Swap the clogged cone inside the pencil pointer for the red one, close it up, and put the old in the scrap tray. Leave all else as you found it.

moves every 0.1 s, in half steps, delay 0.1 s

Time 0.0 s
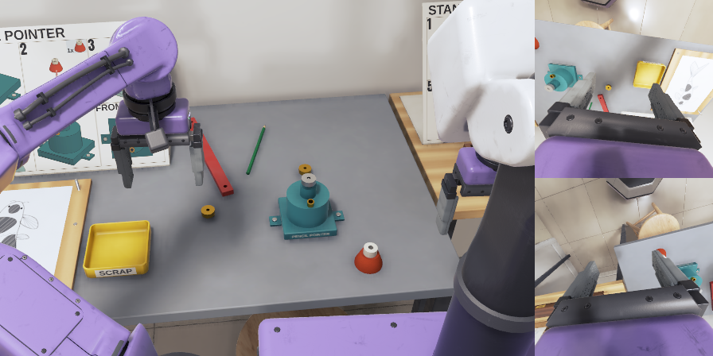C541 R575658400500600500400500496094e643585354 L460649416500600500400500496094e421595342

hold
B500500495
B500500482
B500500464
R504500499 L504500502 B500500447
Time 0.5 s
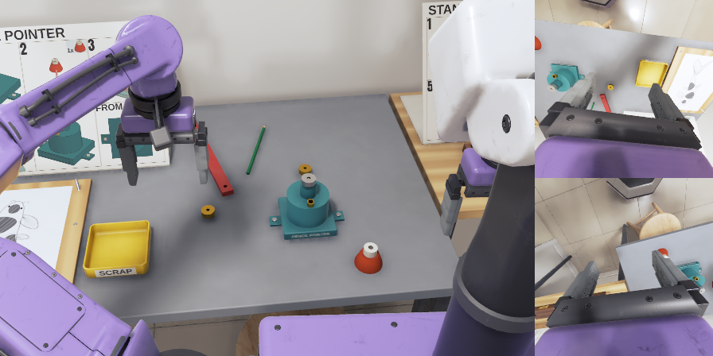C541 R578658399500600500400500499094e643585352 L463649418500600500400500499094e421595343

B500500435
L506498501 B500500429
R502500499 B500500429
B500500436
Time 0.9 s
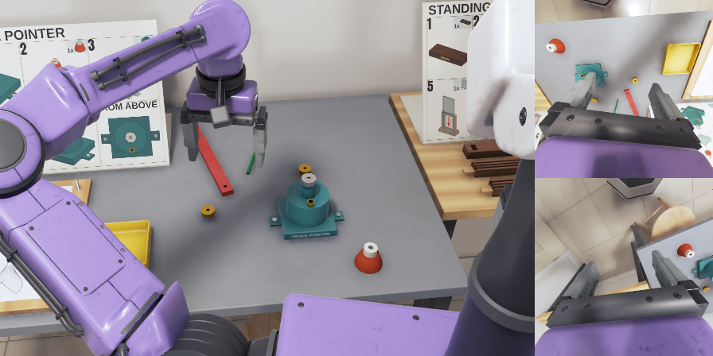C541 R595658390500600500402500517094e651585334 L486649430500600500401500517094e430595363

B500500447
B500500463
L497502500 B500500481
L496502501
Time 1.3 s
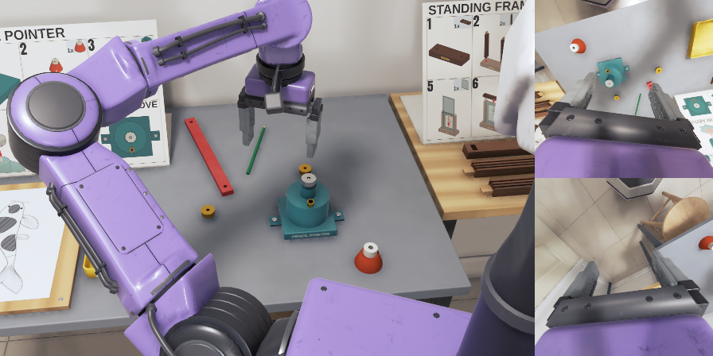C541 R607658382500600500405500531094e655585316 L504648436500600500405500530094e441595379

R496500501 L494502499
hold
R498500501
hold
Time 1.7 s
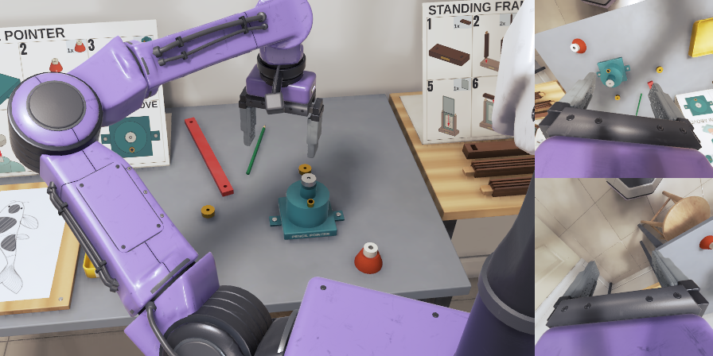C541 R607658382500600500405500531094e655585315 L504649436500600500405500531094e442595380

L500498500
hold
hold
L500500500
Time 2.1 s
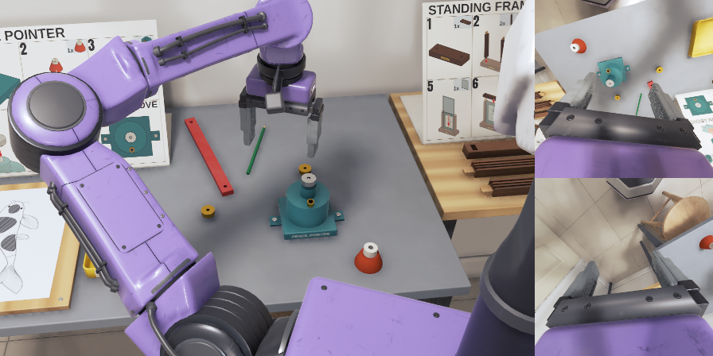C541 R607658382500600500405500531094e654585315 L504649436500600500405500531094e442595379

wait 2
L504504505500522500497
L508510509500546500490
L515518519500580500500
L522524524500604500493e510532535
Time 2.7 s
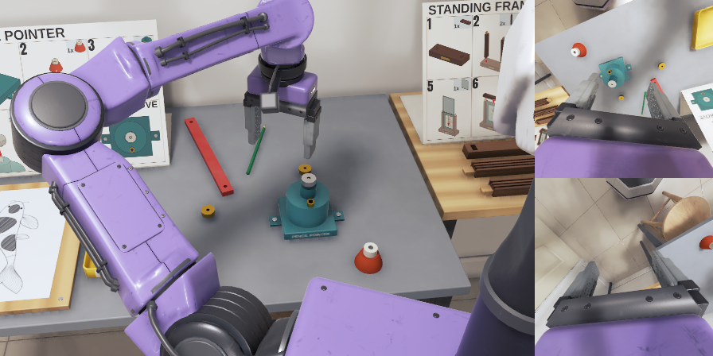C541 R607658382500600500405500531094e654585315 L504649437500600500410500544084e442596380

L524528527500620500500e513538538
L525530528500628500493e514540540
L525530528502630499500e516536536
L525530528502630499494e518536535
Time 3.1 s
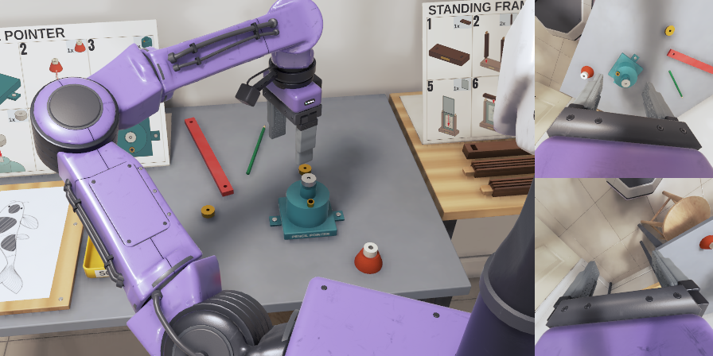C541 R607658382500600500405500531094e654585315 L508654441499600499457500590070e444601386

L525530528502630499500e518536532
L524530527500630500494e518540532
L523532525502630499500
L522532524502630499495
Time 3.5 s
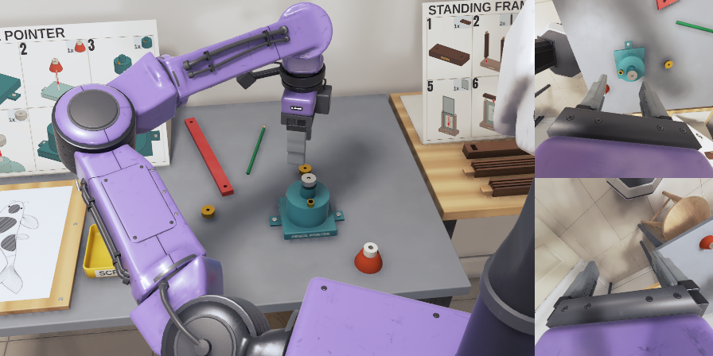C541 R607658382500600500405500531094e654585315 L512659446500600499530501595058e448607392

L520534522502632499500
L519534521503630500497
L517536517501626502500e511544520
L511534514500616500500
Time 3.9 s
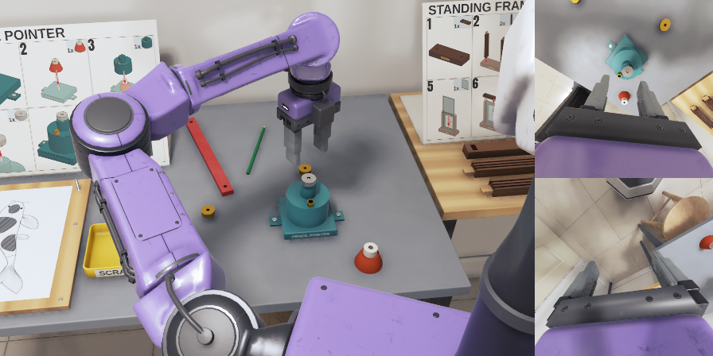C541 R607658382500600500405500531094e655585315 L516664449500600500587500550050e450612396

L508530509500594500500
L504522505502570499500
L501512502502540499500
hold
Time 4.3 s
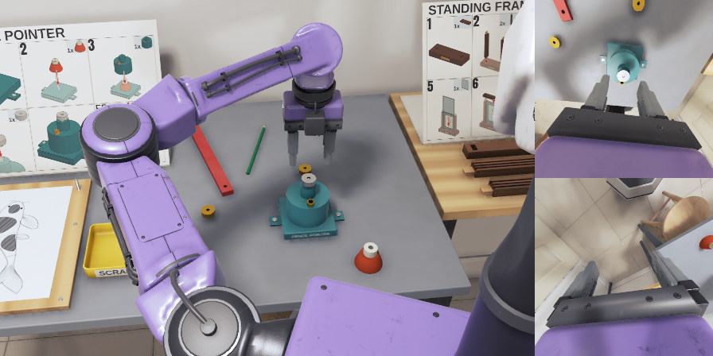C541 R607658382500600500405500531094e655585315 L517669451500600500600500500050e452618399

hold
L500500500
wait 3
L500504500500518500500
L500508500500538500500
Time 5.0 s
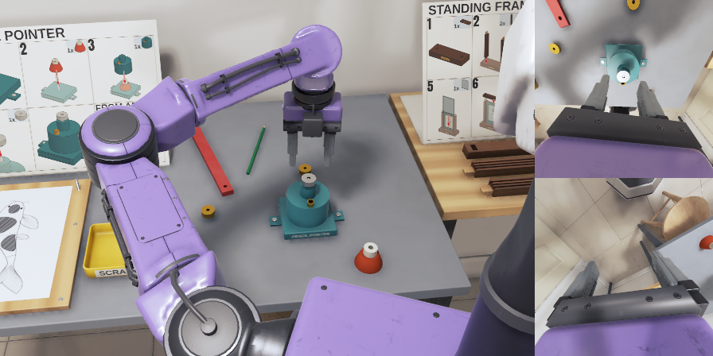C541 R607658382500600500405500531094e654585315 L517670451500600500600500495050e452619399

L499516498500566500500
L499520498500588500500
L499524498500604500500e494534502
L499524498500610500500e494538502
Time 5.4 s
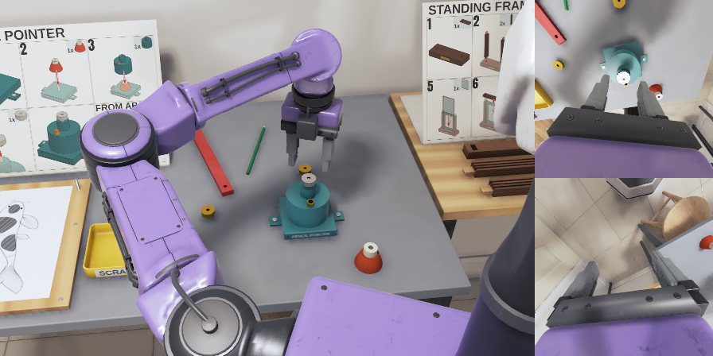C541 R607658382500600500405500531094e654585315 L517672451500600500594500466050e451621399

L499524498500604500500
L499524498500592500500
L499532498500562500500
L500540497
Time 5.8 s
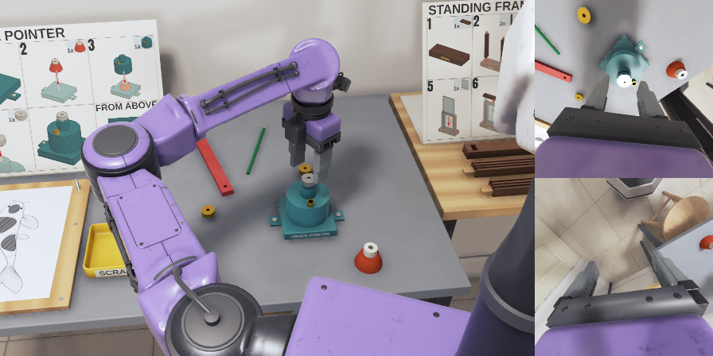C541 R607658382500600500405500531094e655584315 L517675451500600500559500419050e451627399

L502538499
L502526499500502500468
hold
hold
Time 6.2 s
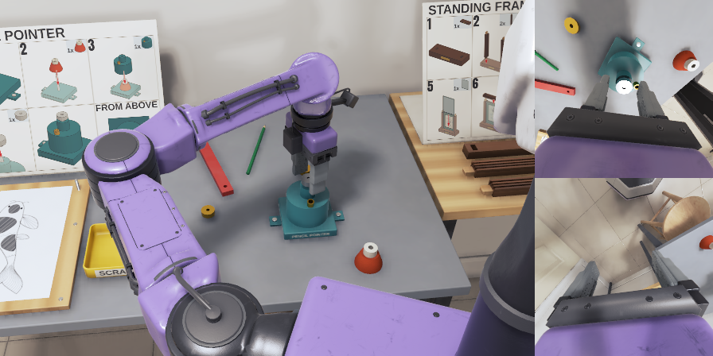C541 R607658382500600500405500531094e655584315 L517681450500600500546500411045e450629399

hold
hold
L500502500500500500493
L500502500500500500504
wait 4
L500502500500452500500
L500500500500406500500e499490498
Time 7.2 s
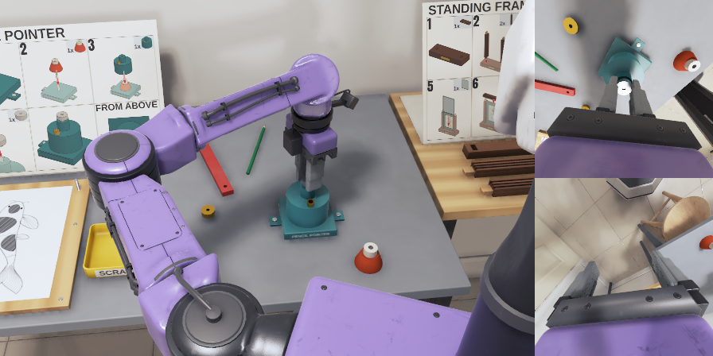C541 R607658382500600500405500531094e655584315 L517682450500600500547500411024e451629399

L500500500500366500500
L500500500500352500500
L500500500500350500500e500476497
L500500500500352500500
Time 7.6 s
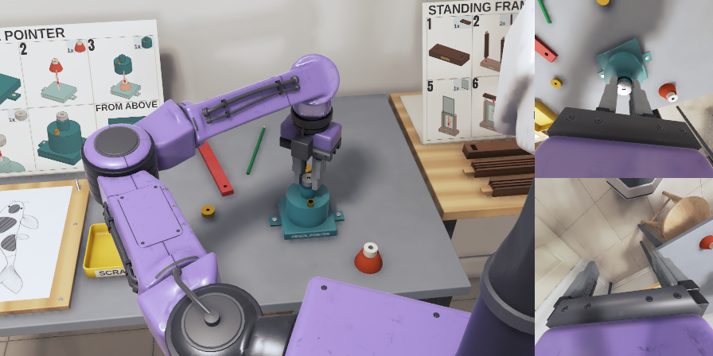C541 R607658382500600500405500531094e655585315 L517682450500600500593500463024e450627399

L500500500500352500500
L500500500500352500500e504476499
L500500500500350500500
L500500500500350500500
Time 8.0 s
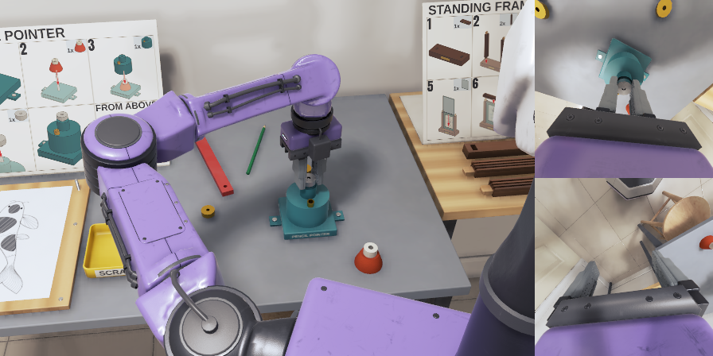C541 R607658382500600500405500531094e654585315 L517682450500600500589500545024e451622399

L500500500500352500500e506474498
L500500500500352500500
L500500500500352500500
L500500500500352500500e507474497
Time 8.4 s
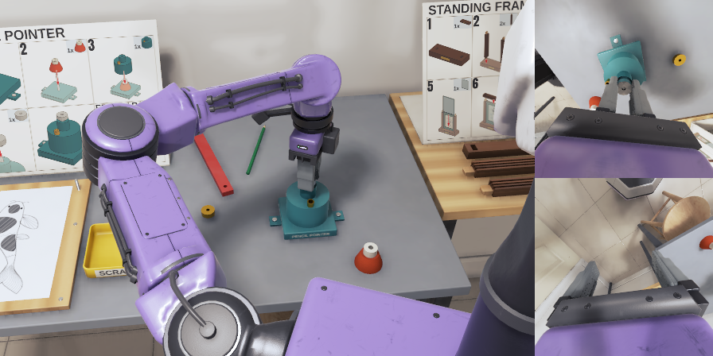C541 R607658382500600500405500531094e654585315 L517682450500600500525500597024e452618398

L500500500500352500500
L500502500499352498500
L500502500500350500500e509470495
L500502500500350500500
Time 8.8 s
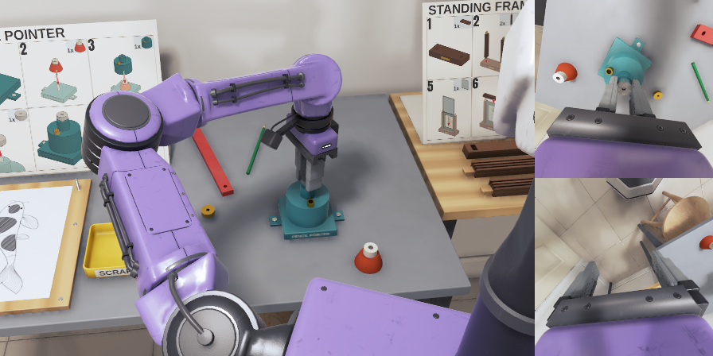C541 R607658382500600500405500531094e654585315 L517681450500600500445500583024e453613398

L500502500500352500500
L500502500500352500500e512468493
L500502500500352500500
L500502500499352498500
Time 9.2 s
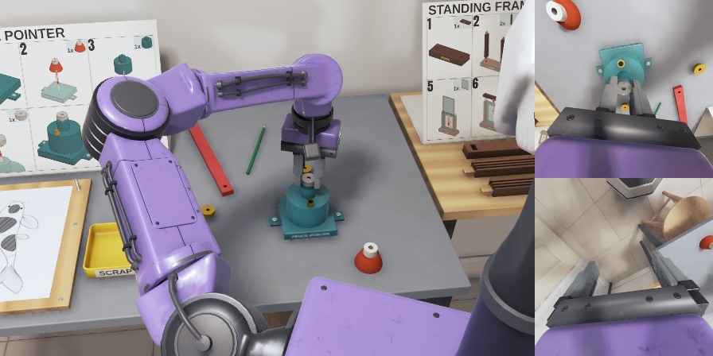C541 R607658382500600500405500531094e654584315 L517681450500600500401500513024e456607397

L500502500500352500500e521462491
L500502500500352500500
L500502500500350500500e525462490
L500502500500358500500
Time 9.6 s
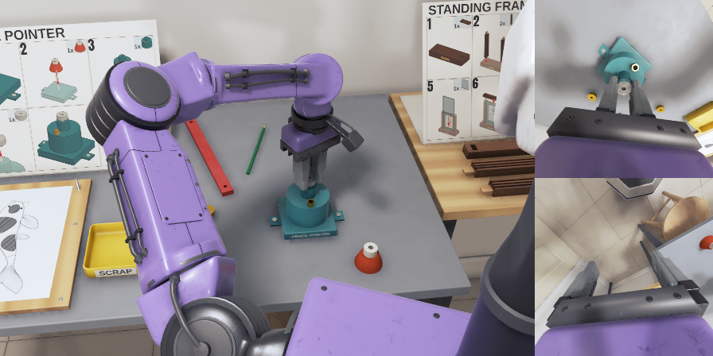C541 R607658382500600500405500531094e654585315 L517681450500600500424500435024e459601396

L500502500500398500500
hold
hold
L500502500500496500500
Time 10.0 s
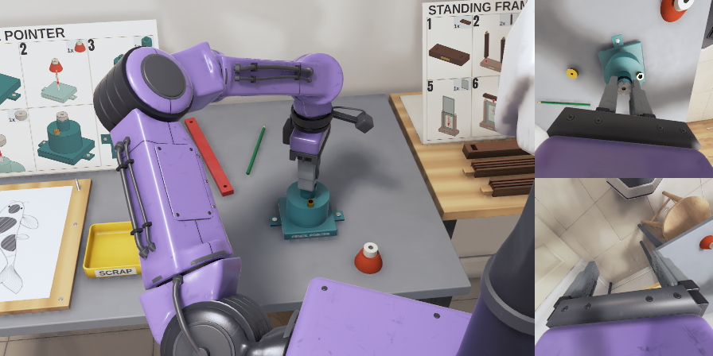C541 R607658382500600500405500531094e654585315 L517681450500600500469500405024e463596394

hold
hold
hold
L500502500500502500512
hold
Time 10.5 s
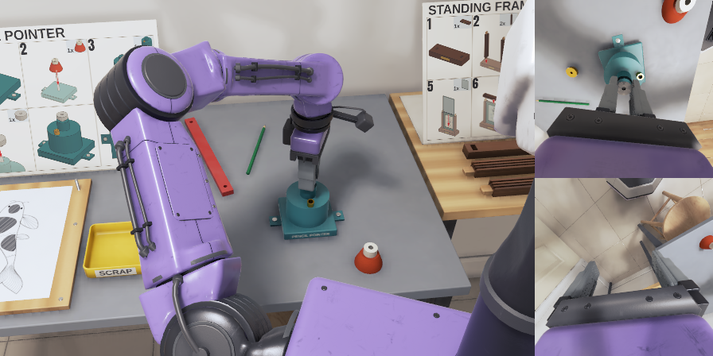C541 R607658382500600500405500531094e654585315 L517681450500600500471500404024e463595394

hold
hold
L500498500500526500500e490512503
L500498500500570500500
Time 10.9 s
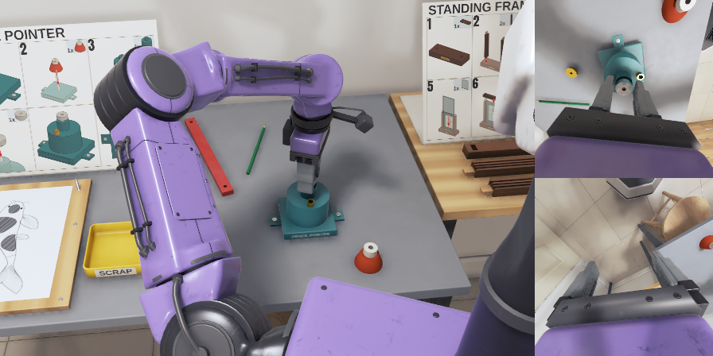C541 R607658382500600500405500531094e654585315 L517682451500600500470500405036e463596394

L500500500500612500500e472536510
L500500500500638500500
L500500500500646500500e470544511
L500500500500648500500
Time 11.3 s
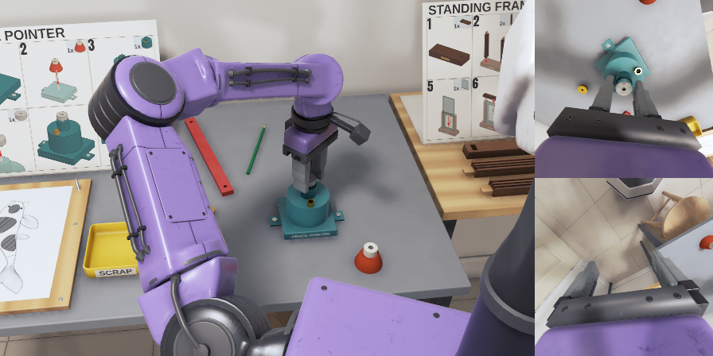C541 R607658382500600500405500531094e654585315 L517682450500600500428500431036e460600395

L500500500500648500500e475542507
L500500500500648500500
L500500500500648500500e482538507
L498500501500648500500
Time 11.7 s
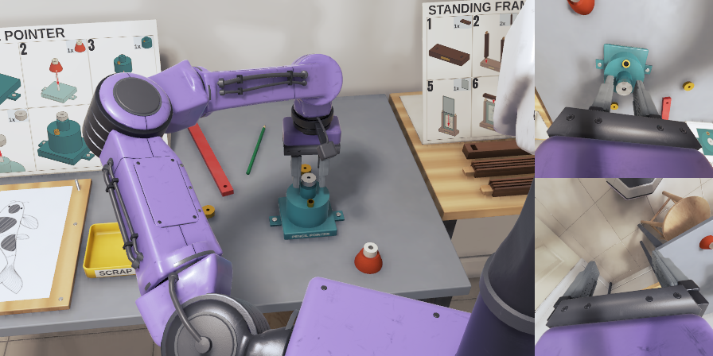C541 R607658382500600500405500531094e655585315 L517682450500600500400500508036e456607397

L500500500500648500500e484536505
L500500500500648500500
L500500500500648500500
L500500500500648500500e490530503
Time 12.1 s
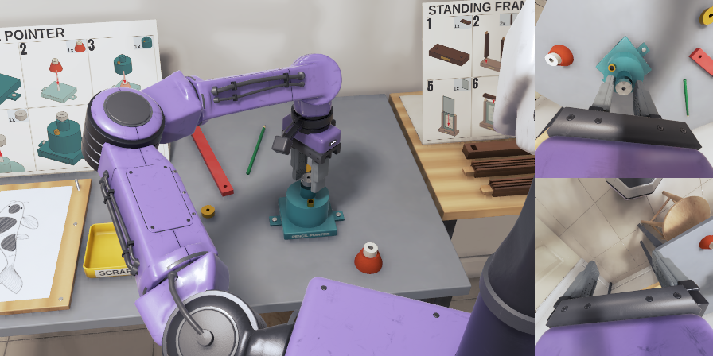C541 R607658382500600500405500531094e655585315 L517682450500600500440500580036e453612398

L500500500500648500500
L499500498500648500500e490534503
L500500500502648499500
L500500500502650499500
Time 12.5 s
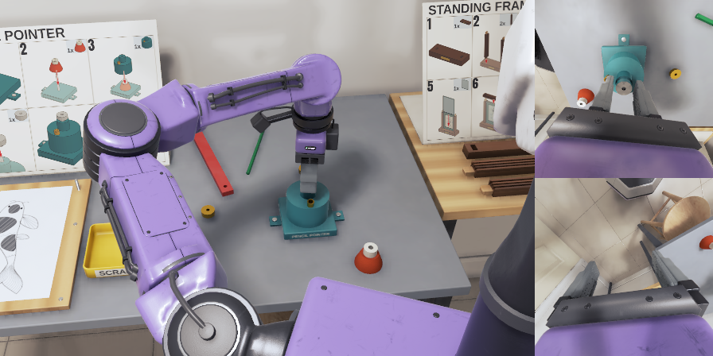C541 R607658382500600500405500531094e655585315 L517682451500600500520500598036e452617398

L500500500502650499500e495530504
L500500500501648502500
L500500500501648502500
L500500500500648500500e497528503
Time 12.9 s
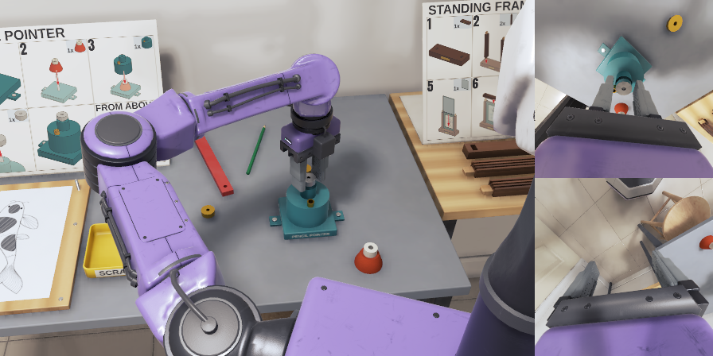C541 R607658382500600500405500531094e654585315 L517682451500600500587500550036e451622399

L500500500500648500500
L499500498500648500500
L500500500500648500500e500528503
L500500500500648500500
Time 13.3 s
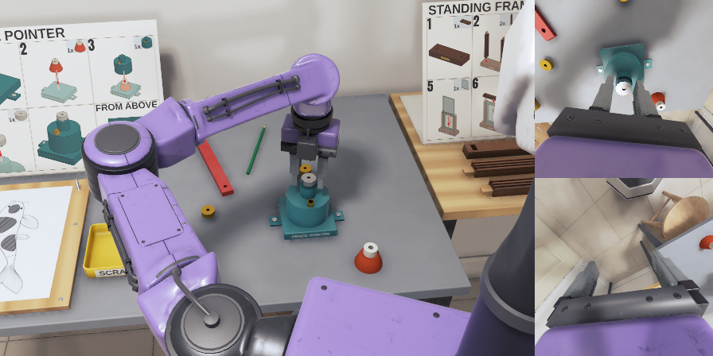C541 R607658382500600500405500531094e655585315 L517682451500600500595500469036e451626399

L500500500500624500500
L500500500502578499500
L500500500502536499485
L500500500500510500500
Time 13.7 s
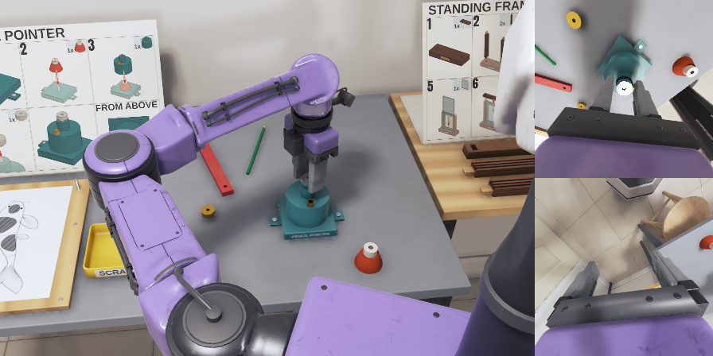C541 R607658382500600500405500531094e655585315 L517682451500600500550500413036e450629399

hold
hold
L500500500500474500496
L500500500500428500500e499492498
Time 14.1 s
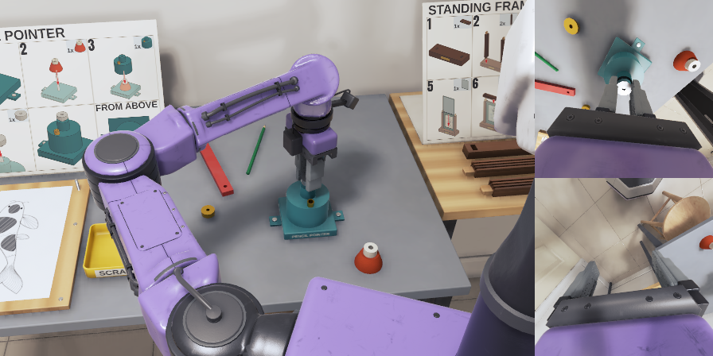C541 R607658382500600500405500531094e655585315 L517682450500600500546500411024e450630399

L500500500500386500500
L500500500500362500500
L500500500500354500500e502476499
L500500500500352500500
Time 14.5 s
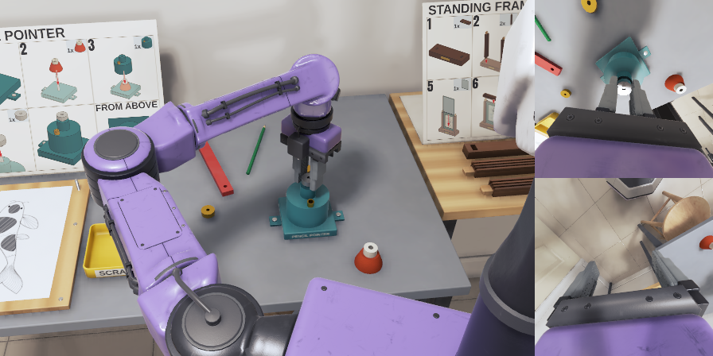C541 R607658382500600500405500531094e654585315 L517682450500600500583500445024e450627399

L500500500500352500500
L500500500500352500500e504476499
L500500500500352500500
L500500500500352500500
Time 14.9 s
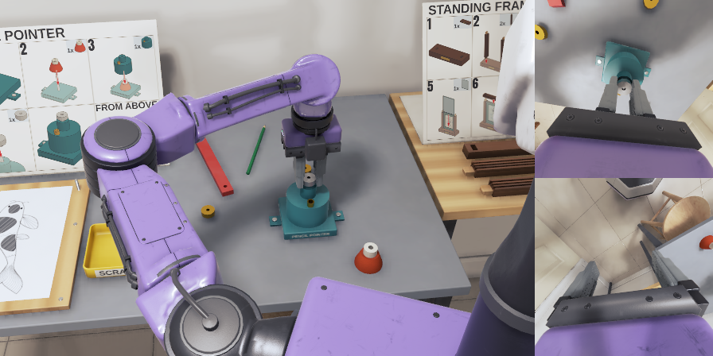C541 R607658382500600500405500531094e654585315 L517681450500600500597500525024e451623399

L500500500500352500500e502476496
L500500500500350500500
L500500500500350500500
L500500500500352500500e506470495
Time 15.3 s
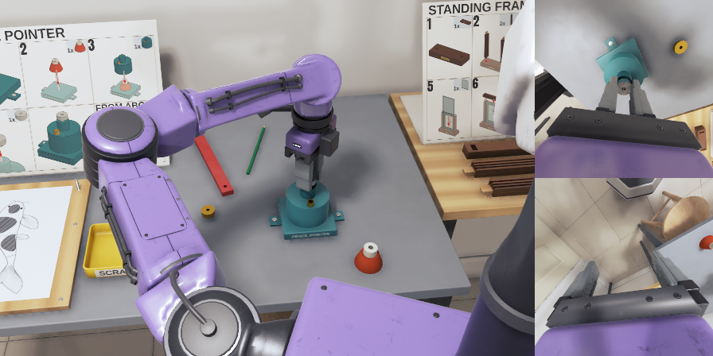C541 R607658382500600500405500531094e654584315 L517681450500600500545500589024e452619399

L500500500500352500500
L500500500500352500500e506474495
L500500500500350500500
L500500500500352500500e509472495
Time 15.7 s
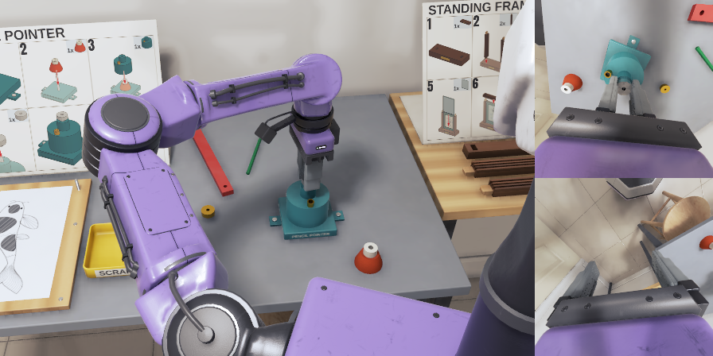C541 R607658382500600500405500531094e654585315 L517681450499600500463500593024e453614398

L500500500500352500500
L500500500500352500500e512468493
L500500500500352500500
L500500500500352500500e515468493
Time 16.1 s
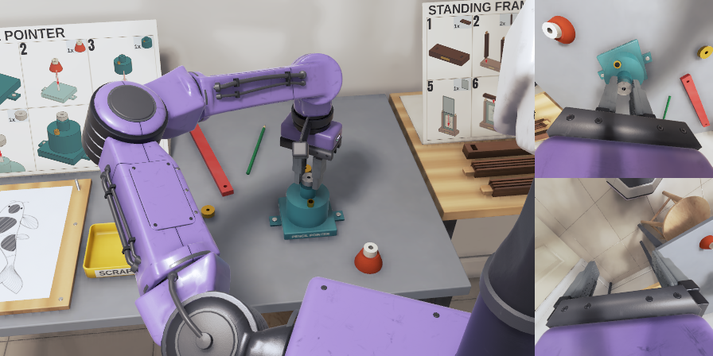C541 R607658382500600500405500531094e654585315 L517681450500600500406500534024e455608397

L500500500500352500500
L500500500500350500500
L500500500500350500500e525458490
L500500500500352500500
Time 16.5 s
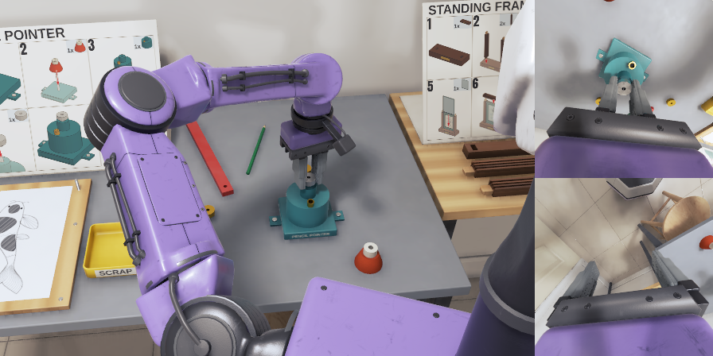C541 R607658382500600500405500531094e654585315 L517681450500600500412500452024e458602396

L500500500500378500500e521470491
L500500500500422500500
hold
hold
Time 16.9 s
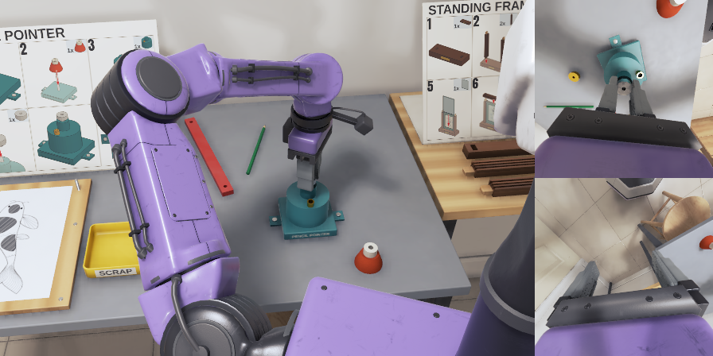C541 R607658382500600500405500531094e654585315 L517681450500600500466500406024e462597394

hold
hold
L500500500500500500512
hold
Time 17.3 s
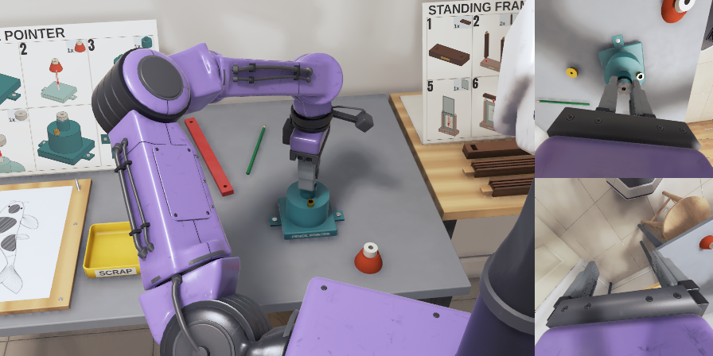C541 R607658382500600500405500531094e654585315 L517681450500600500470500405024e462596394

hold
hold
L500500500500508500500
L500500500500548500500
L500500500500592500500e479526506
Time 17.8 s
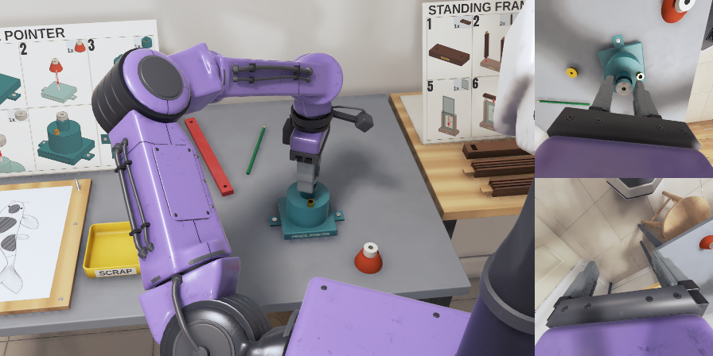C541 R607658382500600500405500531094e654585315 L517681451500600500470500405036e462596394

L500500500500628500500
L500500500500642500500e470544511
L500500500500648500500
L500500500500648500500
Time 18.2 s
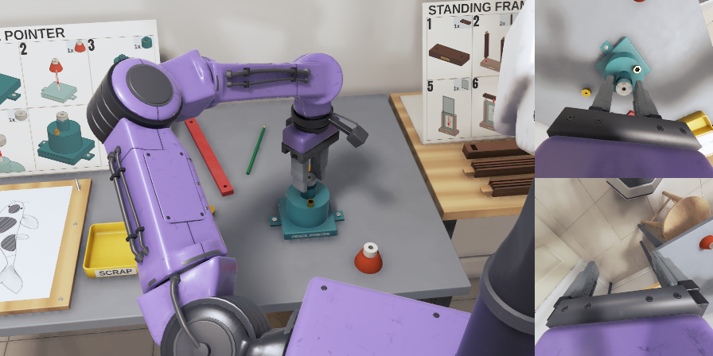C541 R607658382500600500405500531094e655585315 L517681450500600500421500439036e459601395

L500500500500648500500e481538508
L500500500500648500500
L499500498500648500500e479542506
L500500500500648500500
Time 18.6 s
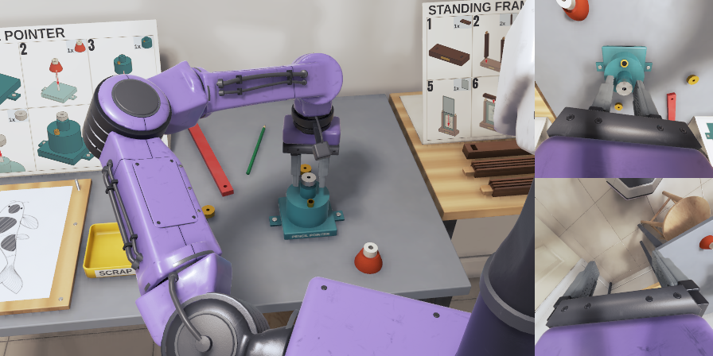C541 R607658382500600500405500531094e655585315 L517681450500600500402500518036e455607397

L498500501500648500500
L500500500500648500500e488532504
L500500500502648499500
L500500500502648499500
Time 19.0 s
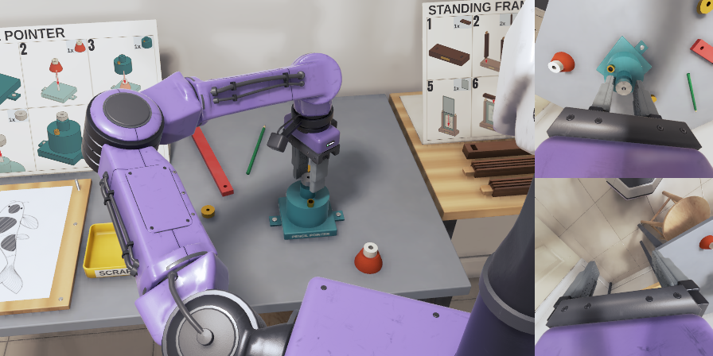C541 R607658382500600500405500531094e655585315 L517681451500600500448500586036e453613398

L500500500500648500500e493530503
L500500500501648502500
L500500500501648502500
L500500500500650500500e495530504
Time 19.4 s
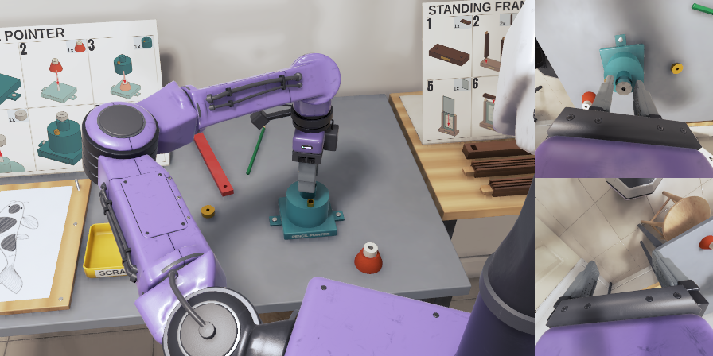C541 R607658382500600500405500531094e655585315 L517681451500600500530500595036e452618398

L500500500500650500500
L499500498500648500500
L500500500502648499500e493530501
L500500500500648500500
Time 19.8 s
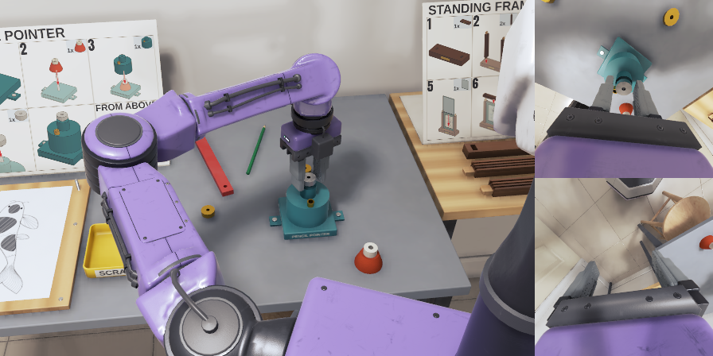C541 R607658382500600500405500531094e654585315 L517681451500600500591500540036e451622399

L500500500500648500500
L500500500500648500500e500528503
L500500500500648500500
L500500500500640500500
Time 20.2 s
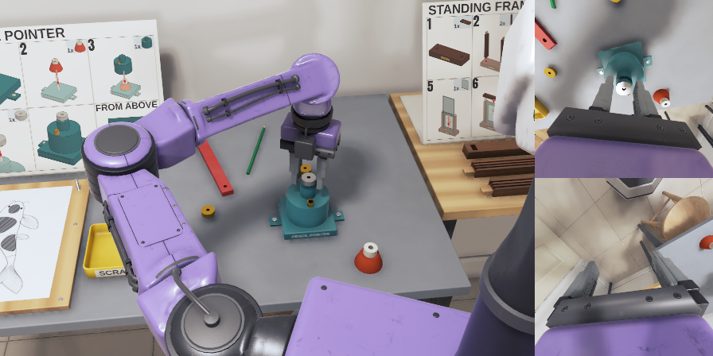C541 R607658382500600500405500531094e654585315 L517681451500600500591500459036e451627399

L500500500502602499500
L500500500502556499485
hold
L500500500500504500500
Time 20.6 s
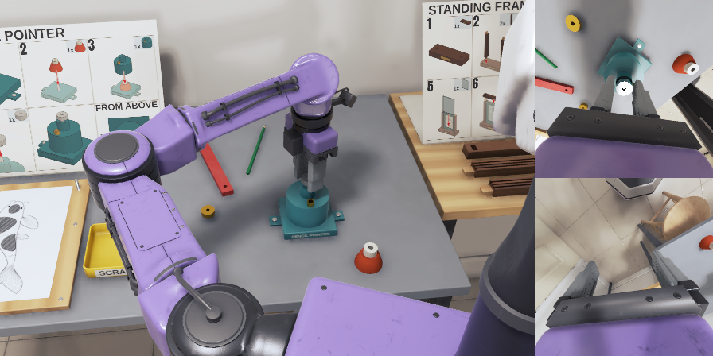C541 R607658382500600500405500531094e654585315 L517681450500600500548500412025e450630399

hold
L500500500500492500496
L500500500500452500500
L500500500500406500500e499490498
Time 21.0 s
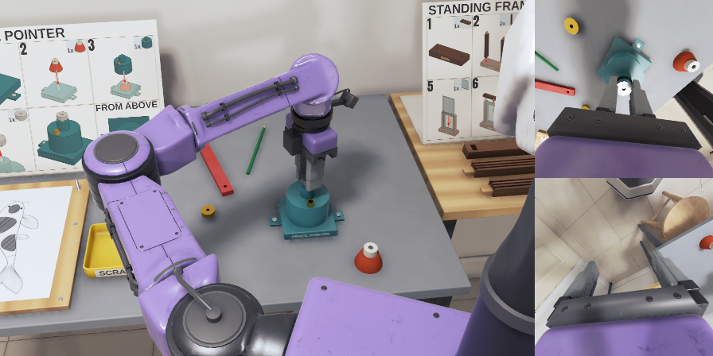C541 R607658382500600500405500531094e654585315 L517681450500600500548500412024e450630399

L500500500500370500500
L500500500500358500500
L500500500500354500500e502476499
L500500500499352498500
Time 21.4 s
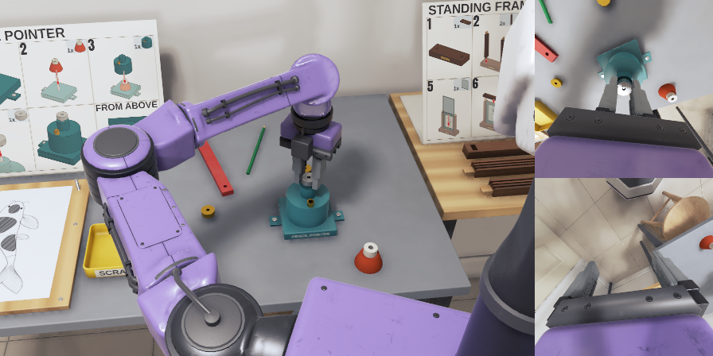C541 R607658382500600500405500531094e654585315 L517681451500600501593500463024e450627399

L500500500499352498500
L500500500499352498500e504476499
L500500500500352500500
L500500500500350500500
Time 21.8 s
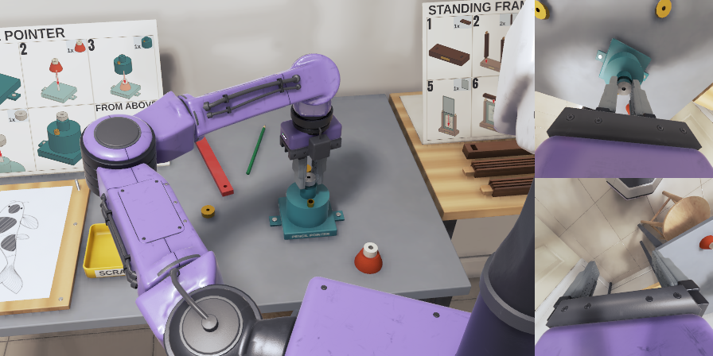C541 R607658382500600500405500531094e655584315 L517681451500600500589500545024e451623399

L500500500500350500500e506474498
L500500500499350498500
L500500500499352498500
L500500500499352498500e507472497
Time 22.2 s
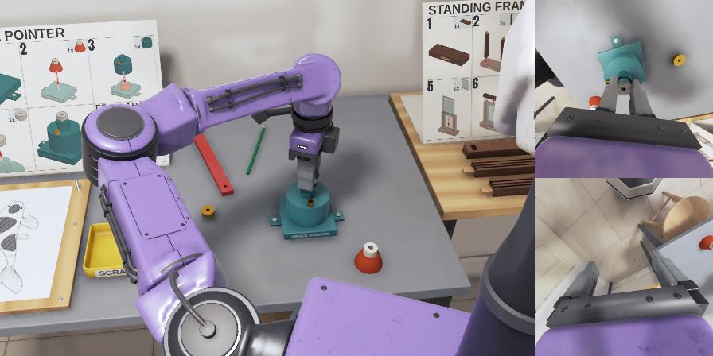C541 R607658382500600500405500531094e654585315 L517681450500600500525500597024e452618398

L500500500500352500500
L500500500500352500500e507474497
L500500500500352500500
L500500500499352498500
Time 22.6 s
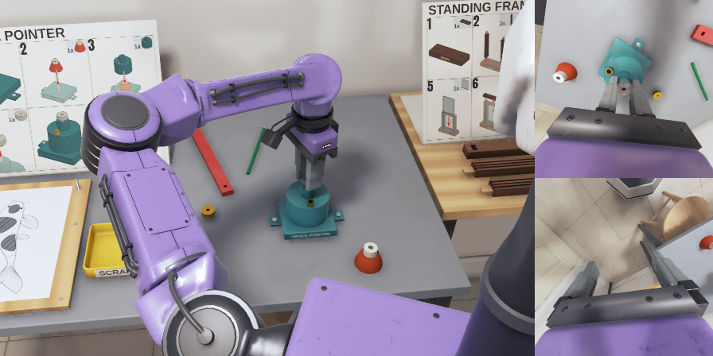C541 R607658382500600500405500531094e654585315 L517681450500600500444499583024e453613398

L500500500499352498500e513468494
L500500500499350498500
L500500500500350500500e515468493
L500500500500350500500
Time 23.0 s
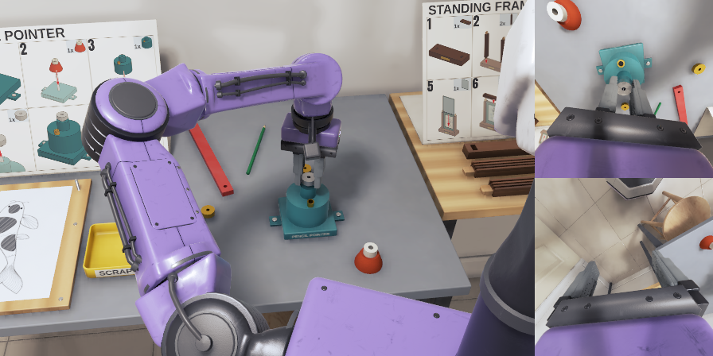C541 R607658382500600500405500531094e654585315 L517681450500600500401500513024e455608397

L500500500500352500500e519464492
L500500500500352500500
L500500500500352500500e525462490
L500500500500360500500
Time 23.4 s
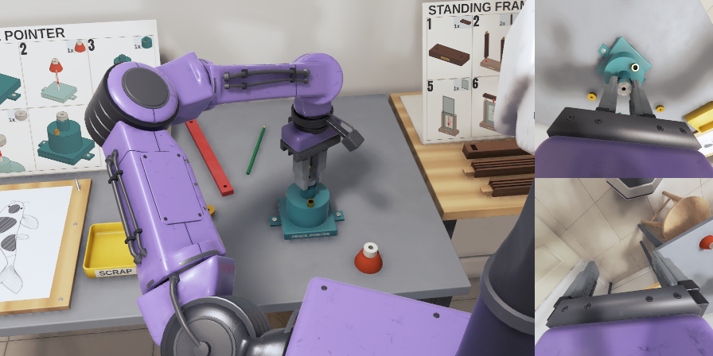C541 R607658382500600500405500531094e654585315 L517681450500600500424500435024e459602396

L500500500500398500500
hold
hold
hold
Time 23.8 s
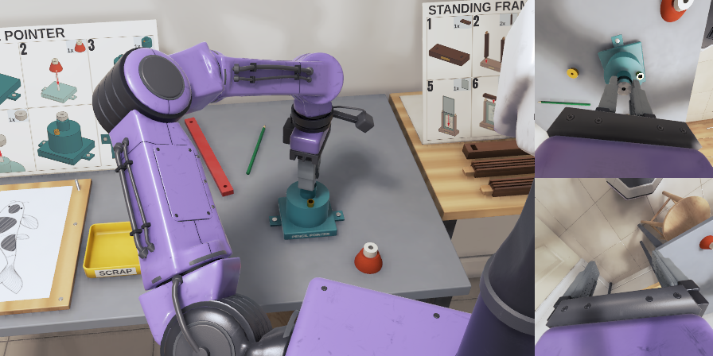C541 R607658382500600500405500531094e654585315 L517681450500600500469500405024e463596394

hold
L500500500500500500512
hold
hold
hold
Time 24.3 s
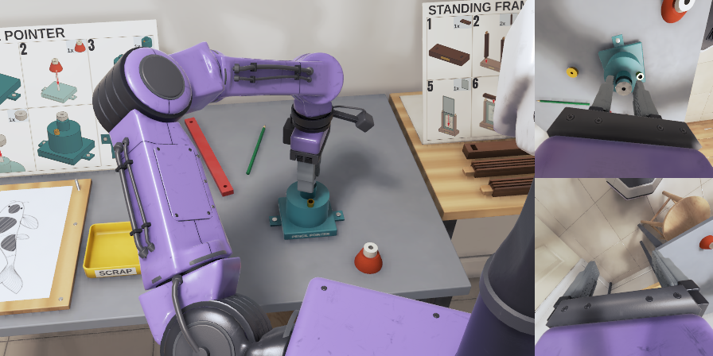C541 R607658382500600500405500531094e654585315 L517681450500600500470500405036e463596394

L500500500500508500500
L500500500500548500500e484518505
L500500500500594500500
L500500500500630500500e468542511
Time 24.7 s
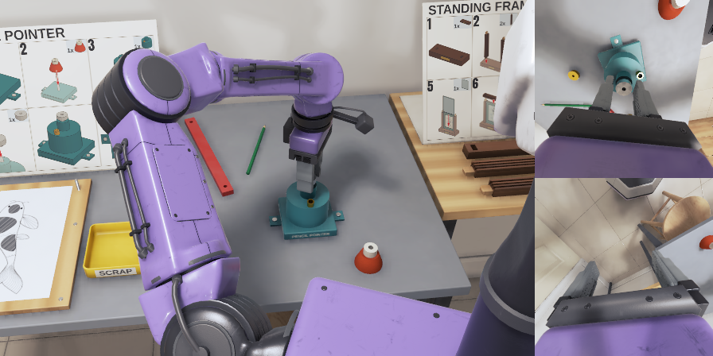C541 R607658382500600500405500531094e654585315 L517681450500600500458500409036e462596394

L498500501500644500500
L498500501500648500500
L498500501500650500500e479540509
L500500500500650500500
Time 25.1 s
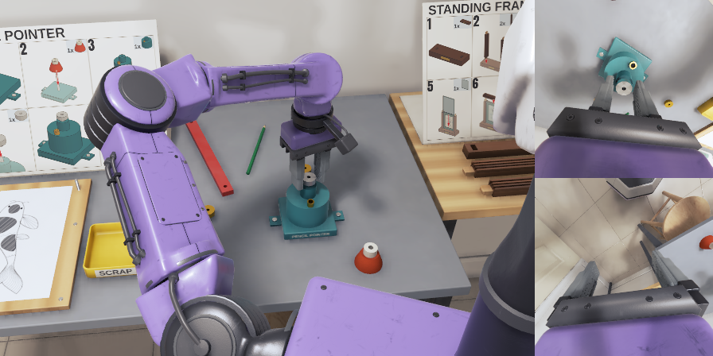C541 R607658382500600500405500531094e655585315 L517681451500600500406500467036e458603396

L499500498500650500500e478544508
L500500500500650500500
L499500498500650500500
L500500500500650500500e485536504
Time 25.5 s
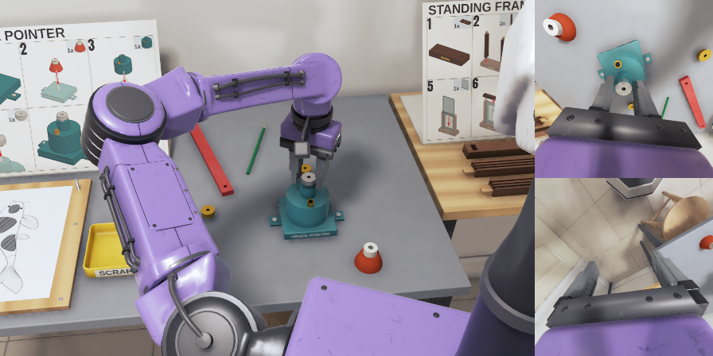C541 R607658382500600500405500531094e655585315 L517681451500600500413500550036e454609397

L500500500500650500500
L500500500500650500500
L500500500500650500500e490532503
L500500500502650499500
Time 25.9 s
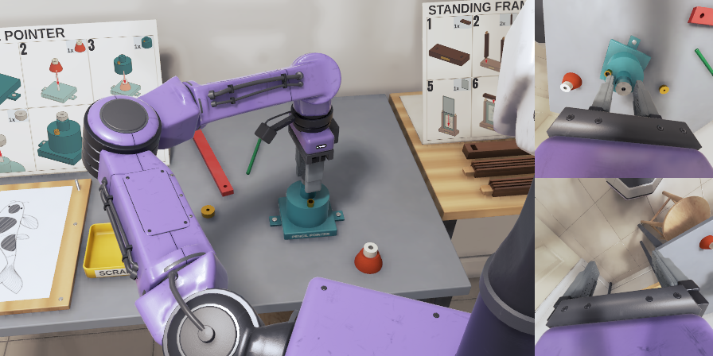C541 R607658382500600500405500531094e654585315 L517681451500600500481500598036e453615398

L500500500502650499500
L500500500503650500500e495526504
L500500500501650502500
L500500500501650502500e494532502
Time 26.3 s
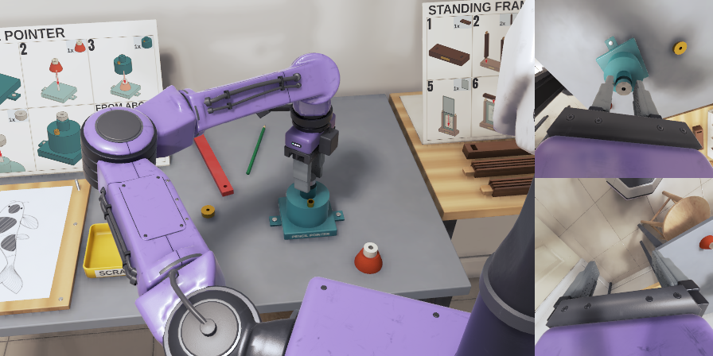C541 R607658382500600500405500531094e655585315 L517681451500600500562500579036e451619398

L500500500500650500500
L500500500500650500500
L500500500500644500500
L500500500500604500500e498518501
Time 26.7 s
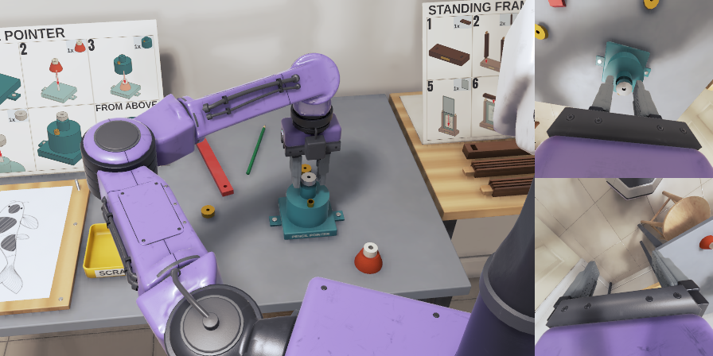C541 R607658382500600500405500531094e654585315 L517681451500600500600500505036e451624399

L500500500500558500485
hold
hold
hold
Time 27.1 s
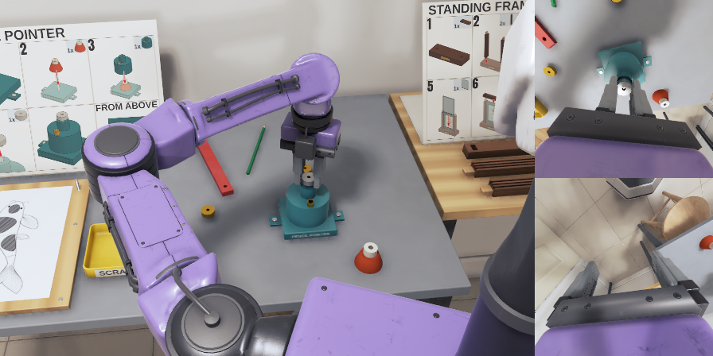C541 R607658382500600500405500531094e654585315 L517681451500600500595500470025e451626399

L500500500500492500496
L500500500500452500500
L500500500500406500500
L500500500500368500500e500480497
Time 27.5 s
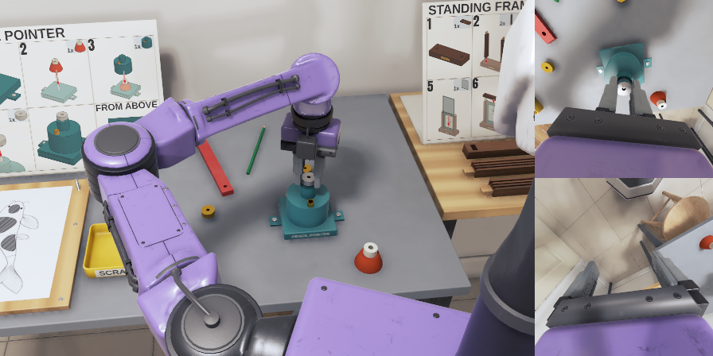C541 R607658382500600500405500531094e654585315 L517681451500600500598500482024e451626399

L500500500500354500500
L500500500500350500500
L500500500500350500500e503476497
L500500500500350500500
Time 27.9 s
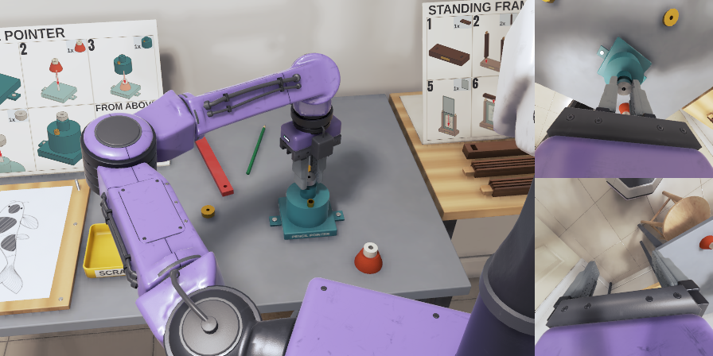C541 R607658382500600500405500531094e654585315 L517681451500600500581500559024e451622399

L500500500500350500500
L500500500500350500500e505474496
L500500500500348500500
L500500500500348500500
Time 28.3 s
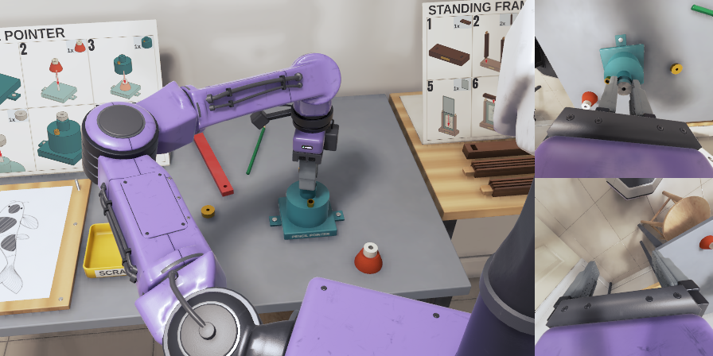C541 R607658382500600500405500531094e654585315 L517681450500600500508500600024e452617398

L500500500500350500500e509468495
L500500500500350500500
L500500500500350500500e511468494
L500500500499350498500
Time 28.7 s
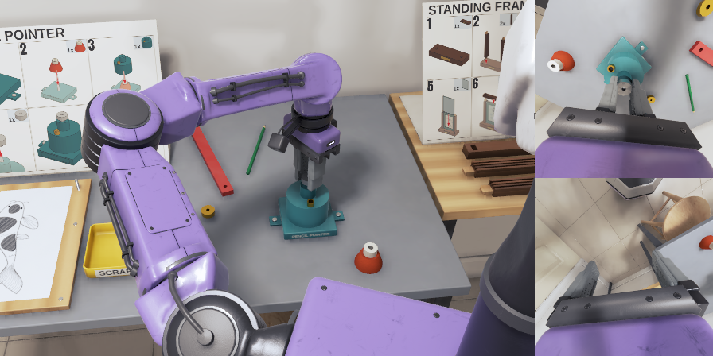C541 R607658382500600500405500531094e654585315 L517681450499600500430500571024e453612398

L500500500499350498500e513468494
L500500500500350500500
L500500500500350500500e517466492
L500500500500350500500
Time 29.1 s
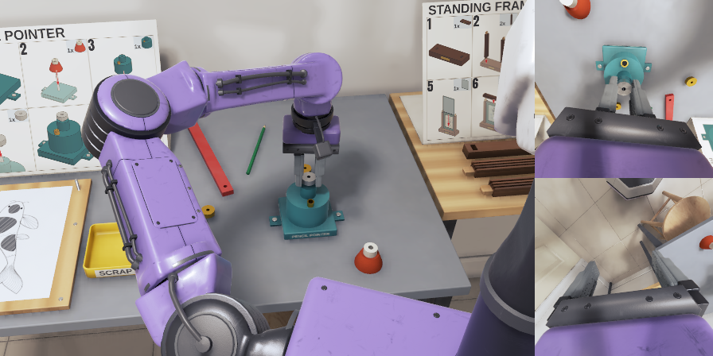C541 R607658382500600500405500531094e654585315 L517681450500600500400500494024e456606397

L500500500500348500500e521464491
L500500500500348500500
L500500500500358500500e525462490
L500500500500398500500
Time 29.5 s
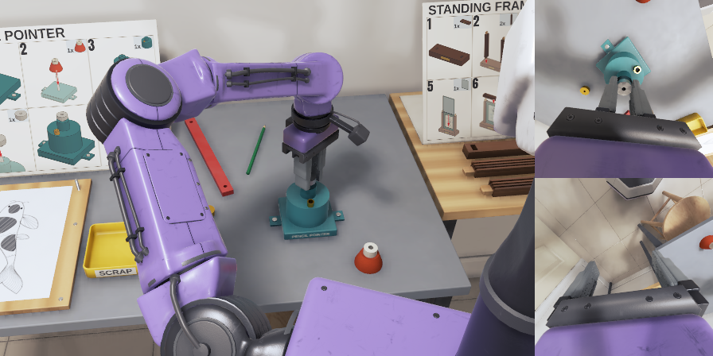C541 R607658382500600500405500531094e654585315 L517681450500600500440500420024e459600395

L500500500500444500500
hold
hold
hold
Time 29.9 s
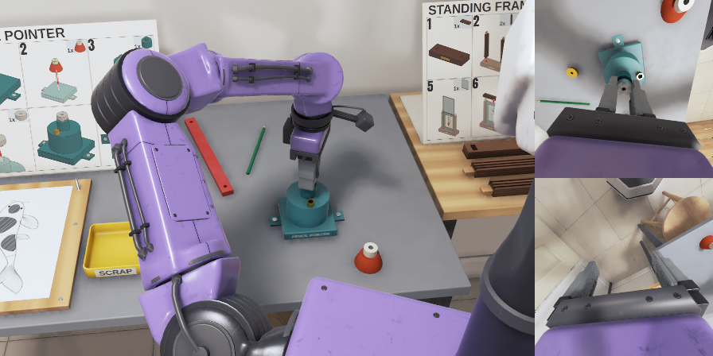C541 R607658382500600500405500531094e654585315 L517681450500600500470500405024e462596394

hold
L500500500500500500512
hold
hold
hold
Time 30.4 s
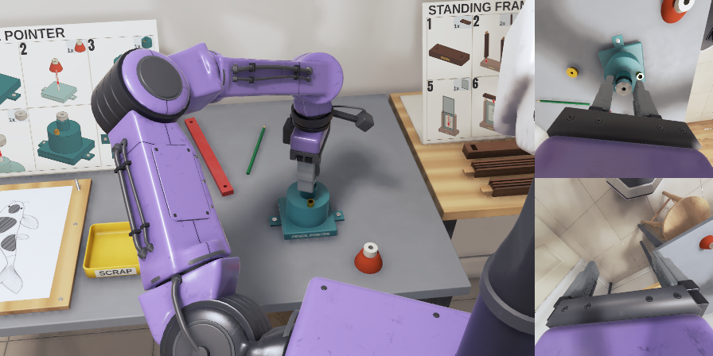C541 R607658382500600500405500531094e654585315 L517681450500600500470500405036e462596394

L500500500500526500500
L500500500500570500500e482522507
L500500500500614500500
L498500501500640500500e470542511
L498500501500648500500
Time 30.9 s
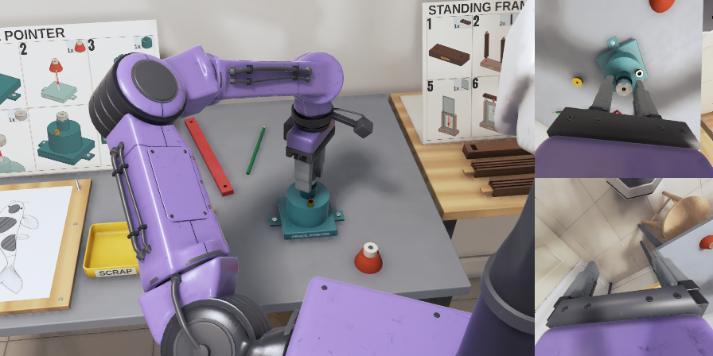C541 R607658382500600500405500531094e655584315 L517681450500600500443500418036e460599395

L500500500500650500500e473544509
L500500500500650500500
L500500500500650500500
L500500500500650500500e482540507
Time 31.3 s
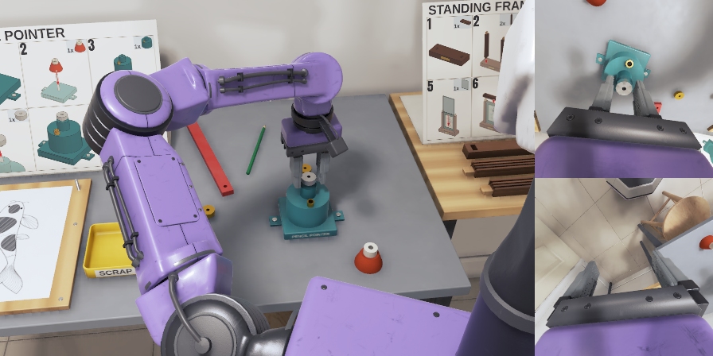C541 R607658382500600500405500531094e655584315 L517681451500600500401500488036e456606396

L500498500500650500500
L499500498500650500500
L500500500500650500500e488532504
L500500500500650500500
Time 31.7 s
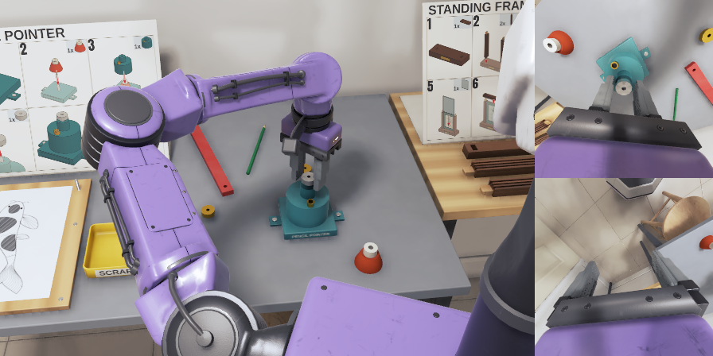C541 R607658382500600500405500531094e655585315 L517681451500600500426500567036e454612398

L500500500500650500500
L500500500500650500500e488532502
L500500500502650499500
L500500500502650499500
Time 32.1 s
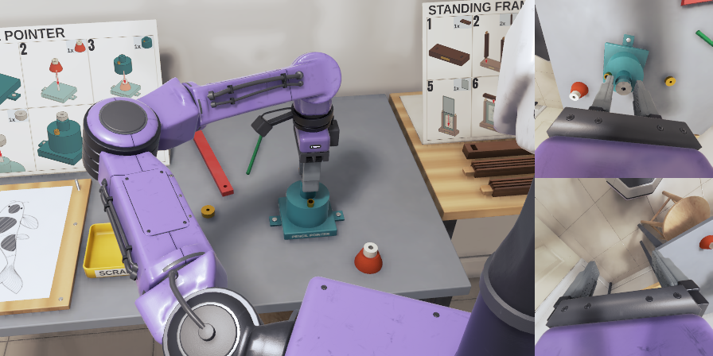C541 R607658382500600500405500531094e655584315 L517681451500600500502500600036e452616398

L500500500502650499500e495528504
L500500500501650502500
L500500500501650502500e494534502
L500500500501650502500
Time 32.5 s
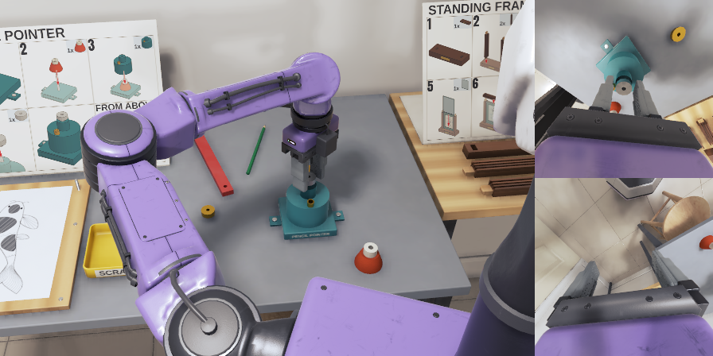C541 R607658382500600500405500531094e655585315 L517681450500600500577500564036e451621399

L500500500500650500500
L500500500500626500500
L500500500500580500500
L500500500500536500485
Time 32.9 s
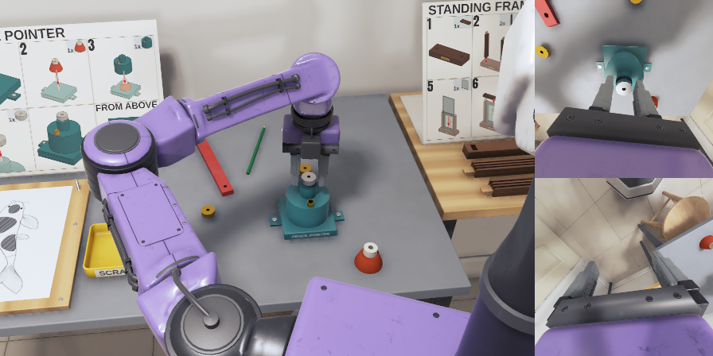C541 R607658382500600500405500531094e654585315 L517681451500600500599500486036e451625399

hold
hold
hold
L499500498500474500496
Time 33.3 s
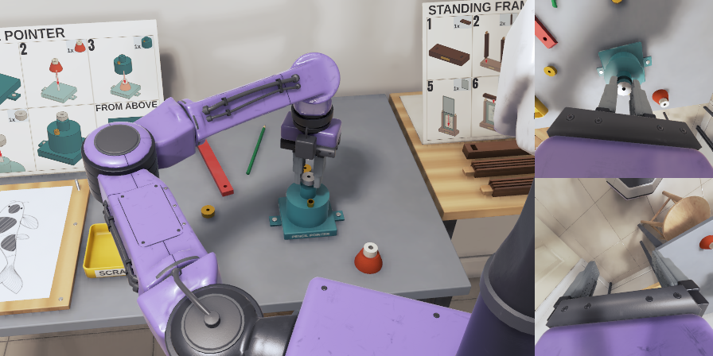C541 R607658382500600500405500531094e654585315 L517681451500600500595500470025e451626399

L499500498500428500500e499494498
L500500500500386500500
L500500500500360500500
L500500500500352500500e503474497
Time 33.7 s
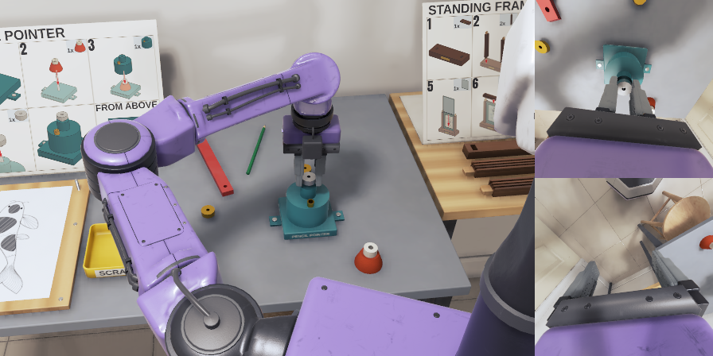C541 R607658382500600500405500531094e654585315 L517681451500600500599500510024e451625399

L500500500500350500500
L500500500500350500500e503478497
L500500500500350500500
L500500500500350500500
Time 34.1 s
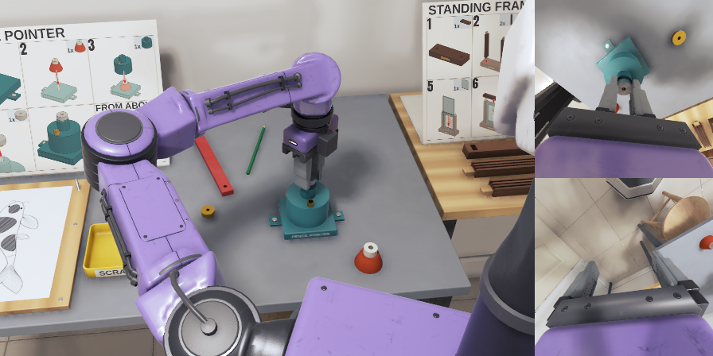C541 R607658382500600500405500531094e654585315 L517681451500600500558500581024e451620399

L500500500500350500500e503472495
L500500500500350500500
L500500500500350500500
L500500500500350500500e509470495
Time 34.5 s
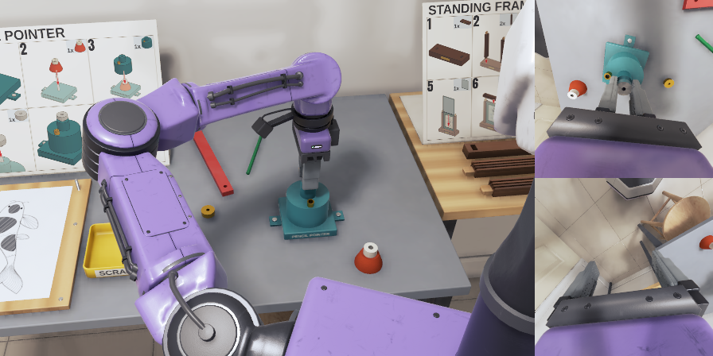C541 R607658382500600500405500531094e654585315 L517681450500600500477500597024e452616398

L500500500500350500500
L500500500500350500500e509474495
L500500500500350500500
L500500500500350500500
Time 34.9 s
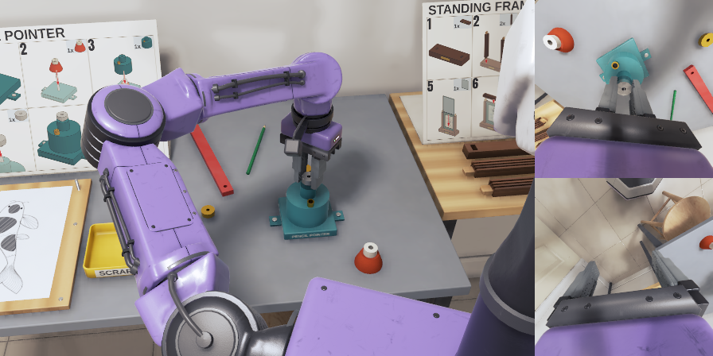C541 R607658382500600500405500531094e654585315 L517681450500600500411500546024e454610397

L500500500500350500500e517462492
L500498500500350500500
L500498500500350500500e519464492
L500496500500374500500
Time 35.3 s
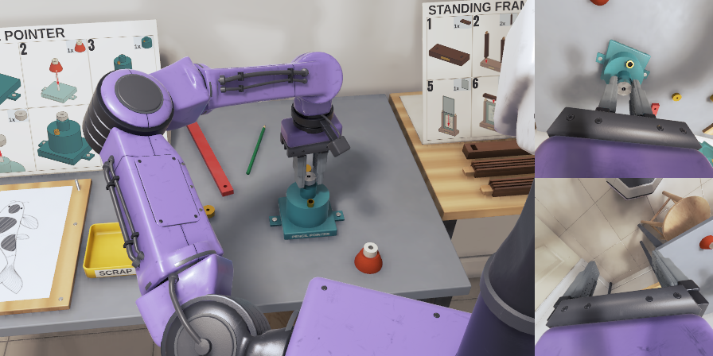C541 R607658382500600500405500531094e654585315 L517681450500600500407500464024e457604396

L500496500500420500500
hold
hold
hold
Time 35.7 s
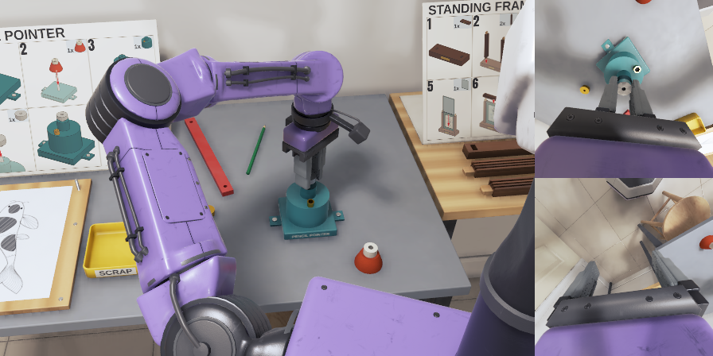C541 R607658382500600500405500531094e654584315 L517680450500600500432500426024e459600395

hold
L500480500
L496466498500506500500
L478464495500536500500e470502485
L454482488500574500500e445522483
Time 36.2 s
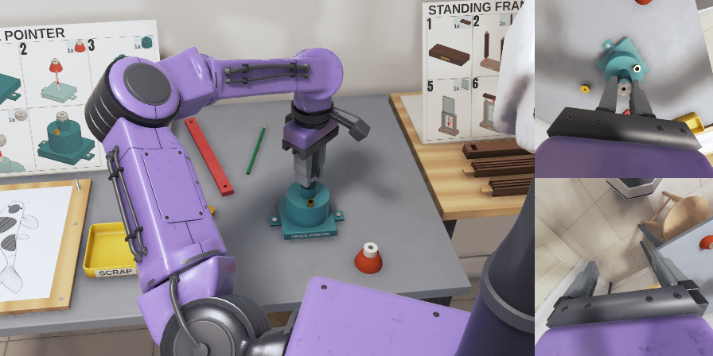C541 R607658382500600500405500531094e655584315 L517678450500600500432500427024e459599394

L425520481500602500500e418550479
L404556477500614500500e406566473
L393582473500616500500e404578467
L393594473500614500500e411584464
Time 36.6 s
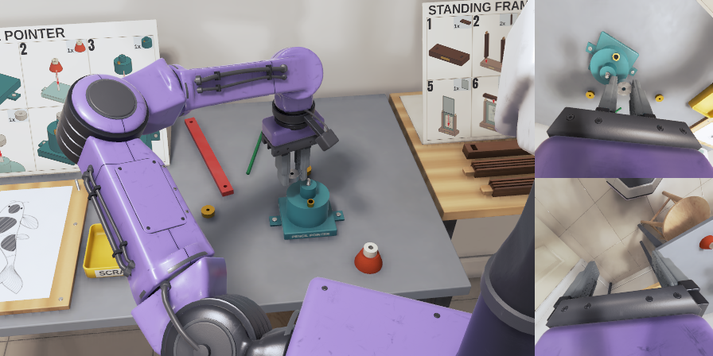C541 R607658382500600500405500531094e655585315 L507679448500600500406500466024e448605391

L407600475501612502500
L427602479501606502500
L453590486501576502500
L477572493
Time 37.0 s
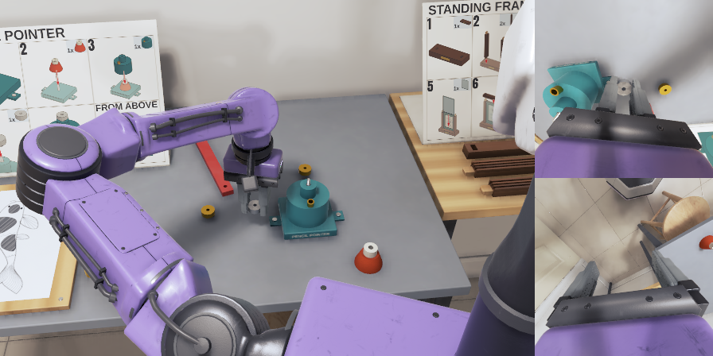C541 R607658382500600500405500531094e655585315 L491695444500600500404500529024e435618386

L493544498
L500524500
hold
L500504500500500500500
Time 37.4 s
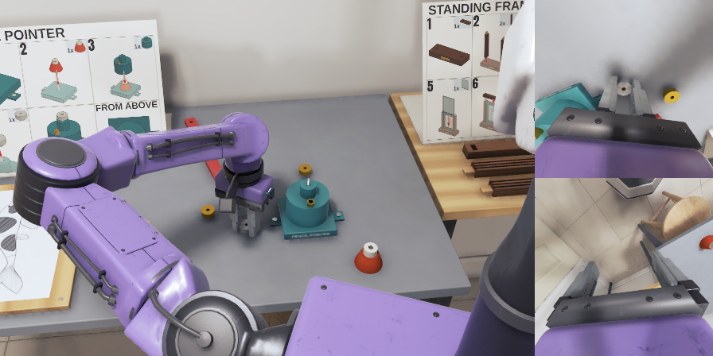C541 R607658382500600500405500531094e655585315 L488705443500600500411500546024e434621386

hold
hold
L500502500500500500522
hold
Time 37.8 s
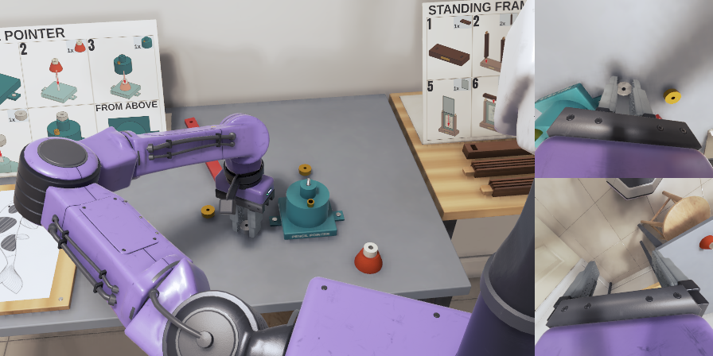C541 R607658382500600500405500531094e655585315 L488705443500600500411500546030e434621386

L500500500
hold
L500494500
L500478500
L504456499
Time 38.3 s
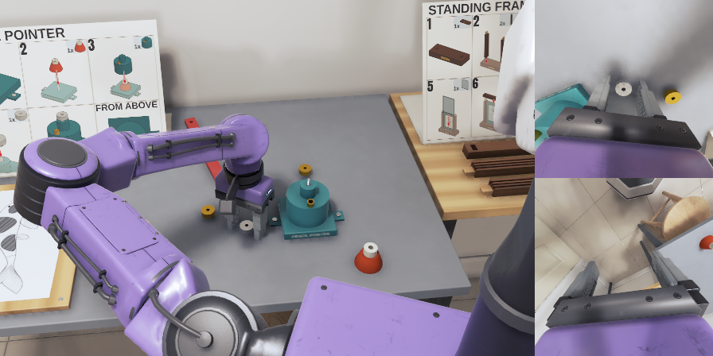C541 R607658382500600500405500531094e654585315 L488705443500600500411500546046e434621386

L520426496
L543408493e510472502
L571402492
L591408495
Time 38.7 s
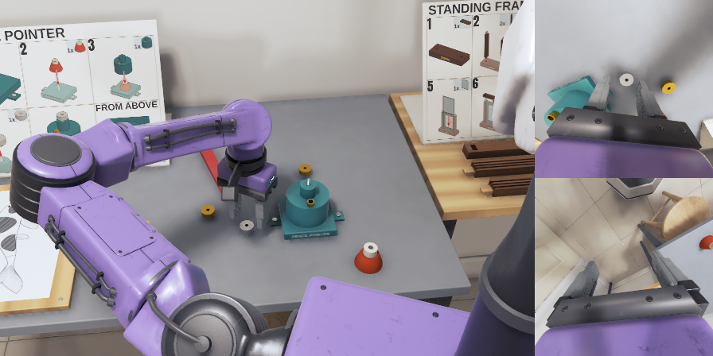C541 R607658382500600500405500531094e654585315 L491695443500600500411500546046e434618385

L598414510
L599422528
L594442543
L583470549e585480547
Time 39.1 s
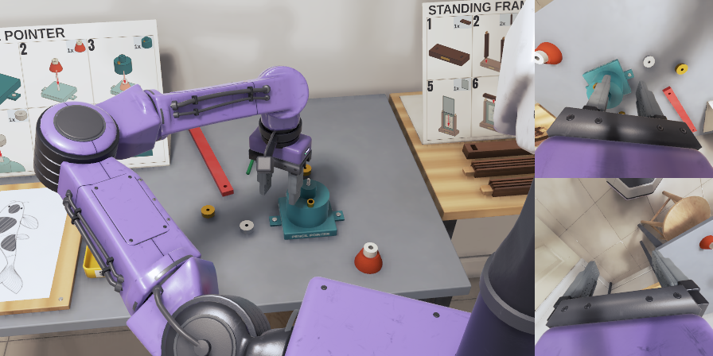C541 R607658382500600500405500531094e654584315 L506681444500600500411500546046e443610390

L557510539
L529540523
L509552508
L498546501
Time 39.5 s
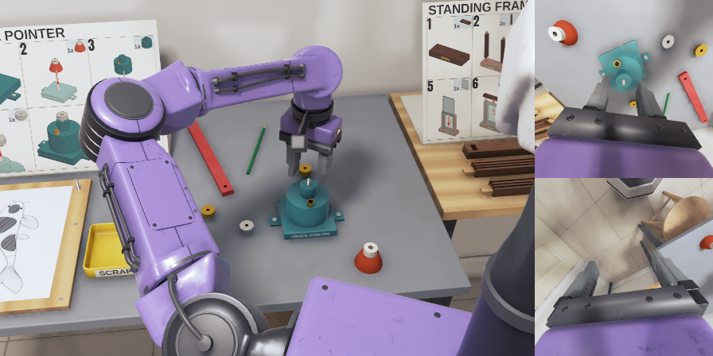C541 R607658382500600500405500531094e654585315 L517679450500600500411500546046e455608397

L499532498
L499520498
L500510500
hold
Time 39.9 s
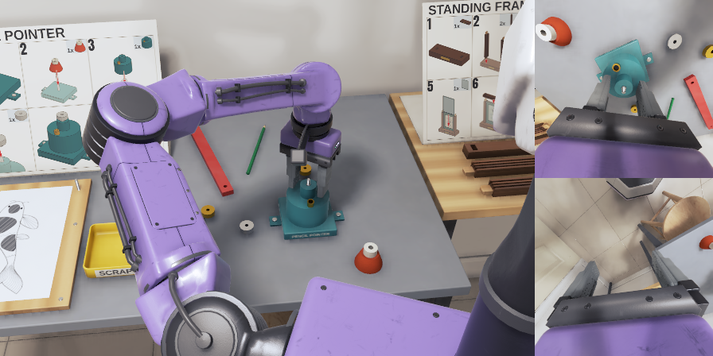C541 R607658382500600500405500531094e654585315 L517685450500600500411500546046e455610398

hold
L500500500500500500477
hold
hold
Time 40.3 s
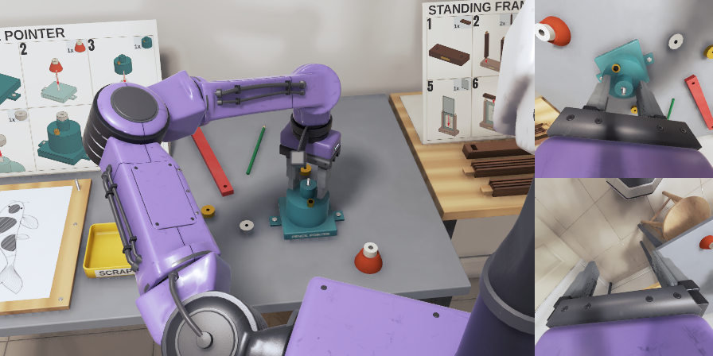C541 R607658382500600500405500531094e655585315 L517686450500600500411500546044e455610398

hold
hold
L500500500500500500494
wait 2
L500478500
L500456500
L500426500e496476488
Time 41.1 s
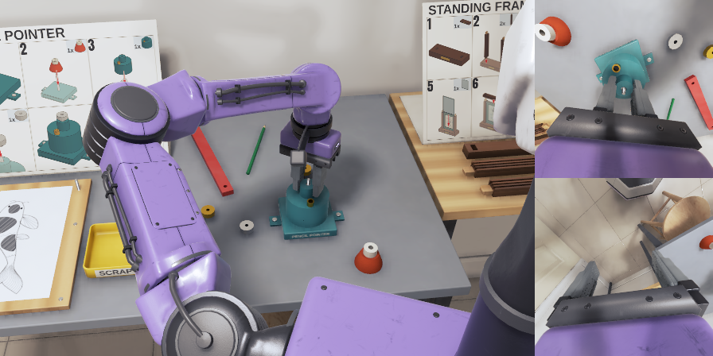C541 R607658382500600500405500531094e654585315 L517685451500600500411500546029e455610398

L499408498e499470486
L500394500e500466484
L505394496e506462485
L530414476e514462489
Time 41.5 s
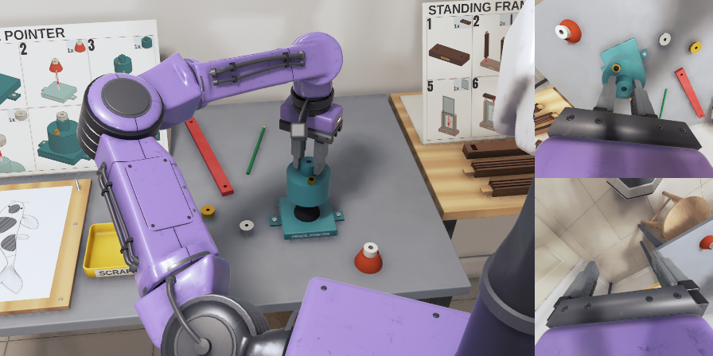C541 R607658382500600500405500531094e654585315 L517670451500600500411500546029e454605395

L558444453e523466494
L584486435
L599518435
L608542464
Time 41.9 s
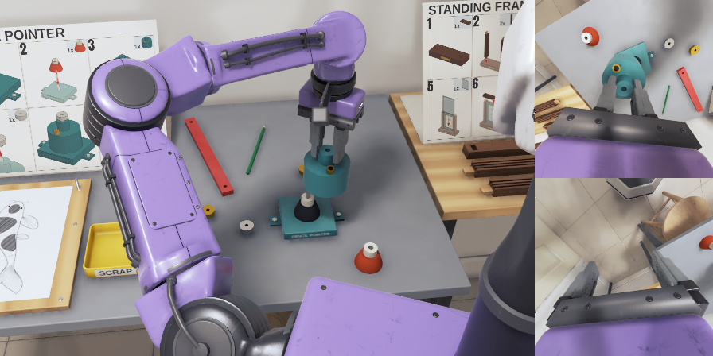C541 R607658382500600500405500531094e654585315 L526662443500600500411500546029e457599394

L608552503e593512538
L600556548e605532547
L589562575e606550545
L570576580
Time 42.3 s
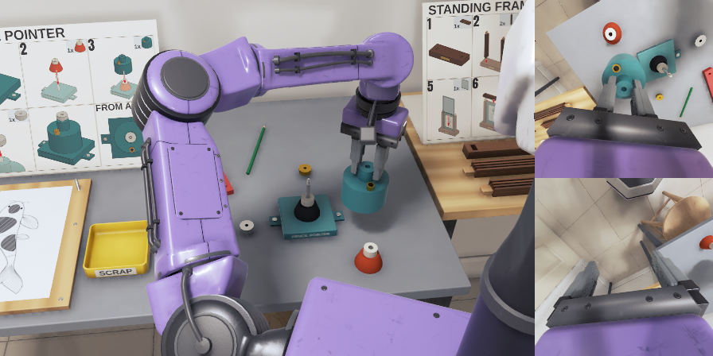C541 R607658382500600500405500531094e654585315 L543670444499600499411500546029e471600399

L551590567
L530586543
L513572523
L502552509
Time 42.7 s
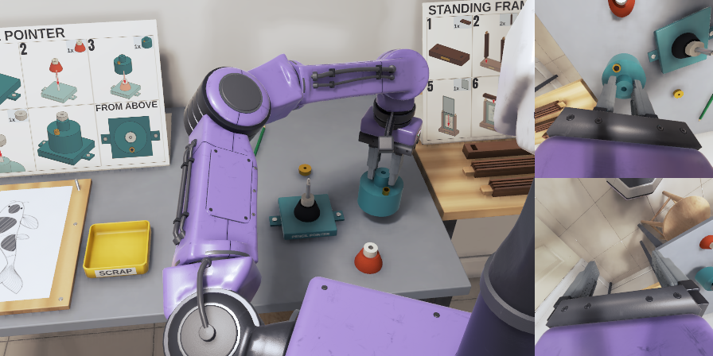C541 R607658382500600500405500531094e654585315 L551683454499600499411500546029e486609405

L498538501
L497524500
L500514500
hold
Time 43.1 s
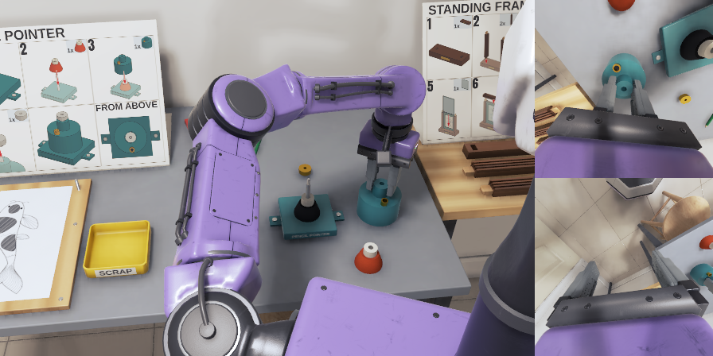C541 R607658382500600500405500531094e654585315 L552690455500600500411500546029e487612406

L500502500
hold
hold
L500500500500500500517
hold
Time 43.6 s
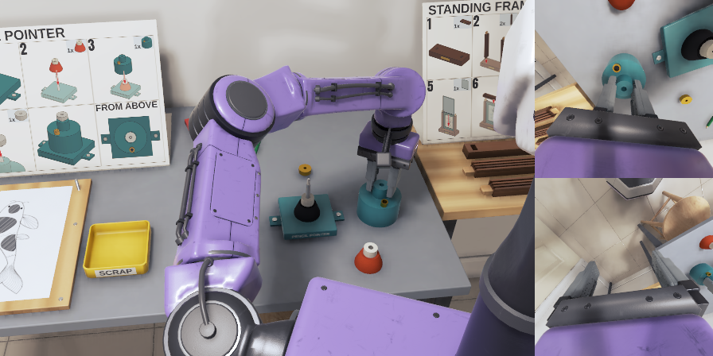C541 R607658382500600500405500531094e654585315 L552690455500600500411500546029e487613406

hold
hold
L500490500e496502501
L499468498e493492498
L485446497500492500500e482476494
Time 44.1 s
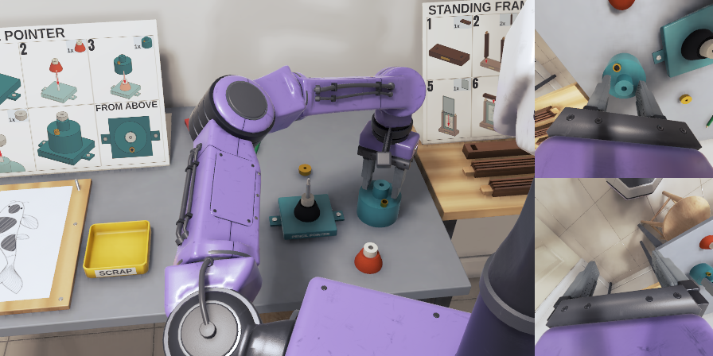C541 R607658382500600500405500531094e654585315 L552690455500600500411500546046e487613406

L459428494500476500500e460458486
L430428493500462500500e437452479
L405440487500456500500e416452473
L388456485498454501500e405462469
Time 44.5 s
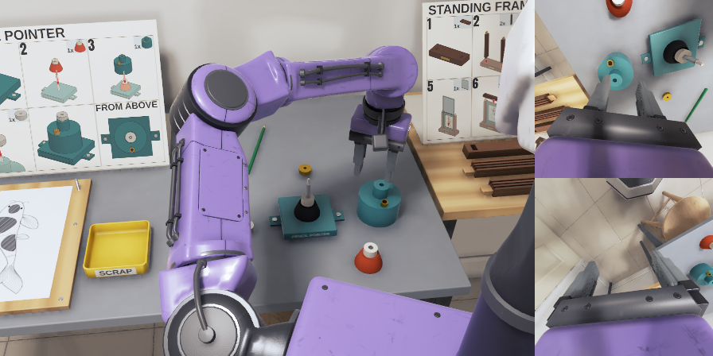C541 R607658382500600500405500531094e655585315 L545679454500600501406500534046e481607404

L382466485497454500500
L382484485497452500500
L388506485498450501500
L410534488498456501500
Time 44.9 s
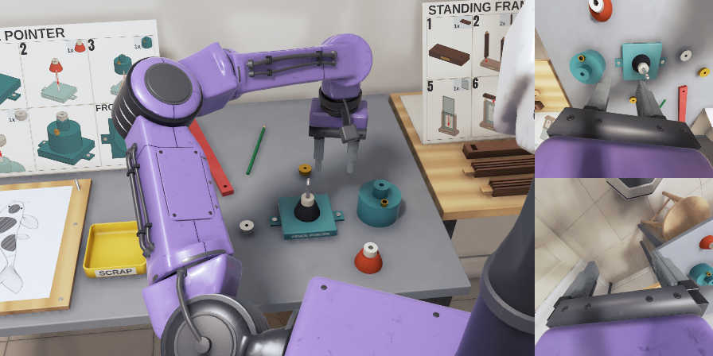C541 R607658382500600500405500531094e655585315 L526674452501600500400500508046e466602398

L445558493498470501500e464520493
L477574498e485530507
L494580499e500534516
L500572500
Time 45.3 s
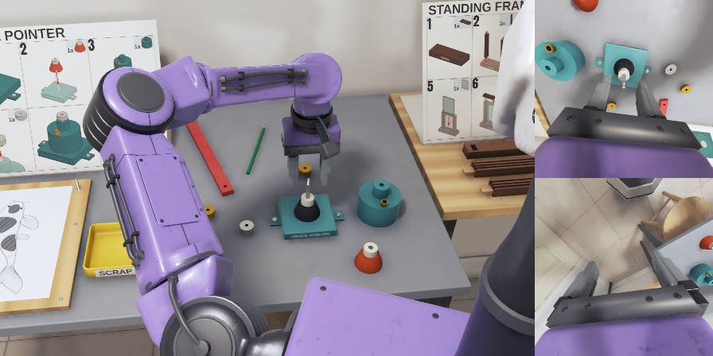C541 R607658382500600500405500531094e655585315 L517683451500600500400500491046e457604396

L502560499
L500542497
L500526500
L500514500500500500472
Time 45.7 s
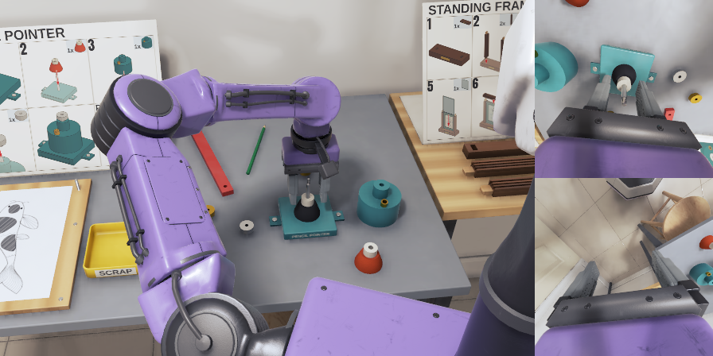C541 R607658382500600500405500531094e654585315 L517693450500600500400500491046e459607398

hold
hold
hold
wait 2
L499476498
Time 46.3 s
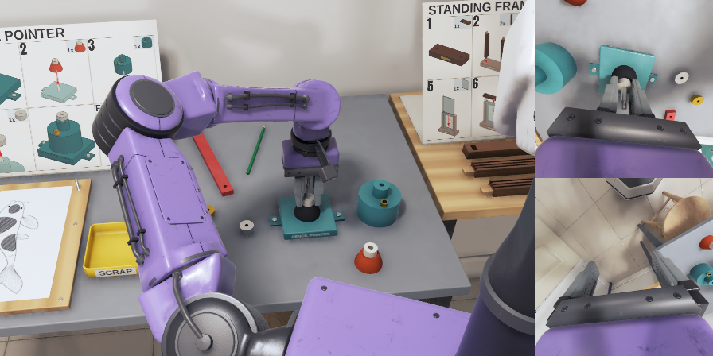C541 R607658382500600500405500531094e654585315 L517694451500600500400500491023e459608399

L499450498
L500416500e489472483
L500396500e489468480
L500384500
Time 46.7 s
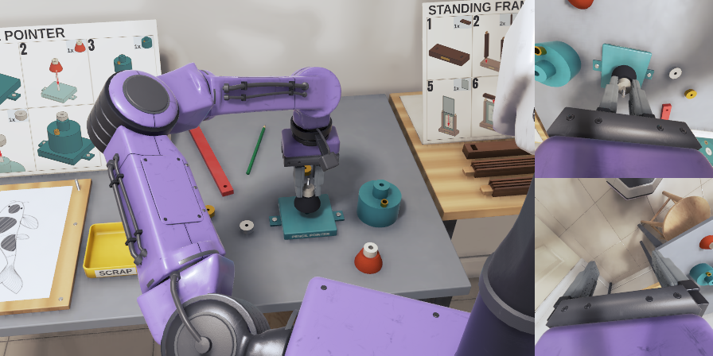C541 R607658382500600500405500531094e654585315 L517685450500600500400500491023e458605397

L494384499
L464406490
L428432481500498500500
L393472473500496500500e413512450
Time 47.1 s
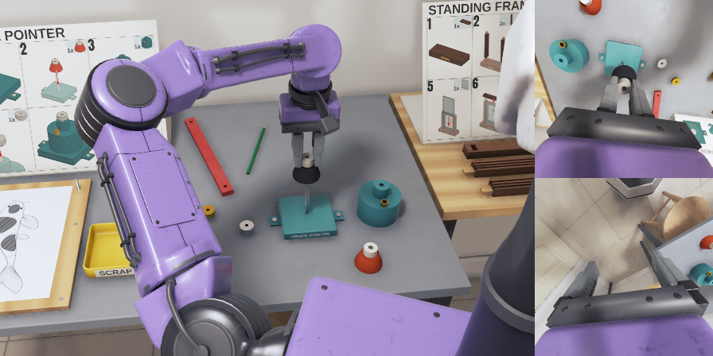C541 R607658382500600500405500531094e654585315 L514668450500600500400500491023e456599393

L374500468e399534445
L366520467498496501500e397552442
L363528467498496501500e400564437
L364530466498494501500e406574432
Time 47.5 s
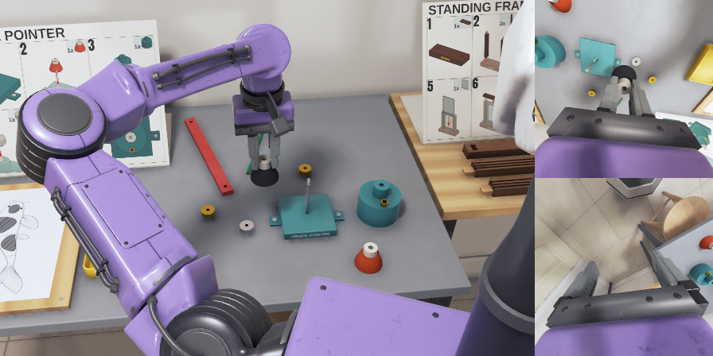C541 R607658382500600500405500531094e655585315 L494667445501600500401501489023e440603384

L364530466e412590430
L364530466498496501500e421610428
L366532467e433628430
L366532467500496503500e448640432
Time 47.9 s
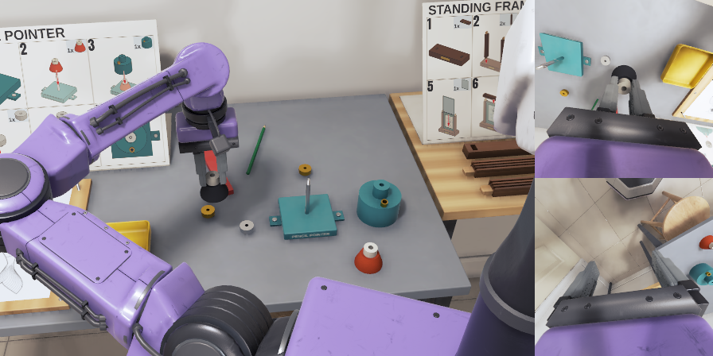C541 R607658382500600500405500531094e655585315 L472671440501600500401501486023e425617372

L364532466500496503500e465632431
L363530464500494503500e479618432
L363532464e487594433
L368538468498494504500e493574437
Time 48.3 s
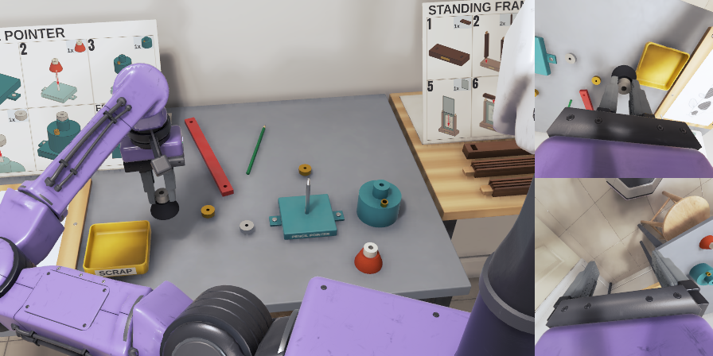C541 R607658382500600500405500531094e655585315 L450676435501600501401501484023e418639361

L381544470e498560447
L410548478
L445544486498498501500
L474532493
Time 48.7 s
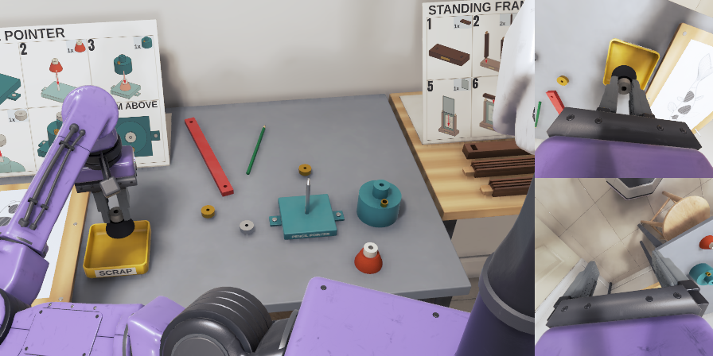C541 R607658382500600500405500531094e655585315 L432683430500600500402500482023e417651352

hold
hold
hold
hold
L500520500
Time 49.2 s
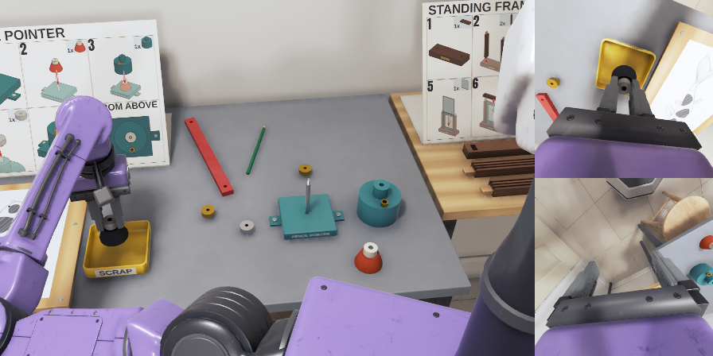C541 R607658382500600500405500531094e655584315 L430686430500600500402500482023e417653350

L500542500
L500558500
L500558500e509532492
L500544500
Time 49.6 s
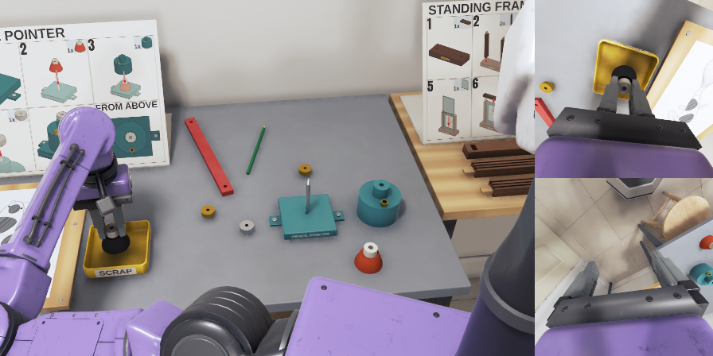C541 R607658382500600500405500531094e654584315 L430693430500600499402500482023e418655349

L500526500
hold
L500504500
hold
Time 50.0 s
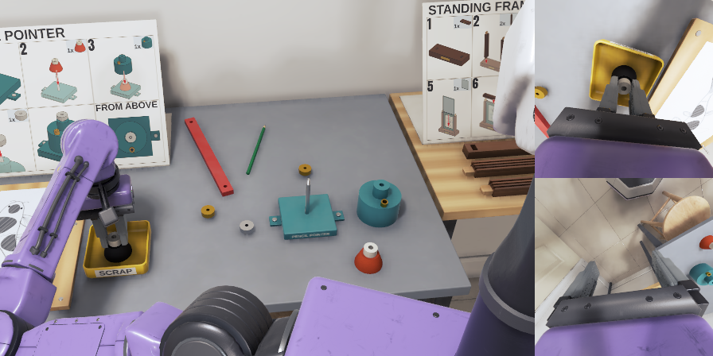C541 R607658382500600500405500531094e654585315 L430697430500600500402500482023e419659348

hold
L500500500500500500523
hold
hold
L502500499
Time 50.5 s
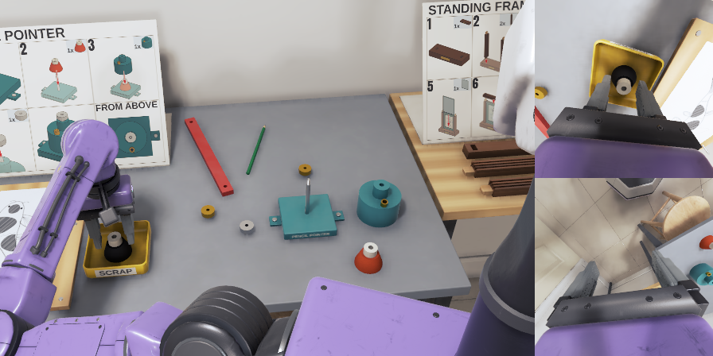C541 R607658382500600500405500531094e654585315 L430697430500600500402500482046e419659348

L502496499
L502478499
L506458501
L534442498500510500500
L569438496500518500503
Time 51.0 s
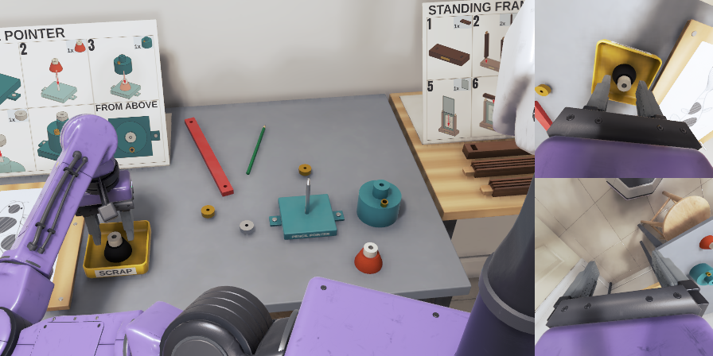C541 R607658382500600500405500531094e654585315 L430693430500600500402500482046e418657349

L606454494500526500500e494464525
L626472493500526500500e498464532
L637490492500526500500e500462538
L639496491500524500500
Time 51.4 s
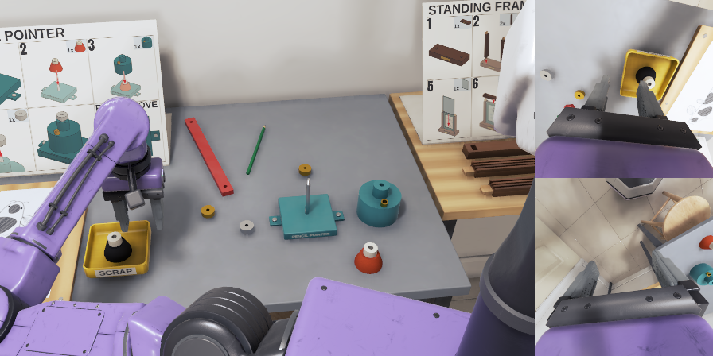C541 R607658382500600500405500531094e654585315 L447686429500600500400500495049e417651352

L641500489499526498500
L642500491499526498503
L642500491499526498500
L640498492500524497500
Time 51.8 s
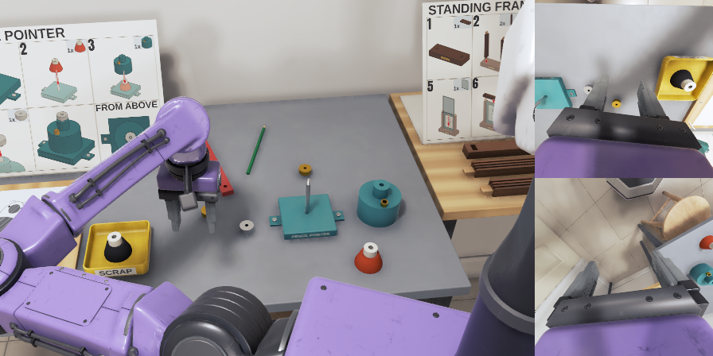C541 R607658382500600500405500531094e654585315 L470686427499600500400499509052e418640361

L640498492500524497500
L640498492500524497500
L640498492500526497500
L643498492500526497504e594418581
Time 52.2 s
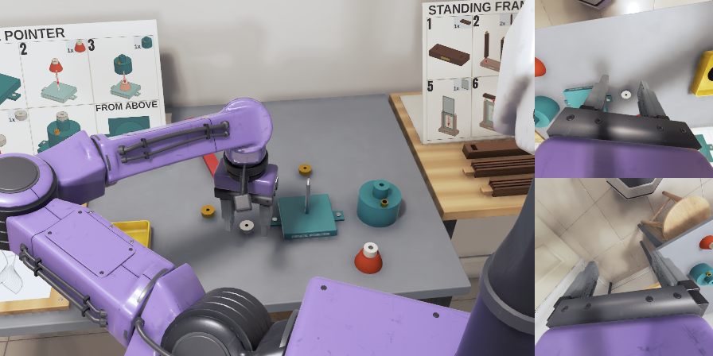C541 R607658382500600500405500531094e654584315 L492686426499600499403499523052e426618374

L643500492500526497500e601436578
L643500492500526497500e607450573
L643500492502526496500e612460566
L642500491502524496500e615470559
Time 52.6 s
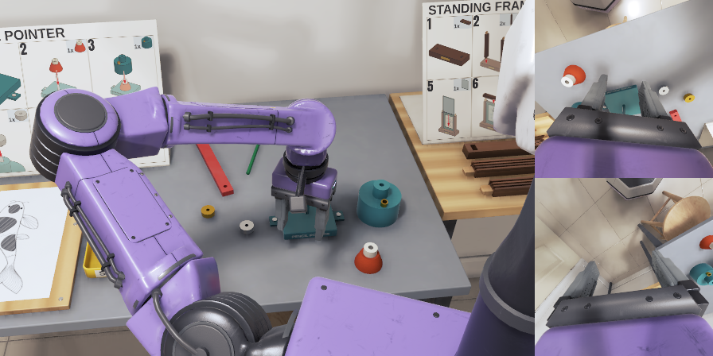C541 R607658382500600500405500531094e654584315 L515686425498600499407499537056e443605388

L637506492500526497500e612484553
L625514492500524497503e607496547
L594526496500522497500e581510537
L560532498500516497500
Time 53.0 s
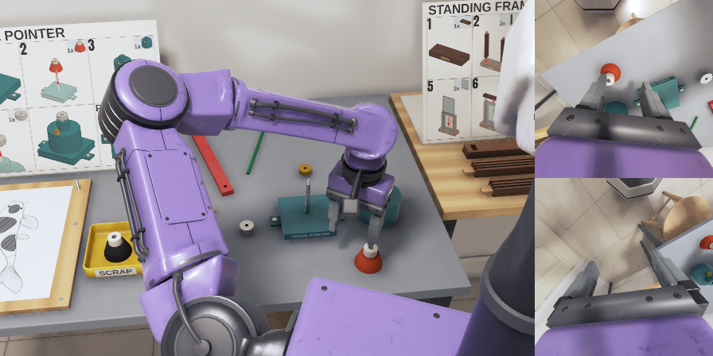C541 R607658382500600500405500531094e654585315 L537687423499600499413499549059e462602397

L528526500
hold
L503504500502502499500
hold
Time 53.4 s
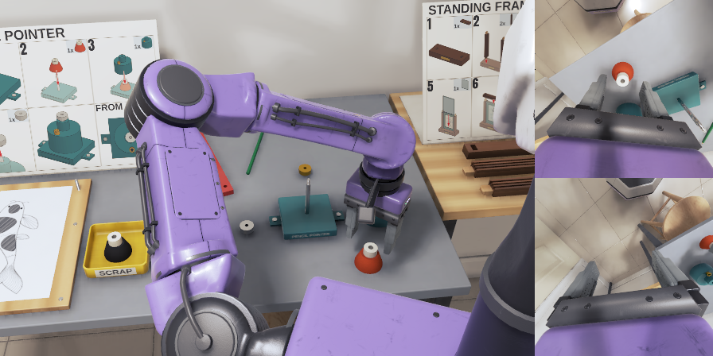C541 R607658382500600500405500531094e654585315 L542691423499600499416500554059e469603400

hold
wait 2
L501512502
L503526500
L503538500
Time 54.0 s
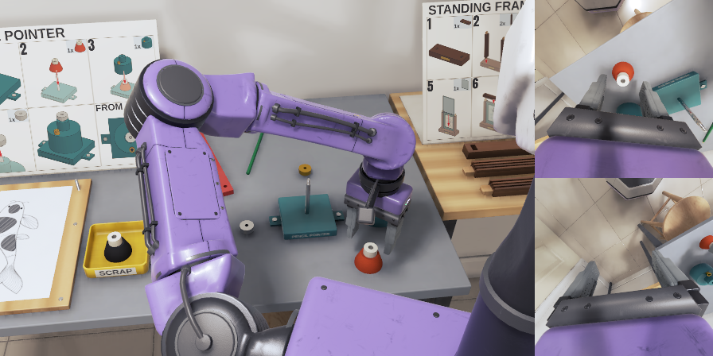C541 R607658382500600500405500531094e654585315 L543691423500600500416500555059e469603400

L504538502
L503530500
L503520500
hold
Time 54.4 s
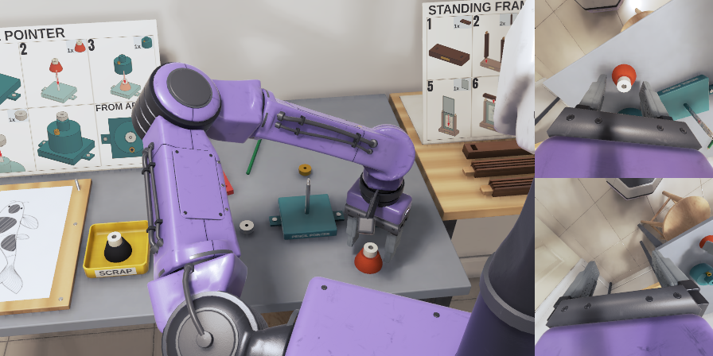C541 R607658382500600500405500531094e654585315 L543697423500600500416500555059e471606402

hold
hold
hold
L499500498500500500460
L500500500500500500460
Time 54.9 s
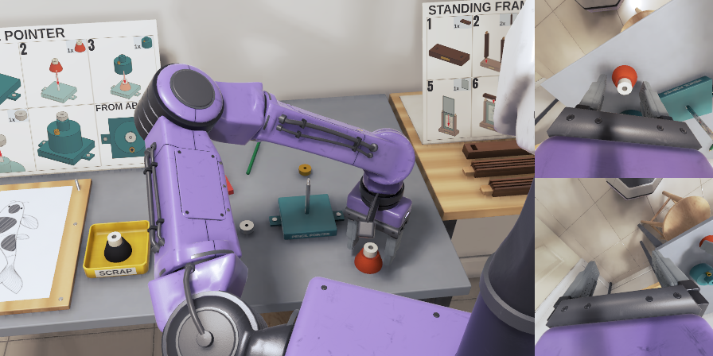C541 R607658382500600500405500531094e654585315 L543698423500600500416500555059e471606402

L500500500500500500471
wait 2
L498500501500500500495
L498490501
L500470500e489490493
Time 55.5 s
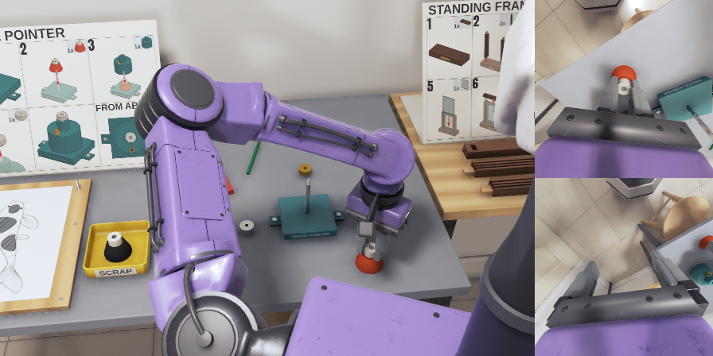C541 R607658382500600500405500531094e654585315 L543698423500600500416500555022e471606402

L491444508e480484488
L476420524e464478480
L455408546e451478475
L438410566e449484475
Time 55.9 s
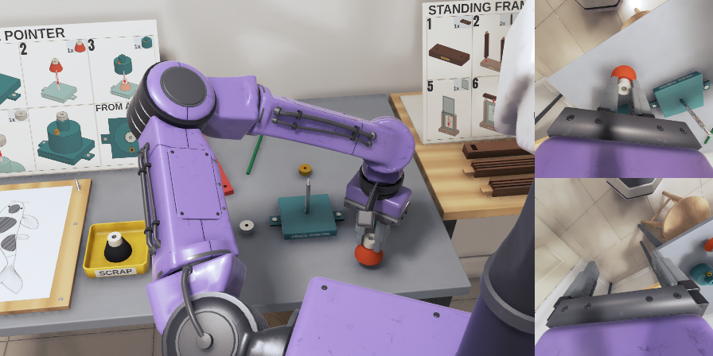C541 R607658382500600500405500531094e654585315 L542691424500600500416500555022e468604400

L425418576e450490476
L420424583e455494480
L419430584e462498482
L419436584e470500485
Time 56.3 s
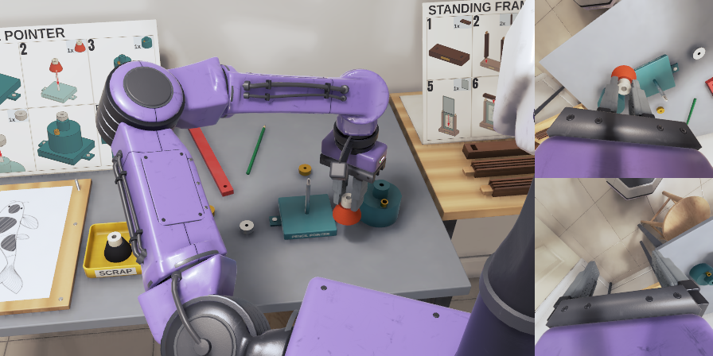C541 R607658382500600500405500531094e655585315 L531677435500600500416500555022e460602396

L427456575e478506492
L443482559
L462504539
L481510521
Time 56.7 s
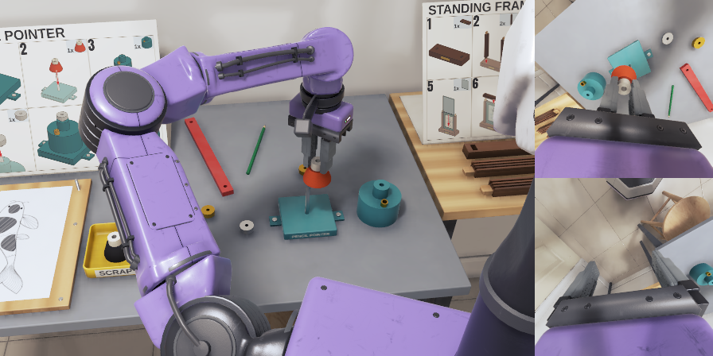C541 R607658382500600500405500531094e655585315 L519669448500600499416501554022e456603395

L493506508
hold
hold
hold
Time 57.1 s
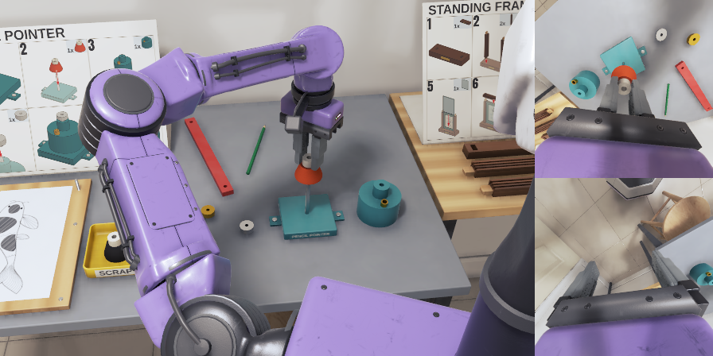C541 R607658382500600500405500531094e655584315 L517670451500600500416500554022e455604395

hold
L500502500
L499504498
L499508498
L499512498
L500514500
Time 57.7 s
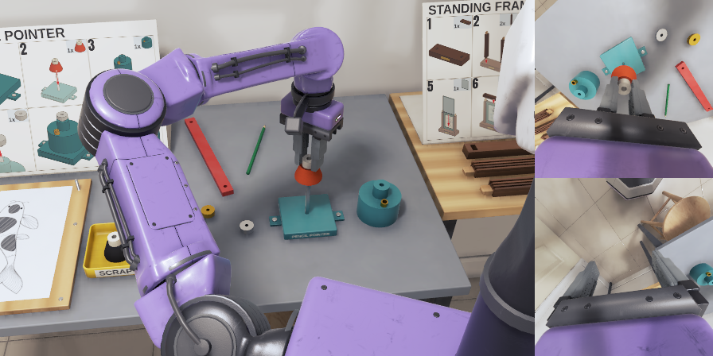C541 R607658382500600500405500531094e654584315 L517671451500600500416500555022e455604395

L500514500
L500514500
L500514500
L500514500
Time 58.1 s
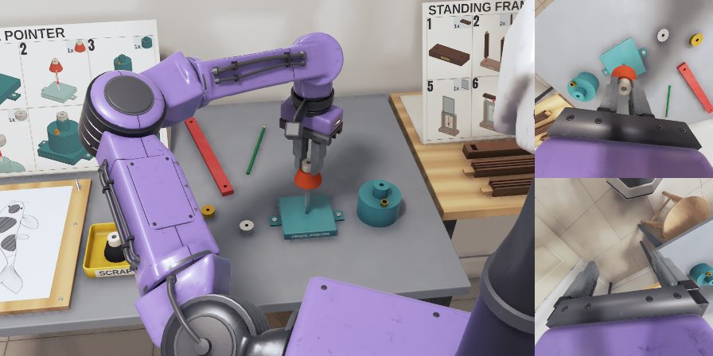C541 R607658382500600500405500531094e654584315 L517673451500600500416500555022e455604395

L500514500
L502512499
hold
hold
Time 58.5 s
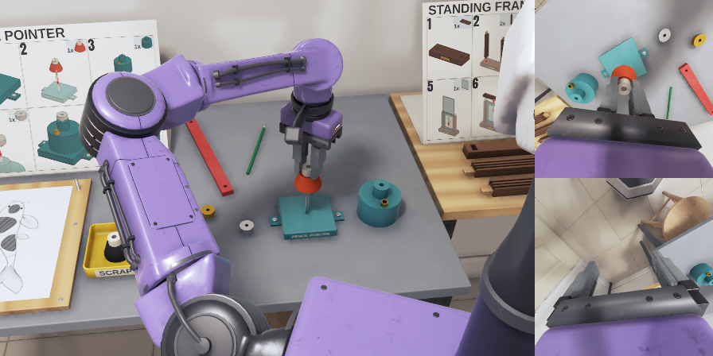C541 R607658382500600500405500531094e654584315 L517675451500600500416500554022e455605396

hold
hold
L500520500
L500540500
L499564498e499528511
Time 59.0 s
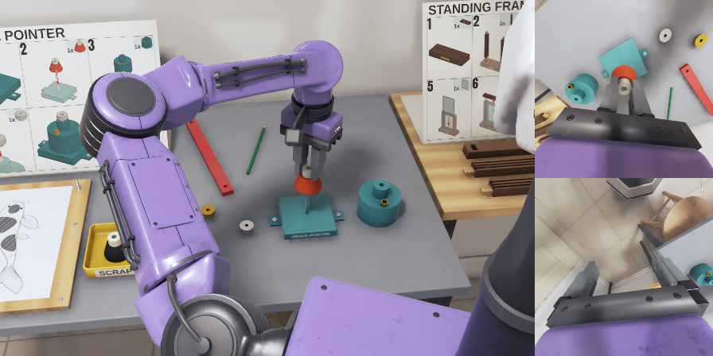C541 R607658382500600500405500531094e655584315 L517676450500600500416500554022e455605396

L500574500
L500572500
L500564500
L500546500
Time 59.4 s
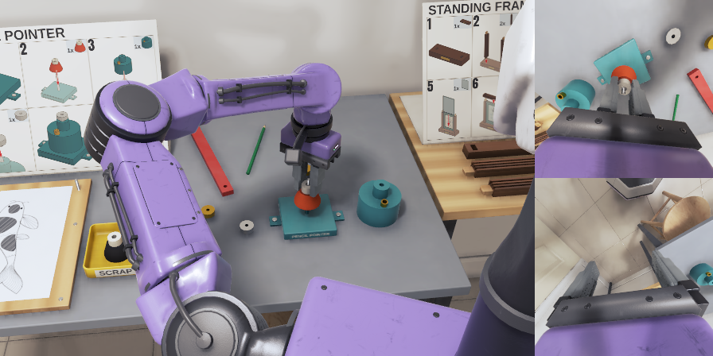C541 R607658382500600500405500531094e654585315 L517687450499600499416500555022e456610398

L499530498
L500514500
hold
hold
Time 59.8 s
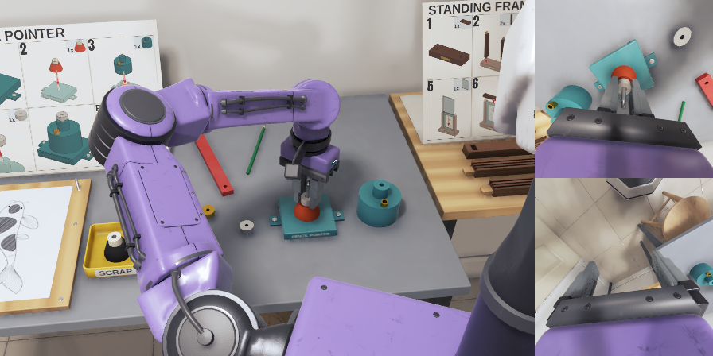C541 R607658382500600500405500531094e654585315 L517694450500600500416500555022e456612399

hold
L500502500500500500524
hold
hold
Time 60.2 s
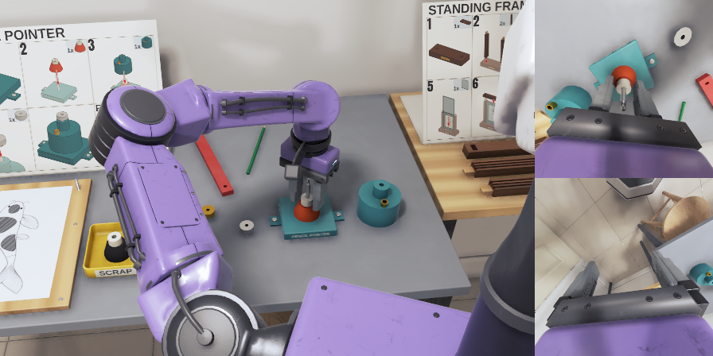C541 R607658382500600500405500531094e654585315 L517694450500600500416500555046e456612399

hold
L500484500
L500460500
L500430500e490480488
L499404498
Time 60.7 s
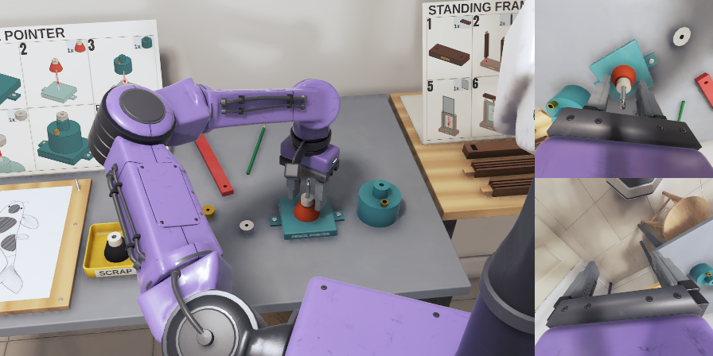C541 R607658382500600500405500531094e654585315 L517692450500600500416500555046e456611399

L516402500500498500503
L542416504500496500500
L577446510500494500504
L601476514500492500500
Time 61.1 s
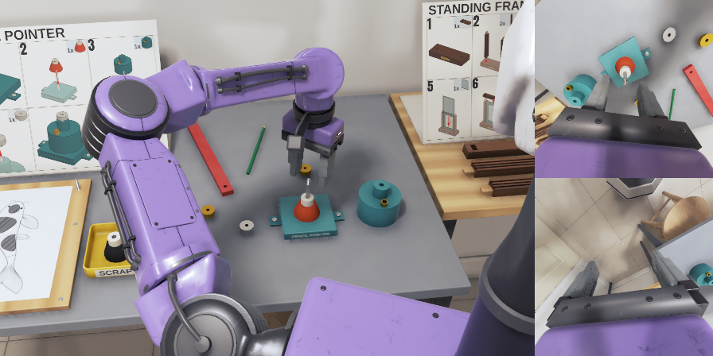C541 R607658382500600500405500531094e654585315 L519677451500600500416500554049e457606397

L615500515500492500500e599498530
L618514515500492500500e605510531
L611524513500492500505e602520528
L601532511500492500500
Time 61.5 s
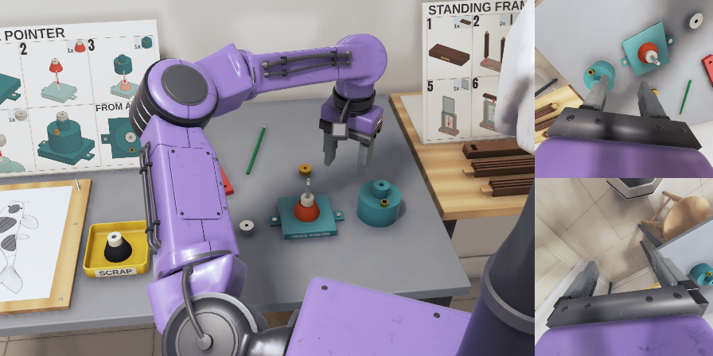C541 R607658382500600500405500531094e654585315 L536675453499600500413500550053e472604401

L579538508
L553540506500496497500
L527532504
L510520502502498499500
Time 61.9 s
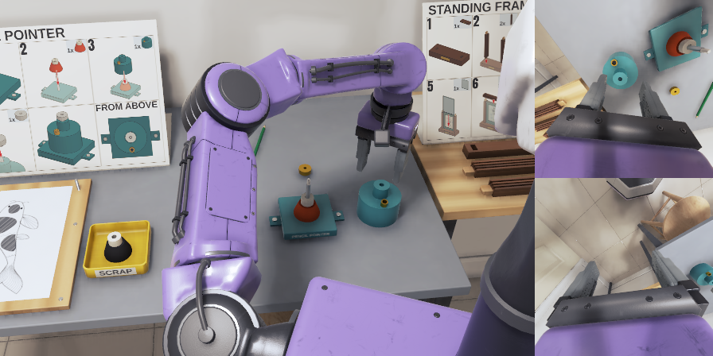C541 R607658382500600500405500531094e654585315 L550680454499600499412499547058e486608404

hold
L500502500
hold
hold
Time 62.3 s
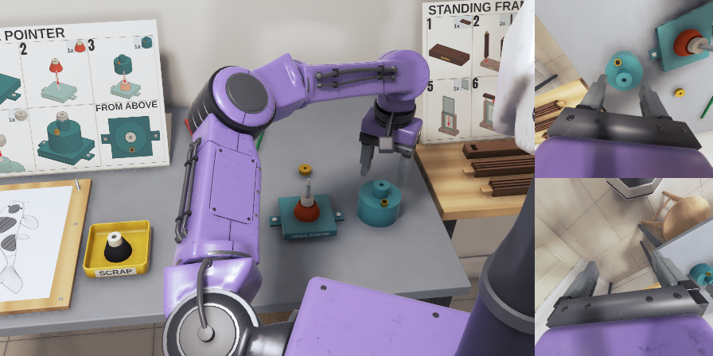C541 R607658382500600500405500531094e654585315 L552683455500600500411500546058e488609404

hold
hold
L500514500
L500528500
L500540500
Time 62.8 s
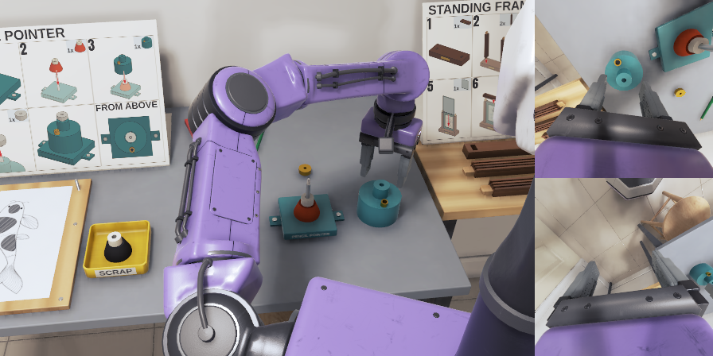C541 R607658382500600500405500531094e654585315 L552683455500600500411500546058e487609404

L500538500
L500530500
L500518500
L499510498
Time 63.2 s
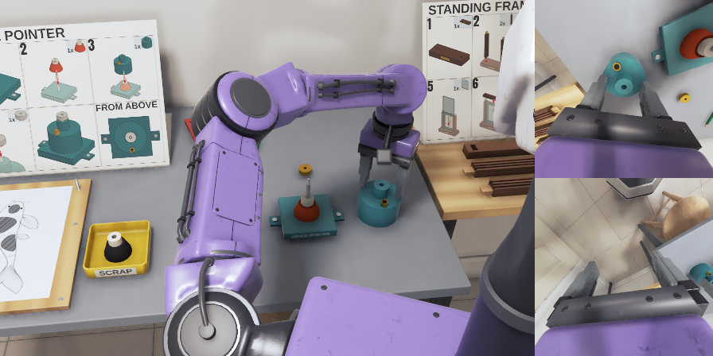C541 R607658382500600500405500531094e654585315 L552690455499600500411500546058e488611405

hold
hold
hold
L500498500500500500465
hold
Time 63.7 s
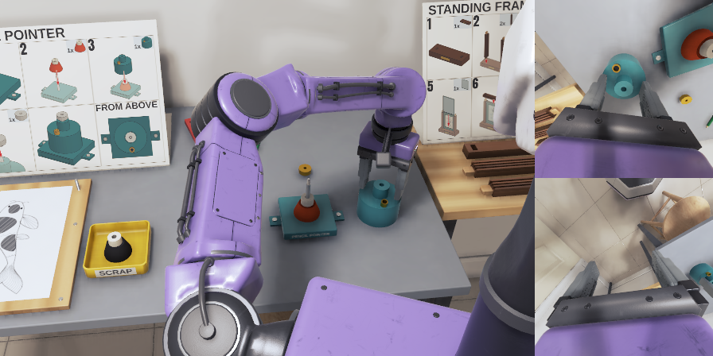C541 R607658382500600500405500531094e654585315 L551690455499600500411500546058e488612405

hold
hold
L500496500
L500480500e494498499
L499458498
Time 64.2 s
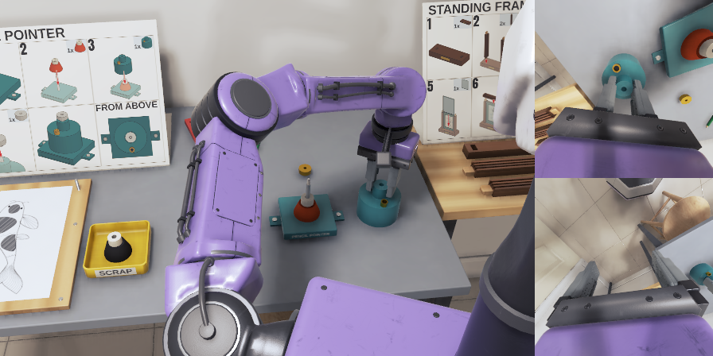C541 R607658382500600500405500531094e654585315 L551690455499600500411500546029e488611405

L489428483
L473406463
L454404437e425434468
L435414419e405440461
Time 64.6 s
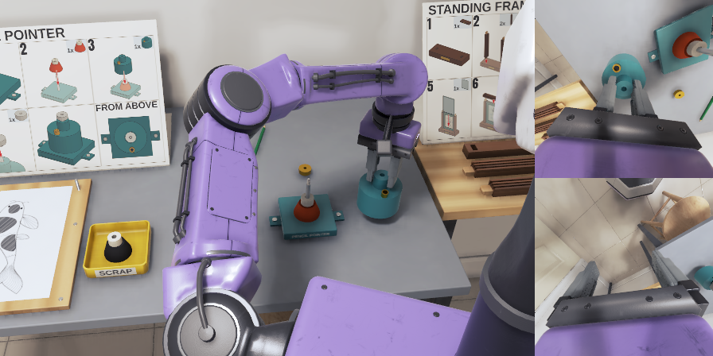C541 R607658382500600500405500531094e654585315 L550681453500600500411500546029e485607404

L416428421
L401432441
L392436484
L391444524e424498469
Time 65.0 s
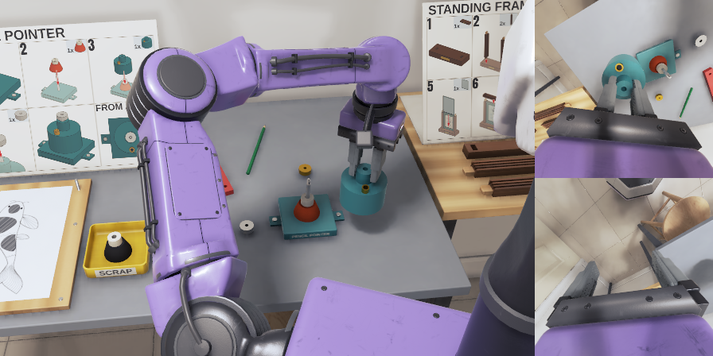C541 R607658382500600500405500531094e654585315 L538668441500600501411500546028e468598397

L395468554e445516486
L406496565
L435536550
L464566529
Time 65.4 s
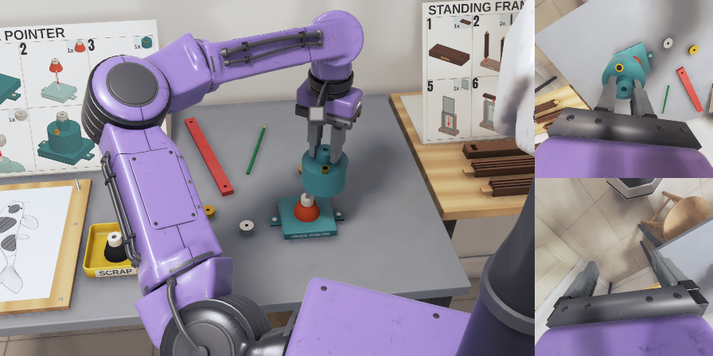C541 R607658382500600500405500531094e655585315 L521661447500600500411500546028e457599393

L489572509
L498560501
L502536499
hold
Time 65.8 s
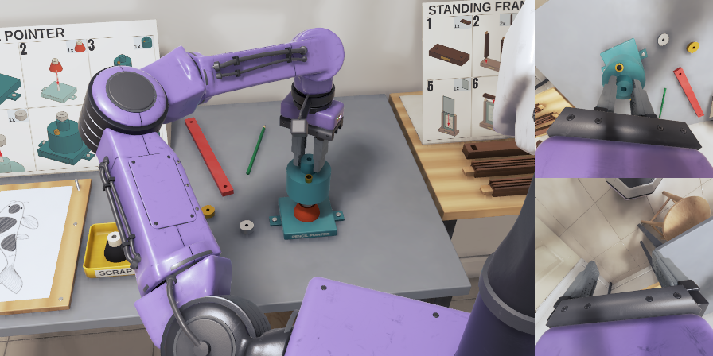C541 R607658382500600500405500531094e654585315 L517672450499600500411500546028e456603395

hold
hold
hold
L500500500
L500504500
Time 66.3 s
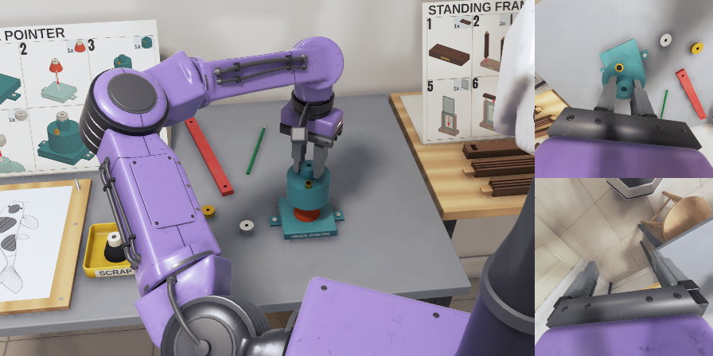C541 R607658382500600500405500531094e654585315 L517674450499600500411500546028e456603395

L500508500
L500512500e495512504
L500512500
L499512498
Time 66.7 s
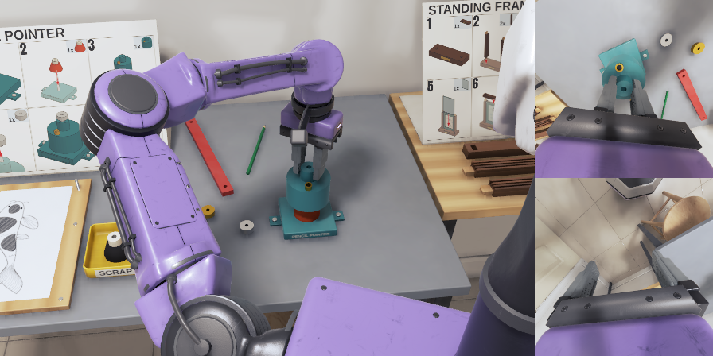C541 R607658382500600500405500531094e654585315 L517676450499600500411500546028e456604395

L500512500
L500512500
L500512500
L500512500
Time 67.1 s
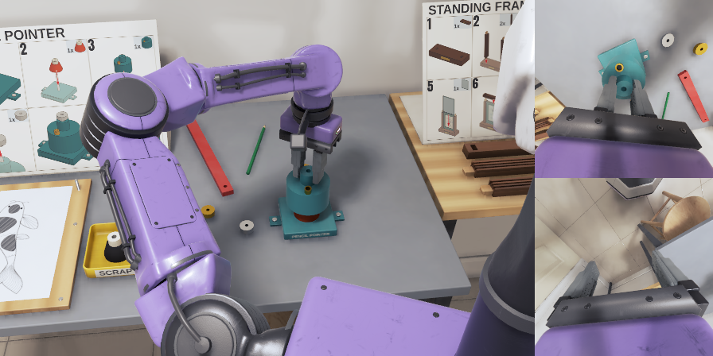C541 R607658382500600500405500531094e654585315 L517678451500600500411500546028e455606396

hold
L499506498
hold
hold
L500504497
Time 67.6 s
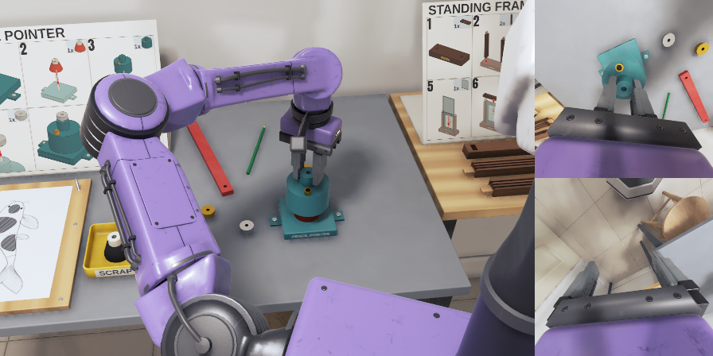C541 R607658382500600500405500531094e655584315 L517679451500600500411500546028e455606396

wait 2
L503502497
L502502499
L501502502
hold
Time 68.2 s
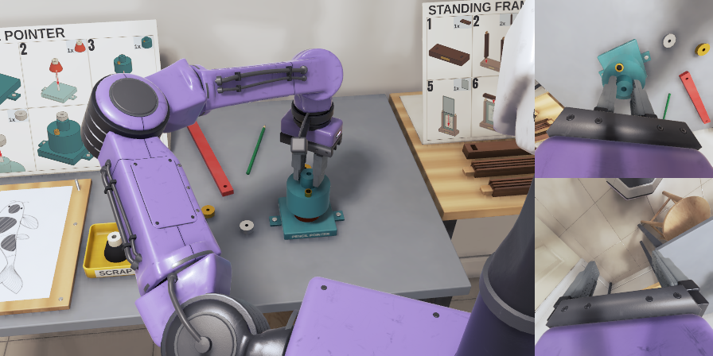C541 R607658382500600500405500531094e654585315 L517679450499600500411500546028e456606396

L498498501
hold
L496498501
L497498500
L496498498
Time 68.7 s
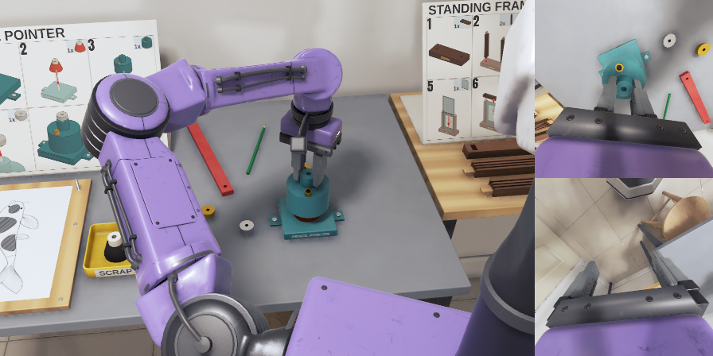C541 R607658382500600500405500531094e654585315 L517679450500600499411500546028e456606396

L499498498
hold
L500498500
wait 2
L500510500
L500522500
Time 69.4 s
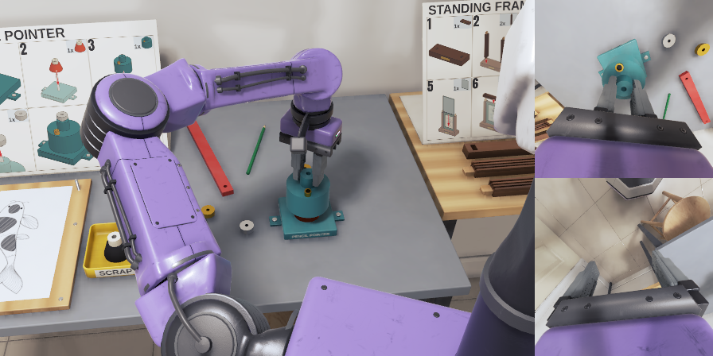C541 R607658382500600500405500531094e654585315 L517679450500600500411500546028e455606396

L500532500
L500532500
L500526500
L499520498
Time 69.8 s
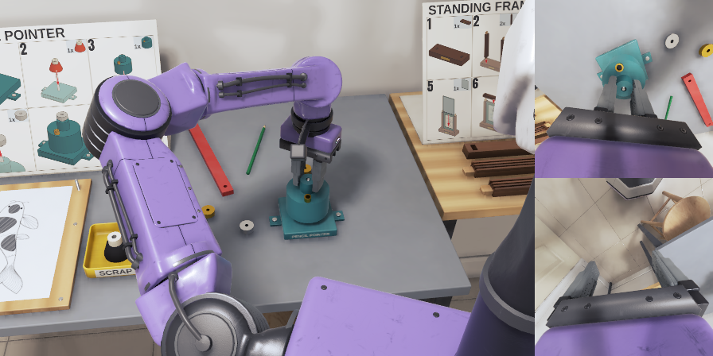C541 R607658382500600500405500531094e654585315 L517683450499600500411500546028e456607397

L499512498
hold
hold
L500498500
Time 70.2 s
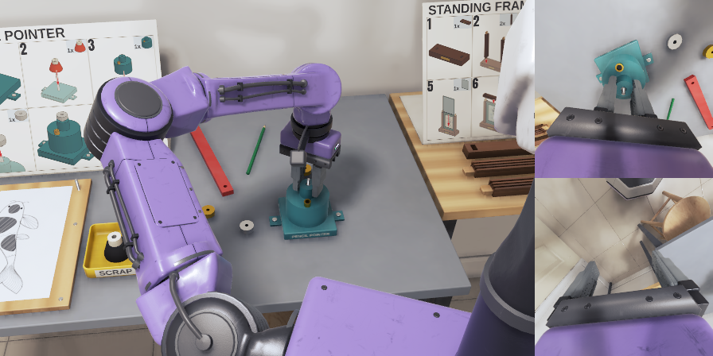C541 R607658382500600500405500531094e654585315 L517686450499600500411500546028e456608397

hold
hold
hold
L500500500500500500518
hold
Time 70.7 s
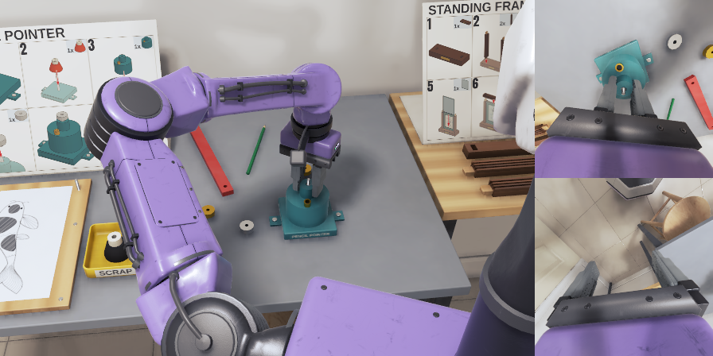C541 R607658382500600500405500531094e654585315 L517686450499600500411500546028e456608397

hold
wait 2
L500492500
L500482500
L500462500502500499500
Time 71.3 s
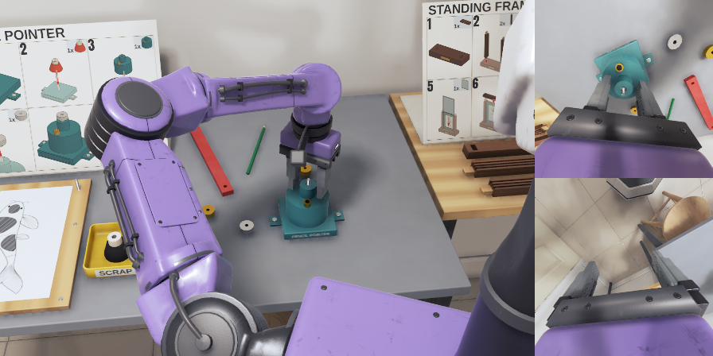C541 R607658382500600500405500531094e654585315 L517686450499600499411500546046e456608397

L497448497502500499504
L482450484
L458468467500500500503
L434502456e427514461
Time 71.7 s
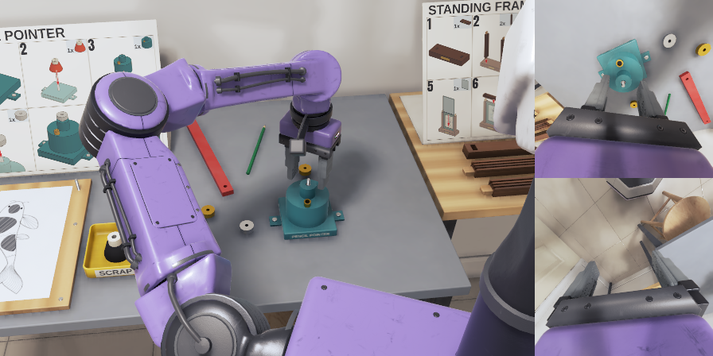C541 R607658382500600500405500531094e654585315 L516679450500600500411500546050e455605395

L415534453498500501503e418534459
L406558466
L401568482
L408572497
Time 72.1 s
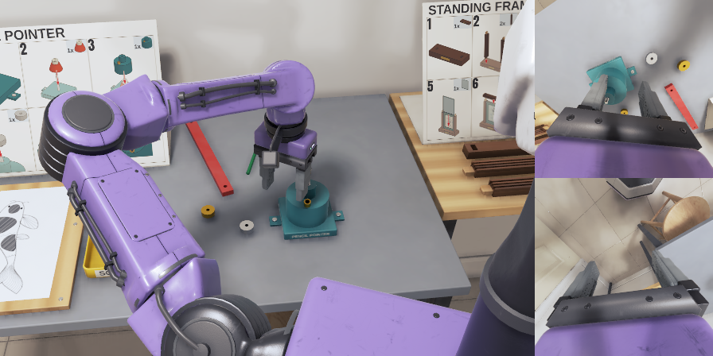C541 R607658382500600500405500531094e655585315 L504681443500600500411500546056e442609389

L421572504
L443564505
L465554505500500500503
L484532503
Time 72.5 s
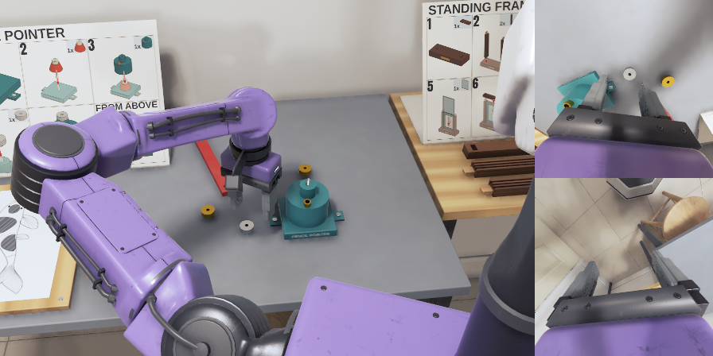C541 R607658382500600500405500531094e655585315 L490693443500600500411500546056e435616385

L496518501
hold
hold
hold
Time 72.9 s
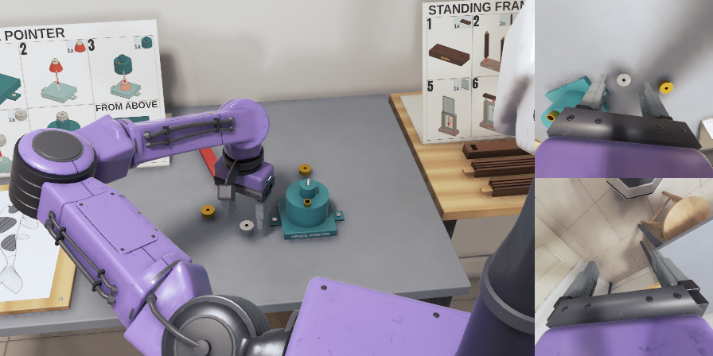C541 R607658382500600500405500531094e654585315 L488697443500600500411500546059e434617385

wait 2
L500512500
L500526500
L500538500
L500538500
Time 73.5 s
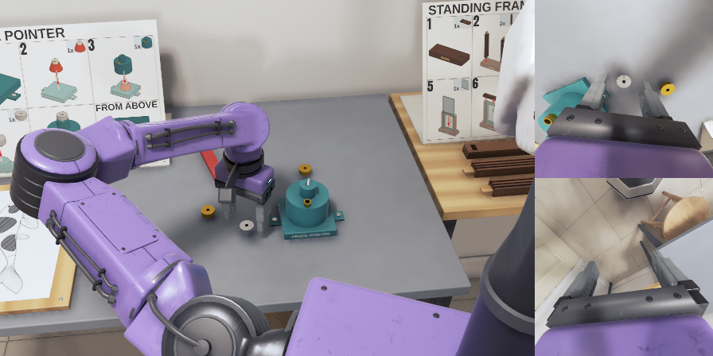C541 R607658382500600500405500531094e654585315 L488700443500600500411500546059e434617385

L500530500e502512506
L500518500e500510503
hold
hold
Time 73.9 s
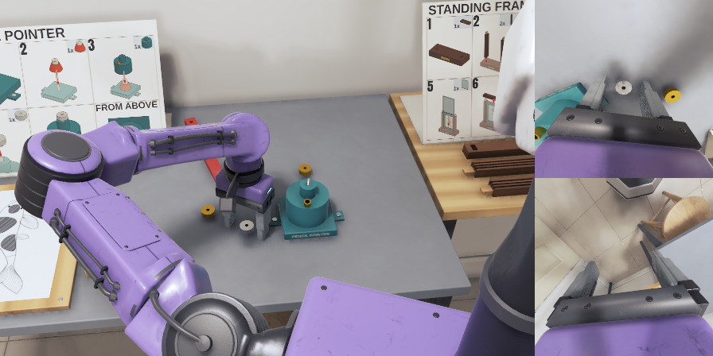C541 R607658382500600500405500531094e654585315 L488705443500600500411500546059e435619386

hold
hold
L502500499500500500462
hold
hold
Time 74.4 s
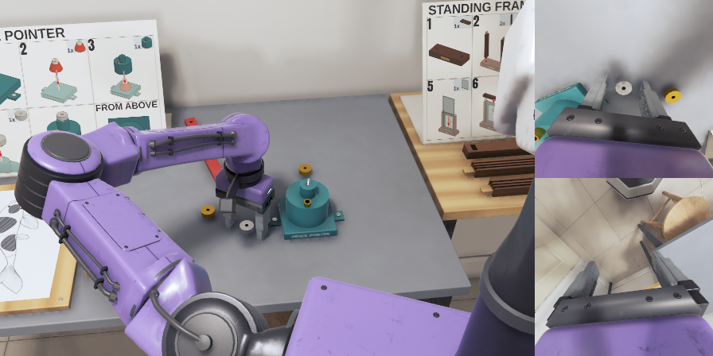C541 R607658382500600500405500531094e654585315 L488705443500600500411500546041e435619386

hold
L500490500500494500500
L500472500500484500500
L511442504500466500500
L533414506500446500500
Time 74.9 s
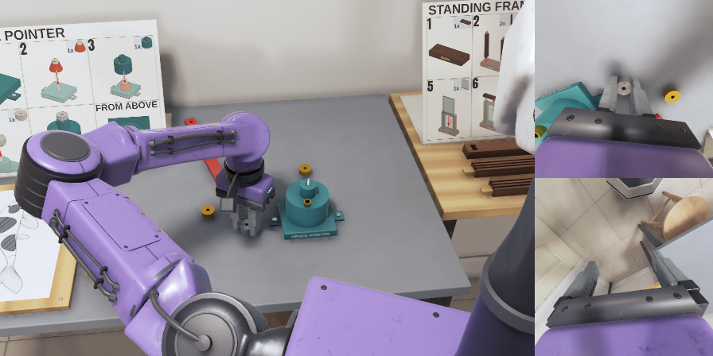C541 R607658382500600500405500531094e654585315 L488703443500600500410500544024e435619386

L561396515500432500500e539444517
L586394521500426500500e562432529
L604400527500424500500e581430537
L609408527500422500500
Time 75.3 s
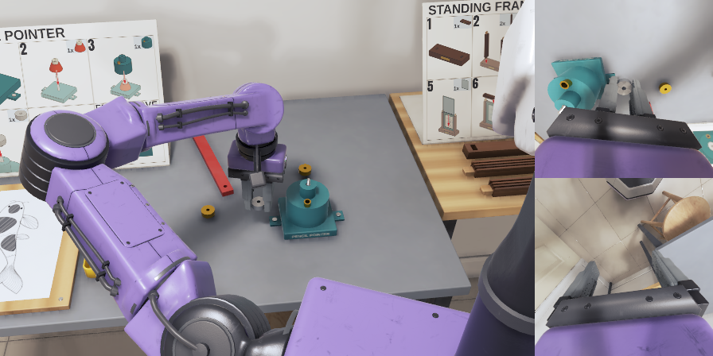C541 R607658382500600500405500531094e654585315 L496688445500600500401500511024e440611387

L603430525500422500500
L583462520499426498500
L557492513499442498500
L530504509500464497500
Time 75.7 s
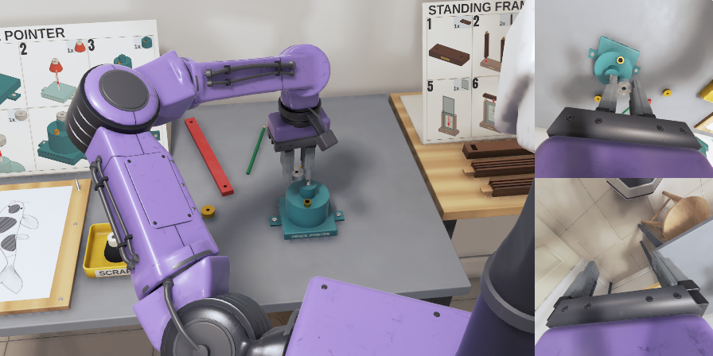C541 R607658382500600500405500531094e654584316 L513676449499600500405499468024e455600393

L511506504
L501504502
hold
hold
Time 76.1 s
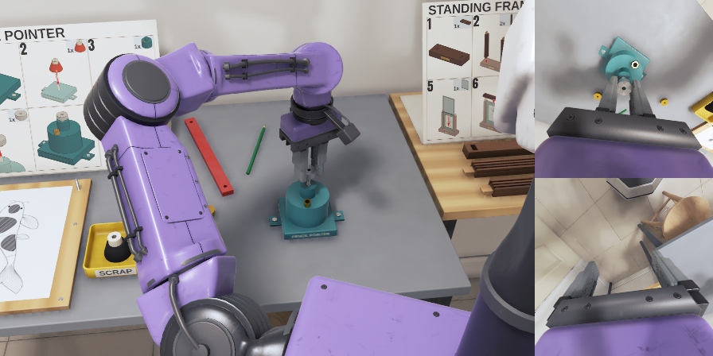C541 R607658382500600500405500531094e655584315 L517677451500600500412500453024e459598394

hold
L500504500
L499508498
L499512498
L500514500e498510504
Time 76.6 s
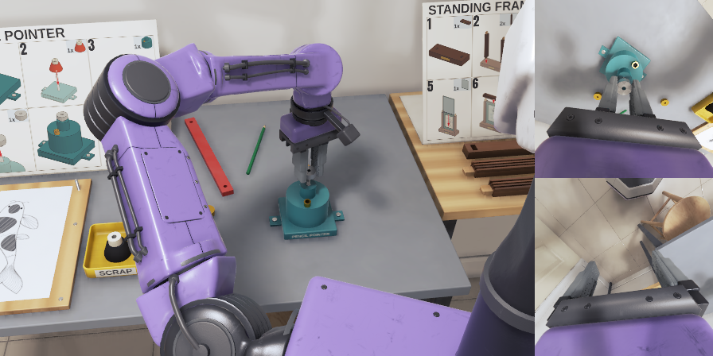C541 R607658382500600500405500531094e655584315 L517677451500600500412500453024e459598394

Le498510504
hold
L500500500
hold
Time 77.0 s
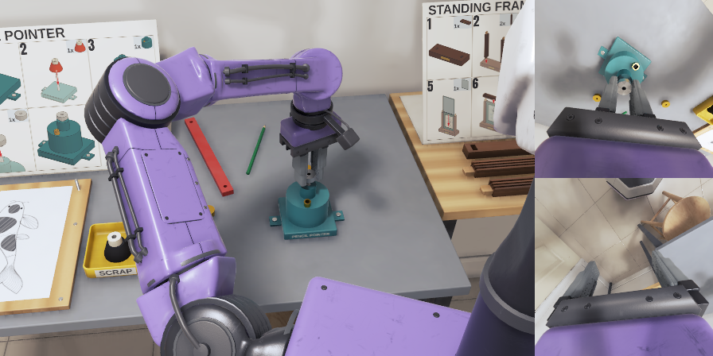C541 R607658382500600500405500531094e654585315 L517679451500600500412500453024e459600395

hold
L500506500
L500512500
hold
hold
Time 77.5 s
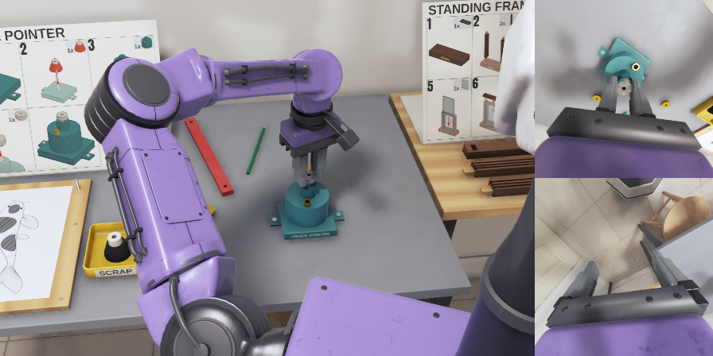C541 R607658382500600500405500531094e654585315 L517680451500600500412500453024e459600395

L499502498
hold
hold
L499502498500548500500
L500502500500596500500e485528507
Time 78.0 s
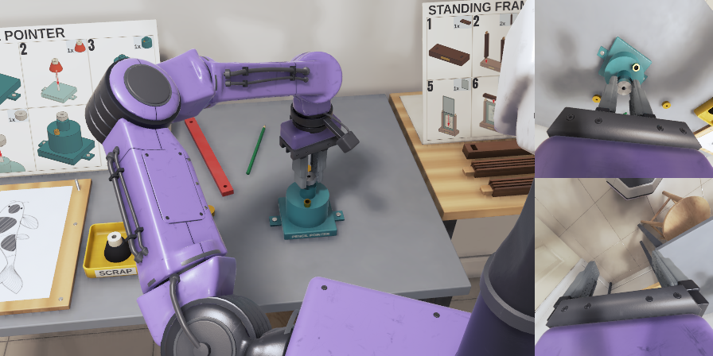C541 R607658382500600500405500531094e654585315 L517681451500600500412500453024e459600395

L500502500500636500500
L499502498500648500500e478542510
L499502498500650500500
L499502498501652502500e481540508
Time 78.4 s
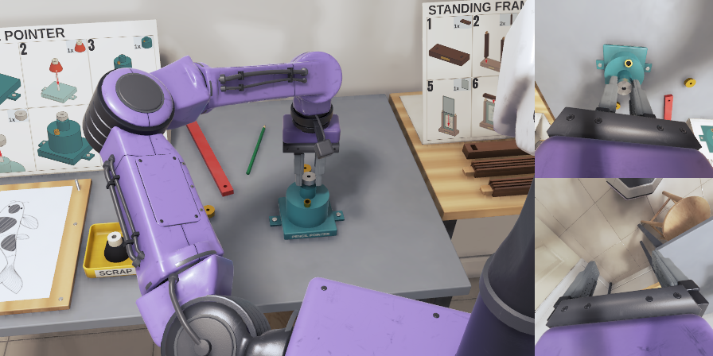C541 R607658382500600500405500531094e654585315 L517681451500600500401500513024e457605396

L499502498501652502500
L499502498500652500500e485540507
L499502498500652500500
L499502498500652500500
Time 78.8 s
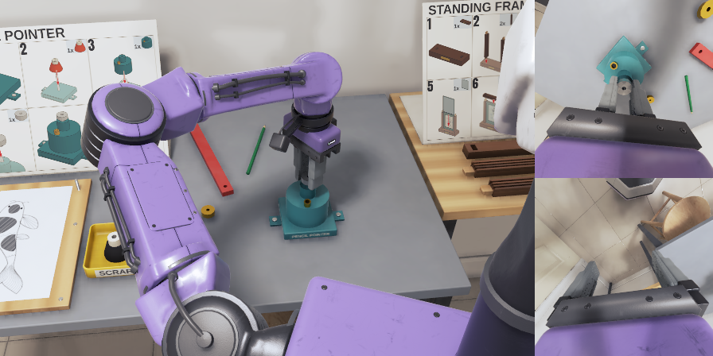C541 R607658382500600500405500531094e655585315 L517681451500600500445500583024e454611397

L498502501500652500500e487536503
L498502501500652500500
L498502501500650500500
L498500501502650499500e493530503
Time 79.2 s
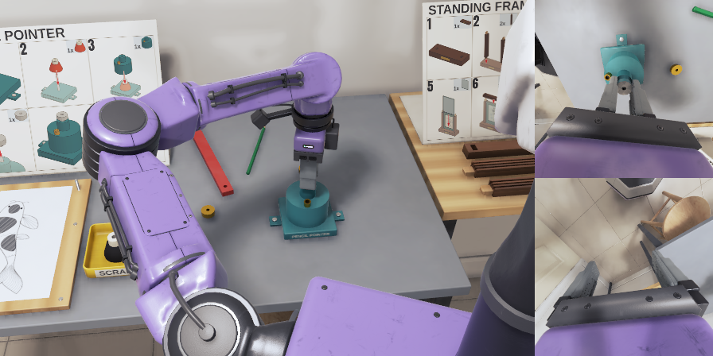C541 R607658382500600500405500531094e655585315 L517681450500600500527500596024e452616398

L498500501502650499500
L498500501502652499500
L498500501502652499500e494530502
L498500501503652500500
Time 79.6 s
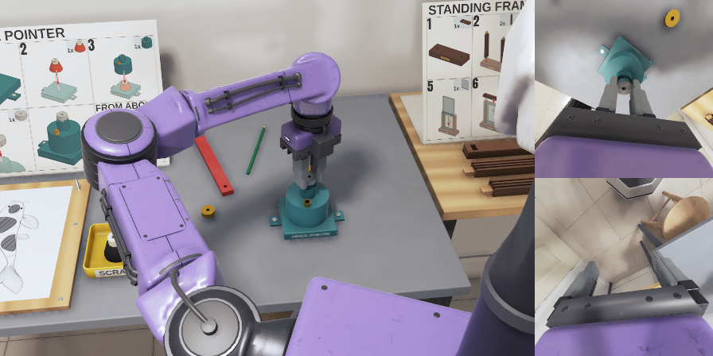C541 R607658382500600500405500531094e655584315 L517681450500600500590500543024e451621399

L498500501502650499500
L498500501502650499500e497530503
L500500500500650500500
L500500500500642500500
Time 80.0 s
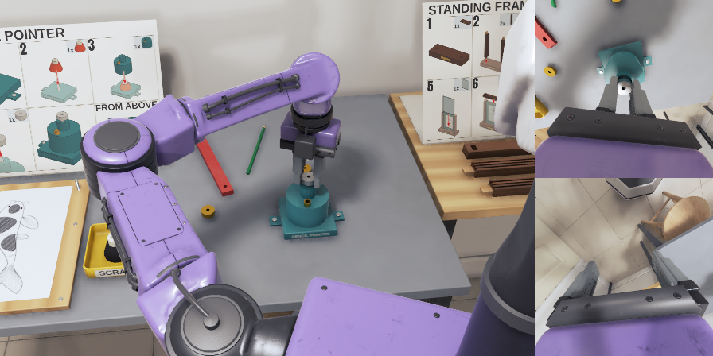C541 R607658382500600500405500531094e654585315 L517681450500600500591500459024e450625399

L500500500500602500500
L500500500502556499500
hold
L500500500500506500500
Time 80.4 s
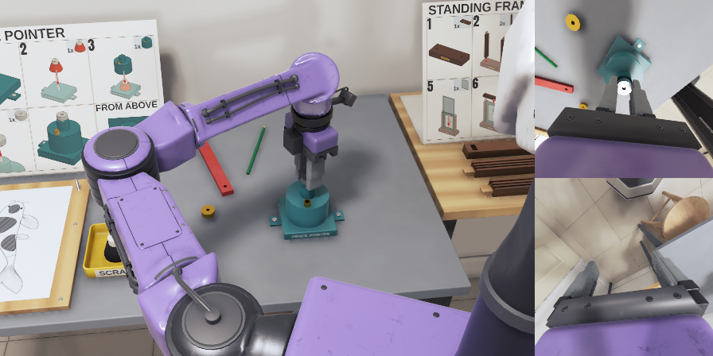C541 R607658382500600500405500531094e655584315 L517681450500600500549500413024e450628399

hold
hold
hold
L500500500500500500512
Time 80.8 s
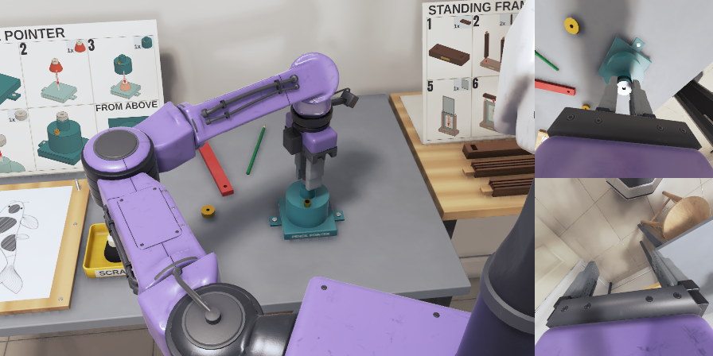C541 R607658382500600500405500531094e655584315 L517681450500600500546500411024e450628399

hold
hold
hold
L500500500500474500500
L500500500500430500500e499494498
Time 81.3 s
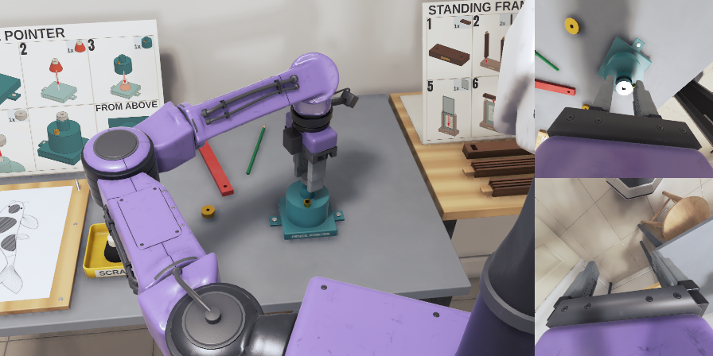C541 R607658382500600500405500531094e655584315 L517681450500600500546500411036e450628399

L500500500500386500500
L500500500500362500500
L500500500500354500500e500476497
L500498500500352500500
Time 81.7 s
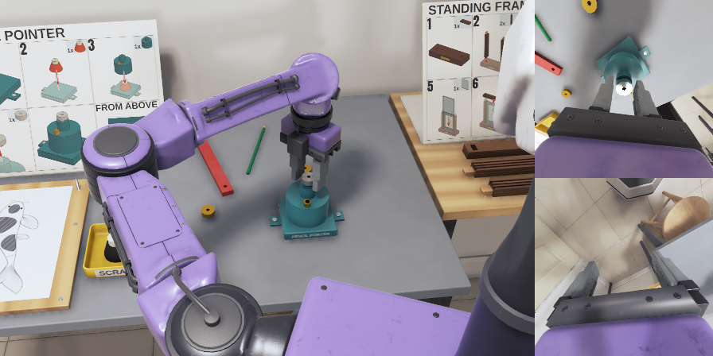C541 R607658382500600500405500531094e654585315 L517681450500600500583500445036e450626399

L500498500500352500500
L500500500500352500500e503476497
L500500500500352500500
L500500500500352500500
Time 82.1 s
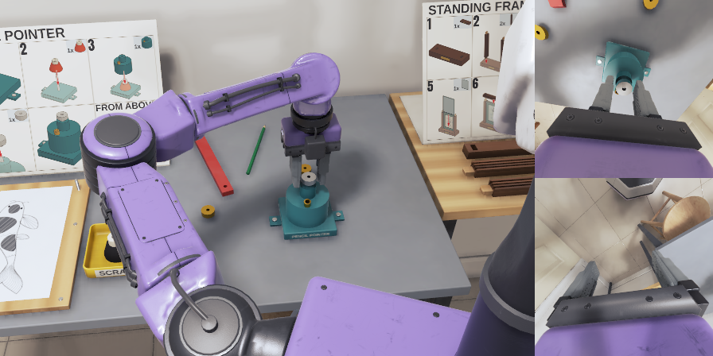C541 R607658382500600500405500531094e654584315 L517681451500600500597500525036e451621399

L500500500500350500500e506474498
L500498500500352500500
L500500500499352498500
L500498500499352498500e507472497
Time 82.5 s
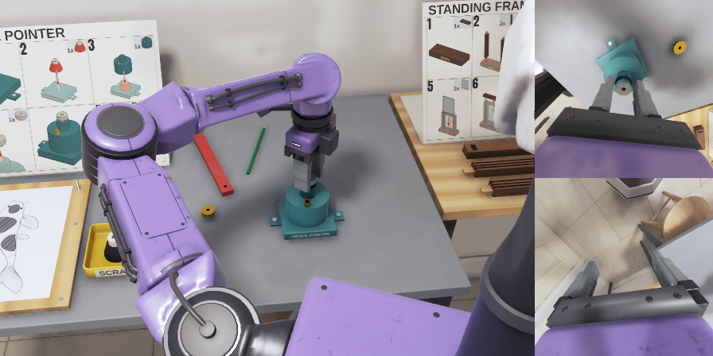C541 R607658382500600500405500531094e654584315 L517681451500600501545500589036e452617398

L499500498499352498500
L499500498500350500500
L499500498498352501500e512470496
L500498500498352501500
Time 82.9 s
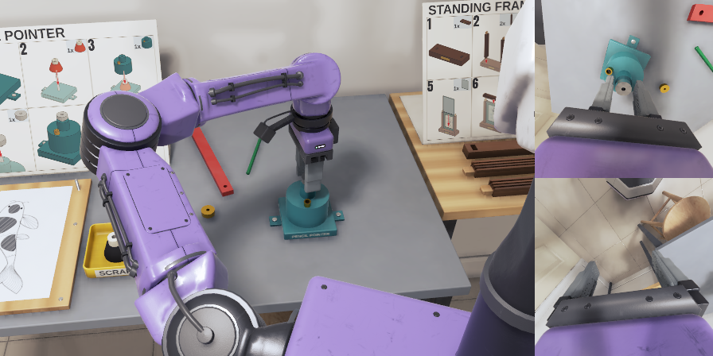C541 R607658382500600500405500531094e655584315 L517681450500600500463500593036e453612397

L500498500500352500500
L503498500500352500500e518466493
L500500500500352500500
L500500500500352500500e519466492
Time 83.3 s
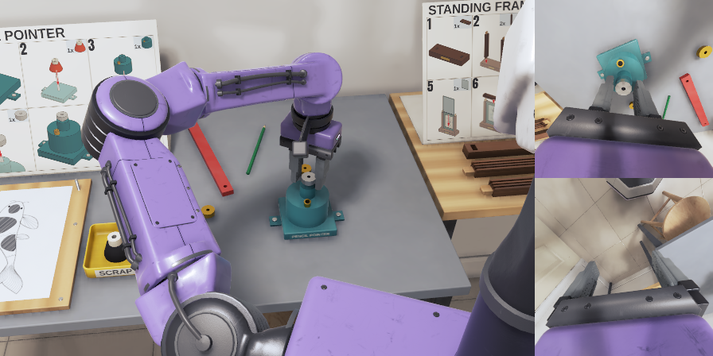C541 R607658382500600500405500531094e654584315 L517681450500600500406500534036e456606397

L500500500500352500500
L500500500500352500500e524460491
L500500500500352500500
L500498500500352500500e528460487
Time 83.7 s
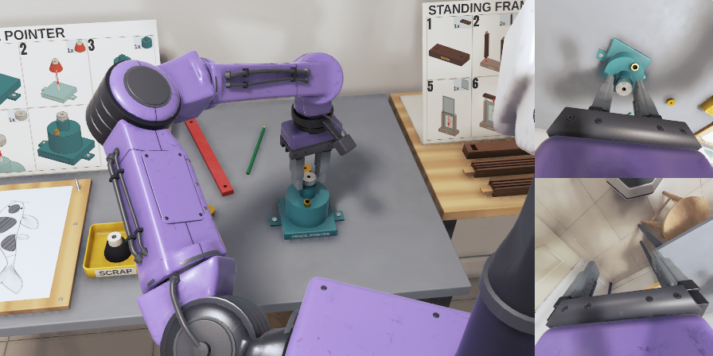C541 R607658382500600500405500531094e654585315 L517681450499600500412499452036e460600395

L500498500500376500500
L500498500502422499500
L500500500502464499485
hold
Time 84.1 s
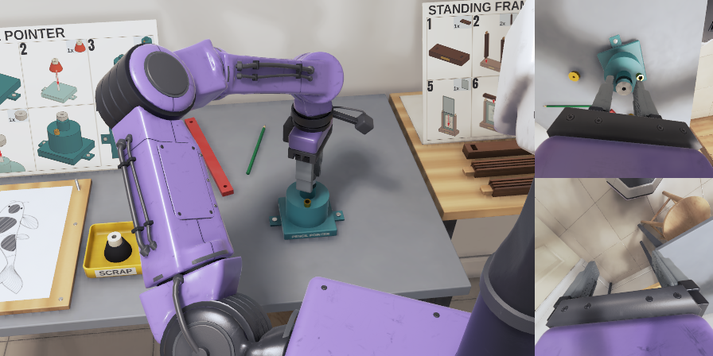C541 R607658382500600500405500531094e654585315 L517681451500600500466500406036e464594394

hold
hold
L500500500500526500500
L500500500500572500496e481522508
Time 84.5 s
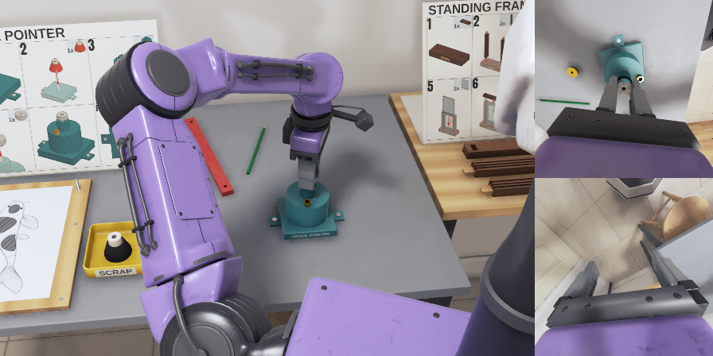C541 R607658382500600500405500531094e654585315 L517681450500600500470500404025e464594393

L500500500500614500500
L500500500500638500500e466544512
L500500500500646500500
L500500500500648500500e470546511
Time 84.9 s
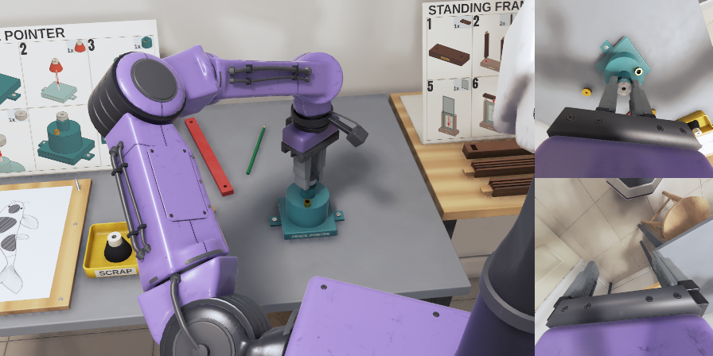C541 R607658382500600500405500531094e655584315 L517681450500600500421500439024e461598395

L500500500500648500500
L500500500500648500500e476542509
L500500500500648500500
L500500500500648500500
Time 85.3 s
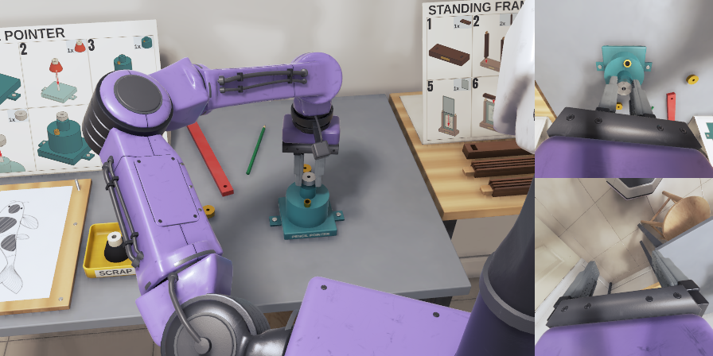C541 R607658382500600500405500531094e655585315 L517681450500600500402500518024e457605396

L500500500500648500500e484536505
L500500500500648500500
L500500500500648500500
L500500500502648499500e485536504
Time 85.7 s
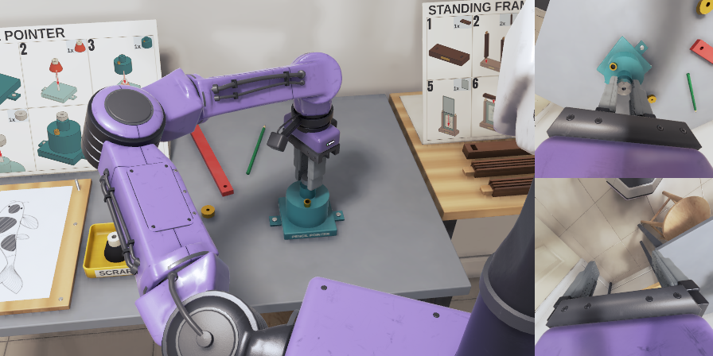C541 R607658382500600500405500531094e654585315 L517681450500600500449500586024e454611397

L500500500502648499500
L500500500502648499500
L500500500500650500500e493530503
L500500500500650500500
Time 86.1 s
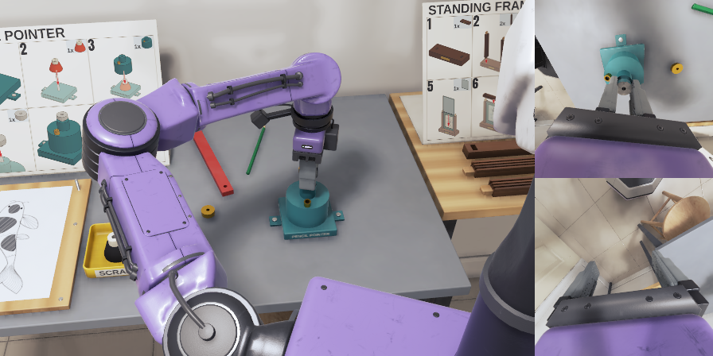C541 R607658382500600500405500531094e654585315 L517681450500600500530500595024e452616398

L500500500502648499500
L500500500502648499500e490530500
L500500500502648499500
L500500500502648499500
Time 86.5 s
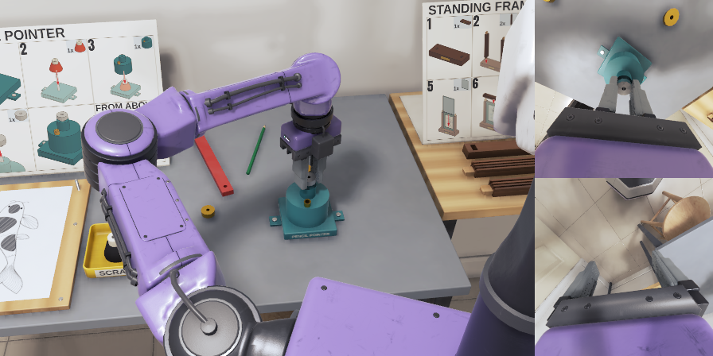C541 R607658382500600500405500531094e654585315 L517681450500600500591500541024e451620399

L500500500502648499500e497526503
L500500500500648500500
L500500500500648500500e496530501
L500500500500650500500
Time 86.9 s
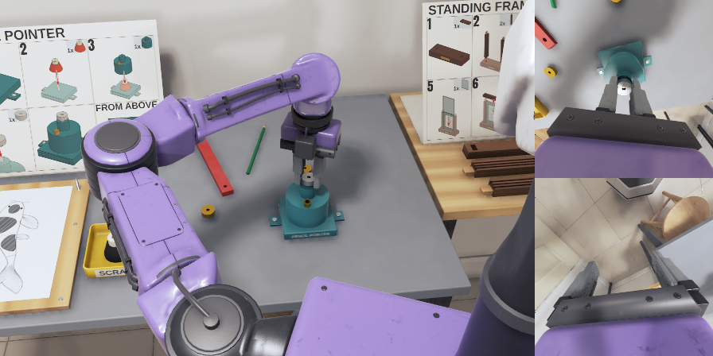C541 R607658382500600500405500531094e654585315 L517681450500600500591500459024e451625399

L500500500502624499500
L500500500500580500500
hold
L500500500500510500500
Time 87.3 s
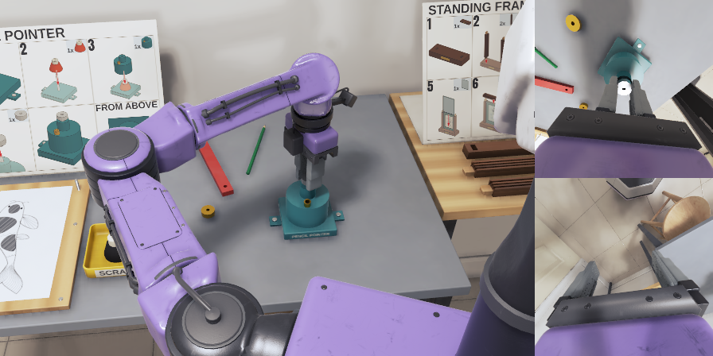C541 R607658382500600500405500531094e655584315 L517681450500600500548500412024e450628399

hold
hold
L500500500500500500512
hold
hold
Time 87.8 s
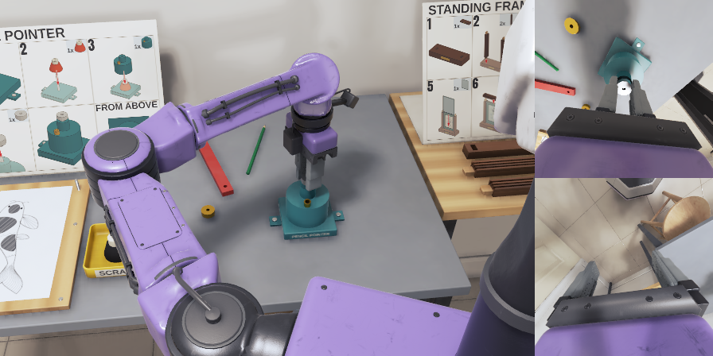C541 R607658382500600500405500531094e655584315 L517681450500600500546500411024e450628399

hold
L500500500500492500500
L500500500500452500500e500498500
L500498500500406500500
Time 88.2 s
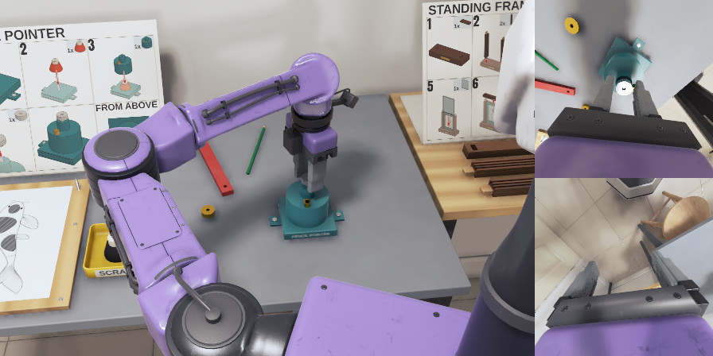C541 R607658382500600500405500531094e655584315 L517681451500600500548500412036e450628399

L499498498500372500500
L499498498500358500500e500474497
L500500500500354500500
L500500500500352500500e500480497
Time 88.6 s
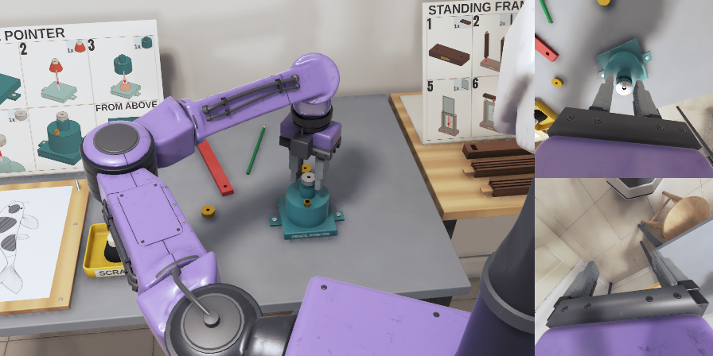C541 R607658382500600500405500531094e655584315 L517681450500600500593500463036e450625399

L500500500500350500500
L500500500500350500500
L500500500500352500500e506472498
L500498500500352500500
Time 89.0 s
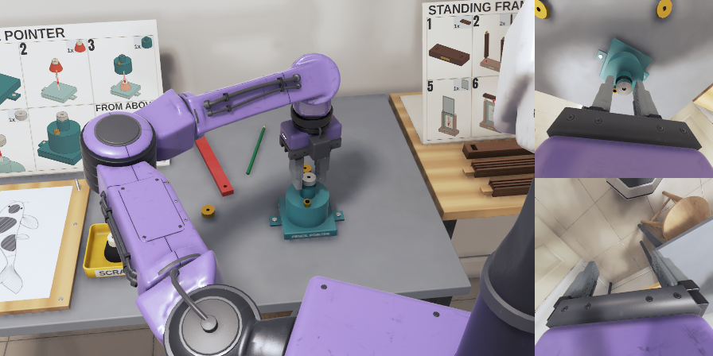C541 R607658382500600500405500531094e655584315 L517681450500600500589500546036e451621399

L500498500500352500500e505476496
L500498500500352500500
L500500500500352500500
L500500500500352500500e507472497
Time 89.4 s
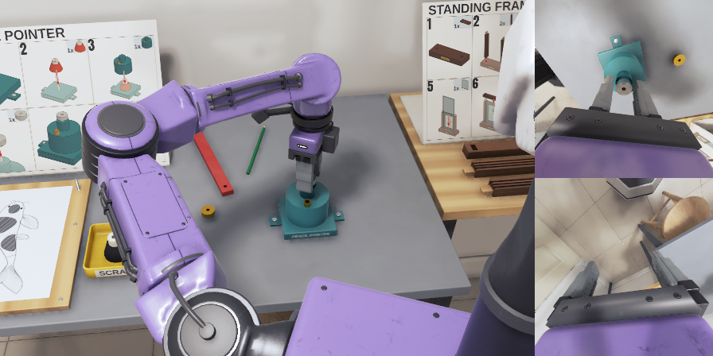C541 R607658382500600500405500531094e654585315 L517681450500600500525500597036e452617398

L500500500500352500500
L500500500499352498500
L500500500499352498500e512470496
L500498500500350500500
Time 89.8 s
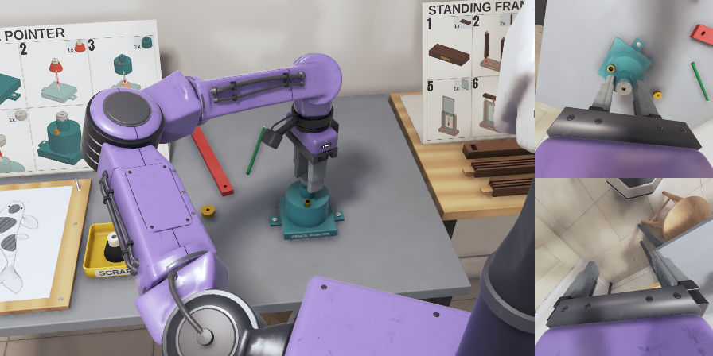C541 R607658382500600500405500531094e654584315 L517681451500600500445500583036e453612398

L499498498500352500500e513468494
L500498500500352500500
L500500500499352498500e517466492
L500500500500352500500
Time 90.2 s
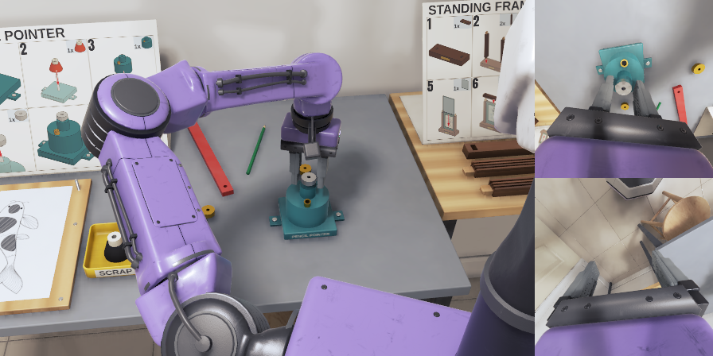C541 R607658382500600500405500531094e654584315 L517681450500600500401500514036e456606397

L500500500500350500500e524462491
L500498500500352500500
L502500499500352500500e528460490
L499500498500360500500
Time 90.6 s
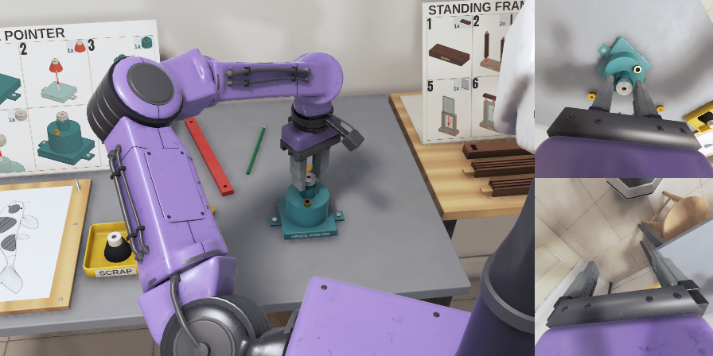C541 R607658382500600500405500531094e654584315 L517681451500600500424500435036e460600395

L500500500500398500500
L498498501500444500485
hold
hold
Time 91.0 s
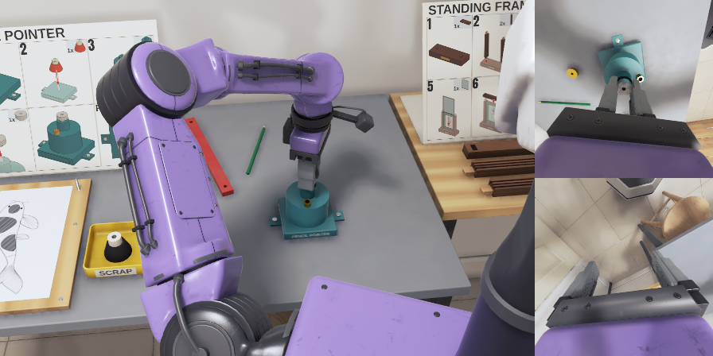C541 R607658382500600500405500531094e655584316 L517681450500600500470500405024e464594394

hold
L500498500500508500496
L500500500500548500500e483518504
L500500500500594500500
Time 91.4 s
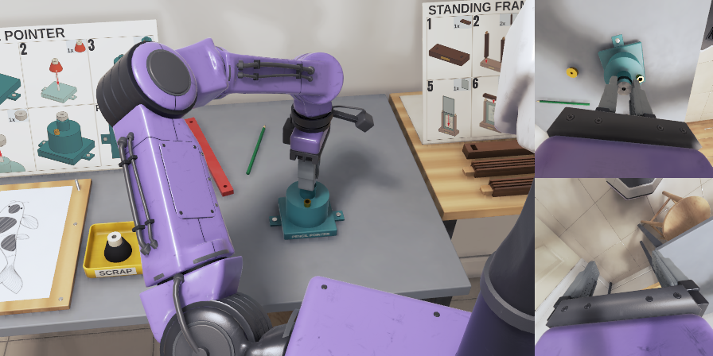C541 R607658382500600500405500531094e655584315 L517681450500600500468500405024e464594394

L500500500500630500500e465542510
L500500500500642500500
L500500500500646500500e469544510
L500500500500648500500
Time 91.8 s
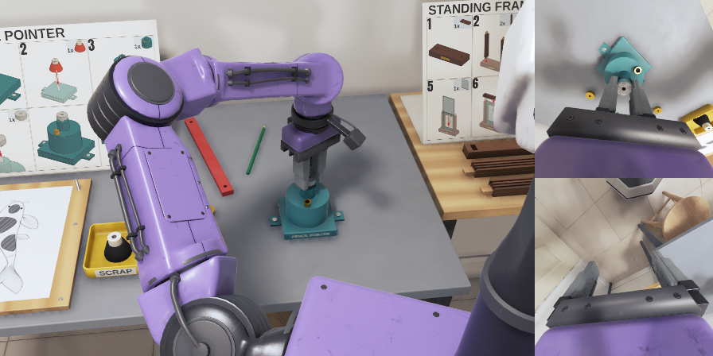C541 R607658382500600500405500531094e655584315 L517681450500600500415500447024e460599395

L500500500500648500500e476542509
L500500500500648500500
L500500500500648500500e479540506
L500498500500648500500
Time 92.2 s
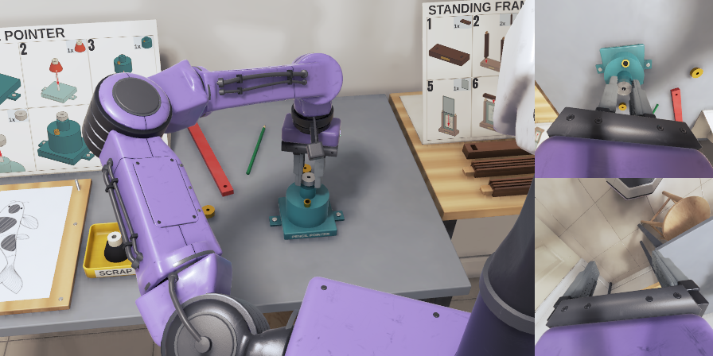C541 R607658382500600500405500531094e655585315 L517681450500600500404500528024e456606397

L500498500500648500500
L500498500500648500500e485534504
L500498500500650500500
L500500500500650500500
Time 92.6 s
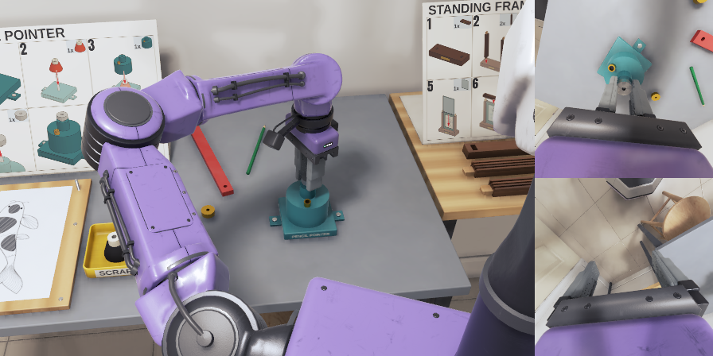C541 R607658382500600500405500531094e654585315 L517681450500600500458500591024e454611397

L500500500500648500500e491532505
L500500500500648500500
L500498500500648500500
L500498500500648500500e491530502
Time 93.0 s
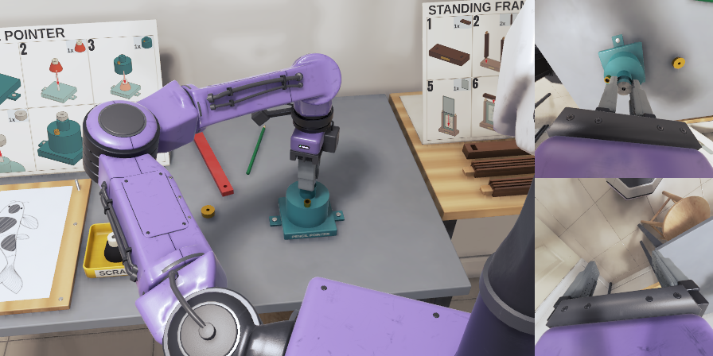C541 R607658382500600500405500531094e654585315 L517681450500600500540500592024e452617398

L500498500500648500500
L500498500500648500500
L500498500502648499500e494530502
L500500500502648499500
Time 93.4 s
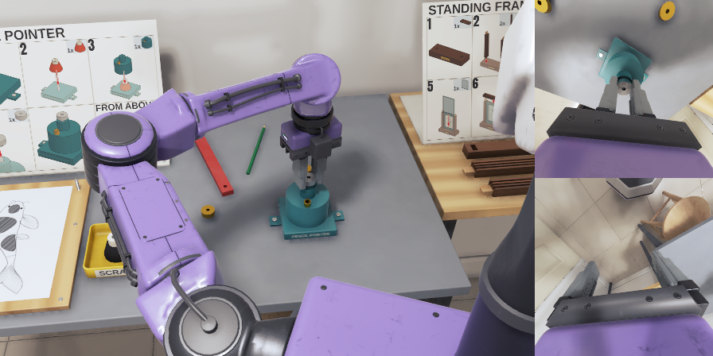C541 R607658382500600500405500531094e654585315 L517681450500600500595500531024e451621399

L500498500500648500500
L500498500500650500500
L500498500500650500500e500528503
L500498500500642500500
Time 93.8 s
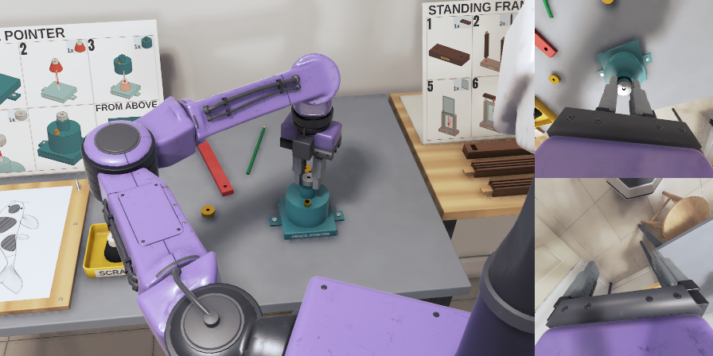C541 R607658382500600500405500531094e655584315 L517681450500600500586500449024e451625399

L500498500500602500500
hold
hold
hold
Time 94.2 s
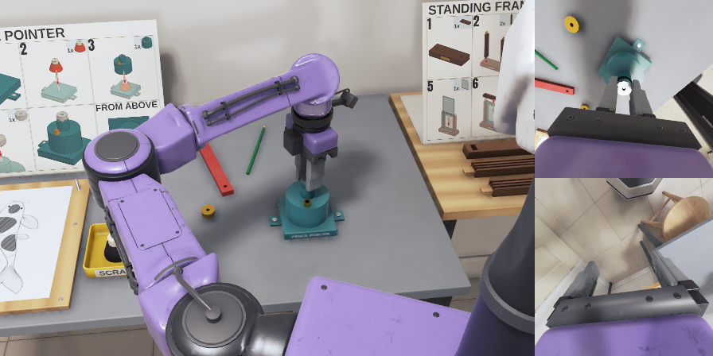C541 R607658382500600500405500531094e655584315 L517681450500600500547500412024e451629399

hold
L500498500500500500512
hold
hold
hold
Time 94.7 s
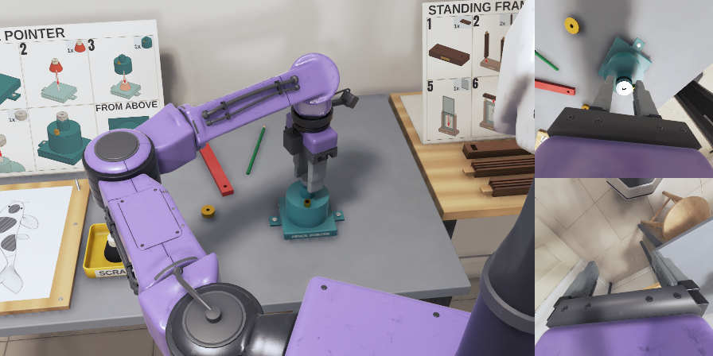C541 R607658382500600500405500531094e654584315 L517681451500600500547500412036e451629399

L499502498500492500500
L499502498500454500500
L500500500500408500500
L500498500500372500500e502480499
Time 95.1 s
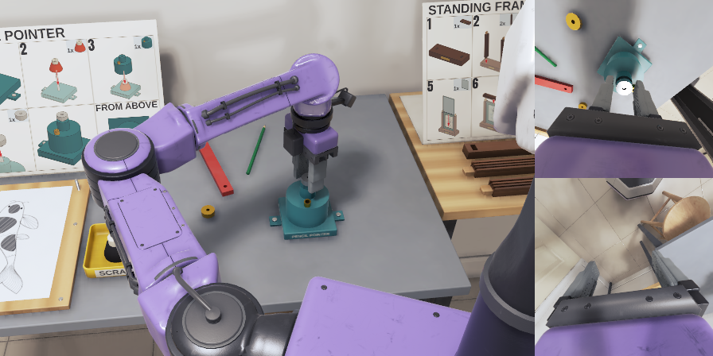C541 R607658382500600500405500531094e654584315 L517681450500600500557500418036e450629399

L500498500500356500500
L500500500500352500500
L500500500500352500500e500476497
L500500500500352500500
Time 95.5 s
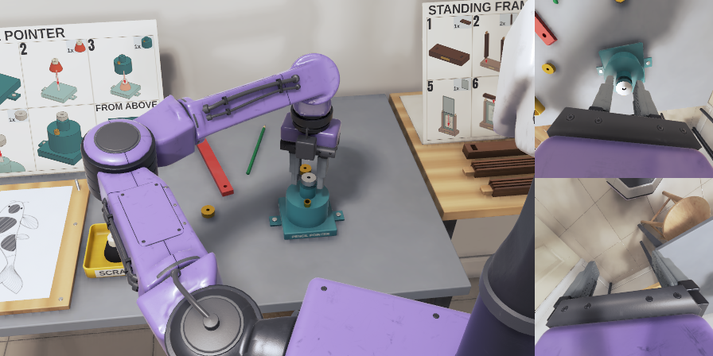C541 R607658382500600500405500531094e654585315 L517681451500600500599500484036e451625399

L500500500500352500500
L500500500500352500500e503478497
L500500500500352500500
L500500500500352500500
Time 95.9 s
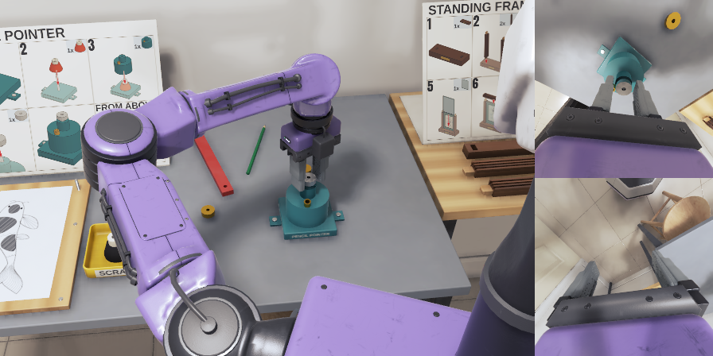C541 R607658382500600500405500531094e655584316 L517681451500600500578500563036e451620399

L500498500500352500500e507470497
L500498500500352500500
L502498499500352500500e507474497
L499500498500352500500
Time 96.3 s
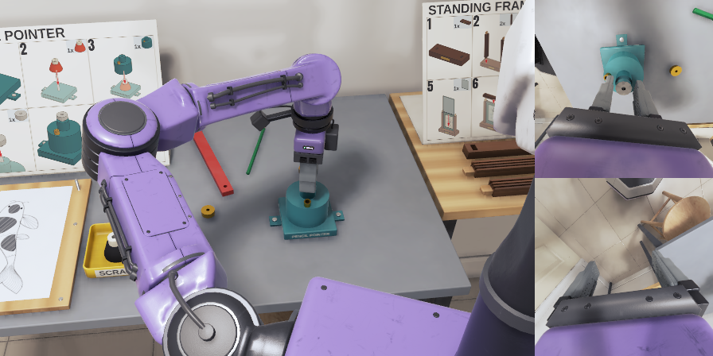C541 R607658382500600500405500531094e654585315 L517681451500600500505500600036e452616398

L499500498499350498500
L499500498499350498500e512468496
L500498500499352498500
L500500500500352500500e515470496
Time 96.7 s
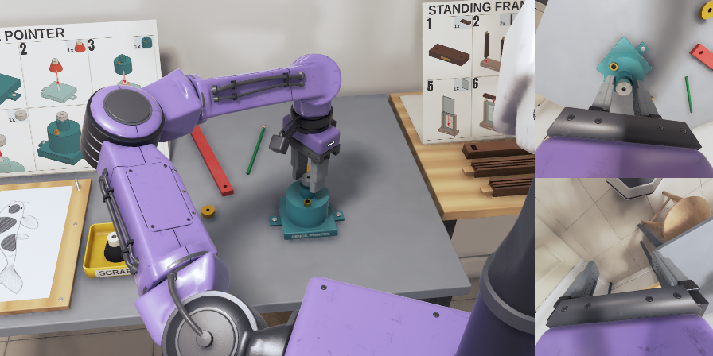C541 R607658382500600500405500531094e654584315 L517681450500600500428500569036e454611397

L500500500500352500500
L500500500500352500500
L500498500500352500500e522462492
L500498500500352500500
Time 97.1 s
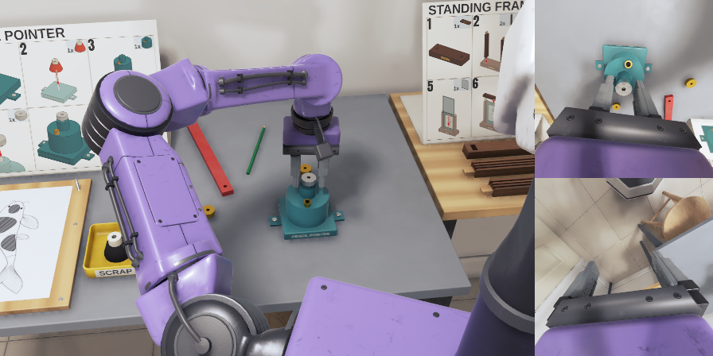C541 R607658382500600500405500531094e654584315 L517681450500600500400500492036e456605396

L500498500499352498500e524464491
L500500500499352498500
L500500500500360500500e530462489
L500500500500398500500
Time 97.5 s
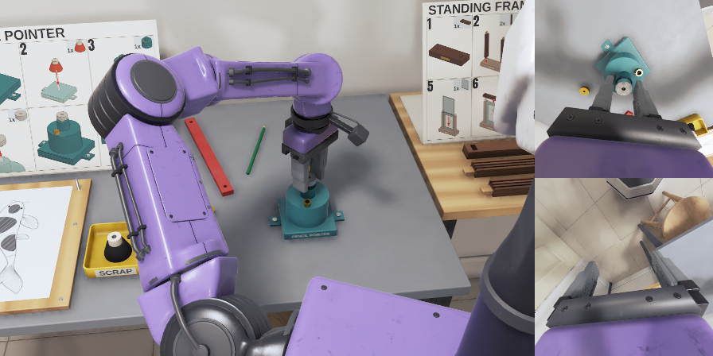C541 R607658382500600500405500531094e654585315 L517681450500600500440500420036e461598395

L500498500500444500485
hold
hold
hold
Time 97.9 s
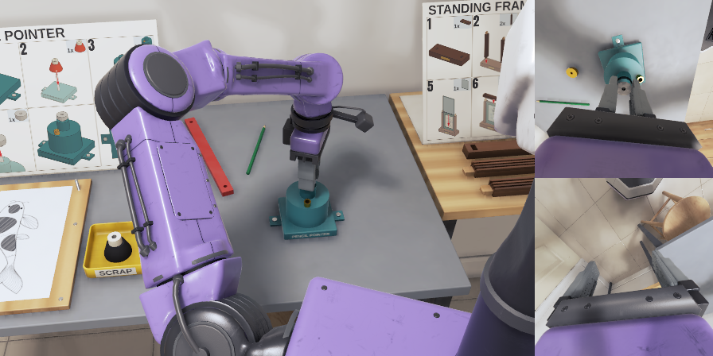C541 R607658382500600500405500531094e654585315 L517681450500600500470500404025e464595394

L500500500500508500500
L500500500500548500496
L500500500500592500500e476528509
L500500500500628500500
L500500500500644500500e468544511
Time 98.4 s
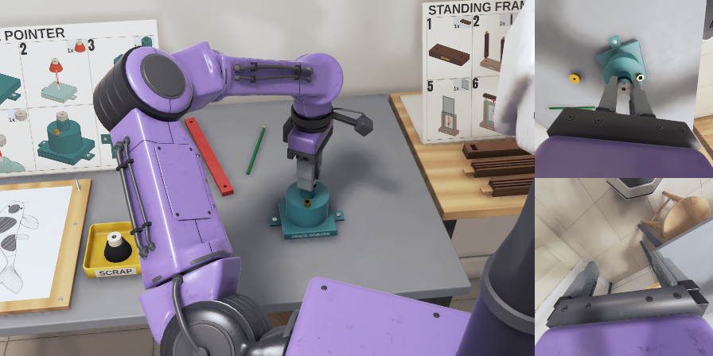C541 R607658382500600500405500531094e654585315 L517681450500600500451500413024e462596394

L500500500500648500500
L500500500500648500500e473542509
L500500500500648500500
L500500500500648500500e478540508
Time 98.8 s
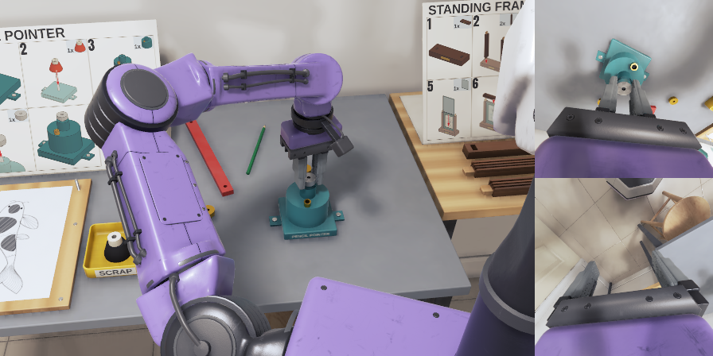C541 R607658382500600500405500531094e654585315 L517681450500600500403500477024e458603396

L500500500500648500500
L500500500502648499500
L500500500502648499500e484536505
L500500500500648500500
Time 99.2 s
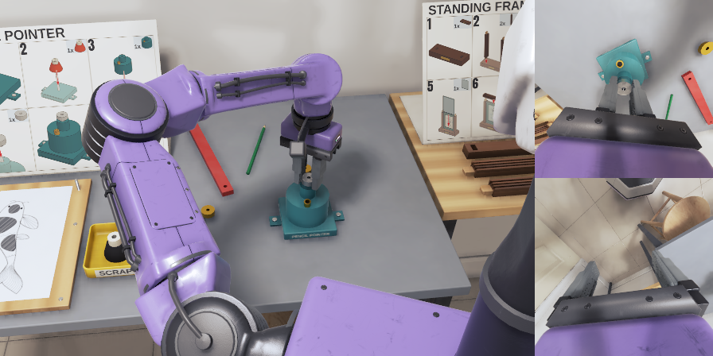C541 R607658382500600500405500531094e655585315 L517681450500600500418500557024e455609397

L500500500500648500500e485538504
L500500500500648500500
L500500500500650500500
L500500500500650500500e493530503
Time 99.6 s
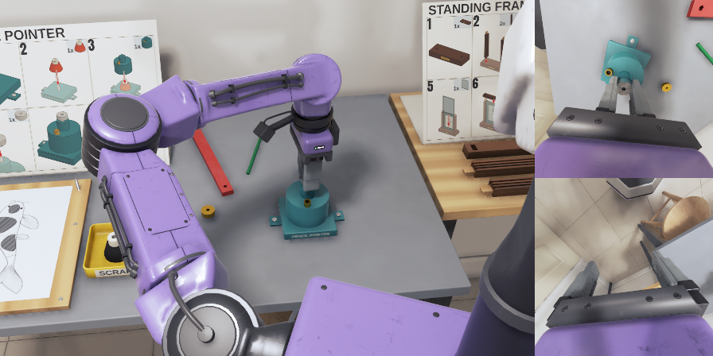C541 R607658382500600500405500531094e655585315 L517681450500600500488500599024e453615398

L500500500502648499500
L500500500502648499500
L500500500502648499500e495528504
L500500500500648500500
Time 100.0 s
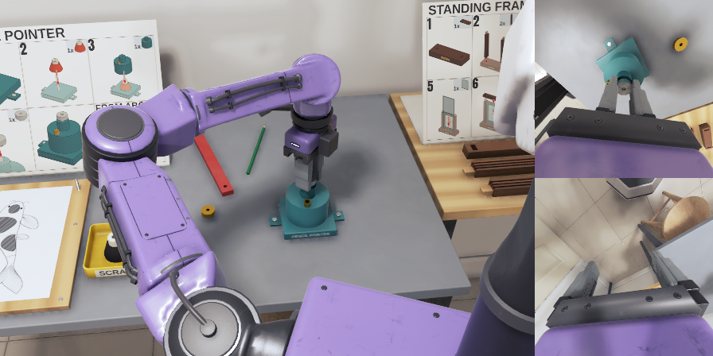C541 R607658382500600500405500531094e654585315 L517681451500600500566500575024e451619398

L500500500500648500500e494532502
L500500500500648500500
L500500500502648499500
L500500500502648499500e496528501
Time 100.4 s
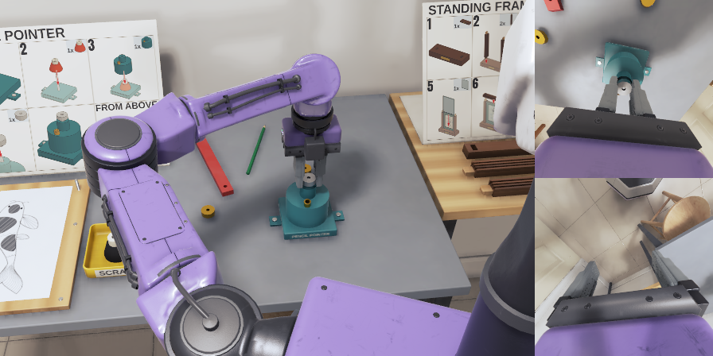C541 R607658382500600500405500531094e654585315 L517682451500600500600500500024e451624399

L500500500500650500500
L499500498500642500500
L499500498500602500500
L499500498500556500500
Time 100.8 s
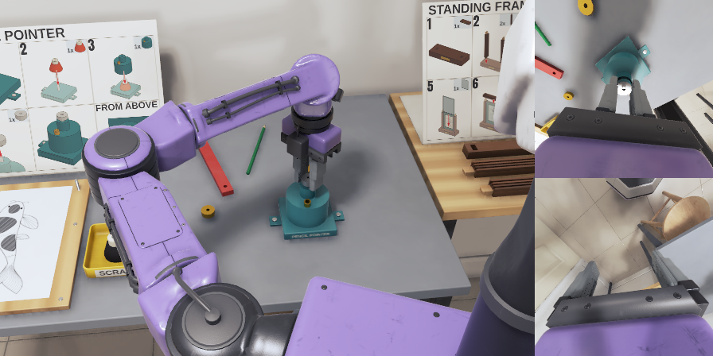C541 R607658382500600500405500531094e655584315 L517682451500600500567500425024e450628399

hold
hold
hold
hold
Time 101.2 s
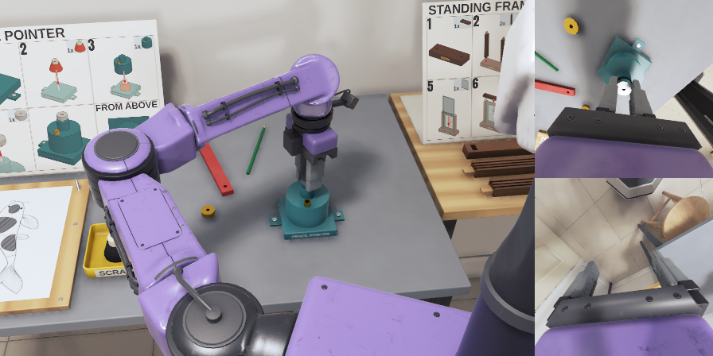C541 R607658382500600500405500531094e655584315 L517682450500600500546500411024e450629399

L500500500500500500512
hold
hold
hold
L500498500500474500500
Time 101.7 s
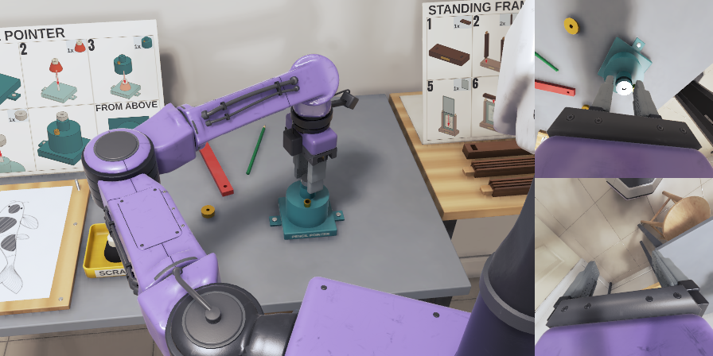C541 R607658382500600500405500531094e654584315 L517682451500600500546500411036e450629399

L500498500500428500500e499494498
L500498500500384500500
L499500498500360500500
L500500500500352500500e500474497
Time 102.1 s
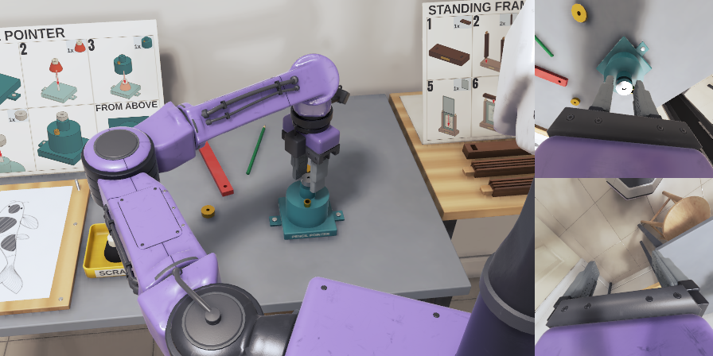C541 R607658382500600500405500531094e654585315 L517682451500600500571500429036e450628399

L500500500500350500500
L500500500500350500500e500480497
L500500500500350500500
L500500500500350500500
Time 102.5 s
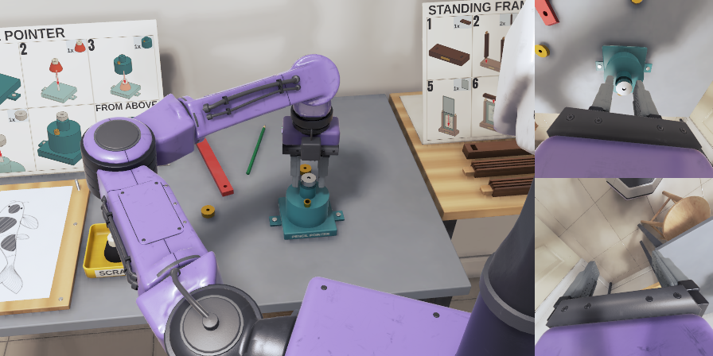C541 R607658382500600500405500531094e654584315 L517682451500600500600500506036e451623399

L500498500500350500500e506472498
L500498500500350500500
L499498498500350500500
L500500500500350500500e507472497
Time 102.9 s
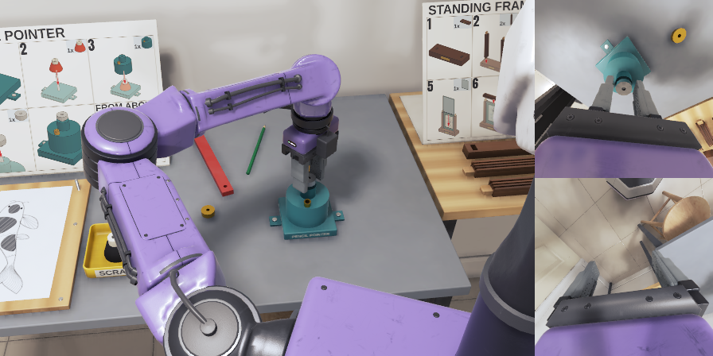C541 R607658382500600500405500531094e654585315 L517681451500600500561500579036e451619398

L500500500499350498500
L500500500499350498500e507476497
L500500500500348500500
L500500500500348500500e510472497
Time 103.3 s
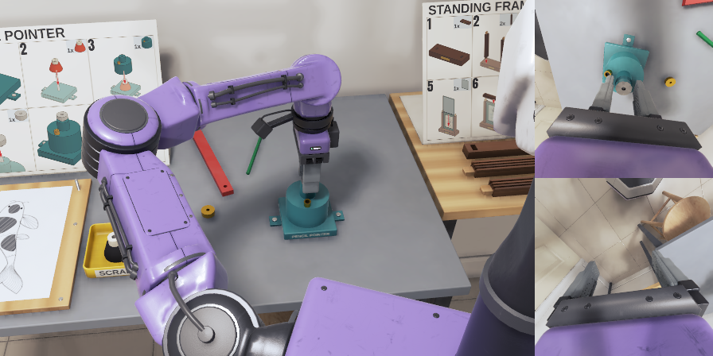C541 R607658382500600500405500531094e654585315 L517682451500600500480500598036e453614398

L500500500500350500500
L500498500499350498500
L499500498499350498500e516464495
L500498500500350500500
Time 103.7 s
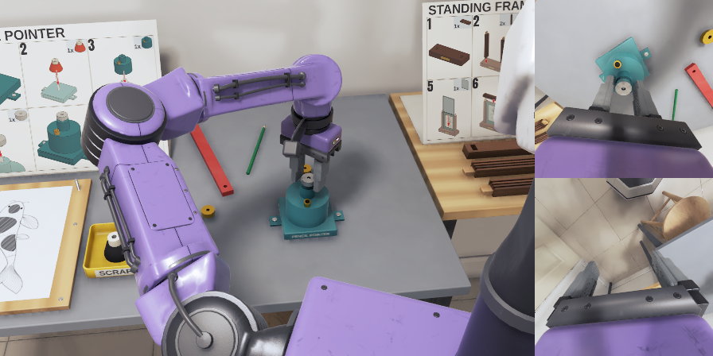C541 R607658382500600500405500531094e654584315 L517682451500600500413500549036e455609397

L499500498500350500500e519464492
L500498500500376500500
L500498500500420500500
L500498500500464500483
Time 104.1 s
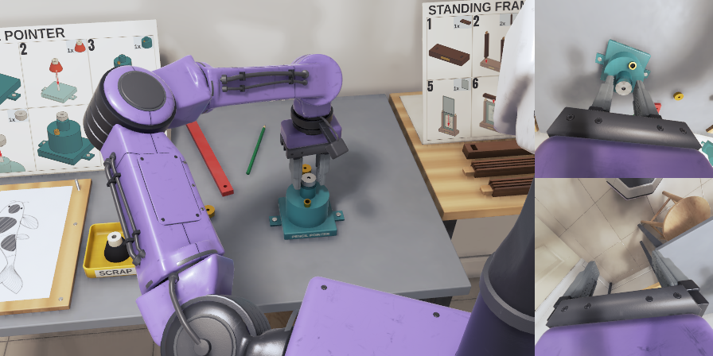C541 R607658382500600500405500531094e654585315 L517682450500600500405500468036e458603396

hold
hold
hold
L500500500500526500500
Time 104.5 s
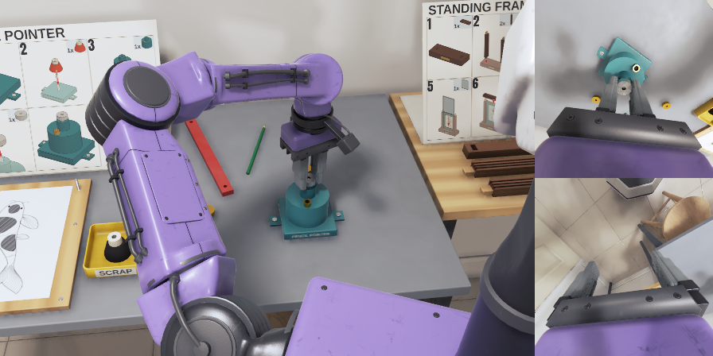C541 R607658382500600500405500531094e654585315 L517681451500600500412500453024e459601395

L500500500500570500500e487524506
L500500500500612500500
L500500500500636500500
L500500500500642500500e481538508
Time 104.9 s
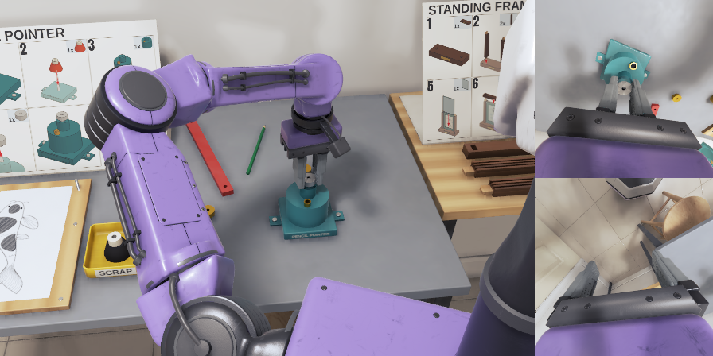C541 R607658382500600500405500531094e654585315 L517681451500600500402500481024e457604396

L500500500500644500500
L499500498500644500500
L499500498500644500500e484536505
L499500498500646500500
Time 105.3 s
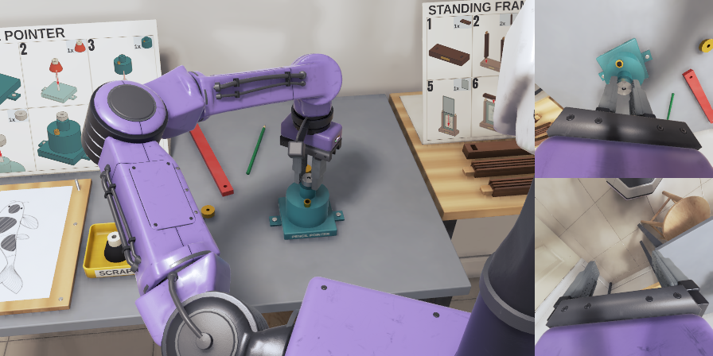C541 R607658382500600500405500531094e654585315 L517681451500600500419500559024e454609397

L500500500500646500500
L500500500500646500500e491532505
L500500500500644500500
L500500500500644500500
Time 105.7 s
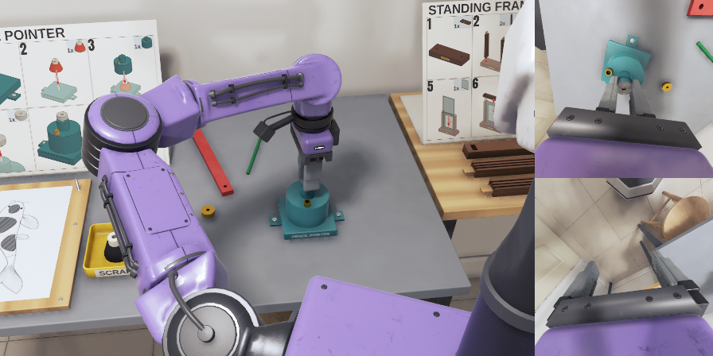C541 R607658382500600500405500531094e655584315 L517682450500600500489500599024e453615398

L500500500500644500500e491530502
L498500501500646500500
L498500501502646499500
L498500501502646499500e494530502
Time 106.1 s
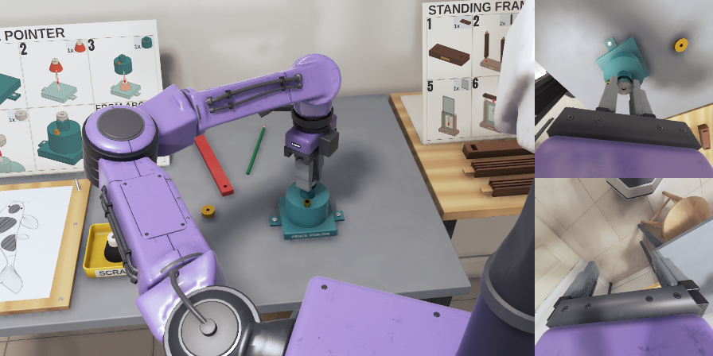C541 R607658382500600500405500531094e655584315 L517682450500600500565500576024e451620399

L498500501502644499500
L498500501500636500500
L500500500502622499500
L500500500502600499500
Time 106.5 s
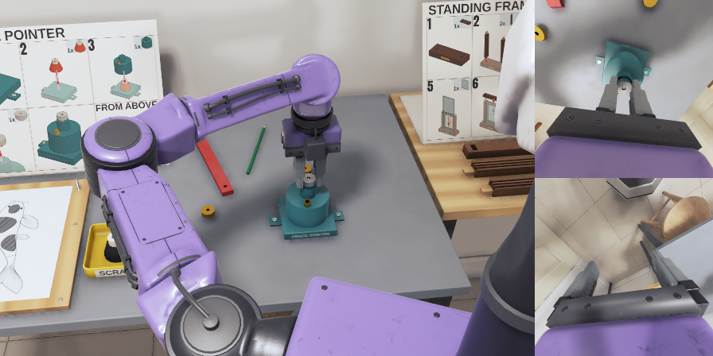C541 R607658382500600500405500531094e655584315 L517682450500600500600500504024e451624399

L500500500502578499500e498516501
L500500500500554500500
L500500500500532500500
hold
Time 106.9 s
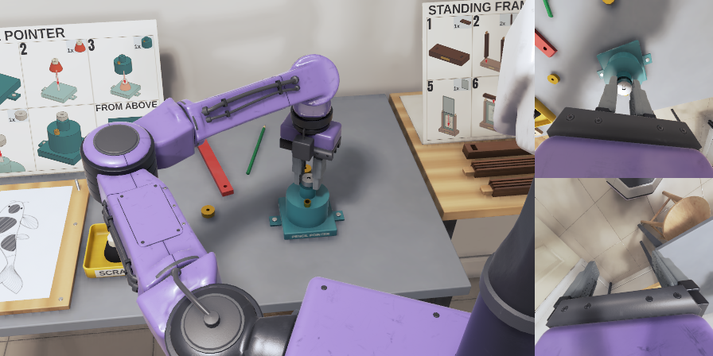C541 R607658382500600500405500531094e654585315 L517682451500600500590500457025e450626399

hold
hold
hold
L499500498500502500515
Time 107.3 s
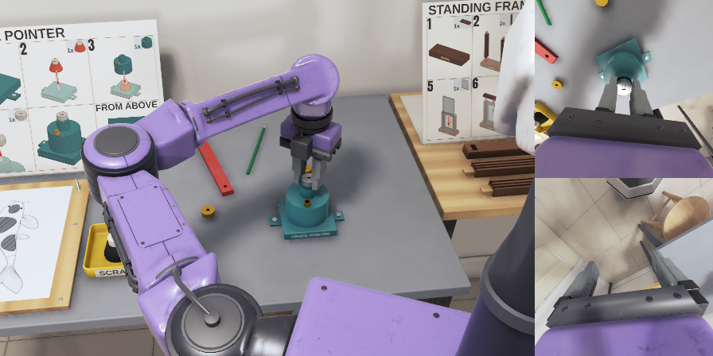C541 R607658382500600500405500531094e654585315 L517682451500600500588500452025e450626399

hold
hold
L500500500
L500486500500500500515
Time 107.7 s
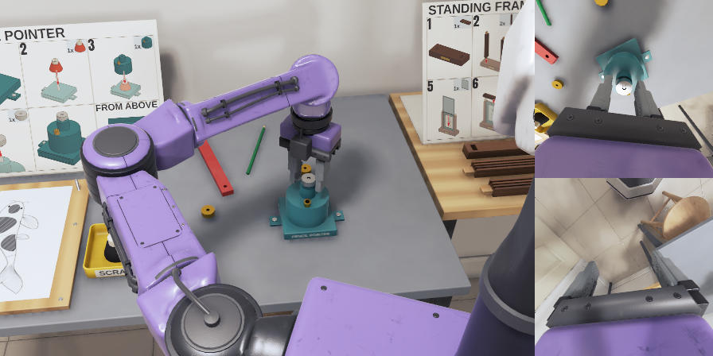C541 R607658382500600500405500531094e654585315 L517682450500600500587500451040e450626399

L500464500
L499434496500482500518
L498412488500450500500
L493404472500420500513e490448485
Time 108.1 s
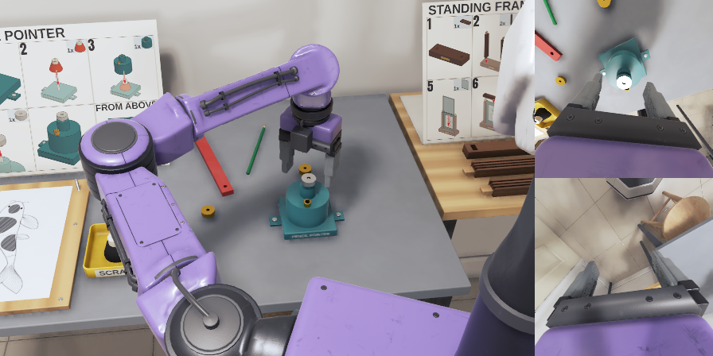C541 R607658382500600500405500531094e654585315 L517675450500600500589500455073e450624399

L487408449500406500500e477450475
L480424431498410501506
L477444421498424501500
L479462427498442501500
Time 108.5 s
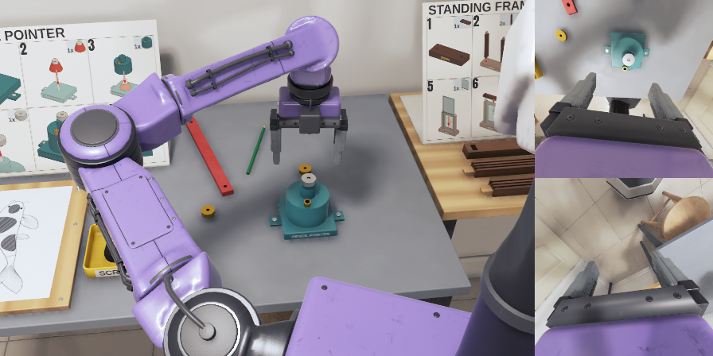C541 R607658382500600500405500531094e654585315 L515661442500600501600500503092e447616395

L485478440497460500500
L489488460497476500500
L494494479
L498498491498496501500
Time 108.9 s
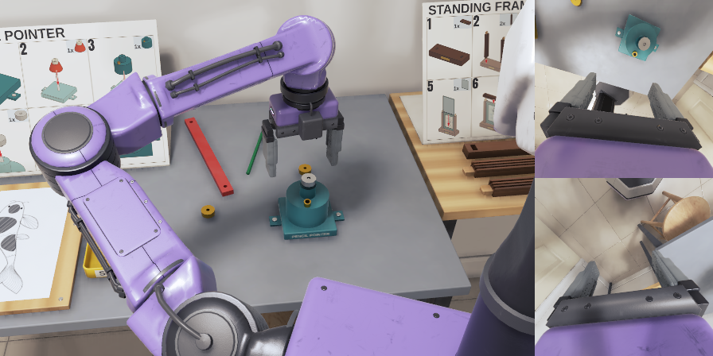C541 R607658382500600500405500531094e654585315 L512657433500600501597499526092e441613390

hold
hold
L500500500
hold
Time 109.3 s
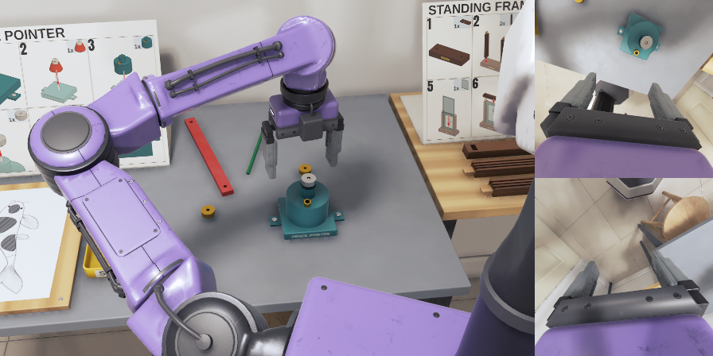C541 R607658382500600500405500531094e654585315 L512657432500600500596500527092e441613389

hold
hold
hold
hold
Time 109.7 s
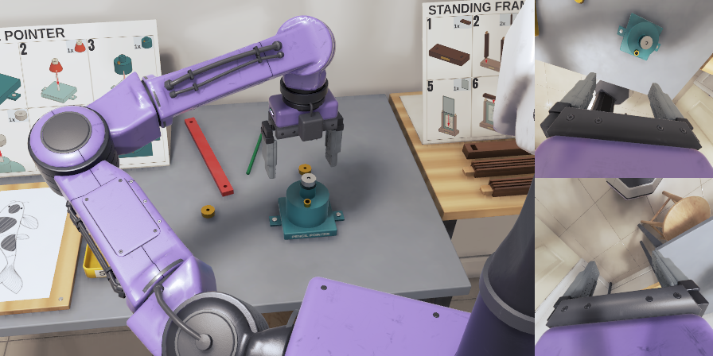C541 R607658382500600500405500531094e654585315 L512657432500600500596500527092e441613389

hold
hold
hold
hold
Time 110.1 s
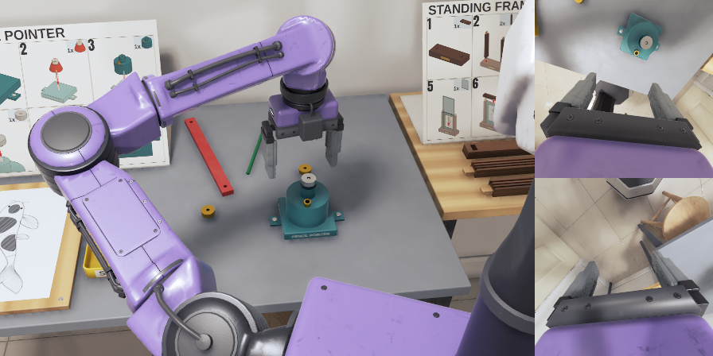C541 R607658382500600500405500531094e654585315 L512657432500600500596500527092e441613389

done
